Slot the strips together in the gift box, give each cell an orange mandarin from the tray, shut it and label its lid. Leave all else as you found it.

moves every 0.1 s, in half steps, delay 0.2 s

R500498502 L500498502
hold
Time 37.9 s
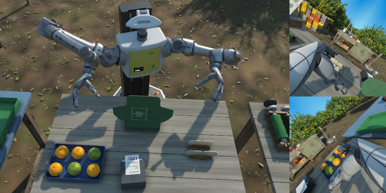C551 R431745440543544421411505455104t509490633i525612635m507613635r489613631e366710543 L586741455430541442437503578104t509510633i525388635m506387635r489387631e655770556

Lr500511501
Lr499545493
Li501500500r499564468
Lr500555443
Lr501527448
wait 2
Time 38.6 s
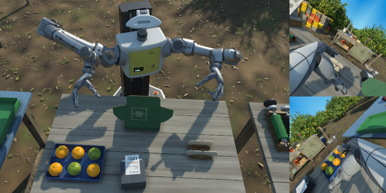C551 R431745440543544421411506455104t509490633i525612635m507613635r489613631e366710543 L586741455430541442437503578104t509510633i526388635m506387635r488456589e655770556

hold
hold
Rr500489501
Rr499455493
Ri501500500r499436468
Rr500445443
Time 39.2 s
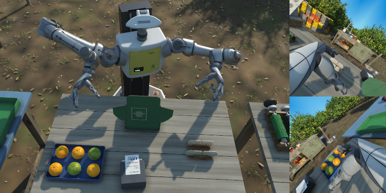C551 R431745440543544421411506455104t509490633i525612635m507613635r489607632e366710543 L586741455430541442437503578104t509510633i526388635m506387635r489457572e655770556

Rr501473448
hold
Rr501500491
Rt500502501i500499500 Lt500498501i500501500
R498494502t501506501i500496501m500496500 L498494502t501494501i500504501m500504500
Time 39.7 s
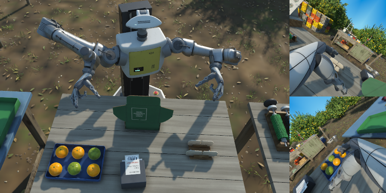C551 R431745440543544421411506455104t509490633i526612635m507613635r489543573e366710543 L586741455430541442437503578104t509510633i526388635m506387635r489457572e655770556

R498486502t501509501i500493501m500493500 L498486502t501491501i500508501m500507500
R498486502t502510500i500490500m500490500 L500486502t502490500i500510500m500510500
R500492502t501507500i500489500m500489500 L500492502t501493500i500511500m500511500
Ri500491499m500489500 Li500509499m500511500
Rt501502499i500491500m500489500 Lt500498499i500509500m500511500
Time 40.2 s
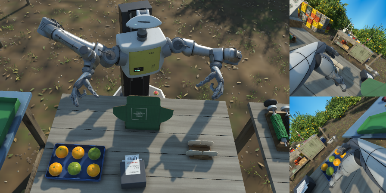C551 R430743440543544421411505455087t510500636i526602636m506604635r489543572e366710544 L586739455430541442438503578086t510499636i526398636m506396635r489457572e655769556

Rt501506500i500490500m500489500 Lt501494500i500510500m500511500
Rt501509500i500489500m500489500 Lt501491500i500511500m500511500
Rt502510500i500489500m500489500 Lt502491500i500512500m500511500
R498498504t502509500i500494500m500490500 L500496504t502491500i500506500m500506500
Rt502510500i500495500m500495500 Lt502490500i500505500m500505500
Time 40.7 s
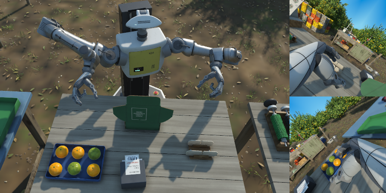C551 R431743440543544421411506455062t512508634i526587636m506587635r489543572e366710544 L586739455430541442438503578062t512492634i526413635m506413635r489457572e655769556

Rt502510500i500496500m500497500 Lt502490500i500503500m500504500
Rt500503499i500496499m500497499r500500499 Lt500498500i500504500r500499499
Rt500512498i499491499m500491498r500500497 Lt500488498i499509499m500509498r500500497
Rt500501500i500499500m500499500r500501500 Lt500499500i500501500m500501500r500500499
R498494502t500502500i500500501m501500500 L498494502t500497500i500500499m500501500
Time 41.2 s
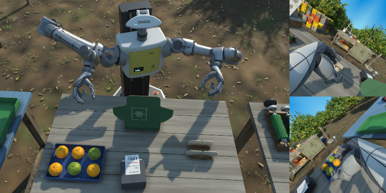C551 R431743440543544421411505455042t514520634i526578635m506578635r489543571e366710544 L586739455430541442437503578043t513481634i526421635m506421635r489457571e655769556

R498486502i500504500m500505501r500500502e500490498 L498488502i500496501m501496501r500500501e500490498
R500480502i500502500e500480496 L500480502i500498500e500482500
R500474502e500472494 L500474504m500498500e500476502
R500468502e498468496 L500468504e500470500
R498460502e498462496 L498460502e500464498
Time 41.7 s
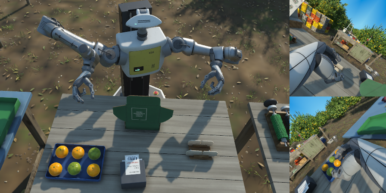C551 R431740440543544421411506455039t514523634i525578635m507579635r489543572e366707544 L586736455430541442437503578039t514477634i525422635m507422635r489457571e655765556

R498454504e498458496 L498454502e500458498
R500448502e500454498 L500448502e500452498
R500446502e500456498 L500446502e500450496
R500450502e500458498 L500450502e500454496
R498454502e500458498 L498454502e500458498
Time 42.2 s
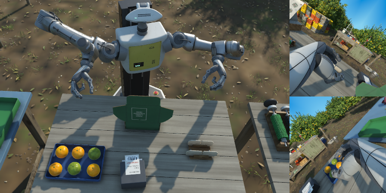C551 R431729440543544421411506455039t514523634i525578635m506579635r489543572e366696545 L586725455430541442437503578039t514477634i525422635m507421635r489457571e655754555

R498456502e500458498 L498454502e500458498
R500456502e498458496 L500456502e500460498
R500456502e498458496 L500458502e500460500
R500456502e500458496 L500458502e500460500
R498458502e500460496 L498456502e500458498
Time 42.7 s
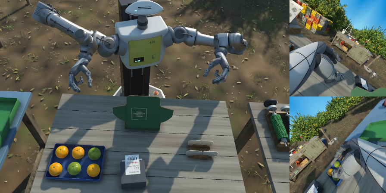C551 R431717440543544421411506455039t514523634i525578635m506579635r489543572e366684545 L586713455430542442437503578039t514477634i525422635m506421635r489457571e655743555

R498460504e498460496 L498458504e500460498
R500456504e498458496 L498456502e500460500
R500456502e500456496 L500456502e500458500
R498458502e500458496 L500458502e500460500
R498454502e500458496 L500456502e500458498
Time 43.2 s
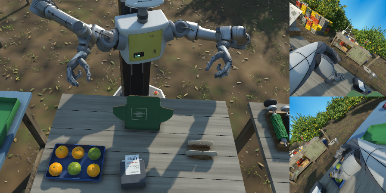C551 R431706440543544421411506455039t514523634i525578635m506579635r489543572e366673545 L586702455430541442438503578039t514477634i525422635m506421635r489457571e655731555

R500454502e500456496 L500454502e500458498
R500458502e500458496 L500456504e500460498
R500458502e498462496 L500456504e500460498
R498460502e498462496 L498460502e500462500
R498458504e498460496 L498458502e500460498
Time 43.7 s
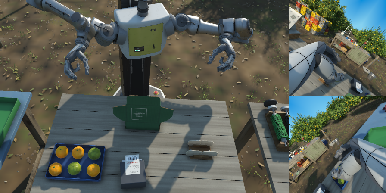C551 R431695440543544421411506455039t514523634i525578635m506579635r489543572e366662545 L586691455430542442437503578039t514477634i525422635m506421635r489457571e655720555

R498456504e498458496 L498456502e500460498
R500454502e500456496 L500452502e500456498
R500456502e500458496 L500456502e500458498
R500458502e500460496 L500458502e500462500
R498460502e498462496 L498460504e500462500
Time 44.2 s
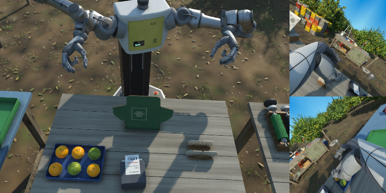C551 R431684440543544421411506455039t514523634i525578635m506579635r489543572e366651545 L586680455430541442438503578039t514477634i525422635m506421635r489457571e655709555

R498462502e498460494 L498460504e500462500
R498458504e498458494 L500458502e500460500
R500454504e500454496 L500454502e500456498
R500454502e500456496 L500454502e500458498
R498456502e500458496 L500456504e500460498
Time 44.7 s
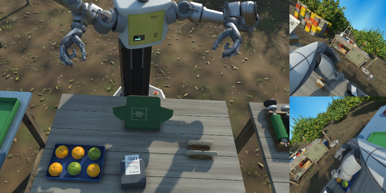C551 R430673440543544421411506455039t514523634i525578635m506579635r489543572e366640545 L586669455430541442438503578039t514477634i525422635m506421635r489457571e655698555

R498456502e498458496 L498456502e500460498
R498454502e498458496 L498454502e500456498
R500456502e500458494 L498456502e500458498
R500458504e500460494 L500458504e500460500
R500458504e498460496 L500458504e500460500
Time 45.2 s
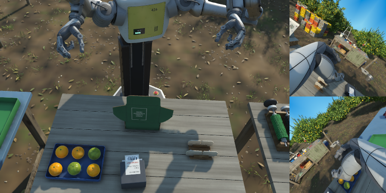C551 R430662440543544421411506455039t514523634i525578635m506579635r489543572e366629545 L586658455430541442438503578039t514477634i525422635m506421635r489457571e655687555

R498458504e498460496 L500458502e500460498
R498462502e498458494 L498460502e500462500
R498468502e498458490 L498468502e500466502
R500476502e500468492 L500476504e500474502
R500482502e500482494 L500482502e500484500
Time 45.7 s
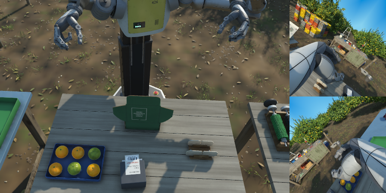C551 R431652440543544421411505454039t514523634i525578635m506579635r489543572e366618544 L586648455430541442438503578039t514477634i525422635m506421635r489457571e655677556

Re500492496 L500490502
R498492502
hold
hold
hold
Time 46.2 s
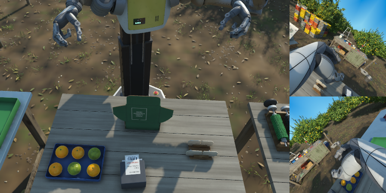C551 R431649440543544421411506455039t514523634i525578635m506579635r489543572e366615545 L586645455430541442438503578039t514477634i525422635m506421635r489457571e655675556

B500500496
B500499484
B499498466
L496496502 B498498450
B498498439
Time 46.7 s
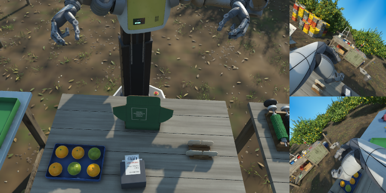C551 R424649443539544419409505459039t514523634i525578635m506579635r489543572e364615551 L581645451427541446441503581039t514477634i525422635m506421635r489457571e653675549

B498497433
B498496432
B498497437
B499498447
B499498462
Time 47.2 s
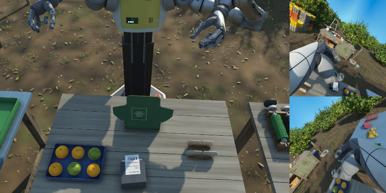C551 R393649465520544412402506481039t514523634i525578635m506579635r489543572e361615583 L547645436417542464461503592039t514477634i525422635m506421635r489457571e641674514

B499499479
hold
R504498504
hold
hold
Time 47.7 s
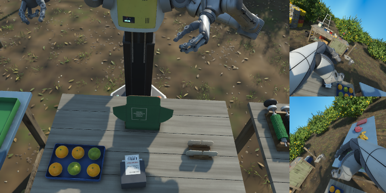C551 R385649473513544411401506488039t514523634i525578635m506579635r489543572e361615593 L536645433414542470468503595039t514477634i525422635m506421635r489457571e635674504

hold
hold
hold
hold
hold
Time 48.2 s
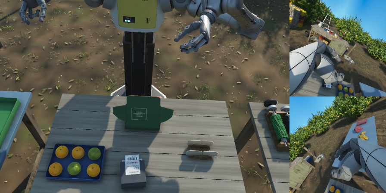C551 R385649473513544411401506488039t514523634i525578635m506579635r489543572e361615593 L536645433414541470468503595039t514477634i525422635m506421635r489457571e635674504

R502500502500500498500
R504506498500500492500
R510514492498498484500
R518524484496496472500e484510476
R528536478496496460500e480510464
R536546472497498446500e474516454
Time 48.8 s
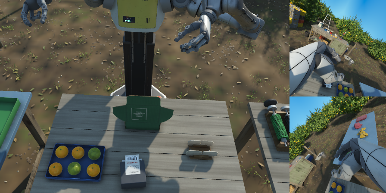C551 R388652471519541411402517487039t514523634i525578635m506579635r489543572e359617590 L536645433414541470468503595039t514477634i525422635m506421635r489457571e635674504

R544556468499500434500e469522446
R552562467501502422500e467532438
R560570469505506412500e465538432
R568576469511512402500e463544424
R574582471517516394500
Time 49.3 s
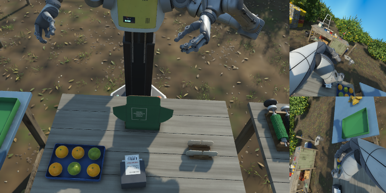C551 R402668461538519410437577489039t514523634i525578635m506579635r489543572e351623576 L536645433414541470468503595039t514477634i525422635m506421635r489457571e635674504

R580584477525522388500
R586588481535528382500
R592590487545532378500
R594588495555536375500e481590416
R598586501565540375500e487596418
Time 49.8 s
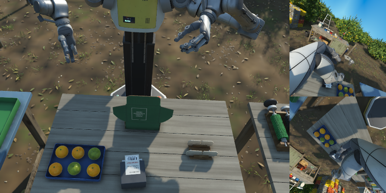C551 R421688455529508405526595516039t514523634i525578635m506579635r489543572e343640555 L536645433414542470468503595039t514477634i525422635m506421635r489457571e636674504

R602582507573542377500e493602420
R604576513581540381500e501610426
R606570517587538385500e509618432
R604562517591538389500e515620438
R602554519593538393500e523622446
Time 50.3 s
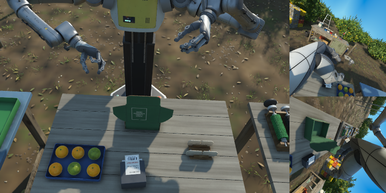C551 R447711456521547415597501525039t514523634i525578635m506579635r489543572e342666536 L536645433414542470468503595039t514477634i525422635m506421635r489457571e636674504

R596546519593534399500e530622456
R588540519589532405500e536618464
R580534517585528411500e540610472
R570530515581526417500e542600478
R562526511575524425500e542590484
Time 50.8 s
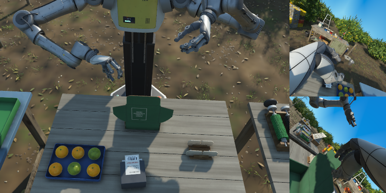C551 R472724462557569456558428462039t514523634i525578635m506579635r489543572e349694525 L536645433414542470468503595039t514477634i525422635m506421635r489457571e636674504

R552524509569522433500e542580490
R544524510561518441500e540568492
R536522508552516451500e536558494
R528516508542514460500e530548496
R520512506532512468500e524536498
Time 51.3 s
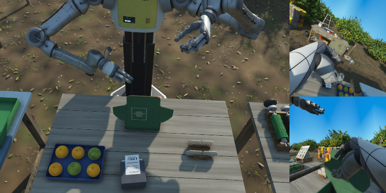C551 R486730464586546479507447416039t514523634i525578635m506579635r489543572e359714522 L536645433414541470468503595039t514477634i525422635m506421635r489457571e636674504

R514510504524508478500e518524498
R508506504514504488500e512514498
R504502504506502494500e506506498
hold
hold
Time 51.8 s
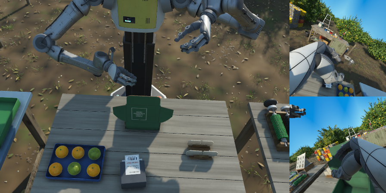C551 R490732465592533481493464407039t514523634i525578635m506579635r489543572e364720522 L537645433414541470468503595039t514477634i525422635m506421635r489457571e636674504

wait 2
R498498502 L494498504502502506500
L484496508506506516500e496508496
L472492510512510530500e496512496
L462486514520514544500e494514494
L458480516529518558500e492526492
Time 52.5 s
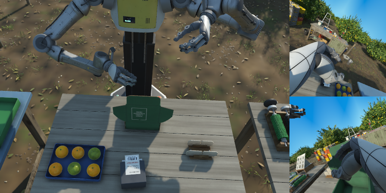C551 R490732465592533481493464407039t514523634i525578635m506579635r489543572e363720522 L534644434410536474471497596039t514477634i525422635m506421635r489457571e635676504

L460472516535520572500e492534494
L468462510545520584500e488538492
L484452498555520595500e486540492
L504448482563518607500e488546496
L532452460573516617500e488550498
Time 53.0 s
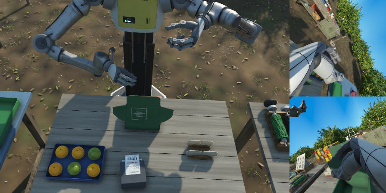C551 R490732465592533480493464407039t514523634i525578635m506579635r489543572e363720522 L525635437402482492500457590039t514477634i525422635m506421635r489457571e633683503

L561464433581514625500e484556498
L589492405587508631500e484558500
L613532383589502635500e478564500
L629578371591496639500e480562504
L639632365591488639500e480558506
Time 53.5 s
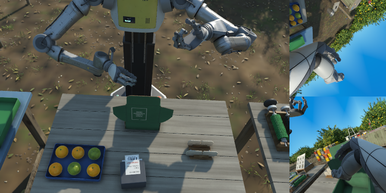C551 R490732465592533480493464407039t514523634i525578635m506579635r489543572e363720522 L541624419464416458570447547039t514477634i525422635m506421635r489457571e630696503

L639678381587478637500e480556508
L629718407583470629500e480554510
L615746439579460619500e480548510
L596756473575452607500e480544510
L572752505569448595500e478540506
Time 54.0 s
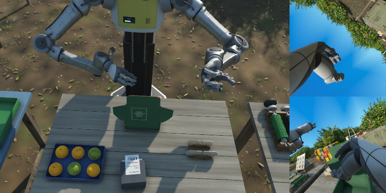C551 R490732465592533480493464407039t514523634i525578635m506579635r489543572e363720522 L580670386549485414587520546039t514477634i525422635m506421635r489457571e626710506

L544736528563446581500e476534498
L516704540559448567500e474528488
L496670548553454553500e472522482
L486636550546462540500e474516482
L484604548538470528500e478512484
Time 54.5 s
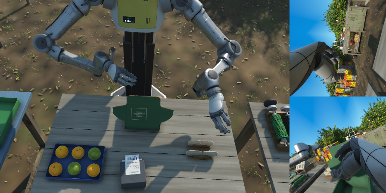C551 R490732465592533480493464407039t514523634i525578635m506579635r489543572e363720522 L594733391559569457533528590039t514477634i525422635m506421635r489457571e620718507

L486570540528478518500e484508486
L490542528518486512500e490506490
L496516512508492506500e494502492
hold
hold
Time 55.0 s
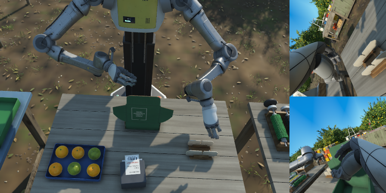C551 R490732465592533480493464407039t514523634i525578635m506579635r489543572e363720522 L590756402549586489509507599039t514477634i525422635m506421635r489457571e617721505

hold
hold
L496524504t500499500
L494552506t501496500i500503500m500504500
L492582508t501495500i500504500
L492594508t501495500i500504500m500504500
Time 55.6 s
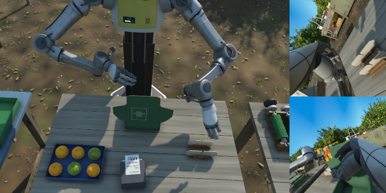C551 R490732465592533480493464407039t514523634i525578635m506579635r489543572e363720522 L590759402549587490508507599039t514477634i525422635m506421635r489457571e616723506

L496594508t501496500i500504500m500505500
L498580506t501497500i500504500
L502560504t501497500i500504500m500504500e486516506
L504542500t501497500i500504500m500505500
L504520500t501497500i500504500
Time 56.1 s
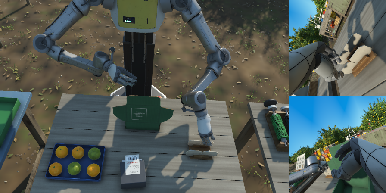C551 R490732465592533480493464407039t514523634i525578635m506579635r489543572e363720522 L589782403549586490508506599026t515470634i525428635m506428635r489457571e610731510

L500506502500502500500t501497500i500504500m500505500
L500498502t501496500i500504500m500505500
Li500504500m500505500
Lt501496500i500504500m500505500
Lt501497500i500504500m500505500
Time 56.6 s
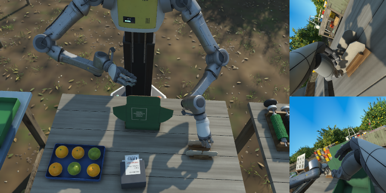C551 R490732465592533480493464407039t514523634i525578635m506579635r489543572e363720522 L590786403549586490509506599014t516465634i525434635m506435635r489457571e610732510

Lt501497500i500504500m500505500
Lt501497500i500505500m500505500
Lt501497500i500505500m500505500
Lt501497500i500505500
L500494502t500499500i500501500m500501500
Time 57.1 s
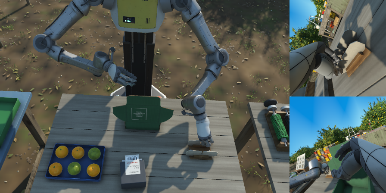C551 R490732465592533480493464407039t514523634i525578635m506579635r489543572e363720522 L590786403549586490509506599003t517461634i525440635m506443635r489457571e610732510

L500474502t500494498i499502499m500502498r500500499
L498454506498500502500t501489496i499503498m500505497r500500497
L488446522498502512500t501486495i499505497m500506496
L476454544496502522500t501488496r500500497
L469464560496504532500t501488496i499507498m499507497r500500497
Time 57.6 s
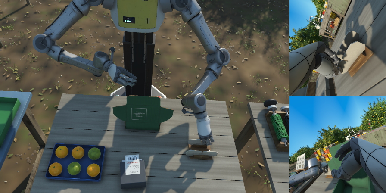C551 R490732465592533481493464407039t514523634i525578635m506579635r489543572e363720522 L589780404548587489509507599000t517458634i525443635m507444635r489457569e613730511

L465476566496506536500t501488496r500500497
L461480566496506540500t501488496i498506498r500499497
L459482566494504540500t501488496r500499497e527502564
L457484560494504540500t501488496r500499497
L453484558496506538500t501488496r500499497
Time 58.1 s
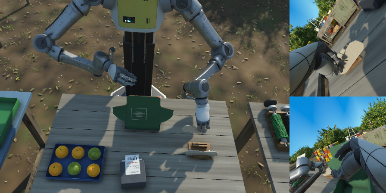C551 R490732465592533481493464407039t514523634i525578635m506579635r489543572e363720522 L579773419519597484510514598000t517458634i525443635m507445635r489456565e622730527

L451484554496506540500t501488496
L448484551494506540500t501488496r500499498
L446486547494506540500t500488496r500498499
L442486545494506538500t500488496
L440484539494506538500t500488496
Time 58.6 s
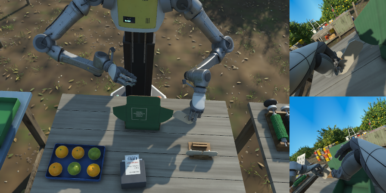C551 R490732465592533481493464407039t514523634i525578635m506579635r489543572e363720522 L565769433484597480509522597000t517458634i525443635m506445635r489455561e624733543

L438484535496506538500t500488496
L438482533496506540500t500488496
L436482531494506540500t500488496
L436482531494506538500t500488496
L434482529494506538500t500488496
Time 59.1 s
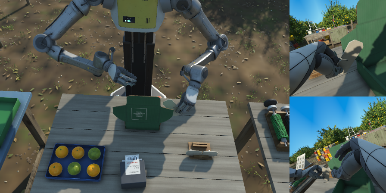C551 R490732465592533481493464407039t514523634i525578635m506579635r489543572e364720522 L548764442451584478505528596000t517458634i525443635m506445635r489453560e619739554

L434482529494506540500t500488496
L434484529494506540500t500488496
L434484529494506540500t500488496
L432484529494506540500t500488496
L434484529494506538500t500488496
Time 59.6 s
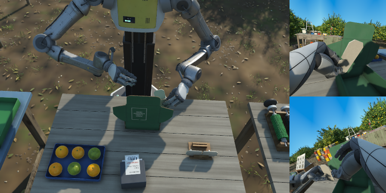C551 R490732465592533481493464407039t514523634i525578635m506579635r489543572e364720522 L530759449424561477499534594000t517458634i525443635m506445635r489453560e609747561

L436486527496506536500t500488496
L448488523496504530500t499488496
L462492518496504524500t499488496
L480494510t499488496
L494498504t499488496
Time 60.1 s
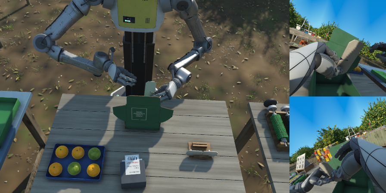C551 R490732465592533480493464407039t514523634i525578635m506579635r489543572e364720522 L514754455408534479492536593000t517458634i525443635m506445635r489453560e601752565

Lt499488496
Lt499488496i499505498
R504500500i500499500m500499500 Lt499488496
R520506492506496502500t501504500i500495500m500496500e516512488 Lt499488496
R540512484514494502500t501504501e532522476 Lt499488496
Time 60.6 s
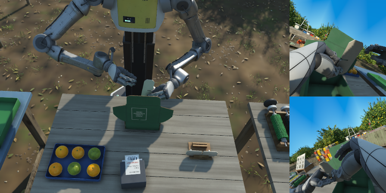C551 R490732465592533480493464407039t514523634i525578635m506579635r489543572e364720522 L512754456407530479491536593000t517458634i525443635m506445635r489453560e601752565

R554516479514494502500i500495500m500496500e546534474 Lt499488496
R558520481510496502500t500503500i500495500m500496500e552544479 Lt499488496
R550518490506498502500t501504500i500495500m500496500e550546492 Lt499488496
R538514496t501505500i500495500m500496500e540542502 Lt499488496
R520506500i500495500m500496500e524524504 Lt499488496
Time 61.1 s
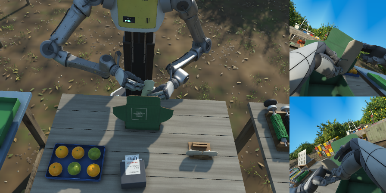C551 R504737460593536488498473404025t515529634i525570635m506572635r489543572e375729517 L512754456407530479491536593000t517458634i525443635m506445635r489453560e601752565

R506500502t501504500i500495500m500496500 Lt498488496
Rt501504500i500495500m500496500 Lt498488496
Rt501504500i500495500m500496500 Lt498488496
Rt501504500i500495500m500496500 Lt498488496
Rt501504500i500495500m500496500 Lt498488496
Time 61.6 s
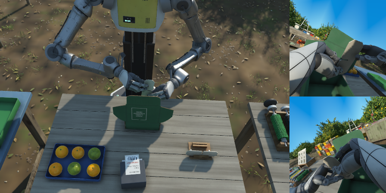C551 R505737460593536488498473404014t516535634i525563635m506567635r489543572e378732518 L512754456407530479491536593000t517458634i525443635m506445635r489453560e601752565

Rt501504500i500495500m500496500 Lt498488496
Rt501504500i500494500m500496500 Lt498488496
Rt501504500m500495500 Lt498488496
Rt501504500m500495500 Lt498488496i500504499
Rt500499500i500499499m500495500 Lt498488496
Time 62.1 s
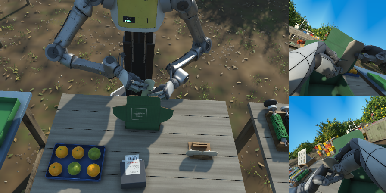C551 R505737460593536488498473404002t517540634i526557636m506560635r489543572e378732518 L512754456407530479491536593000t517459634i525443635m507445635r489453560e601752565

Rt500503499i499496499m500500499r500500499 Lt498488495
Rt501509497i498494498m500499498r500500498 Lt498491497i499503499m500505497
Rt502515495i498492497m500497497r500500497 Lt499497499i499501499m500502499
Rt501515495i498491497m500495498r500500497 Lt500501500i500499500m500499500
Rt501514495r500500497
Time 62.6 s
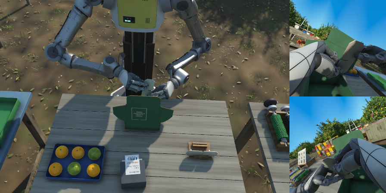C551 R505737460593536488498473404000t517541634i526555636m506558634r489543570e378732518 L512754456407530479491536593000t517459634i525443635m507444635r489453560e601752565

Rt501513495r500500497 Lt500501500i500499500m500499500
Rt501514495r500500497 Li500499500m500499500
Rt501514495r500500497 Lt500503500i500496500m500497500
Rt501514495r500501497 Lt499506500i500492500m500491500r500501503
Rt501514495r500501497 Lt498510500i500489500m500487500r500501506
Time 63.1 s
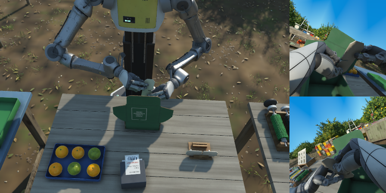C551 R505737460593536488498473404000t517541634i526554636m507557634r489543565e378732518 L512754456407530479491536593003t517461634i526441635m507442636r489453560e601752565

Rt501515495r500501497 Lt498512500i500488500m500486500
Rt501515495 Lt498512500i500488500m500487500r500501506
Rt501515495r500501498 Lt499509500i500491500m500491500r500502505
Rt501515495 Lt499504500r500502504
Rt501515495r500502499
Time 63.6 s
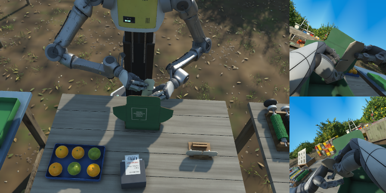C551 R505737460593536488498473404000t517541634i526554636m507557635r489545561e378732518 L512754456407530479491536593036t514476634i526424635m507423635r489455569e601752565

Rt501515495 L502498504
Rt501515495 L520492508r500500501
Rt501515495 L544484510
R496500502496496506500t501515495e494498502 L566484499502498496500
R490504502490490512500t501515495e488492502 L580490485504498490500
R482506500486484518500t501515495e476472492 L586498467506498482500
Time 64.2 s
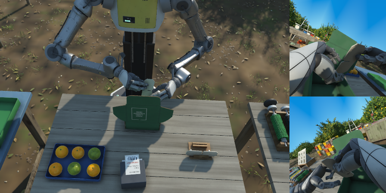C551 R505737460593536488498473404000t517541634i526554636m507557635r489547560e377732518 L518752457407531479491536593040t514478634i526422635m507422635r489456571e608747566

R478508498482480522500t501515495 L586504453508498476500
R478510498480478524500t501515495 L585508445510498474500
R478510500480478526500t501515495 L583506441510498472500
R478508502482476526500t502515495 L581506437510496472500
R478508502482476526500t502515495 L579506433508496472500
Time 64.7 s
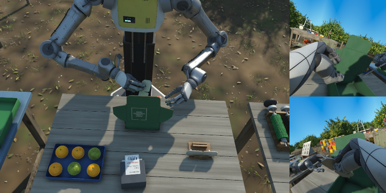C551 R500741460586551496519461410000t517541634i526554636m507557635r489547560e371722514 L541754446415549481496531595040t514478634i526422635m507422635r489456571e627731554

R478508500482478524500t502515495 L573508431508496472500
R478508500482478524500t502515495 L569508427510496472500
R478510502482476524500t502515495 L565508423510496472500
R480510502480476526500t502515495 L563506419510496472500e515430412
R480510502480478526500t502515495 L561506417510496470500e507432410
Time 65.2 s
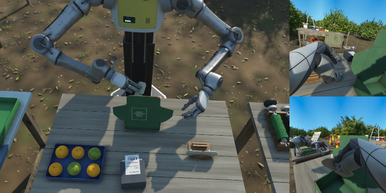C551 R494744460572569502546454424000t517541634i526554636m507557635r489547560e366707506 L561757427430569483500523597040t514478634i526422635m507422635r489456571e636713536

R478508502482478524500t502515495 L561506417510496470500e495444412
R478508502482476524500t502515495 L559508417510498470500e485452414
R478510504482476526500t502515495 L557506419508498470500e479458416
R480510504482478526500t502515495 L557506419508496470500e471468418
R480510504482478526500t502515495 L555508421510496472500e463480422
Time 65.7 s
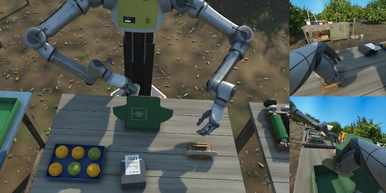C551 R488748460554584502570456444000t517541634i526554636m507557635r489547560e365692498 L578761405450586489503514599040t514478634i526422635m507422635r489456571e635698514

R480510504480478524500 L543504436508496478500e463492434
R480510504482478524500 L530502456504498482500e472496452
R480510506482476526500 L516500480
R480510504482476526500
R480510504480478526500
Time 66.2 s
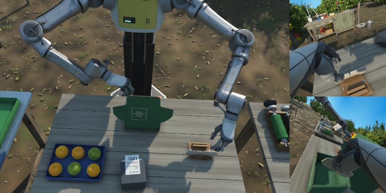C551 R483752460534594495588466466000t517541634i526554636m507557635r489547560e369675490 L591763389468594494503507600040t514478634i526422635m507421635r489456571e629694500

R480510506480478526500
R482510506482478526500
R482512504484478524500
R484510504486482520500
R486506504490488516500
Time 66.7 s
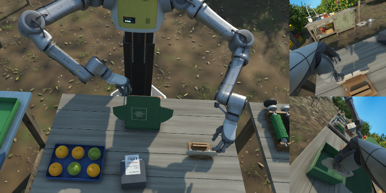C551 R477755460514598483598484490000t517541634i526554636m507557635r489547560e378657481 L591763388468595494502507600040t514478634i526422635m507421635r489456571e629694500

R492502504494494508500
hold
L496498502
hold
hold
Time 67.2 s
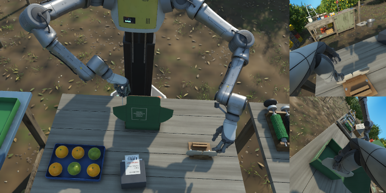C551 R474756460507597478600493498000t517541634i526554636m507557635r489547560e384651478 L591763388468595494502507600040t514478634i526422635m507421635r489456571e629694500

R500498504
hold
R500498506
hold
hold
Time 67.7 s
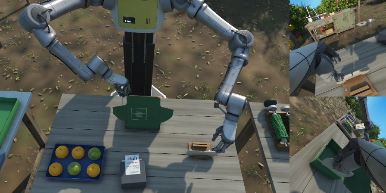C551 R474756460507597478600493498000t517541634i526554636m507557635r489547560e384650478 L591764388468595494502507600040t514478634i526422635m507421635r489456571e629694500

hold
L496516502t501497500i500503500m500504500
L494536502500498498500t501495500i500504500m500505500
L492558504i500504500m500505500
L494568502t501496500i500504500m500505500
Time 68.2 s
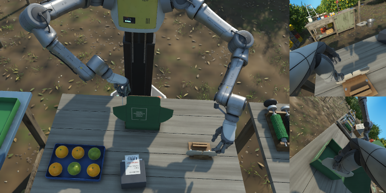C551 R474756461507597478600493498000t517541634i526554636m507557635r489547560e384650478 L591767388468595494502507600035t514475634i526424635m507424635r489456571e628697500

L494566502t501497500i500504500m500505500
L494552502t501497500i500504500m500505500
L494538502500500498500t501496500i500504500m500505500
L494528504i500504500m500505500
Rt502515494m500497498 L496514502t501496500i500504500m500505500
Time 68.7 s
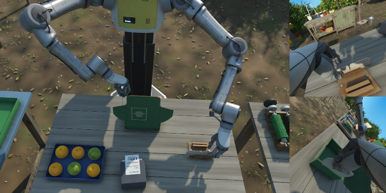C551 R474756460507597478600493498000t517541634i526554636m507557635r489547560e384650478 L590783388469595494502507600023t515470634i526430635m507432636r489456571e622706498

Lt501497500i500504500m500506500
Lt501496500i500504500m500506500
L498496504t501496500i500504500m500506499
Li500505500m500506499
Lt501496500i500505500m500505500
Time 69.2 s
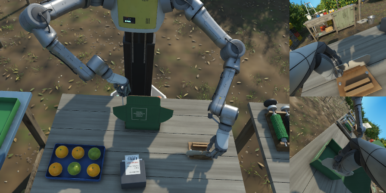C551 R474756461507597478600493498000t517542634i526554636m507558635r489547560e384650478 L589785388469595494502507600010t516464634i526436635m507441635r489456571e621707498

Li500505500
Lt501496500i500505500
Lt500501500i500505500m500500499
Lt500496499i499501499m500503498r500500499
L498494502t501491497i499502498m499506497r500500497
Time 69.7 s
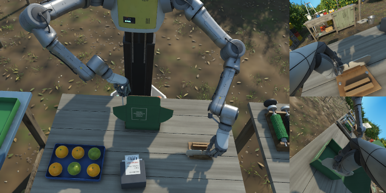C551 R474756461507597478600493498000t517542634i526554636m507558635r489547560e384650478 L589785388469595494502507600002t517461634i526443636m507444636r489456571e621707498

L498476502t501486495i499503497m499508496
L496456506t501487495i499504498r500500497
L490448528t501488496r500500497
L481452556t500489497r500500497
L473464580t500489497i499506498r500500497
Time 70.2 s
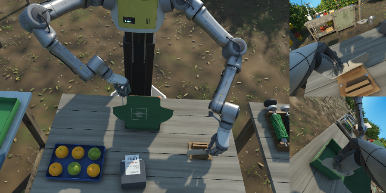C551 R474757460507597478600492498000t517542634i526554636m507558635r489547560e384650478 L589778390470595494502507600000t517459633i525443634m506445635r489456567e625704501

L467472594t500489496m500507497r500499497
L463476600t500489496r500499497
L459476600t500489496r500499497
L455476598t500489496i499505498r500499497
L451474596t500489496e521498554
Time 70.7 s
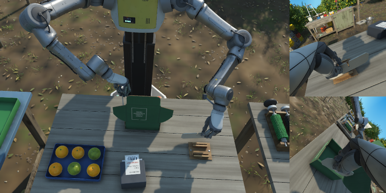C551 R474756461507597478600493498000t517542634i526554636m507558635r489547560e384650478 L581770413470595493501507600000t517459634i525444634m508446635r489455563e635705519

L445472593t500488496r500499499e516498546
L437470587t500488496r500499499e508504536
L427472577t500488496e500516524
L419474567t500488496e490528508
L409478553502500502500t500488496e478542490
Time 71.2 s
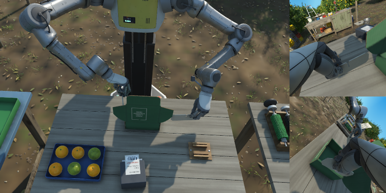C551 R474756461507597478600493498000t517542634i526554636m507558635r489547560e384650478 L566763435470595493501508600000t517459634i525444634m508446635r489454560e639706532

L400482541t500488496e466552474
L394486529t500488496
L392490523t500488496
L392496517t500488496
L392500515t500488496
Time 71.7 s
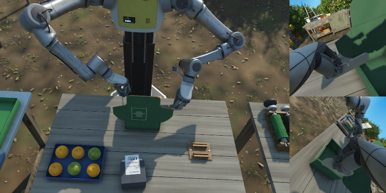C551 R474756461507597478600493498000t517542634i526554636m507558635r489547560e384650478 L541759445469595494501507600000t517459634i525444634m508446635r489454560e629720526

L394500513t500488496e419558445
L398502513t500488496e419550447
L418502511t500488496e432538461
L440502509t500488496e448528473
L468500506t500488496e470514484
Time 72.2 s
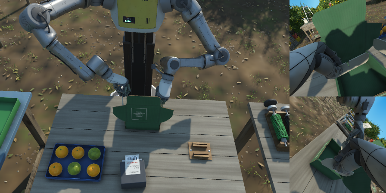C551 R474756460507597478600492498000t517542634i526554636m507558635r489547560e384650478 L515760448469595494501507600000t517459634i525444634m508446635r489454560e609735514

Lt500488496
Lt500488496
Lt500488496
Lt500488496
Lt500488496
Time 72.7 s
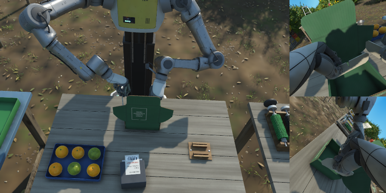C551 R474756461507597478600492498000t517542634i526554636m507558635r489547560e384650478 L511760449469595494501507600000t517459634i525444634m508446635r489454560e606737512

Lt500488496
L502500502t500488496
Lt500488496
Lt500488496
Lt500488496
Lt500488496
L500510502498502498500t500488496
L502534502496508496500t500488496
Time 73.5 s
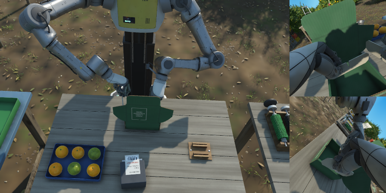C551 R474756461507597478600492498000t517542634i526554636m507558635r489547560e384650478 L511760449469595494501507600000t517459634i525444634m508446635r489454560e606737513

R510500502500500496500 L504558504494510496500t501488496
R524502500500504490500 L504578504494510498500t501488496
R542504498500508482500e496554496 L502582504496508498500t501488496e500514530
R558508495500512474500e494578498 L500574502t501489496e496514524
R570510491500514468500e492600502 L500558502t501489496e492514518
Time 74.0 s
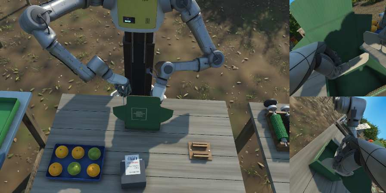C551 R478757460511597478599488496000t517542634i526554636m507558635r489547560e383656478 L512774449471596493509510599000t517459634i525444634m508446635r489454560e607740519

R574514493500514466500e494612506 L500538502t501488496
R570522493500512470500e506612506 L500518502t501488496
R566542495500508478500e518614506 Lt501488496
R554554495500506486500e524606508 Lt501489496
R536556500e522588510 L500498502t501489496
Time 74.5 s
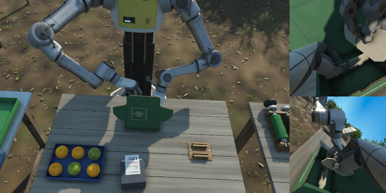C551 R496761457533592476592463485000t517542634i526554636m507558635r489547560e385681478 L512785449472596493509510599000t517459633i525444634m508446635r489454560e606742522

R518550502e510570516 Lt501488496
R506540502e500560520 Lt501488496
R500532502e496556524 Lt501488496
R500530504e492556528 Lt501489496
R504528504e488574544 Lt501489496
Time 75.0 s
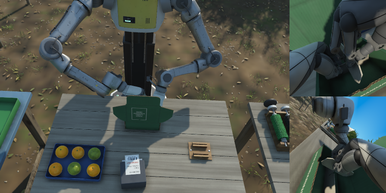C551 R503775456536590476590460484000t517542634i526554636m507558635r489547560e388698482 L512785449471596493509510599000t517459633i525444634m508446635r489454560e606742522

R504526504e485602568 Lt501488496
R498518504e485592568 Lt501488496
Re492552542 Lt501488497
R500500504e500516512 Lt501488496
Re502502500 Lt501488496
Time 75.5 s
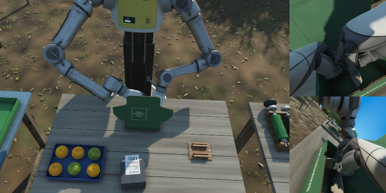C551 R503782457536590476590460484000t517542634i526554636m507559635r489547560e385717494 L512785449471596493509510599000t517460633i525444634m508446635r489454560e606742522

R502498504e502502500 Lt501488496
Rt504515495i498493497m499495498e500500500 Lt501488496
Re502502500 Lt501489496
Re502504500 Lt501488496
Rt504516495i498495498m499496499e502504502 L498496502t501488496
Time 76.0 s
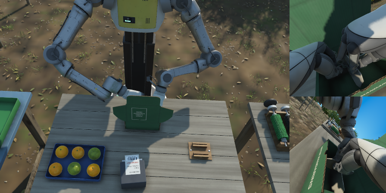C551 R503782456536590476590460484000t517541634i526554636m507558635r489547560e385717494 L512785449471596493509510599000t517459634i525444634m508446635r489454560e606742522

Rt504516494e502504502 Lt501488496
Rt505516494e502502502 Lt501488496
Rt505516494e502504502 Lt501488496
R502498504e502504500 L500498502t501488496
Re502504500 Lt501488496
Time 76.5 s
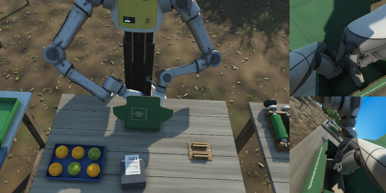C551 R502781456536590476590460484000t517541634i526553635m506558635r489547560e385716494 L512785449472596493509510599000t517459634i525444634m508446635r489454560e605742522

Lt501491498i499503499m499505498
Lt500497499i500501499m500502499
Lt500501500i500499500m500499500
hold
Lt500501500i500499500m500499500
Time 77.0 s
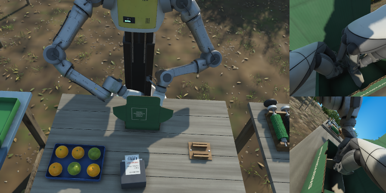C551 R502782456536590476590460484000t517541634i526553635m506558635r489547560e385717494 L512785449471596493509510599000t517461634i526443634m508445636r489454560e606742522

Li500499500m500499500
Lt500502500i500497500m500497500
R500496504 Lt499507500i500493501m500492500r500501503
Lt499509500i500490501m500487500r500501506
Li500491501m499489500r500501507
Lt500503500r500501506
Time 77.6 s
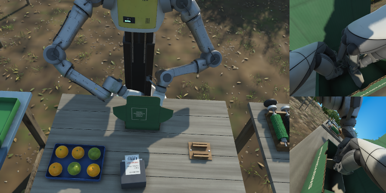C551 R502782456536590476590460484000t517541634i526553635m506558635r489547560e385717494 L512785449471596493509510599011t516465634i526438635m508439635r489454561e606742522

Lt500499500r500501505
L500496502r500501504
L506476504r500501503
L514454506t500499500
L522432508
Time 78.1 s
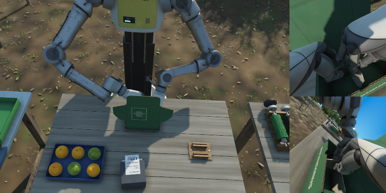C551 R502782456536590476590460484000t517541634i526553635m506558635r489547560e385717494 L512785449471596493509510599022t515469634i526431636m507430635r489456570e606742522

R504496506 L528424508498504500500e540458482
R508496510500498506500 L540434506494516498500
R508498506500498516500e516490482 L552450503488526496500
R508500500500500526500e522508492 L556464505486532494500
R508498498500502530500e528524500 L556470505486532494500
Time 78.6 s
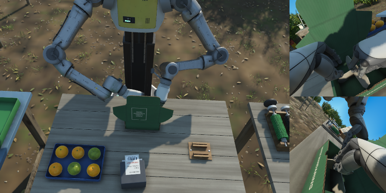C551 R503781457534591476591462485000t517541634i526553635m506558635r489547560e386716493 L520768450472596492516514598022t515468634i526431636m507430635r489457571e619730521

R508500500500500530500e532532504 L556472503486532496500
R506502502500500528500e534530502 L556472503486534496500
R504508502500500518500e526526504 L554470503486534496500
R500514502500500508500e516524510 L554470503484532494500
R498518502e510524514 L554472503484532494500
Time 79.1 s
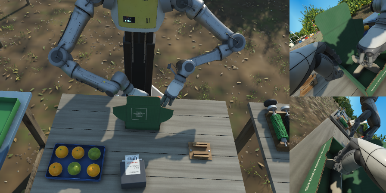C551 R504783457510597477598486484000t517541634i526553635m506558635r489547560e393723494 L536760450473595486548525584022t515468634i526431636m507430635r489457571e636708525

R498516502e508520514 L554472503486532494500
Ri498496498e506514508 L554472503486532496500
R498502502 L552472503486532496500
L542478502490526496500
L530484502494518496500
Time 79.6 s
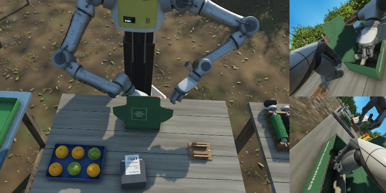C551 R504786457509597477598487484000t517541634i526553635m506558635r489547560e394727496 L549753450473594481569533565022t515468634i526431636m507430635r489457571e645684529

L514492502496510498500
hold
Rm500495497 L498498504
hold
hold
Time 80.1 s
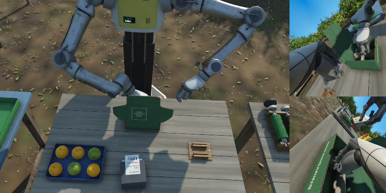C551 R504786457509597477598487484000t517541634i525553635m506558635r489547560e394727497 L555751450472594480576534555022t515468634i526431636m507430635r489457571e646677529

hold
hold
L496500502
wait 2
Rt503516494i499497499
L498498504
Rt501508497i500498499m500498499
Rt500499500i500499500m500499500
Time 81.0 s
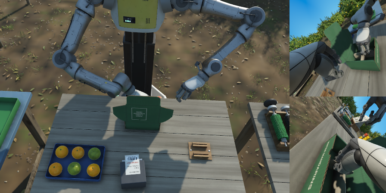C551 R504786457509597477598487484000t517541634i525554635m506558635r489547560e394727497 L555751450472594480576534555022t515468634i526431636m507430635r489457571e646677529

Ri500501500m500501500
Rt500499500
Ri500502501m500502500
Rt500500499i500503501
Rt499497499i501508501m500505500
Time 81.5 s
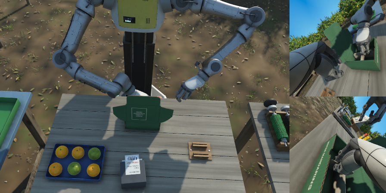C551 R504786457509597477598487484002t516538634i525553635m506559635r489547560e394727497 L555751450472594480576534555022t515468634i526431636m507430635r489457571e646677529

Rt499493500i500513500m500508500r500498505
Ri500513499m500508500r500497507
Rr500497507
Rt500499500r500499506
Rt500501500i500501500r500500504
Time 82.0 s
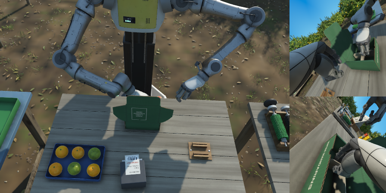C551 R504786457509597477598487484019t516532634i525567636m506568635r489544566e394727497 L555751450472594480576534555022t515468634i526431636m507430635r489457571e646677529

R498486504r500500503
R496464510e498508510
R494438512e498518522
R496416512e506528526
R490402508e504516514
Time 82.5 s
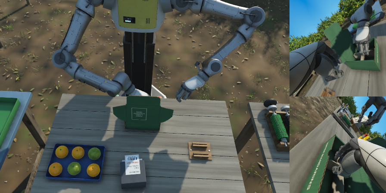C551 R504782458509597477598487484020t516533634i525569635m506569635r489543571e393729499 L555751450472594480576534555022t515468634i526431636m507430635r489457571e646677529

R476400510e488488496
R466414512
R462434514
R470462512
R486482508
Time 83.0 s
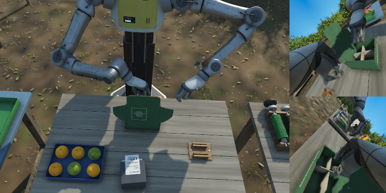C551 R499759460509597476598487484020t516533634i525569635m506569635r489543571e389727500 L555751450472594480576534555022t515468634i526431636m507430635r489457571e646677529

hold
hold
hold
hold
R496498502
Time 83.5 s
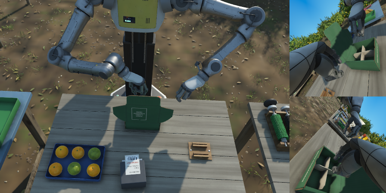C551 R497755461509597477598487484020t516533634i525569635m506569635r489543571e387726500 L555751450472594480576534555022t515468634i526431636m507430635r489457571e646677529

R494498500
hold
hold
hold
Rt500499501i501502501m500499500
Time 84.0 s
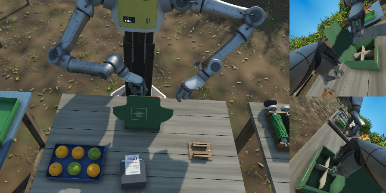C551 R496755461509597477598487484020t516533634i525569635m506569635r489543571e387726501 L555751450472594480576534555022t515468634i526431636m507430635r489457571e646677529

Rt498490502i499513503m500493496
Rt496475502i498528502m499480475
Rt494464499i494534499m500479457
Rt495470498i492529497m500487454
Rt497479496i494518496m501497474
Ri496508498m501499490
Rm501501495
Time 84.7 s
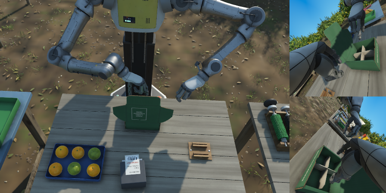C551 R496755461509597477598487484064t510496635i519607636m506546588r489543571e387726501 L555751450472594480576534555022t515468634i526431636m507430635r489457571e646677529

Rt500498500m500501496
hold
R500496506500498498500
R504492514498492492500
R508484524496486484500
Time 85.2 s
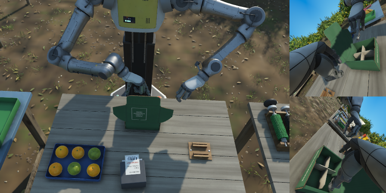C551 R496755461509597477598487484074t509490633i516612634m506547581r489543571e387726501 L555751450472594480576534555022t515468634i526431636m507430635r489457571e646677529

R508474532492482476500
R508462536488478468500
R506448536484480460500
R502436530480484452500
R490424518473494448500e465522572
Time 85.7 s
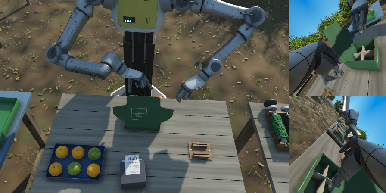C551 R500749468531591473595468501074t509490633i516612634m506547581r489543571e381729509 L555751450472594480576534555022t515468634i526431636m507430635r489457571e646677529

R474416502469506448500e461518578
R452416482468520450500e461516584
R430426463468536456500e463514590
R403442445470552466500e465510594
R381466435476562480500e469508596
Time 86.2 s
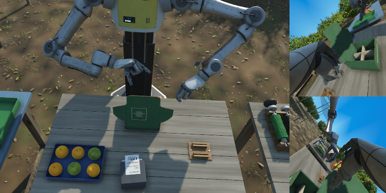C551 R495727467563561451573433511074t509490633i516612634m506547581r489543571e370732529 L555751451472594480576534555022t515468634i526431636m507430635r489457571e646677529

R361496435484568494500e473504596
R351524441494570508500e475498590
R346552458504568522500e477494584
R350572475512562530500e481490576
R362580495516552536500e483486566
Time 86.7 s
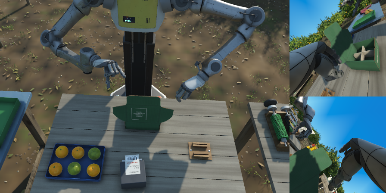C551 R460724450530547417567428483074t509490633i516612634m506547581r489543571e362731552 L555751451472594480576534555022t515468634i526431636m507430635r489457571e646677529

R380578511520542536500e487486554
R398572521522534534500e488486544
R422560525522524530500e492488532
R446544523518516522500e494490520
R468526516510510514500e496496510
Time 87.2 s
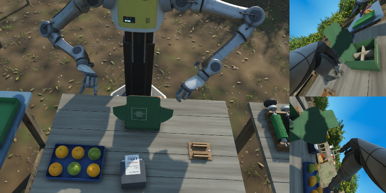C551 R427743450483562423571454447074t509490633i516612634m506547581r489543571e358727566 L555751451473594480576534555022t515468634i526431636m507430635r489457571e646677529

R486510508
hold
hold
hold
hold
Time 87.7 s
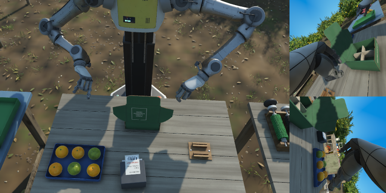C551 R421748453473565429572464440074t509490633i516612634m506547581r489543571e358726568 L555751450473594480576534555022t515468634i526431636m507430635r489457571e646677529

hold
R502498502
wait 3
R500506480504500500500t501506501i500497501
R502516456508500500500t502509501i500493501
R501528432512500500500t502511501i500490501
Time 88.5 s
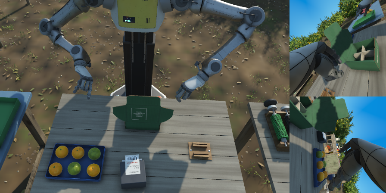C551 R421749452473565429572464440072t509491633i516612634m506547581r489543571e358727566 L555751451473594480576534555022t515468634i526431636m507430635r489457571e646677529

R503534416516500498500t501504500i500495500
R503536408516500498500t501503500i500496500
R503536408516500498500t500501500
R503536410516500500500t500506500i500493501m500500498r500500499
R503534408516500500500t500501500i500498500m500500499r500500501
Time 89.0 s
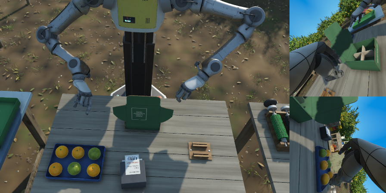C551 R422758430474574438571472436057t510501634i517602636m506547581r489543571e360726543 L555751450473594480576534555022t515468634i526431636m507430635r489457571e646677529

R503534406516500498500t500503500i500497500r501500500
R501536406516500498500t500508500i500493500m500500498r500500498
R503536408516500498500t500499500i500501500m500500501r500500501
R503534412516500500500r500500501e537468406
R501526430512500500500
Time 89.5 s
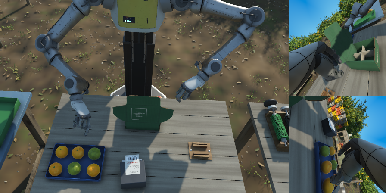C551 R423769406474583450571481432047t512508634i517594636m506547579r489543570e367722518 L555751450473594480576534555022t515468634i526431636m507430635r489457571e646677529

R500518450508500500500
R500508476504500498500
hold
hold
R498500504500500500500
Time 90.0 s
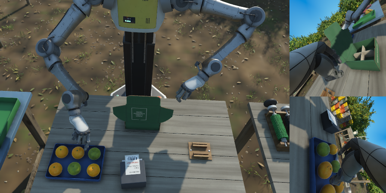C551 R423773394474586456571486431054t511503634i516599636m506547580r490543572e373718507 L555751450473594480576534555022t515468634i526431636m507430635r489457571e646677529

R498504502
R494520498t501503500i500497500
R488540494
R484552488500498500500
R484556486t501503500i500497500
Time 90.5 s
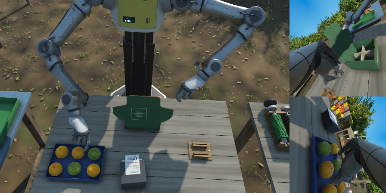C551 R422778393474586456571486431051t511505634i517597636m506547580r490543572e374720507 L555751450473594480576534555022t515468634i526431636m507430635r489457571e646677529

R488546486t501503500
R490534490t501503500i500497500
R494516494t501503500i500497500
Rt501503500i500497500
Rt501503500i500497500
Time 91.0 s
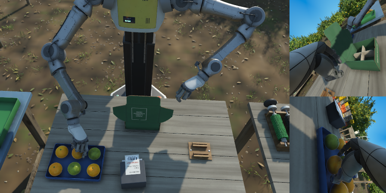C551 R419789390475586456571486431045t512509634i517593636m506547580r490543572e379723505 L555751450473594480576534555022t515468634i526431636m507430635r489457571e646677529

Rt501503500i500497500
Ri500497500
Rt500502500i499496500
Rt500503500i499501500
Rt500502500i500498500r500500499
Rt500508499i501492499m500500497r500500497
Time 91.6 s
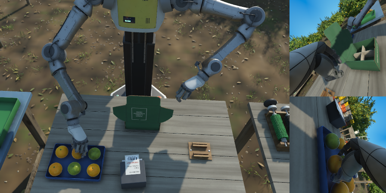C551 R419789390475586456571486431040t512512634i516590636m506547580r490543572e379724505 L555751450473594480576534555022t515468634i526431636m507430635r489457571e646677529

Rt500512499i501486499
Rt500513499m500500496r500500497
Rt501515499i501486499m500500497r500500497
Rt501515498m500500497r500500497
Rt501515498m500500497r500500497
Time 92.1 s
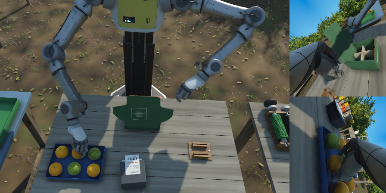C551 R419789390475586456571486431037t513514634i516587636m506547576r490544568e379724505 L555751450473594480576534555022t515468634i526431636m507430635r489457571e646677529

Rt500514498i501486498m500500497r500500497
Rt500514498m500500497r500501497
Rt500513499m500500497r500501497
Rt500514499m501500497r500501497
Rt500514499m501500497
R500494502t501515499m500501497r499501498
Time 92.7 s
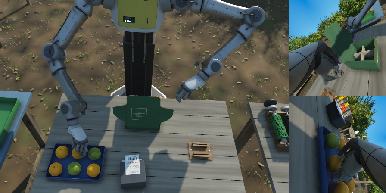C551 R419789390475586456571486431037t513514634i516587635m506547571r490544563e379724505 L555751450473594480576534555022t515468634i526431636m507430635r489457571e646677529

R500476502t501515499r499502499
R500454504t501515499
R504442516t501515498
R512440534502500500500t501515498
R525452560504500500500t501515498
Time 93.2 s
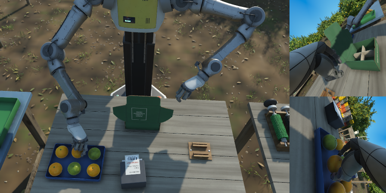C551 R419783390475586456571486431037t513514634i516587635m507548568r489547560e376720506 L555751450472594480576534555022t515468634i526431636m507430635r489457571e646677529

R535468584506500498500t501514498
R537478598506500498500t501514498
R535480600506500498500t501514499
R535482600506500498500t501514499e474502540
R537484600506500498500t501514499e478502538
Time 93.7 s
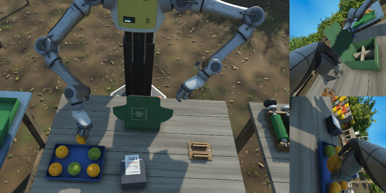C551 R427773409475588459571488431037t513514634i516587635m507548568r489547560e367719516 L555751451472594480576534555022t515468634i526431636m507430635r489457571e646677529

R541482600506500498500t501515498
R547480598508500498500t501515498
R555478587508500498500t501515498
R565476579508500498500t501514498
R579474565508498498500t501514499
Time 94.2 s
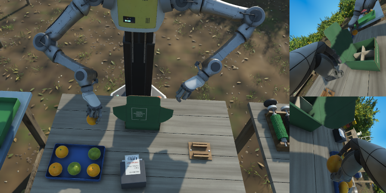C551 R438768434477590464571490430037t513514634i516587635m507548568r489547560e364722525 L555751451473594480576534555022t515468634i526431636m507430635r489457571e646677529

R590476549508498496500t501514499
R600478529508500496500t501514499e561530443
R602482513508500498500t501515498e575530433
R606490501508500498500t501515498e585528431
R606498493508500498500t501515498
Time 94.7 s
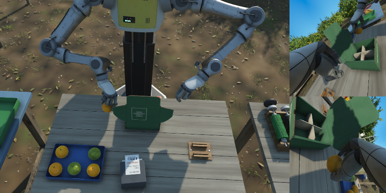C551 R461763447480593469571492430037t513514634i516587635m507548568r489547560e376730515 L555751451473594480576534555022t515468634i526431636m507430635r489457571e646677529

R604502487508500498500t501514498
R598508485508498496500t501514498
R578508485t501514499
R554506489502500498500t501514499
R526502496t501514499
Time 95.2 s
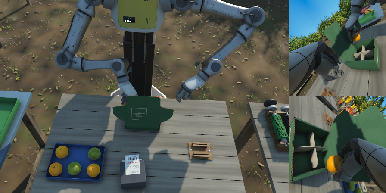C551 R488764444481595476571497430037t513514634i516587635m507548568r489547560e399735502 L555751450473594480576534555022t515468634i526431636m507430635r489457571e646677529

R506500500500500498500t501515498
Rt501515498
Rt501515498
Rt501514499
Rt501514499
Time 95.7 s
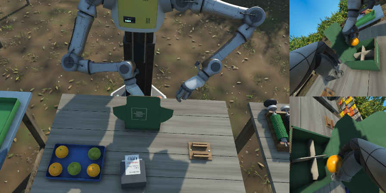C551 R493765442482596477571497430037t513514634i516587635m507548568r489547560e403736501 L555751451473594480576534555022t515468634i526431636m507430635r489457571e646677529

R498510498t501514498
R496534488t501515498
R496554484t501515498
R498562490t501514499
R498562496t501514499e504514516
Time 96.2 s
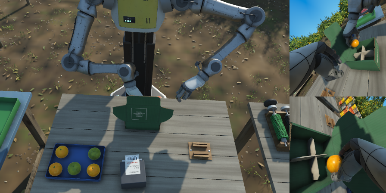C551 R492772440482596477571497430037t513514634i516587635m507548568r489547560e403737502 L555751450472594480576534555022t515468634i526431636m507430635r489457571e646677529

R498558500t501514499
R498548500t501515498
R498536502t501515498
R498522502t501515498
R498508502t501514498
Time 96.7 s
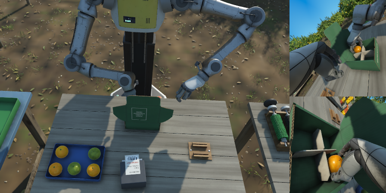C551 R493786439482596477571497430037t513514634i516587635m507548568r489547560e404741507 L555751450473594480576534555022t515468634i526431636m507430635r489457571e646677529

Rt501514498
Rt501514498
Rt501514499
R498498502t501514499
Rt501514499
R496498502t501515498i501487499
Rt501515498
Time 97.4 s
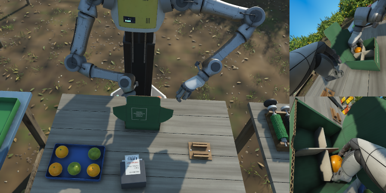C551 R492787439482596477571496430037t513514634i516587635m507548568r489547560e404742507 L555751450472594480576534555022t515468634i526431636m507430635r489457571e646677529

Rt501515498
Rt501514499
Rt501513499i501486499
Rt501510499i501489499
Rt500504500i500496500
R498494502t500500499i500501500
R498476502t500499500
R498452502i500501500
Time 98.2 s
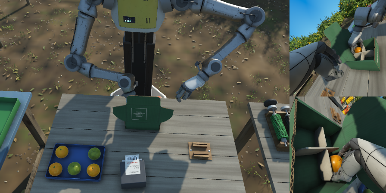C551 R492787439482596477571496430039t512513634i516588636m507548568r489547560e404742507 L555751450472594480576534555022t515468634i526431636m507430635r489457571e646677529

R500426510i500501500m500499502r500499502
R500412518m500499506r500498505e492474472
R500422520t500499500m500498508r501497507e494476472
R498440514m500499508r501498507
R498468508m500500506r500499506
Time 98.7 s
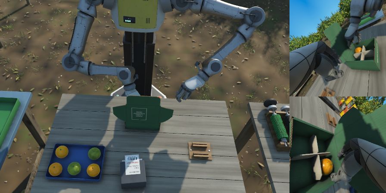C551 R492770442482596476571496430039t512513634i516589636m507547573r489544565e402737502 L555751450472594480576534555022t515468634i526431636m507430635r489457571e646677529

Rm500501504r500500504
hold
hold
R474500510498498502500t499496500i500505500m500500501
R448504517496494502500t499492500i500508500
R418510523496492502500t498491500i500509500
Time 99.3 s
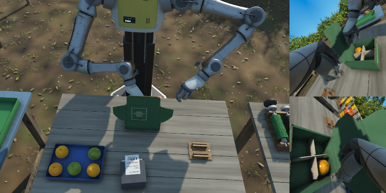C551 R492766442482596477571496430040t512512634i516589636m507547579r489544571e401736502 L555751450472594480576534555022t515468634i526431636m507430635r489457571e646677529

R400512525496490504500
R392512521494490506500
R392512513494490506500e404458549
R392514501494488506500
R392512489496488506500
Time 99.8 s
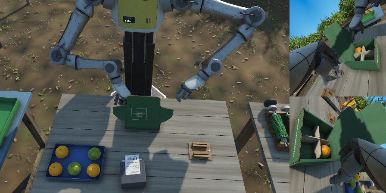C551 R469769447480594471577496436054t511503634i516599636m507547580r489544571e377730515 L555751451472594480576534555022t515468634i526431636m507430635r489457571e646677529

R394512475496490504500
R398510463494490504500
R405506449494490504500
R411504439494490506500
R419502429496492506500
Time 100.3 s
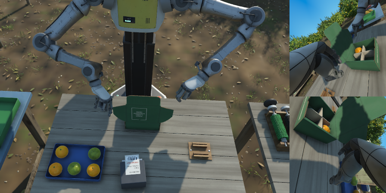C551 R442772441479591464583497444054t511503634i516599636m507547580r489544571e360715523 L555751450472594480576534555022t515468634i526431636m507430635r489457571e646677529

R423502425496492504500
R427500421494492504500
R429500421494492504500
R431498421496492504500
R429500421496492504500
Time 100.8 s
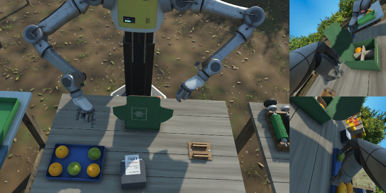C551 R422773421479589459587499451054t511503634i516599636m507547580r489544571e356703517 L555751450473594480576534555022t515468634i526431636m507430635r489457571e646677529

R429500421496492504500 L500498502
R431500425496492504500e523434434
R443498441496494502500e525436438
R460498458496498502500e525448448
R478498480e518472468
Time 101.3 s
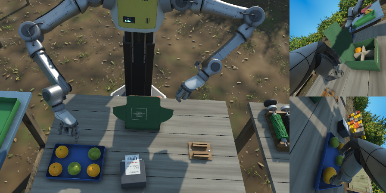C551 R403773400479586454591500458054t511503634i516599636m507547580r489544571e360687502 L555751450473594480576534555022t515468634i526431636m507430635r489457571e646677529

R492496494e510488484
Re504500496
hold
hold
hold
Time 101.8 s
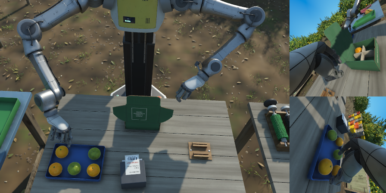C551 R399773396479586453591500459054t511503634i516599636m507547580r489544571e362683499 L555751450473594480576534555022t515468634i526431636m507430635r489457571e646677529

hold
R502498506
R504498506
hold
hold
hold
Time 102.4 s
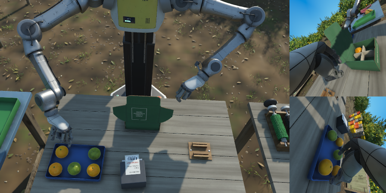C551 R400773396479586453591500458054t511503634i516599636m507547580r489544571e362684499 L555751450473594480576534555022t515468634i526431636m507430635r489457571e646677529

R498520498t500502500i500498500
R496540492500498500500t500504500i500496500
R496556488
R496554486t500504500i500496500
R496546488t500504500i500496500
R494532488i500496500
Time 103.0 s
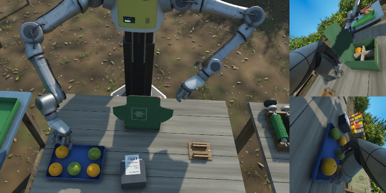C551 R399782394479586453591500459049t511506634i516595636m507547580r489544571e368686493 L555751450473594480576534555022t515468634i526431636m507430635r489457571e646677529

R496514494t500503500i500496500
Rt500503500i500496500
Ri500496500
Rt500503500i500495500
Ri500495500
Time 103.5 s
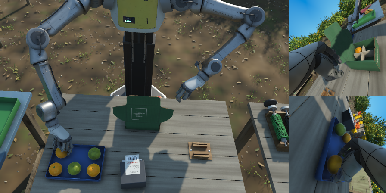C551 R398788391479586453591500459042t512510634i516589636m507547580r489544571e373686489 L555751450473594480576534555022t515468634i526431636m507430635r489457571e646677529

Rt499497500i500501500
Rt500503500i501495500m500500499
Rt500509499i501490499m500500497r500500497
Rt500514499i501485498
Rt500513499m500500497r500500497
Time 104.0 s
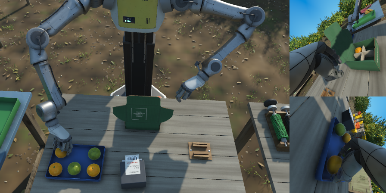C551 R398788391479586453591500459040t512510634i516587636m507547580r489544571e373686489 L555751450473594480576534555022t515468634i526431636m507430635r489457571e646677529

Rt500515499i501485498m500500497r500500497
R500498504t501515498m500500497r500500497
Rt501515498m500500497r500500497
R500494504t500514498m500500497r500501497
R502474504t500514499m500500497r500501497
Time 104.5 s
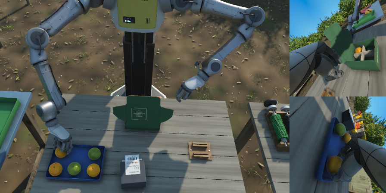C551 R398788391479586453591500459037t512513634i516585635m507547575r489544566e373686489 L555751450473594480576534555022t515468634i526431636m507430635r489457571e646677529

R504452506t500514499m500500497r500501497
R516442522500502498500t500514499m500500497r500501497
R534444542t500514499m500500497
R551456564502504496500t500514499m500501497r500501499
R565470577502506492500t500514499r500501499
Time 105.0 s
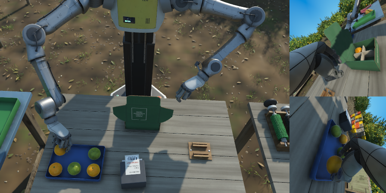C551 R400780393479586454591500458037t512513634i516584635m507547570r489545561e364688498 L555751450472594480576534555022t515468634i526431636m507430635r489457571e646677529

R571480583502506492500t500514499
R575482585500506492500t500514498
R575482585500506492500t500514498
R575484585502506490500t500514498
R577484585502506490500t500514499
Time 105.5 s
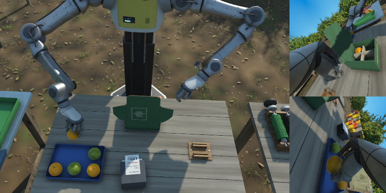C551 R417772413481588456588495454038t512513634i516584635m507548568r489546560e357703516 L555751450473594480576534555022t515468634i526431636m507430635r489457571e646677529

R577484583502508492500t500514499
R581482577504508492500t500514499
R585482573504506492500t500515499
R591482565502506492500t500515499
R597482557502506492500t500515499
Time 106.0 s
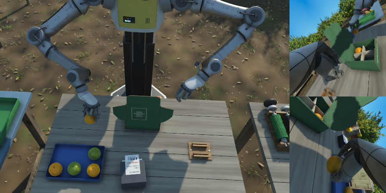C551 R438768434485590459585490448038t512512634i516584635m507548568r489546560e359716525 L555751450473594480576534555022t515468634i526431636m507430635r489457571e646677529

R600482547502508490500t500514498
R604484537504508490500t500514498i502486498
R608486527504506492500t500514498e578556465
R610488519502506492500t499514499e588552459
R610490509502506492500t499514499
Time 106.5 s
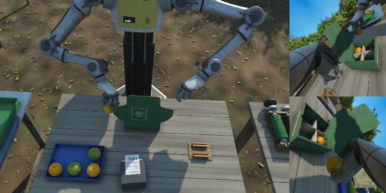C551 R464764447490592462580485442038t512512634i517584635m507548568r489546560e375732522 L555751450473594480576534555022t515468634i526431636m507430635r489457571e646677529

R610494503502508490500t500514499
R610496495502508490500t500515499
R610500491502508492500t500515499
R608504485502506492500t500515499
R604506483502506490500t500515498e600516473
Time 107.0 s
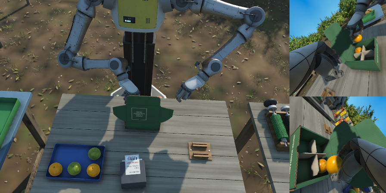C551 R493763447494593464574480436038t512512634i517584635m507548568r489546560e402744513 L555751450473594480576534555022t515468634i526431636m507430635r489457571e646677529

R584504485500506492500t500515498e580508479
R560504491500504494500t500515498
R528502496t500514499
Rt500514499
Rt500514499
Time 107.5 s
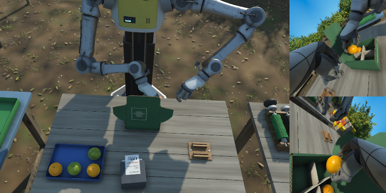C551 R516765443498594466570477432037t512513634i517584635m507548568r489546560e421747508 L555751450472594480576534555022t515468634i526431636m507430635r489457571e646677529

R496498502t500515499
Rt500515499
Rt500515498
Rt500515498
R496496500t500515498
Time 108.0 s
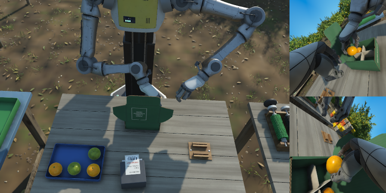C551 R516765443498594466570477432037t512513634i517584635m507548568r489546560e420747508 L555751450472594480576534555022t515468634i526431636m507430635r489457571e646677529

Rt500514499
Rt500514499
Rt500514499
Rt500515499
R498510496500502498500t500515499
R500532486t500515499
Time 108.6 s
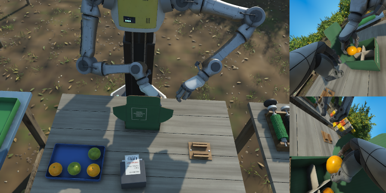C551 R516765443498594466570477432038t512512634i517584635m507548568r489546560e420747508 L555751450472594480576534555022t515468634i526431636m507430635r489457571e646677529

R500552482t500515498
R500562486t500515498
R498562494t500515498
R498556500t500514499
R498546502t500514499e504508512
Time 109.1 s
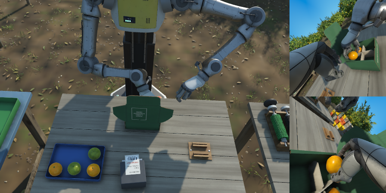C551 R516778439498594466569477432037t512513634i517584635m507548568r489546560e421749512 L555751450473594480576534555022t515468634i526431636m507430635r489457571e646677529

R498536504t501514499e502506508
R498522502t501515498e502504506
R500510502t501515498e504502502
Rt501515499e504500498
Rt501515499
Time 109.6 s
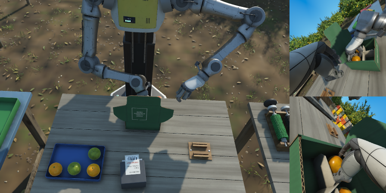C551 R516787439499594466569476432038t512512634i517584635m507548568r489546560e422751515 L555751450473594480576534555022t515468634i526431636m507430635r489457571e646677529

Rt501515499
R498498502t500510499i500491499
Rt500503500i500497500
Rt500499500i500501500
hold
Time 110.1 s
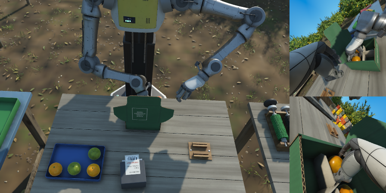C551 R516787439499594466569476432038t512512634i516584635m507548568r489546560e422751515 L555751450472594480576534555022t515468634i526431636m507430635r489457571e646677529

Rt500499500i500501500
hold
R498492502i500502500
R498474502
R498450504t500501500
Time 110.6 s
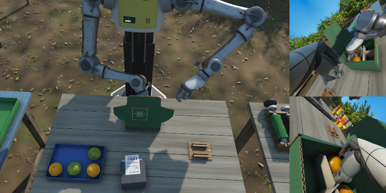C551 R516787439499594466569476432041t512510634i517586635m507548568r489546560e422751515 L555751450472594480576534555022t515468634i526431636m507430635r489457571e646677529

R498424512t500502500i500503500m500499505r500498504
R498412518m500498508r500497507e498482472
R498422518m500499509r500497507e500482474
R498444514m500500507r500499506e502486480
R498470508m500501505r500500505
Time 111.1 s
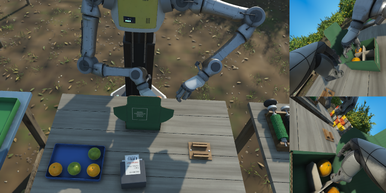C551 R516769442499594466569476432040t512512634i517589635m507546575r489543566e420748510 L555751450472594480576534555022t515468634i526431636m507430635r489457571e646677529

Rm500500503
hold
hold
R472500506t500499500i500502500
R444502513498500502500t499495500i500505500
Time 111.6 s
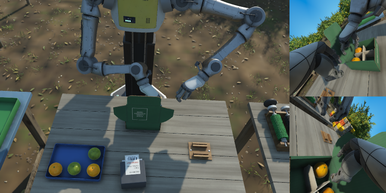C551 R516766442499594466569476432040t512512634i517589635m507547580r489543571e421747509 L555751450472594480576534555022t515468634i526431636m507430635r489457571e646677529

R414504517496498502500t499492500i500509500
R396506519496496502500t499492500i500508500
R386506519496496504500e394482537
R386506519e394476539
R386506517498498504500e396470545
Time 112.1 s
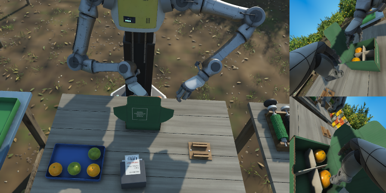C551 R494767446498593463571476434053t511504634i516599635m507547580r489543571e400746517 L555751450472594480576534555022t515468634i526431636m507430635r489457571e646677529

R386506515496498504500t500499500e398464551
R386506509496496504500
R386508505496496504500
R386508493496496504500
R390508479496496504500
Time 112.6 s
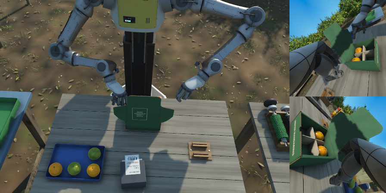C551 R465769449496592460574476437054t511503634i516599635m507547580r489543571e374736530 L555751450472594480576534555022t515468634i526431636m507430635r489457571e646677529

R402508455496496504500
R417508433494496504500
R441506411494496504500
R467506398494496506500
R489504392494498504500
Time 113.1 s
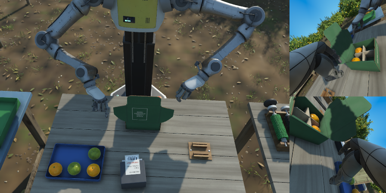C551 R442771435494590456577476441054t511502634i516599635m507547580r489543571e362723531 L555751450473594480576534555022t515468634i526431636m507430635r489457571e646677529

R501502390494498504500
R507502390496496504500
R511502390496496504500
R513504390494496504500
R513504392494496504500
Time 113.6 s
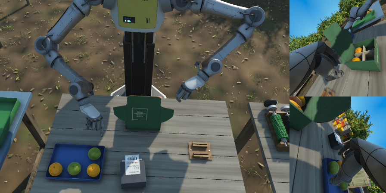C551 R441772405492588453580477444054t511502634i516599635m507547580r489543571e370718510 L555751450473594480576534555022t515468634i526431636m507430635r489457571e646677529

R511504392494498504500
R507504396496498504500
R505504414496498502500
R503500438496498502500
R502500470
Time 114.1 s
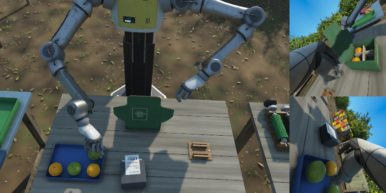C551 R442774377491586449582477447054t511502634i516599635m507547580r489543571e386711490 L555751450473594480576534555022t515468634i526431636m507430635r489457571e646677529

hold
hold
hold
hold
hold
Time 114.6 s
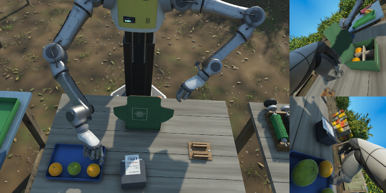C551 R443774373491585448582477448054t511502634i516599635m507547580r489543571e389709486 L555751451473594480576534555022t515468634i526431636m507430635r489457571e646677529

hold
R502498504
hold
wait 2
R496518496t501503500i500496500
R494540490t501504500i500495500
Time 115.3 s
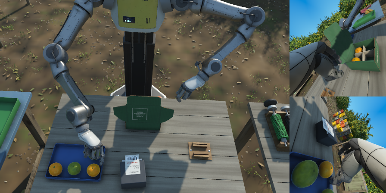C551 R443774373491585448582477448054t511502634i516599635m507547580r489543571e389710486 L555751450472594480576534555022t515468634i526431636m507430635r489457571e646677529

R494552484500498500500t501504500i500495500
R494552482t501504500i500495500
R494542482t501504500i500495500
R496530488t501504500i500495500
R496514494t501504500i500495500
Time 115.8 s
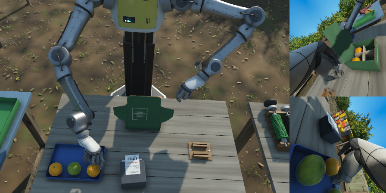C551 R442786368491585448583477449045t512508634i517592635m507547580r489543571e400711482 L555751450473594480576534555022t515468634i526431636m507430635r489457571e646677529

Rt501504500i500495500
Ri500501500
R498500506t500499500i500499500
Rt500504500i500494500m500500499r500500499
R500498506t500510500i501487499m500500497r500500497
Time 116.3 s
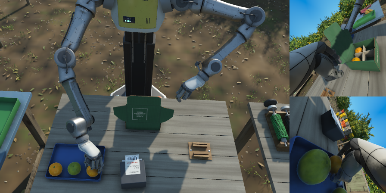C551 R442788367491585448583477449040t512512634i516589635m507547580r489543571e403710480 L555751450473594480576534555022t515468634i526431636m507430635r489457571e646677529

Rt500514499i501484498m500500496
Rt500514499i501486498r500500497
Rt501515498i501486498m500500497r500500497
Rt500514499m500500497r500500497
Rt500514499m500500497r500500497
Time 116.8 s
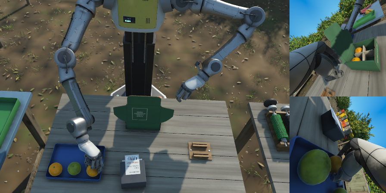C551 R442788367491585448583477449037t512513634i516586635m507547576r489543568e403710480 L555751450472594480576534555022t515468634i526431636m507430635r489457571e646677529

Rt500514499m500500497r500501497
Rt500514499m500500497r500501497
Rt500514499m500500497r500501497
R498498506t500514499m500500497r500501498
R498496506t500514499m500501497
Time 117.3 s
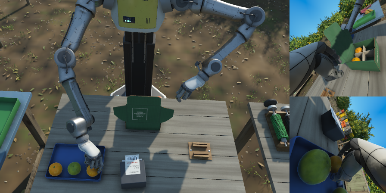C551 R442788367491585448583477449037t512513634i516585635m507547571r489544562e403710480 L555751450472594480576534555022t515468634i526431636m507430635r489457571e646677529

Rt500514498r500501499
Rt500514498m500501499r500502499
Rt500514498
R500496506t500514499
R500484506t500514499
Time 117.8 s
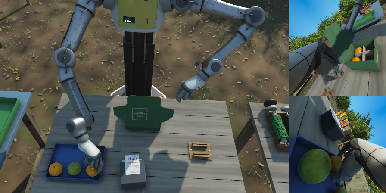C551 R441788367491585448583477449037t512513634i516585635m507548568r489547560e402710480 L555751450472594480576534555022t515468634i526431636m507430635r489457571e646677529

R498462506t500514499
R500442514500500500500t500514499
R498432530502502500500t500514499
R497434556506502498500t500514499
R493442584510502496500t500514499e414480543
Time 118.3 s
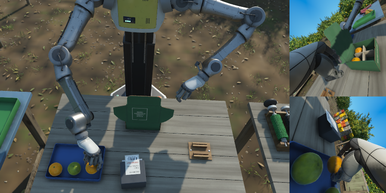C551 R441779370490585449582478448038t512513634i516585635m507548568r489547560e393708483 L555751450472594480576534555022t515468634i526431636m507430635r489457571e646677529

R491452600512502496500t500514498e414480551
R489458608512504494500t500514498e421482555
R489462608512504494500t500514498
R489466608512502496500t500514499
R489472608514502496500t500514499
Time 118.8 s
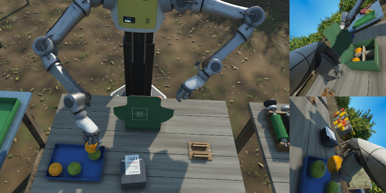C551 R439766394492590457580480443038t512513634i516585635m507548568r489547560e371705498 L555751450472594480576534555022t515468634i526431636m507430635r489457571e646677529

R491474610514504496500t500514499
R497478612514504496500t500514499
R505480612514504496500t500514499
R517484610514504494500t500514499
R533488606514504494500t500514499
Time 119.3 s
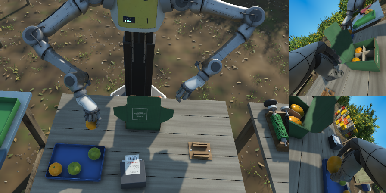C551 R438759423493594466577484439038t512513634i516585635m507548568r489547560e358701513 L555751450472594480576534555022t515468634i526431636m507430635r489457571e646677529

R553492597516504494500t500514499
R571496585516504496500t500514499e514522492
R587498571516502496500t500514498
R597502557514502496500t500514498
R602504545514504496500t499514498
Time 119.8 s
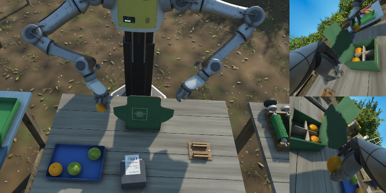C551 R453757446497598478574488434038t512513634i516585635m507548568r489547560e358706516 L555751450473594480576534555022t515468634i526431636m507430635r489457571e646677529

R606506537512504496500t499514499
R610506529512502496500t499514499
R608508525512502496500t499514499
R608508521510502496500t499514499e594542449
R608512519510504496500t499514499e598538453
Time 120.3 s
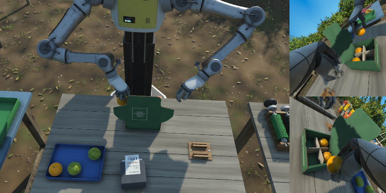C551 R481759455500599489572493431038t512513634i516585635m507548568r489547560e378721503 L555751450473594480576534555022t515468634i526431636m507430635r489457571e646677529

R608512517510504496500t499514499
R606514517510504496500t499514498
R594512515508502496500t499514498
R572508513506502496500t499514498
R544504510t499514499
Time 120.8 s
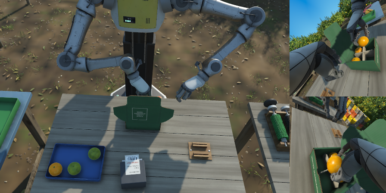C551 R509764459502600499570497428038t512513634i516585635m507548568r489547560e404730494 L555751450473594480576534555022t515468634i526431636m507430635r489457571e646677529

R518500506t499514499
Rt499514499
Rt499514499
Rt499514499
Rt499514499
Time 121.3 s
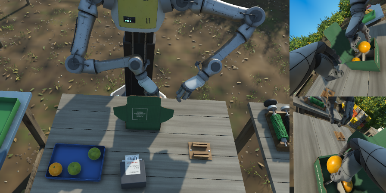C551 R515764460503600500569498428038t512513634i516585635m507548568r489547560e410732493 L555751450473594480576534555022t515468634i526431636m507430635r489457571e646677529

R498498500t499514498
R496500498t499514498
Rt499514498
Rt499514499
Rt499514499
Rt499514499
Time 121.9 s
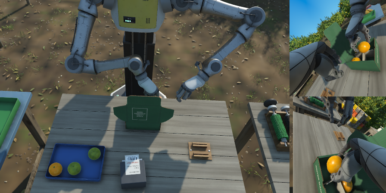C551 R515765460503600500569497428038t512513634i516585635m507548568r489547560e410732493 L555751450472594480576534555022t515468634i526431636m507430635r489457571e646677529

R500500502t499514499
R502522498t499514498
R504546496t499514498
R502560500502500500500t499514498e504516516
R502562502t499514499e502516518
R500560504t499514499e502520520
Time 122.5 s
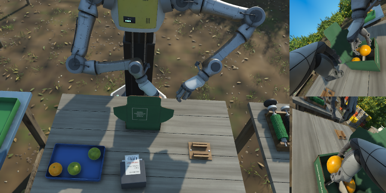C551 R516773459503600501569498428038t512513634i516585635m507548568r489547560e410734496 L555751450472594480576534555022t515468634i526431636m507430635r489457571e646677529

R498552504t499514499
R498540504t499514499
R498530504t499513499
R498516504t499513499
R498504504498500500500t499514498
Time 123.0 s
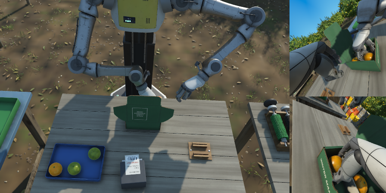C551 R516786459503600501569499428038t512513634i516585635m507548568r489547560e411739500 L555751450473594480576534555022t515468634i526431636m507430635r489457571e646677529

Rt499514498
R498498502t499514498
Rt499513499i501487499
Rt500506500i501494500
Rt500500501i500501500
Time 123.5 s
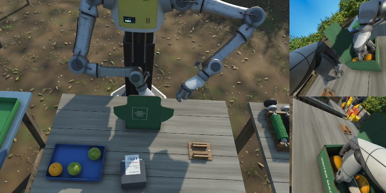C551 R516787460503600501569498428037t512513634i516585635m507548568r489547560e411739501 L555751450472594480576534555022t515468634i526431636m507430635r489457571e646677529

Rt500499500
hold
R498484502t500499500i500501500
R498462502t500499500
R498436502i500502500m500500501r500499501
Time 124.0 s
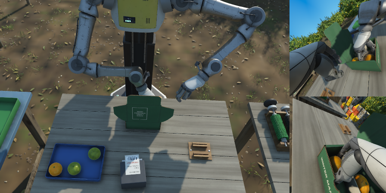C551 R516786460503600500569498428039t512512634i516587635m507548568r489547560e411739501 L555751450472594480576534555022t515468634i526431636m507430635r489457571e646677529

R498416502i500502500m500499506r500498505e498466464
R500416500t500501500i500502500r500497507
R500432500m500500507r500497507
R498458502m500500506r500499506
R498480502m500500506
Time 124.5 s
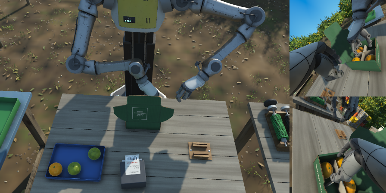C551 R516768459503600500569498428040t512512634i516589635m507547574r489544567e410732494 L555751450472594480576534555022t515468634i526431636m507430635r489457571e646677529

Rr500500503
hold
Rt500498500i500502500
R484498500t499495499i500506500
R458500498498500502500t499492499i500509500
R428502497494500504500t499492500i500508500
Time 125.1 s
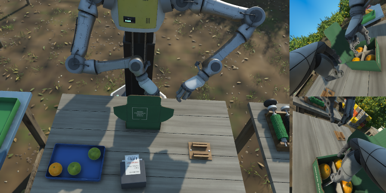C551 R516765459503600500569498428041t512511634i516590635m507547580r489543571e410731493 L555751450472594480576534555022t515468634i526431636m507430635r489457571e646677529

R406502495494500504500
R394502491494500506500e410474525
R392502489492500506500e408466529
R394504487492500506500
R392504487492500506500
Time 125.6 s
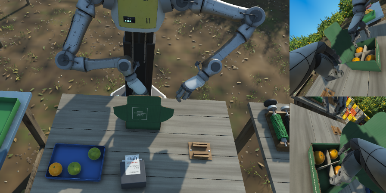C551 R494766457499600495569497428054t511503634i516599635m507547580r489543571e389727500 L555751450472594480576534555022t515468634i526431636m507430635r489457571e646677529

R392504485494500506500
R392504481492500508500
R394504477492500508500
R396504473492500506500e436452537
R398504465492500506500e444450531
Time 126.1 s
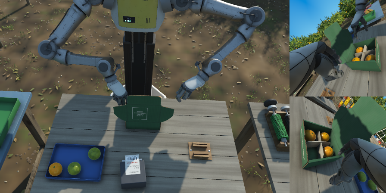C551 R466767452493599488570496428054t511502634i516599635m507547580r489543571e368717511 L555751450472594480576534555022t515468634i526431636m507430635r489457571e646677529

R400504459490500508500e454452526
R406506451490502508500
R411506443490502508500
R419506433490500508500
R427504425490500508500
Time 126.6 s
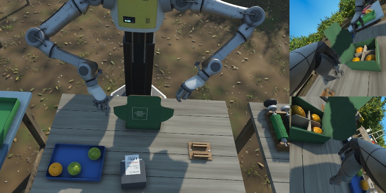C551 R440769441487597481570495428054t511502634i516599635m507547580r489543571e357706518 L555751450473594480576534555022t515468634i526431636m507430635r489457571e646677529

R435504417490500508500
R443504413490500508500
R449506408490500508500
R455506406488500508500
R457504404488500508500
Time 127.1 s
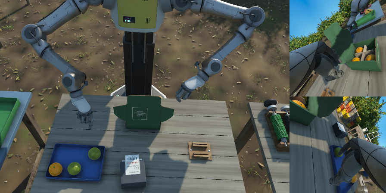C551 R422770419480594473570494429054t511503634i516599635m507547580r489543571e358701513 L555751450473594480576534555022t515468634i526431636m507430635r489457571e646677529

R457504404490500508500
R457504404490502508500
R457506406488500508500e543498446
R455506408488500508500
R451504408488500508500
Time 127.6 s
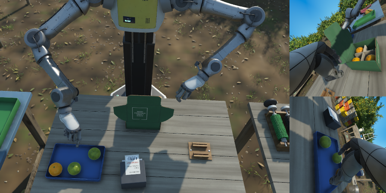C551 R410772393474590465570493429054t511503634i516599635m507547580r489543571e367701500 L555751450473594480576534555022t515468634i526431636m507430635r489457571e646677529

R457504422490500508500
R467502442492500506500
R482500466
R494498486
hold
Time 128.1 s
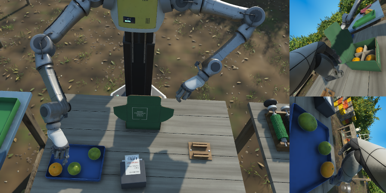C551 R399773373469585458571492430054t511503634i516599635m507547580r489543571e377699489 L555751450473594480576534555022t515468634i526431636m507430635r489457571e646677529

hold
hold
hold
hold
R502498504
hold
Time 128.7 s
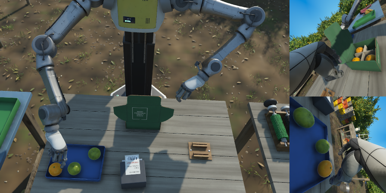C551 R399773371469585458571492430054t511503634i516599635m507547580r489543571e378699489 L555751450473594480576534555022t515468634i526431636m507430635r489457571e646677529

hold
R498502504t500499500i500499500
R494520502t501502500i500496500
R492540498498500502500t501503500i500495500
R488554492i500494500
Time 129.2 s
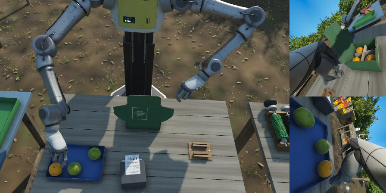C551 R399775372469585458571492430054t511502634i516598635m507547580r489543571e379700489 L555751450473594480576534555022t515468634i526431636m507430635r489457571e646677529

R486556488498502500500t501504500i500494500
R488544488t501504500i500495500
R490532492i500495500
R492514496t501504500i500495500
Ri500499500
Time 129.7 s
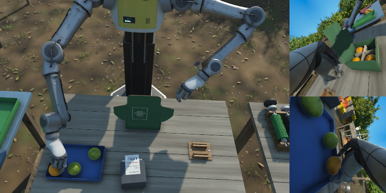C551 R396788368468585458571491430044t512508634i516590635m507547580r489543571e389705484 L555751450473594480576534555022t515468634i526431636m507430635r489457571e646677529

Rt501503500i500501500
Rt500501500i500497500
Rt500506500i500490500m500500498r500500498
Rt500512499i501485498m500500496r500500497
Rt500514499i501486498r500500497
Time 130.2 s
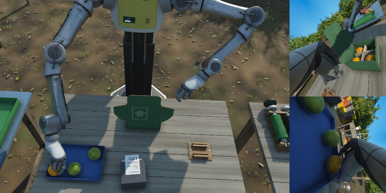C551 R395789368468585457571491430040t512510634i516587635m507547580r489543571e391705483 L555751450473594480576534555022t515468634i526431636m507430635r489457571e646677529

Rt501515499i502486498m500500497r500500497
Rt501516499m500500497r500500497
Rt501515499m500500497r500500497
Rt501515499m500500497r500500497
Rt500515499m500500497r500501497
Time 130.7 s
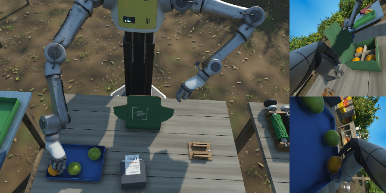C551 R395788368468585457571491430038t512512634i517585635m507547574r489543566e391705483 L555751450473594480576534555022t515468634i526431636m507430635r489457571e646677529

Rt500515499m500500497r500501497
Rt500515499m500500497r500501497
Rt500515499m500500497
R502496508t501515499m500501498r500501498
Rt501515499m500501498
R500496508t501514498i500486498m500501499r499502499
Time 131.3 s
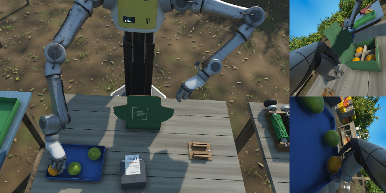C551 R395788368468585457571491430038t512512634i517585635m507547569r489545561e391705483 L555751450473594480576534555022t515468634i526431636m507430635r489457571e646677529

Rt501514498
Rt501514499
R500484506t501515499
R500460506t501515499
R508444516502500500500t501515499
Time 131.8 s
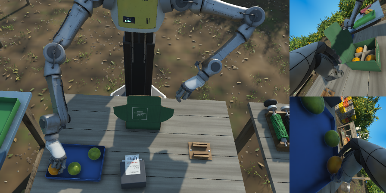C551 R395788368468585458571491430039t512511634i516584635m507548568r489547560e389705484 L555751450473594480576534555022t515468634i526431636m507430635r489457571e646677529

R522438534504500498500t501515499
R537448558504500496500t501515499
R549464580506500496500t501515499
R557476593508500496500t501515499
R559482597510500494500t501515499
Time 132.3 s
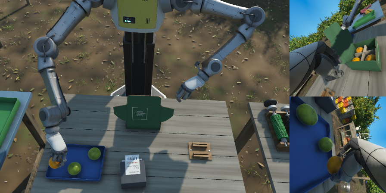C551 R400776376469586460570492429039t512512634i516585635m507548568r488547560e374702494 L555751450472594480576534555022t515468634i526431636m507430635r489457571e646677529

R559486599510500494500t500515499
R559488601510500494500t500515499e466496538
R557488601510500494500t500515499
R557488599510500494500t500515499
R557488599512500494500t500515499
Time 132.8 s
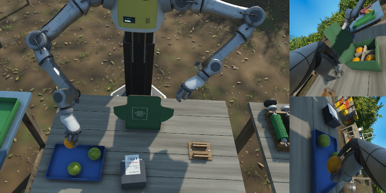C551 R416771401472590466570495428039t512512634i516585635m507548568r488547560e363703507 L555751450472594480576534555022t515468634i526431636m507430635r489457571e646677529

R559488599512500494500t500515499
R563486597512500494500t500515499
R567486595512500496500t500515499
R571484589512500496500t500515499
R577482585512500494500t500515499e512510490
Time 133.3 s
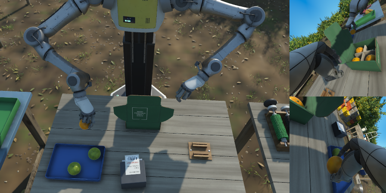C551 R431768426476594474569497428039t512512634i516584635m507548568r488547560e359705514 L555751450472594480576534555022t515468634i526431636m507430635r489457571e646677529

R583480579512500494500t500515499e520514480
R589480573514500494500t500515499
R595482565514500494500t500515499
R599486557514500494500t500515499
R602492549514500494500t500515499
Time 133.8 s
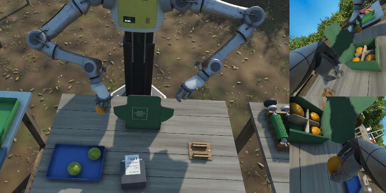C551 R452763447481597483569501427039t512512634i516584635m507548568r488547560e365711509 L555751450473594480576534555022t515468634i526431636m507430635r489457571e646677529

R604496541512500494500t500515498
R606502535512500492500t500515498
R606510531514500492500t500515499e586536457
R594514525512500494500t500514499e580528463
R574512517508500494500t500514499
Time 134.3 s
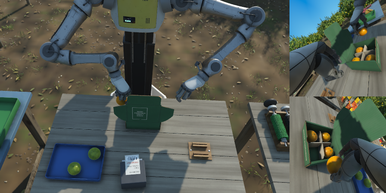C551 R480762458487599495569505427039t512512634i516585635m507548568r488547560e385722498 L555751450473594480576534555022t515468634i526431636m507430635r489457571e646677529

R546508512506500496500t500515499
Rt500515499
R502498504t500515499
Rt499515499
R498498502t499515499
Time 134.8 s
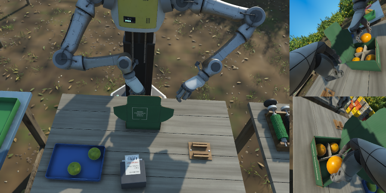C551 R494765461489599501569508428039t512512634i516585635m507548568r488547560e395725494 L555751450472594480576534555022t515468634i526431636m507430635r489457571e646677529

Rt499515499
Rt499515498
R496498498t499515498
R494498498t499515498
Rt499514499
R498498502t499514499
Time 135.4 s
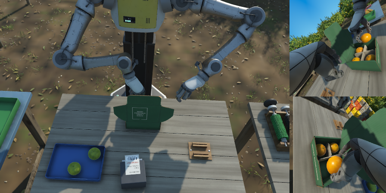C551 R493765460490599501569508428039t512512634i516585635m507548568r488547560e395725495 L555751450472594480576534555022t515468634i526431636m507430635r489457571e646677529

Rt499514499
Rt499515499i502487499
R498510502t499515499
R500532500500498498500t499515499
R500552502t499514498i501486498
R498562504t499514499
R498562504t499514499
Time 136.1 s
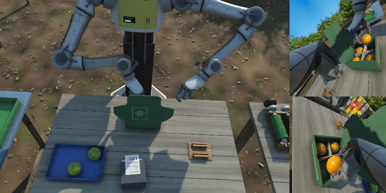C551 R494770460490600501569507428038t512512634i517585636m507548568r488547560e395728497 L555751450472594480576534555022t515468634i526431636m507430635r489457571e646677529

R498558504t499514499
R498548504t499514498e504516516
R498536504t499514498e502512510
R498524502t499514498e502508506
Rt499514499e502504504
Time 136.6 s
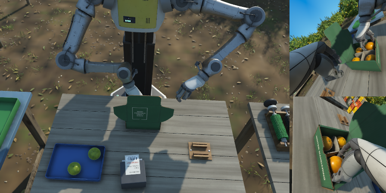C551 R494785461490600501569507428039t512512634i517585635m507548568r488547560e395733502 L555751450472594480576534555022t515468634i526431636m507430635r489457571e646677529

Rt499514499
Rt499514499
Rt499514499
Rt499514499
Rt499514499
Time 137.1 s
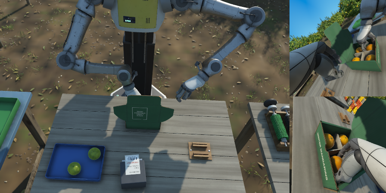C551 R494787461490600501570507429039t512512634i517585635m507548568r488547560e395734503 L555751450472594480576534555022t515468634i526431636m507430635r489457571e646677529

R500496504t499514499
Rt499514499
Rt499514499
Rt499514499
Rt499514498
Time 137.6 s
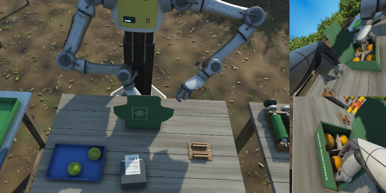C551 R494787461490600501570507429039t512512634i517585635m507548568r488547560e396734503 L555751450472594480576534555022t515468634i526431636m507430635r489457571e646677529

Rt499514498
Rt499507499i500493499
Rt500500501i500499500
Rt500499500i500501500
R498498502
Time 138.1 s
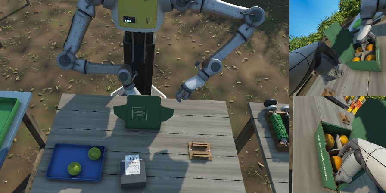C551 R494787461490600501570507428039t512512634i517585635m507548568r488547560e396734503 L555751450472594480576534555022t515468634i526431636m507430635r489457571e646677529

R498486502t500499500i500501500
R498466502t500499500
R498440502
R498418502i500501500m500500501r500499501
R498414502t500501500i500503500m500499506r500498505e496464464
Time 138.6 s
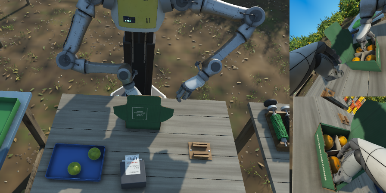C551 R494783461491600501569507428041t512510634i517586635m507548568r488547560e395732501 L555751450472594480576534555022t515468634i526431636m507430635r489457571e646677529

R498430502r500499506e498466468
R498454502t500502500m500500506r501499506
Rm500500506r501499506
R498494502m500500506
Rr500499504
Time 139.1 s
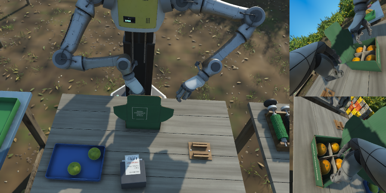C551 R494766461491600500569507428041t512511634i517589635m507548574r489545567e394725495 L555751450472594480576534555022t515468634i526431636m507430635r489457571e646677529

hold
B499503500
B497513501
B494527501
B492541502
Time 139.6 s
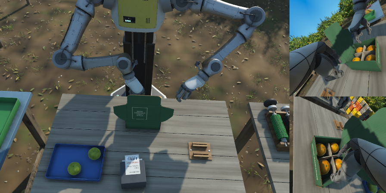C551 R494766461491600501569507428040t512512634i517589635m507547580r489543571e396725495 L555751451473594480576534555022t515468634i526431636m507430635r489457571e648677529

R512498504 B489551502
B488556503
B488557503
B489554503
B490547502
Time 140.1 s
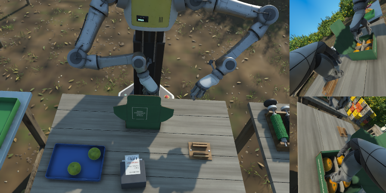C551 R520766465490600500570507429040t512512634i517589635m507547580r489543571e423725498 L581751455473594480576534556022t515468634i526431636m507430635r489457571e674677535

B492536501
B495523501
hold
hold
hold
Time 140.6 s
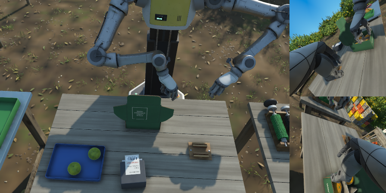C551 R541766468490599500570507429040t512512634i517589635m507548580r489543571e439725501 L602751459472594479575534556022t515468634i526431636m507430635r489457571e690677538

hold
hold
hold
hold
hold
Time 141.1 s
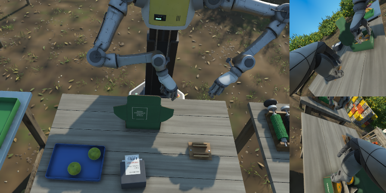C551 R540766468490600501570507429040t512512634i517589635m507547580r489543571e440725501 L601751458473594480575534556022t515468634i526431636m507430635r489457571e690677538

hold
hold
hold
Lt501496500i501492501m500498501
Lt504478497i502473501m500487504r500501511
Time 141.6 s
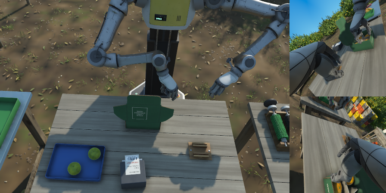C551 R539766468490600501570507429040t512512634i517589635m507547580r489543571e440725501 L600751458473594480575534556022t515468634i526431636m507430635r489457571e690677538

Lt509451486i503440489m500453503r498485543
Lt512440475i502428473m499422487r494435557
Lt512447469i501446473m498426476r492397530
Lt507472480i500475482r494402492
Lt502490492i500492493m499483487r497444475
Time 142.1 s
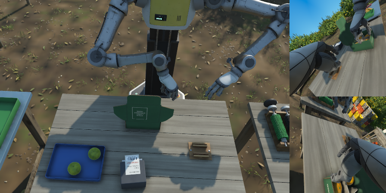C551 R540766468490600500570507429040t512512634i517589635m507548580r489543571e440725501 L601751458473594480575534556035t525417620i529363621m507369635r486424627e690677538

Lt501495495i500495494m499490491
Lm500493493r500495494
Rt501506501i500507500m500499503 Li500497496
Rt505531500i502520497m499503523r500499511 Li500497496m500498497
Rt511560491i507549483m497541553r498515543 Lm500497496
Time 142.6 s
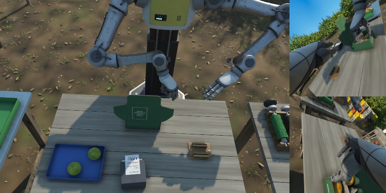C551 R540766468490600500570507429040t512512634i517589635m507547580r489543571e440725501 L601751458473594480575534556038t530396602i529348609m505335612r481345606e690677538

Rt516580471i508551477m497599541r494565557 Lm500497496
Rt514566466i509538479m499609510r492603530
Ri506516487r494598492
Rt503514488i504508492r497556475
Rt501504496i502507493m501510491 Lm500497496
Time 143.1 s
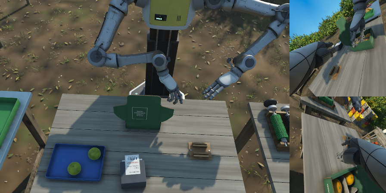C551 R540766468490600501570507429035t528596609i526647613m504647626r483621629e440725501 L601751458473594480575534556037t530396601i528348608m505337614r481344605e690677538

Rm500507493r500505494
R490498500498502498500m500505495 L482490500502498500500
R478498498494502494500i500500499 L458480494506496502500m500497496
R460498496490504490500 L430470489512494504500
R444500495486506486500 L408462485514494504500
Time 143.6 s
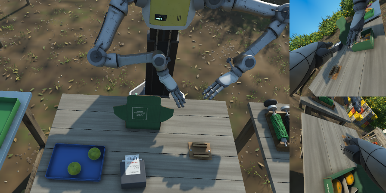C551 R539766468491600500570506429040t530604601i529655605m505665610r481656605e437726502 L599750458473594480575534557037t530396601i528348608m505337614r481344605e689677535

R436500495484506484500i500499500 L398456485516492504500
R434498495484506484500i500499500 L396456487516492506500
R434498493482506484500i500499500 L398456487516492506500
R434498493482506482500i501505494 L400458485516490506500
R432500493482508482500 L398456485516490506500
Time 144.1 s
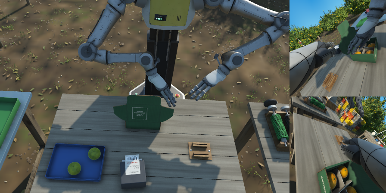C551 R525765465504599487566488426037t530604601i528649611m505666610r481656605e420727519 L574741454470595492569528566037t530396601i528348608m505338614r481344605e681681515

R432500493482508482500e449496583 L398456483516492504500e435508411
R432500493482508482500 L398456483516492504500e427502411
R434500491482506482500i500499500 L398456485516490506500e423502417
R434502491482506482500 L398462487516490506500e421510425
R434500493482508482500 L396468489518490506500e411512427
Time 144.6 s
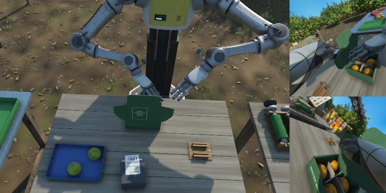C551 R508765462518594470558466426039t530604601i529652608m505666610r481656605e407727542 L548730450466594505563519576037t530396601i528348608m505338614r481344605e663684493

R436500493484508484500i500505493 L394478495518490506500e407518435
R442502493484506486500 L394488499518490506500e405522443
R454502494486506488500 L410496501514492506500e418522457
R468502496490506490500 L432500503510494506500e438520473
R484500498 L464500502506496504500
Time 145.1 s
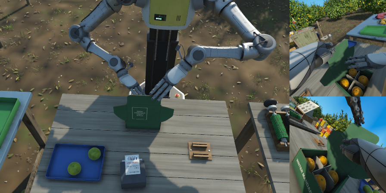C551 R492765459529585456548448430038t530604601i528651609m505666610r481656605e406731563 L520724448461590517555508583037t530396601i528348608m505338614r481344605e640688477

R496498500 L488500502
hold
hold
hold
hold
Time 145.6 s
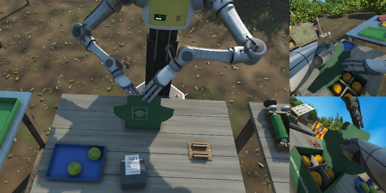C551 R489765459531583453545444430038t530604601i528652609m505666610r481656605e407732566 L513725448459589520553505585037t530396601i528348608m505338614r481344605e635689475

hold
R504500502 L506498502
hold
R504498502
hold
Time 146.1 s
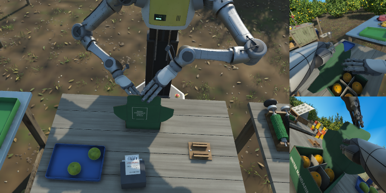C551 R489765459531583453545444430038t530604601i528652609m505666610r481656605e407732566 L513725448459589520553506585037t530396601i528348608m505338614r481344605e636689475

hold
R506498482 L504510516
R512498464498498500500 L506520528
R510498470 L506518530
Ri500499500 L506508528498498500500m500497496
Ri501503496r500499502 L504508536m499497496
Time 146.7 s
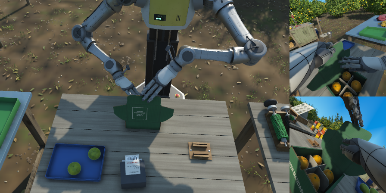C551 R491765454531582453545443431038t530604601i528652609m505666610r481656605e408733561 L514727452459589520553506585037t530396601i528348608m505337614r481344605e637693477

Rr498499502 L502514542496500500500m499497496
L502524544492500500500i501497496m499497495
Rr496501499 L502534544488500500500i501497496m500498495
L502544538486502500500i501498495m500498496
Rr495502498 L504548534486502500500i500498496m500500497
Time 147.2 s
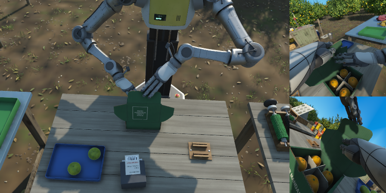C551 R491765454531582452545443432038t530604601i529652609m505666610r484655607e408733562 L514731460458590514552511585039t530396601i529346607m505335611r481344605e637702481

R502504500r495502498 L502554528482500500500i499499497r500499500e500558532
R502508500r495502497 L502556522480500500500i498500498m500501501r499501503
R502516500 L502560514478500500500i499498497r499503504
R498524504r496500499 L502562508476500500500i499498496m500501503r499504505
R486528518r497501498 L500560502476500500500i500502503r499505505
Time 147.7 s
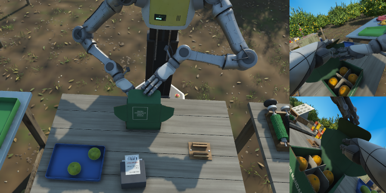C551 R491766453531582452546443432038t530604601i529652609m505666610r480657605e409734562 L515743467457590498552526581040t530396601i529344602m505333607r482340601e638718490

R472526534r498503496 L500558498480500500500i500502504r498505506
R458522546r502504496 L500554492484500500500m500502503e498538536
R454516550r503503496 L500550488486500500500i500502503r497505507e498530530
R458508548r503503497 L502546486488500500500i500501501m500500501r498507508e496526526
R462502540r502500500 L502540486490500500500i500500501r498506507
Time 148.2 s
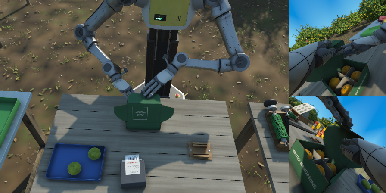C551 R484773461531582452545443431038t530604601i529652609m505666610r479657605e409734574 L514756465456588479552543574040t530396601i529345603m505334610r482341602e637731502

R472496524504504494500r501499501 L502528488494500500500
R480490506508508486500 L502516492m500499498r498505506
R480486496512510476500r500499501 L502498502504500500500m500498497r498506506
R476484496514512472500 L502480510508500500500m500498497r498505505
R474482496516514470500 L502462514514500498500m500498498
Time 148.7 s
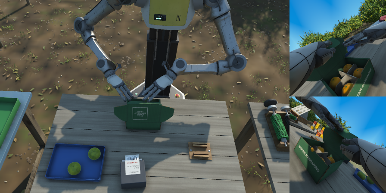C551 R476772467535582454539443428038t530604601i529652609m505666610r481657605e407731583 L514763463456585473552549570040t530396601i529345605m505335611r481343605e637735506

R474482496516514468500 L504450514516498498500r499503503
R474482494516514468500 L502442508514498500500e502456456
R474484494514514470500 L502440500512500500500m500498498r499502502
R476482490514514470500 L502442490510500498500r499501500
R480482488516514468500 L504446486510500500500r500500499
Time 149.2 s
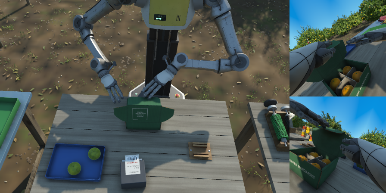C551 R469768466553575460513446417038t530604601i529652609m505666610r481657605e406729585 L514752465456588481551542575040t530396601i529345605m505333610r480347609e637726497

R484480480516514468500 L514462490508496506500r500498498
R490480474514514470500 L530478496506490514500r501497497
R496480470514514470500 L546486500508484522500r501497498
R502480466516514470500 L554490497510480526500r501498498e547530562
R508480460516514468500 L554496491510478528500e545532568
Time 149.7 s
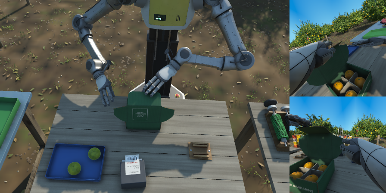C551 R465763460570561462486460410038t530604601i529652609m505666610r481657605e406730583 L519742463450586486543538582040t530396601i529345605m505333610r480345606e643723498

R510482454514514470500 L550504486510478528500
R511486440512512474500 L546512480510478530500
R513488430510510480500 L542520478510478530500
R511492434506506488500 L538528474510478528500
R507494446 L536534472510478528500
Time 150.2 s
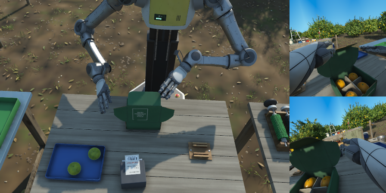C551 R467759447579547461469476408038t530604601i529652609m505666610r481656605e410735572 L530742459434574483519538591040t530396601i529345605m505333610r481344605e651733517

R504498470 L532538472510478528500
L528540472510478530500
L524542472508478530500e457556572
L522542468508478528500e447554565
L514538454508480524500e438544541
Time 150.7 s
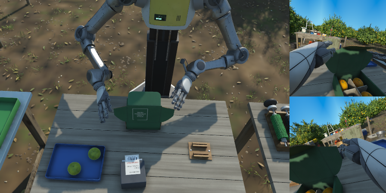C551 R468758437580545460467479408038t530604601i529652609m505666610r481656605e411736565 L537751450421557476493530595040t530396601i529345605m505333610r481344605e646747537

L505530440508484518500
L497518440504490510500
L493506448
R502496502 L496498472
hold
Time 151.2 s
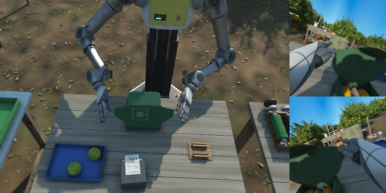C551 R468758437580545460467479408038t530604601i529652609m505666610r481656605e411737565 L539758437417545469476521595040t530396601i529345605m505333610r481344605e633754539

L502496502
hold
R504498500502498500500 L500498502
R516498492506496500500 L490498502506496502500
R526498488510492500500 L482498504512492502500
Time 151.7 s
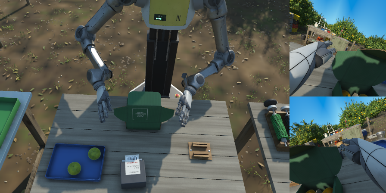C551 R469758438580545461467479408038t530604601i529652609m505666610r481656605e411736564 L538758434417546468476522595040t530396601i529345605m505333610r481344605e633754537

R526498498 L480498512506494500500
R518500516498498502500 L486500522496498498500
R516504532488502502500t500499502 L490502532488498500500e472522542
R518506538482506500500 L488504538484494500500t499503504e451532564
R518510538480508500500t499495506 L484510540480492500500t499504505e425536585
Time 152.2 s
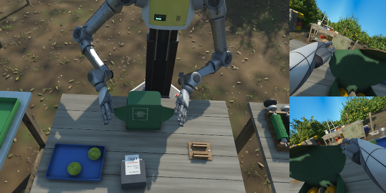C551 R473758438581547464470482407034t531608596i529652609m505666610r481656605e411737564 L535759436418546466471519594037t531393597i529345605m505333610r481344605e628757542

R520512538480510500500t499496505 L482514538480490500500e405534595
R524510534484510500500t498494507i500503496 L478514534486490500500t499505506
R524508528490508502500t498494507 L476510528492494500500t498506507
R522504522496502502500i500499500 L482506522t498507508
R520504516502498502500t498493509i500503496 L486504516500502498500t498508509
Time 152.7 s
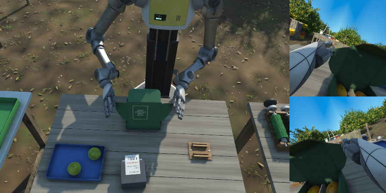C551 R476761446578539451461468413034t532609596i529652609m505666610r481656605e429750578 L532761445421539453463531588036t531392596i529345605m505333610r481344605e608764563

R514502510 L492502510t498506507
Rt498494507 L496500506t498506507
Rt499495505 Lt498506507
Lt499504505
Rt499498503 Lt500502502
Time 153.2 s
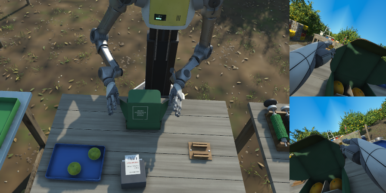C551 R479761449578540451462468413040t530603603i528652609m505666610r481656605e430750580 L530761448421540453463532587043t530399604i529345605m505333610r481344605e606764565

R502498502t500499501 Lt500500501
Lt500499500
R504496502502496500500t500499501 L496492502504506500500t500498498
R508490504506490502500 L488482504514516500500t500499499
R512486504510486502500 L484476504524526498500t500499499
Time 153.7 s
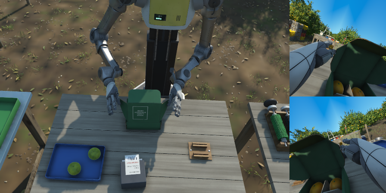C551 R479762449578540452462469413041t530601605i528652609m505666610r481656605e428750580 L529762448421540453464531588044t529399606i529345605m505333610r481344605e608764563

R516486502514484502500t500499500 L490476500526530496500t500499499
R514484500516482502500t500501499 L496476498524532496500t500498498
R512478500520476504500t500501498 L498476500524532496500
R508474498522470504500t500500501 L498478504522532496500t500501501
R506474500524466502500t500501499 L498482506520530498500t500501501e569414397
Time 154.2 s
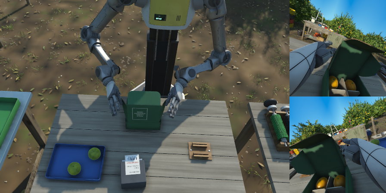C551 R482758449584546471477481405039t530603602i528652609m505666610r481656605e410736569 L526756449413548485489511599040t530395601i529345605m505333610r481344605e636751533

R504478502524468502500 L496486508518524498500
R504482506520472504500 L492490508512516498500
R506484508516476504500 L490492510506512498500
R510488510510482502500t499497504 L492496508t499504505
R512492508506490502500t499496505 Lt499505506
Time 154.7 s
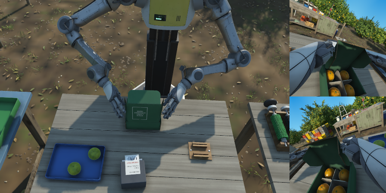C551 R483754451587550499500499400036t531607598i528652609m505666610r481656605e392701544 L525754451413550506505498600037t531393598i529345605m505333610r481344605e647736516

R512496506502494502500 Lt499505506
Lt499505506
R510498504t499496505
Lt499505505
Rt499496505
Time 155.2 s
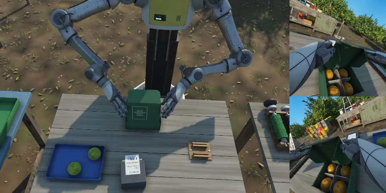C551 R483753452586550506505503400037t531605600i528652609m505666610r481656605e391694540 L525753451414550508507497600039t531395600i529345605m505333610r481344605e647736515

Rt499497503
hold
Rt499496504 Lt500502502
hold
R508498504498496500500t499497503 L500500502500504500500
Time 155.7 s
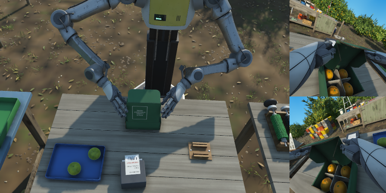C551 R483753452586550506506503400038t530605601i528652609m505666610r481656605e391695540 L525753451414550508507497600041t530396601i529345605m505333610r481344605e647735515

R504500510500486500500t499496505 L502500506500518500500t499502503
R500502516502476502500t499495506e505420430 L506502510502530500500
R494500514504470502500e515406414 L510500510506534500500
R492500514508466504500t499497503i500499500e525410410 L512498510508536498500
R490500514506462506500i501503496e531428416 L514500512506536496500
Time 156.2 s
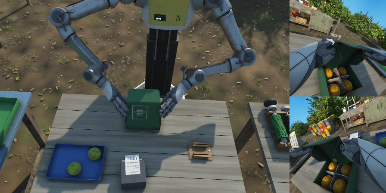C551 R482754454585550515515504401040t530603603i528652609m505666610r481656605e391682530 L525754453416550520521496598040t530396601i529345605m505333610r481344605e652724507

R490508520502462506500t500499502i501504495 L516508516500534494500t499503503
R494522528490466506500i501505493 L516520522488530492500
R498534532478470508500i501504494 L514530526478526492500t499502503
R500542532472476508500t500501499i500503495 L510538528472522494500t500498499
R500544528470480508500t500502498i500502496 L508542526470518494500
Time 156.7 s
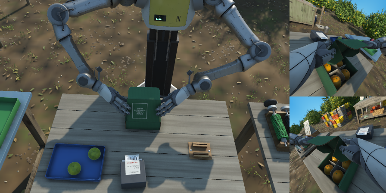C551 R478757459575554537542504409043t529601606i529654606m505666610r481656605e395673519 L530757457427554541547496588043t530398604i529345605m505333610r481344605e656704494

R502546524468484508500t501504496i500502496 L506544522468514492500t500499498
R502546520468486508500i500498500 L506542518466512492500t500500499
R502546518468486508500i500498499 L506542514468510494500t500498498
R500544514466488510500t501502498i500500497 L506542512468510492500t501496495
R500542510466490510500t500501499i500503494 L508542510466510492500t500499500
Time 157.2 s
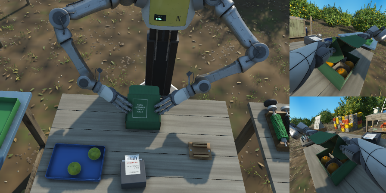C551 R475768464566569530554483418041t530604602i529655605m505666610r481656605e394682524 L532768462435569533559518579042t530397603i529345605m505333610r481344605e656714500

R498538508470492508500i500503496 L506536508470508492500
R500524506482494506500t501502497i500502499 L504524506482504494500
Ri500502500
Rt500500499i500500502 L500502502
Rt500500499i500497505 Li499502501
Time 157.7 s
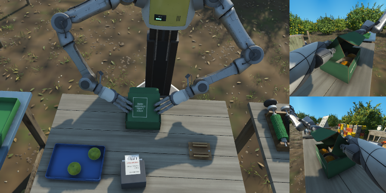C551 R474777465560578517561469427040t531605601i529658599m505666610r481657605e394690528 L534777463441578519564532569041t530396602i529344603m505333610r481344605e655721507

R504498502500498502500t500501499 L502496504
R498494502504494508500i500498502r499499501 L512480504i499501500
R492488502508490514500i499497503 L520462512502502502500t500499499
R490482502510488518500t500501499i499497504 L516444536502504502500i500499500
R490480498512486520500i499498503r500498502 L505434562502506502500
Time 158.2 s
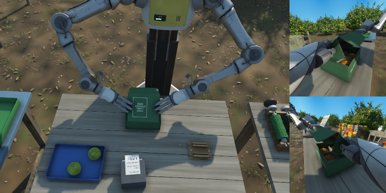C551 R473777465557580519564472429040t531605601i529657602m505666610r481657604e394686525 L535775463441578519564532570041t530397603i528346604m505333610r481344605e658718507

R488478496512484520500t500499501i500498503 L481432574502506502500
R488478496512484520500i500497504 L461440574504506502500
R490478494514486520500 L445454575504506502500
R492480494514488518500i500497504 L439470579504506502500e468522486
R496488496508492512500i500498502 L441494581504506502500e460540496
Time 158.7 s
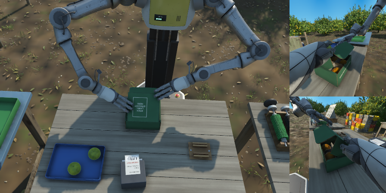C551 R469772464540585533575490435040t531605601i528656604m504666610r481656606e398672514 L531759479441577524567531568040t530395601i528345604m505333610r481344605e661716507

Rm500499501r500501500 L445510577502506502500
Rr500501499 L455518562502506502500
Ri499497503 L468522542
R502502504498498500500r500501498 L486536512
Rr500501498 L498548490
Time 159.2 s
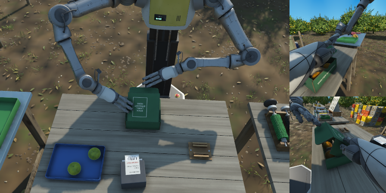C551 R468770464533586539579498438040t530605601i529655604m505666609r481656606e400668511 L517760498441575529570530565040t530395601i528345604m505333610r481344605e651727509

R502504506496498502500 L502544482
R500504504496498504500 L502538484
R500504506494498506500i500498502r500502497 L502534484
R500506506492496508500r500502496 L500534484r498500500
R498512506486494510500r500503496 L500536486r497500500
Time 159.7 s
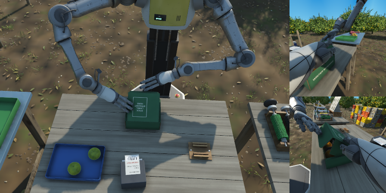C551 R468771464531588536579497439039t530605601i529654605m505666610r481655608e399668512 L516771495441575529570530565040t530395601i528345604m505333610r483344605e649731512

R496516506482492514500r500503495 L502536490
R496516508478492516500r500503495 L502530498r496499500
R498516508478492516500r499503494 L502520506r495499499
R500516508480494516500 L502510510
R498516506482496516500r499502497 L502498514r495498498
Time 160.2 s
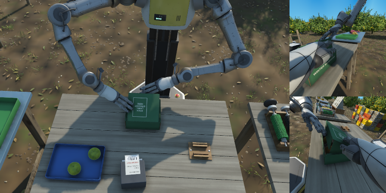C551 R466775464520595524583497444040t530605601i529654605m505666609r481655607e398668514 L516779493441575529570531564040t530395601i528345604m505333610r483345607e647735514

R500514506486496514500i501498503 L502478526
R502510504490496512500 L502462532
R502510504492498508500m500497504r500502498 L502456512r499495494
R502512504492500504500r500504495 L502464486r502500499
R502510504494500502500 L500490464r503501500
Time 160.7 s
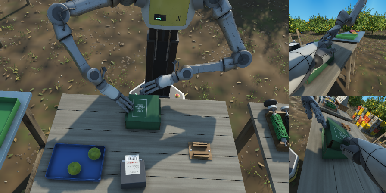C551 R465778464509599511585498447040t530605601i529655605m505667608r481655608e396670517 L516775498441575529570530565040t530395601i528345604m505333610r478343605e649734515

R500502502496500502500i501499501 L500518458
R494480500498500502500m500498503r500503497 L500538470
R490460492498502500500m500498502 L502546486
R502454460496510490500m500499501 L502546498r500501502
R517466428492520482500i499501499m500502497r500498502 L502542502r497501502
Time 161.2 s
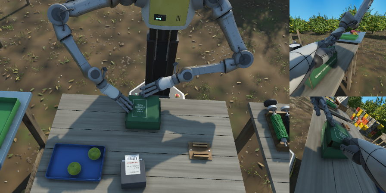C551 R464777464509599506584496446039t530605601i530654606m505665611r481658604e394669520 L515778490441575529570530565040t530395601i528345604m505333610r482342603e647733512

R523478406490526478500m500503496 L502532500r497502502
R527484400488526478500 L502522500r497502503
R529488402488526476500
R529488408488526476500 L504498502r497503503
R523490426490522482500 L510472498500502498500r497503503
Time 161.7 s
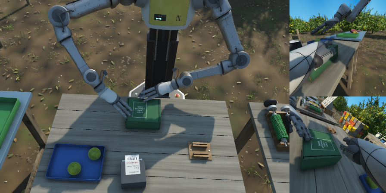C551 R469770443525597495571478433038t530605601i529655605m505663614r481657605e396682520 L516786490441575528570531565040t530395601i528345604m505333610r482342604e645737515

R517492448492516488500 L520454490498504494500
R510494474 L540452472492508482500r499500500
R504498492496504498500 L556464455486514474500r501499499e525378398
R502498500 L563468445482516470500e517358394
L563472443482516468500r501499499e507356406
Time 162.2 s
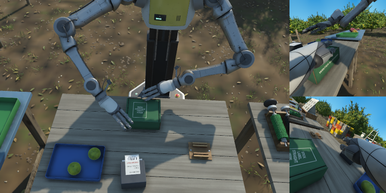C551 R474768428535593486558467426038t530605601i529655605m505663614r481657605e399693519 L522779485448581527575527561040t530395601i528345605m505333610r479345607e650721501

R502496504500500500500 L565472445482516466500r501499499e497354418
L563474447482518468500e487356428
L563474445480518468500
L563474445482516468500
L563474445482516466500
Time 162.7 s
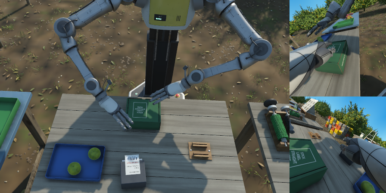C551 R474768428535592485558466426038t530605601i529655605m505663614r481657605e399693520 L539773470476596518588514545040t530395601i528345605m505333610r481344605e650686483

R500498502 L560476449482516468500
L550480460486514474500
L536486472490510480500
R502498502 L520492486
hold
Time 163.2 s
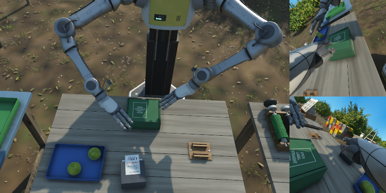C551 R474768428535592485558466426038t530605601i529655605m505663614r481657605e399693520 L555768457502600504594496533040t530395601i528345605m505333610r481343605e643660476

hold
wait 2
Rm500501498
Rt499496504i500498502m500501499
Rt494474522i499488512m500491507r501488511
Rt487438536i498475522m501476515r503442525
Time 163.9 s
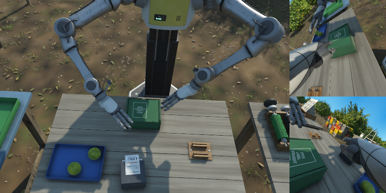C551 R474768428535592485558466426038t530604601i529654605m505661616r481657605e399693520 L556767455506600503595494531040t530395601i528345605m505333610r481343605e642658475

Rt481403530i498466525m502460518r507399501
Rt485413514i498475517m502461512r507403458
Ri499482509r505443446
Rt496472495i499490504m500489501
hold
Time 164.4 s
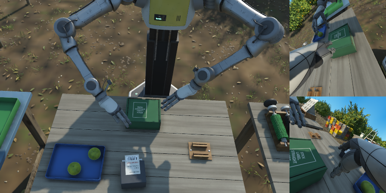C551 R474768428535592485558466426099t510502636i526618632m507616635r488544585e399693520 L556767455506600503595494531040t530395601i528345605m505333610r481343605e642658475

Rt499496499i500495502r500500494
R504498494498502498500t501503500i500494501m500496500
R508500480496506494500t501508501i500491501m500493500
R514502462494510488500t502510500i500490500m500490500
R519504446492514484500i500490500m500489500
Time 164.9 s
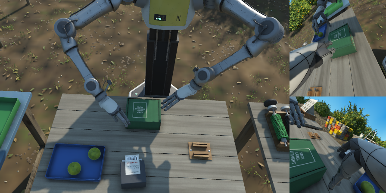C551 R474768426537592483556464425098t509494634i525607636m507609636r489543572e400696520 L556767456506600503595494531040t530395601i528345605m505333610r481343605e642658475

R521504436490516482500i500490500m500489500
R521504432488518480500t500502499i500490500m500489500
R521504432488518480500t501505500i500490500m500489500
R521506432488518480500t501509500i500497500m500495500
R523506430488520480500t502510500i500497500m500495500
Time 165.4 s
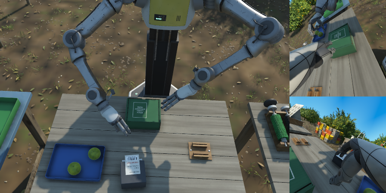C551 R480769409548583471538450422072t511504634i525591636m506592636r489543571e411714518 L556767455506600503595494531040t530395601i528345605m505333610r481343605e642658475

R523506430488520480500t500499500i500499500m500499500
R523504432488520480500t500503500i500495499m500495499r500501499
R521506436488518480500t500501500i500499500m500498500r500501500
R519504448490516484500t501504500i500499500
R514502462492512490500t501504500r500500501
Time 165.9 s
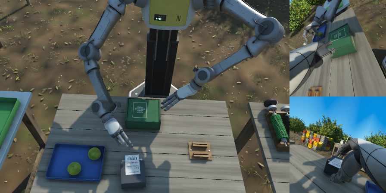C551 R485771390556570455516438423059t512511634i525586635m506586635r489544571e431731513 L556767455506600503595494531040t530395601i528345605m505333610r481343605e642658475

R508500478496508494500t500505500i500496500m500497500r500499500
R504498492t500511499i500493499m500494499r500500497
Rt500501500i500499500m501500500r500499500
Ri500503500m500502500r500500501
hold
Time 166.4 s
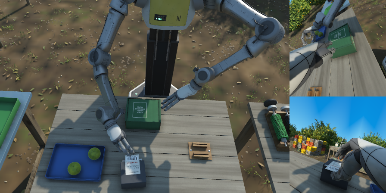C551 R487771384557565450508435425048t513519634i525583635m507584635r489543570e440734510 L556767456506600503595494531040t530395601i528345605m505333610r481343605e642658475

Ri500502500
R502500500t500502500i500497500m500498500
R504512492498502500500t501505500i500495500m500495500
R508524482i500495500
R508528480t501505500i500495500m500495500
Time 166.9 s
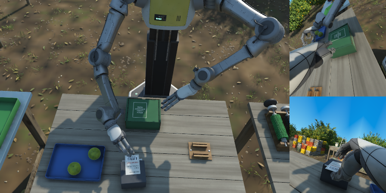C551 R487772383557565449508434425050t513518634i525583636m507584635r489543572e442735509 L556767456506600503595494531040t530395601i528345605m505333610r481343605e642658475

R506522482t501504500i500495500m500495500
R502514484t501504500i500495500m500495500
R502506482t501504500i500495500m500495500
R502502482t501504500i500495500m500495500
R504498488t501504500i500495500m500495500
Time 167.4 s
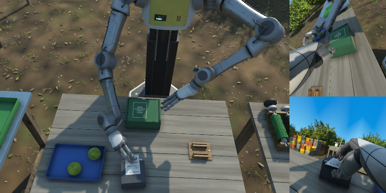C551 R488778377557564449507434425036t514524634i525576636m506576635r489543572e451732501 L556767455506600503595494531040t530395601i528345605m505333610r481343605e642658475

R502494496t501504500i500495500m500495500
R498490504t501504500i500494500m500495500
R498486508t501504500i500494500m500495500
R498484510t501504500i500494500m500495500
R500486510t501504500i500494500m500495500
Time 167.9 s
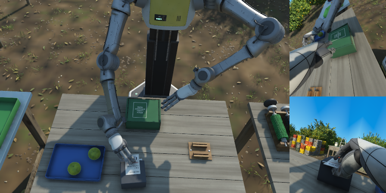C551 R489777375557565449507434425022t515530634i525568636m506568635r489543572e453731500 L556767455506600503595494531040t530395601i528345605m505333610r481343605e642658475

R502486510t501504500i500494500m500495500
R500488508t501504500i500494500m500495500
R498490508t501504500i500494500m500495500
R500496508t501504500i500494500m500495500
R500500508t501504500m500495500
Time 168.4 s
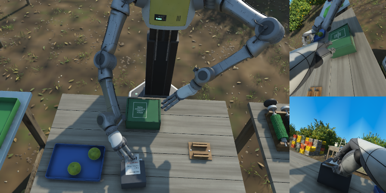C551 R488774376557565449508434425008t516536634i526559636m506561635r489543572e449732502 L556767455506600503595494531040t530395601i528345605m505333610r481343605e642658475

R502500508t501504500m500496500
R500500506t501504500i500499499
Rt501504500
Rt500501499i500498499
Rt501507498i499495499m500495498r500500498
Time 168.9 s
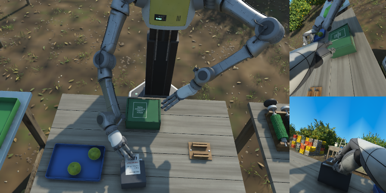C551 R488775377557565449507434425000t517540635i526555635m507556636r489543572e448732503 L556767455506600503595494531040t530395601i528345605m505333610r481343605e642658475

Rt501513495i498491497m500492495r500500497
Rt502517494i497491497m499491495r500500497
Rt501516494r500500497
Rt501517494i497492497r500500497
Rt501516494r500500497
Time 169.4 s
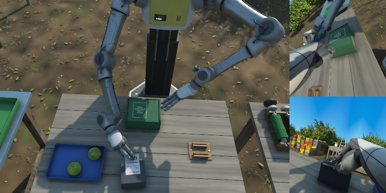C551 R488775377557565449507434425000t517541634i525553635m506555635r489543568e448732503 L556767455506600503595494531040t530395601i528345605m505333610r481343605e642658475

R502484506t501517494r500500497
R502464508t501517494r500501497
R502444512t501517494r500501497
R498434512t501516494r500501497
R502438524t501516494
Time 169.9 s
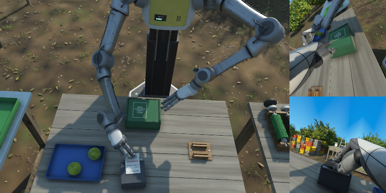C551 R489769378556565449507434425000t517542634i525553635m506554635r489544564e444732505 L556767455506600503595494531040t530395601i528345605m505333610r481343605e642658475

R506444542496502500500t501516494r500501498
R509460568490502498500t501516494m500493497
R513478592486504498500t501516494r500502499
R515490606484504498500t501516494
R515496608484504498500t501516494
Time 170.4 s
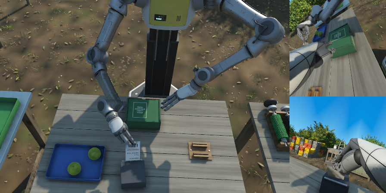C551 R490757391555562444506430428000t517542634i525553635m506554635r489546561e436740520 L556767455506600503595494531040t530395601i528345605m505333610r481343605e642658475

R515500608484504498500t500516494
R515506608484504498500t500516494
R517508608484504498500t500516494
R517506608484504498500t500516494
R517506610482506498500t500516494 L500498502
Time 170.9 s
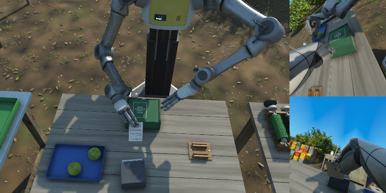C551 R493757418553553434503421438000t517541634i525553635m506554635r489547560e443755550 L556767456506600503595494531040t530395601i528345605m505333610r481343605e642658475

R517506608482506498500t500516494
R517506608484504498500t500516494
R517506606484504500500t500516494
R515506592486502500500t500516494
R513504570490502498500t500516494
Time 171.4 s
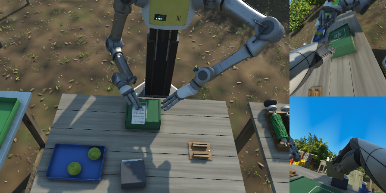C551 R497758445549543424500413450000t517541634i525553635m506554635r489547560e457761580 L556767456506600503595494531040t530395601i528345605m505333610r481343605e642658475

R508504542494500498500t500516494
R504502518t500516494
Rt500516494
Rt500516494
Rt500516494
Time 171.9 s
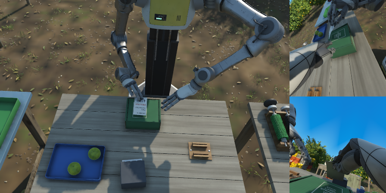C551 R499758455549539422499411454000t517541634i525553635m506554635r489547560e461761590 L556767455506600503595494531040t530395601i528345605m505333610r481343605e642658475

R498504502506500494500t500516494 L492500498496506498500
R494514498518502488500t500516494 L480502488494514498500
R494520498524502488500t499516494 L466506478492522498500
R496524500522500494500t499516494 L454508468488528496500
R498526506520500498500t499516494 L448510465486532496500
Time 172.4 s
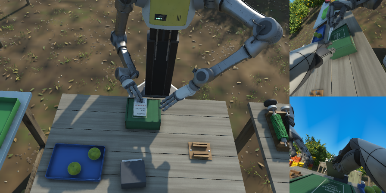C551 R498761455551544426493416446000t517541634i525553635m506554635r489547560e460760590 L553768453507600499597494523040t530395601i528345605m505333610r481343605e637657472

R498524512520500500500t499516494 L448510465484534496500
R500522514520500500500t499516494i498493497 L450508464484534496500
R502520510518500500500t499516494 L450508466484534496500
R502518506518500500500t499517494 L450512474482532494500
R500516502518500500500t499517494m500494497 L450518486480530492500
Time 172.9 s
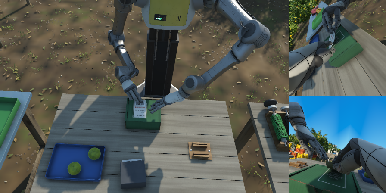C551 R498768457552556435492427432000t517541634i525552635m506554635r489547560e456759591 L539771442508598483599491494040t530395601i528345605m505333610r481343605e618657466

R500514500518500500500t499517494 L458516496482524494500
R500510500516500500500t499517493i499495498 L470512502484518496500
R500508500514500500500t499517493 L480514504488512498500
R502506502512500500500t499517493 L486520504490508498500
R502502500t499517493e484498486 L492522502494506500500
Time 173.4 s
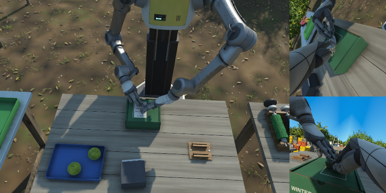C551 R498773457552564444491439421000t517541634i526551635m507554635r489547560e451758589 L529775440508594468596484476040t530395601i528345605m505333610r481343605e607660464

Rt499518494 L496520502
Rt499518494 L500520502i501500500m500501500
R502498502500500500500t499518494 L502524502
Rt499518493 L504524502i502501501m501501501
Rt499518493m499494496 Lm502501501
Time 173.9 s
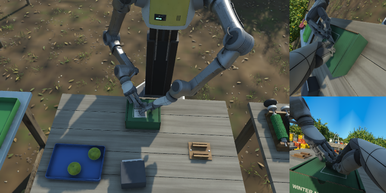C551 R498773457552566446491441420000t517541634i526551635m507554635r489547560e449758587 L528780440504594465595486473041t530395601i527343602m503332608r481343605e608667464

Rt499518493 Li504503503m503502502
Rt499518493 Li504504504
Rt499516494i498496499m499494497 Li504505505m503503502
Rt500508498i499498500m499497499 Lt500501501i504504504m503503502
Rt500499500i501500500m500500501 Li505504504m503503502
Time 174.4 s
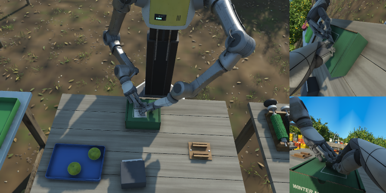C551 R498773457552566446491441420000t517541634i526552635m507554635r489547560e449758587 L528781440502594466596489473041t531395600i527343601m503332608r481343605e610669465

Ri501500500m500501500 Li505505506m504502500
Rt500499500i500501500 Li505505507
Rt500499500m500501499 Lt500502502i505506508m504501499
Ri500503501m500502500 Li505505507m503501498
Rt499495499i500504500m500506500r500499501 Li505507508m502502500
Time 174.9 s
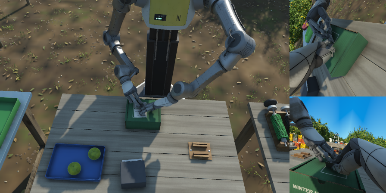C551 R498773457552566446491441420000t517538634i525551635m507555635r489547560e449758587 L528781439502594466596488473041t531394600i528342601m505332605r481343605e610669464

Rt499493499i500511500m500509500r500498505 Li505506507m502502502
Rt499492499i501514501r500499506 Lt500501502i506507507m501502504
Rt499495500i500507499r500499506 Li506507508m500502504
Ri501506500r500499506 Li506508509m500503504
Ri500502500 Lt499503503i506510511m499503504
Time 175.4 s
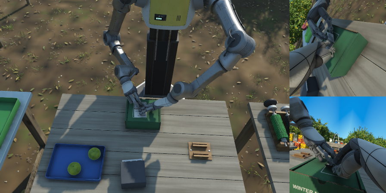C551 R498773457552566446491441420016t516532633i526563635m507564635r489545566e449758587 L528781439502594467596488473041t531394600i528342601m507332605r481343605e610669464

Rr500499503 Li506510510m499503505
Rt500498501 Li506510510m499503505
Li506510511m499504505
Rt500499501r500500501 Li506511511m499504505
Li507511511m499504505
Lm499504506
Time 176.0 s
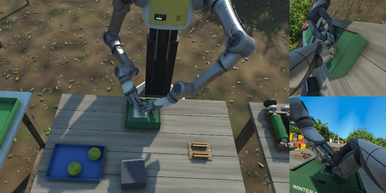C551 R498773457552566446491441420017t515532634i526565635m507564635r489544571e449758587 L527780440502594467596489473042t530397602i528344603m505333608r481343605e610669464

Lt500501502i507511511
Lm499505506
Rt500499500 Li507511511m499505506
Lt500501501
Li507511511m499505506
Lm499505505
Lt500500501i507512511m499504505
Rt500500501
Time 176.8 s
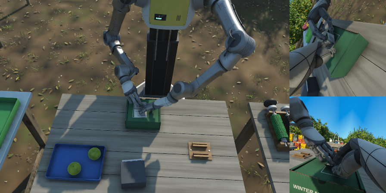C551 R498773457552566446491441420017t515532634i526565635m507564635r489544572e449758587 L527780440501594467596489473041t530397602i528344604m505333609r481343605e610670465

Lt500499500i508512511m499506506
Lt500501501m500507508
Lt500499499m500507507
Lt501497497m500505505
Rt500500499 Lt500499499m500504504
L506520502m500506506
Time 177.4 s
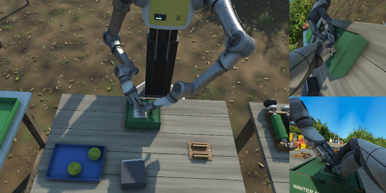C551 R498773457552566446491441420016t515532635i526565635m507564635r489544572e449758587 L527780440501594467596489473041t530396602i529345604m504334610r481343605e610670465

Lt500501501i507512512
R500498502
R500496504 L504518502
Lm500507507
R500496506
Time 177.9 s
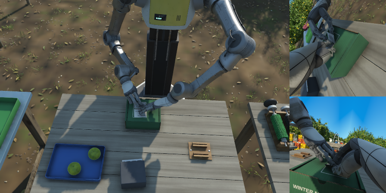C551 R498773457552566446491441420016t516532634i526565635m507564635r489544572e449758587 L527781440501594467596490473040t530396601i529344604m504334609r481343605e611670465

Li507513512m500507507
Lm500507508
R500496504 Lm500508508
R500496506 Li507513512m501508508
Rt500501500 Li507513512m501507507
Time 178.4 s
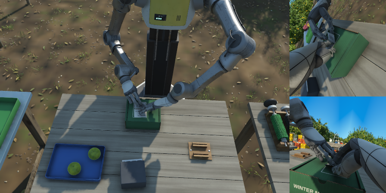C551 R498773457552566446491441420016t516532634i526565635m507564635r489544572e449758588 L527781440500594467596490473040t530396601i529345604m504334610r481343605e611670465

Lm501507508
R502500500t500502500 Lm501508508
R502498502t500503500 Lm501507508
Lm501506507
Rt500502500
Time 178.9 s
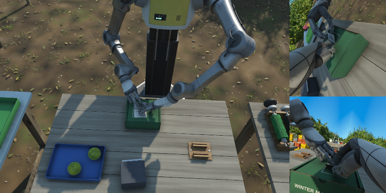C551 R498773458552566446491441420015t516534634i526565635m507564635r489544572e449758588 L527780440500594467596490473039t530396601i529345605m505335610r481343605e611670465

R500500502
Rt500501500 Li506513512
Lm501506506
R500498502
hold
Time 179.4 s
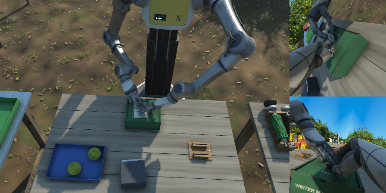C551 R498772459552566446491441420012t516536634i526565635m507564635r489544572e449758589 L527780440500594467596490473040t530396601i529345605m505334610r481343605e611671465

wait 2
Li506512512
hold
R500502500
Li506512511
R500500500 Li506511511
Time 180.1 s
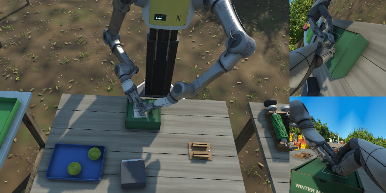C551 R498772459552566446491441420012t516536634i526565635m507564635r489544572e449758589 L527780440500594467596490473040t530396601i529345604m505334610r481343605e611670465

Li506512511
hold
Li505512511
R500498502 Li505513512
hold
R500498504
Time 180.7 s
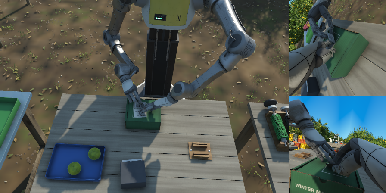C551 R498772459552566446491441420012t516536634i526565635m507564635r489544572e449758589 L527780440500594467596490473040t530396601i529345604m505334610r481343605e611670465

hold
hold
R502500502
hold
R500498502
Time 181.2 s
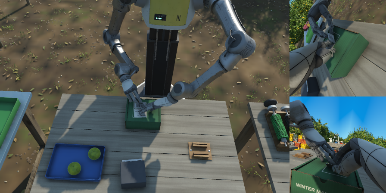C551 R498772459552566446491441420012t516536634i526565635m507564635r489544572e449758590 L527780440500594467596490473040t530396601i529345604m505334610r481343605e611670465

R500498502
R500498502
hold
R500498502
hold
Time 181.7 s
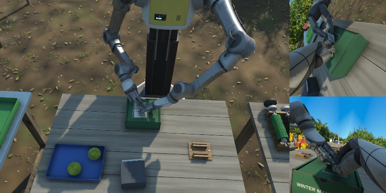C551 R498772460552566446491441420012t516536634i526565635m507564635r489544572e449757590 L527780440500594467596490473040t530396601i529345604m505334610r481343605e611670465

hold
R502498502 Li504513512
hold
R500500502
hold
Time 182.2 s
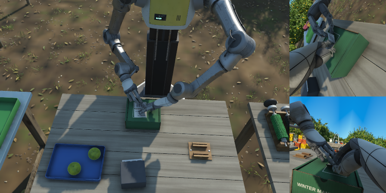C551 R498772460552566446491441420012t516536634i526565635m507564635r489544572e449757590 L527780440500594467596490473040t530396601i529345604m504334610r481343605e611670465

hold
hold
R502498502 Lm502506507
hold
R500498504
R500498504 Lm502505506
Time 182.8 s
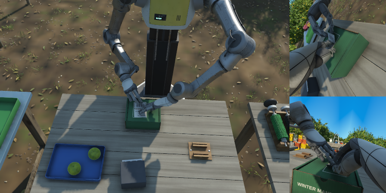C551 R498772461552566446491441420012t516536634i526565635m507564635r489544572e449757591 L527780440500594467596490473040t530396601i529345604m504334610r481343605e611670465

R500498504 Lm502505505
R500498504 Lm502504505
R500498504
R500498506 Li505512513
R502498508 Lm502505505
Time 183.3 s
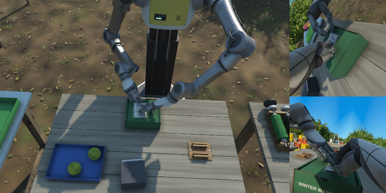C551 R498771461552566446491441420012t516536634i526565635m507564635r489544572e449757592 L527780440500594467596490473040t530396601i529345604m504334610r481343605e611671465

R500496510
R500492514 Li504517516
R500488518 Li505513512m502505504
R502478522 Li504517515m502506505
R502472524 Li504516514
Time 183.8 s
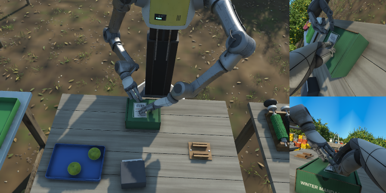C551 R498770464552566446491441420012t516536634i526565635m507564635r489544572e449756595 L527780440500594467596490473039t530396601i529345606m505335610r481343605e611670465

R500480516 Li505513512m502505505
R500492506 Li505511510
hold
Lm502504505
R500498500t500498500i500502500m500503500 L506516502i505512511
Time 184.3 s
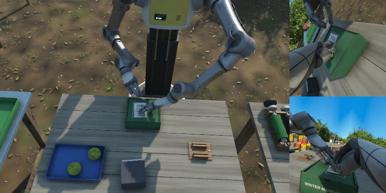C551 R498766468552566446491441420012t516536634i526565635m507564635r489544572e448755597 L527780440500594467596490473039t530396601i529345605m505335610r481343605e611670465

R496488506t499494500i500506500m500506500 L506506504496498486500
R490478514t499491500i500509500m500509500 L506496508498496488500m502506507
R484464522t498489500i500511500m500511500 L504496516m502505506
R478456528t498489500i500511500m500511500 L502500526500496490500i503511510
R468452530t498489500i500511500m500511500 L498506538m501502502
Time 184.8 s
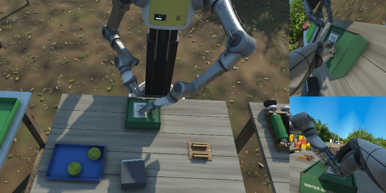C551 R497763469552566446491441420025t515530634i526572635m507571635r489544572e444753599 L527779440502595467596489475037t530396601i531348608m506337613r481343605e611668464

R460456530t498489500i500511500m500511500 L494510544502498492500m501502502
R450464528t498489500i500511500m500511500 L496516538
R440470525500500500500t498489500i500511500m500511500 L498520530m501500500
R438476523t498489500i500511500m499511501 L500510518500500492500i507505504
R438478521t498488500i500511500m499511501 L502496510502500492500i509504503m502499499
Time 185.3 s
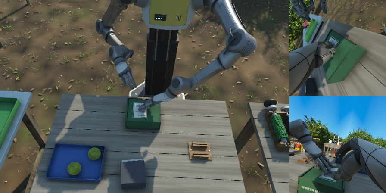C551 R487752477552566446491441420059t512513634i526589636m507589635r489544572e432744606 L526779448503595469597489478034t530396601i525352612m505339615r481343605e611669465

R442480521t498488499i500511500m500511500 L502488488504496490500i510503502m502499499
R448480521t498489499i500508500m500511499 L504486468508492492500i507501501m500497497
R462484516t498489499i500510500m500512500 L504494456512488496500i504499500m499497496
R476490510i500506500 L504508456512486498500i500495496
R490494506i500504500m500505500 L504522472i495492493m499499498
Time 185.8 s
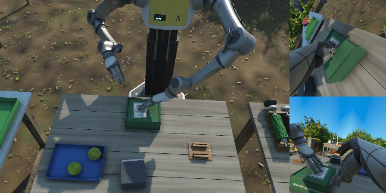C551 R471747482552566446491441419094t510496634i526605636m507606635r489544572e420732612 L526777444507597475598488482034t530396601i535354613m506336612r481343605e606663464

Ri500502500 L504522488i495496496
L504504500i494498498m499500501
L506484502500498498500i495499499m499501502
L512468506502496498500i495499498m500502503
L522456514502494500500i498500499m500501501
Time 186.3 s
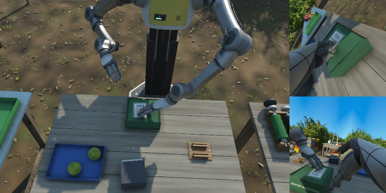C551 R469746483552566446491441419104t509490633i526612635m507613635r489544572e419731613 L527780440508598480598490486040t530396601i531345605m505333609r481343605e605664464

L542450526504488502500i500501501
L560450537508482504500i502500501
L572456545512476504500
L578464549512472504500
L579468551512470504500i500499499
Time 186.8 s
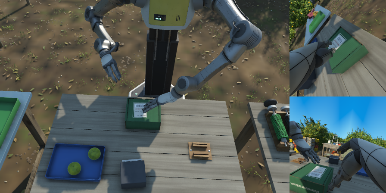C551 R469746483552566446491441419104t509490633i526612635m507613635r489544572e420731613 L536768445508599485600492496040t530396601i529344604m505335610r481343605e620654467

L577468551512472502500i500499498
L577470551512472502500e578476539
L570472549512472502500
L558476539510478502500i500499498
L542484528506486502500i500499498
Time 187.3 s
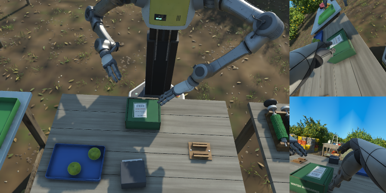C551 R469746483552566446491441419104t509490633i526612635m507613635r489544572e419731613 L558759460507600498597494524039t530396601i529346606m505335610r481343605e644650477

L522492514504492500500i500498497
hold
Li500497497
hold
Li500497496
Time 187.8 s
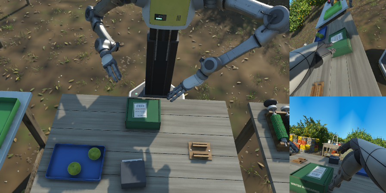C551 R469746483552566446491441419104t509490633i526612635m507613635r489544572e419731613 L564757463506600502595493531038t530396601i529347608m505335610r481343605e650648481

Li500498497
Li500499499
R500498504 Li500501500
hold
Li500501501
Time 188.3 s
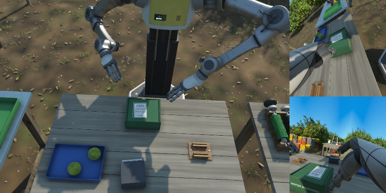C551 R469746483552566446491441419104t509490633i526612635m507613635r489544572e419731613 L564757463506600502595493531040t530396601i529344604m505335610r481343605e650648481

hold
hold
hold
hold
hold
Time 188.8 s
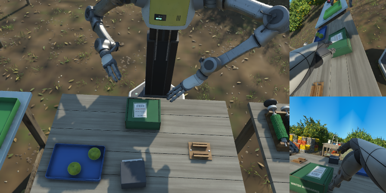C551 R469746483552566446491441419104t509490633i526612635m507613635r489544572e419731614 L564757463506600502595493531040t530396601i529345605m505335610r481343605e650648481

hold
hold
hold
hold
hold
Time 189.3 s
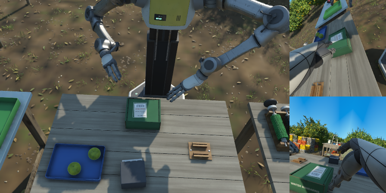C551 R469746483552566446491441419104t509490633i526612635m507613635r489544572e419731614 L564757463506600502595493531040t530396601i529345605m505335610r481343605e650648481

hold
hold
hold
hold
hold
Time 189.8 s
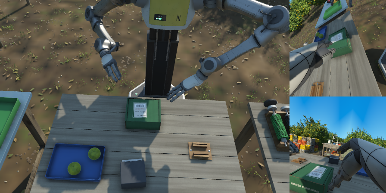C551 R469746483552566446491441419104t509490633i526612635m507613635r489544572e419731614 L564757463506600502595493531040t530396601i529345605m505335610r481343605e650648481

done
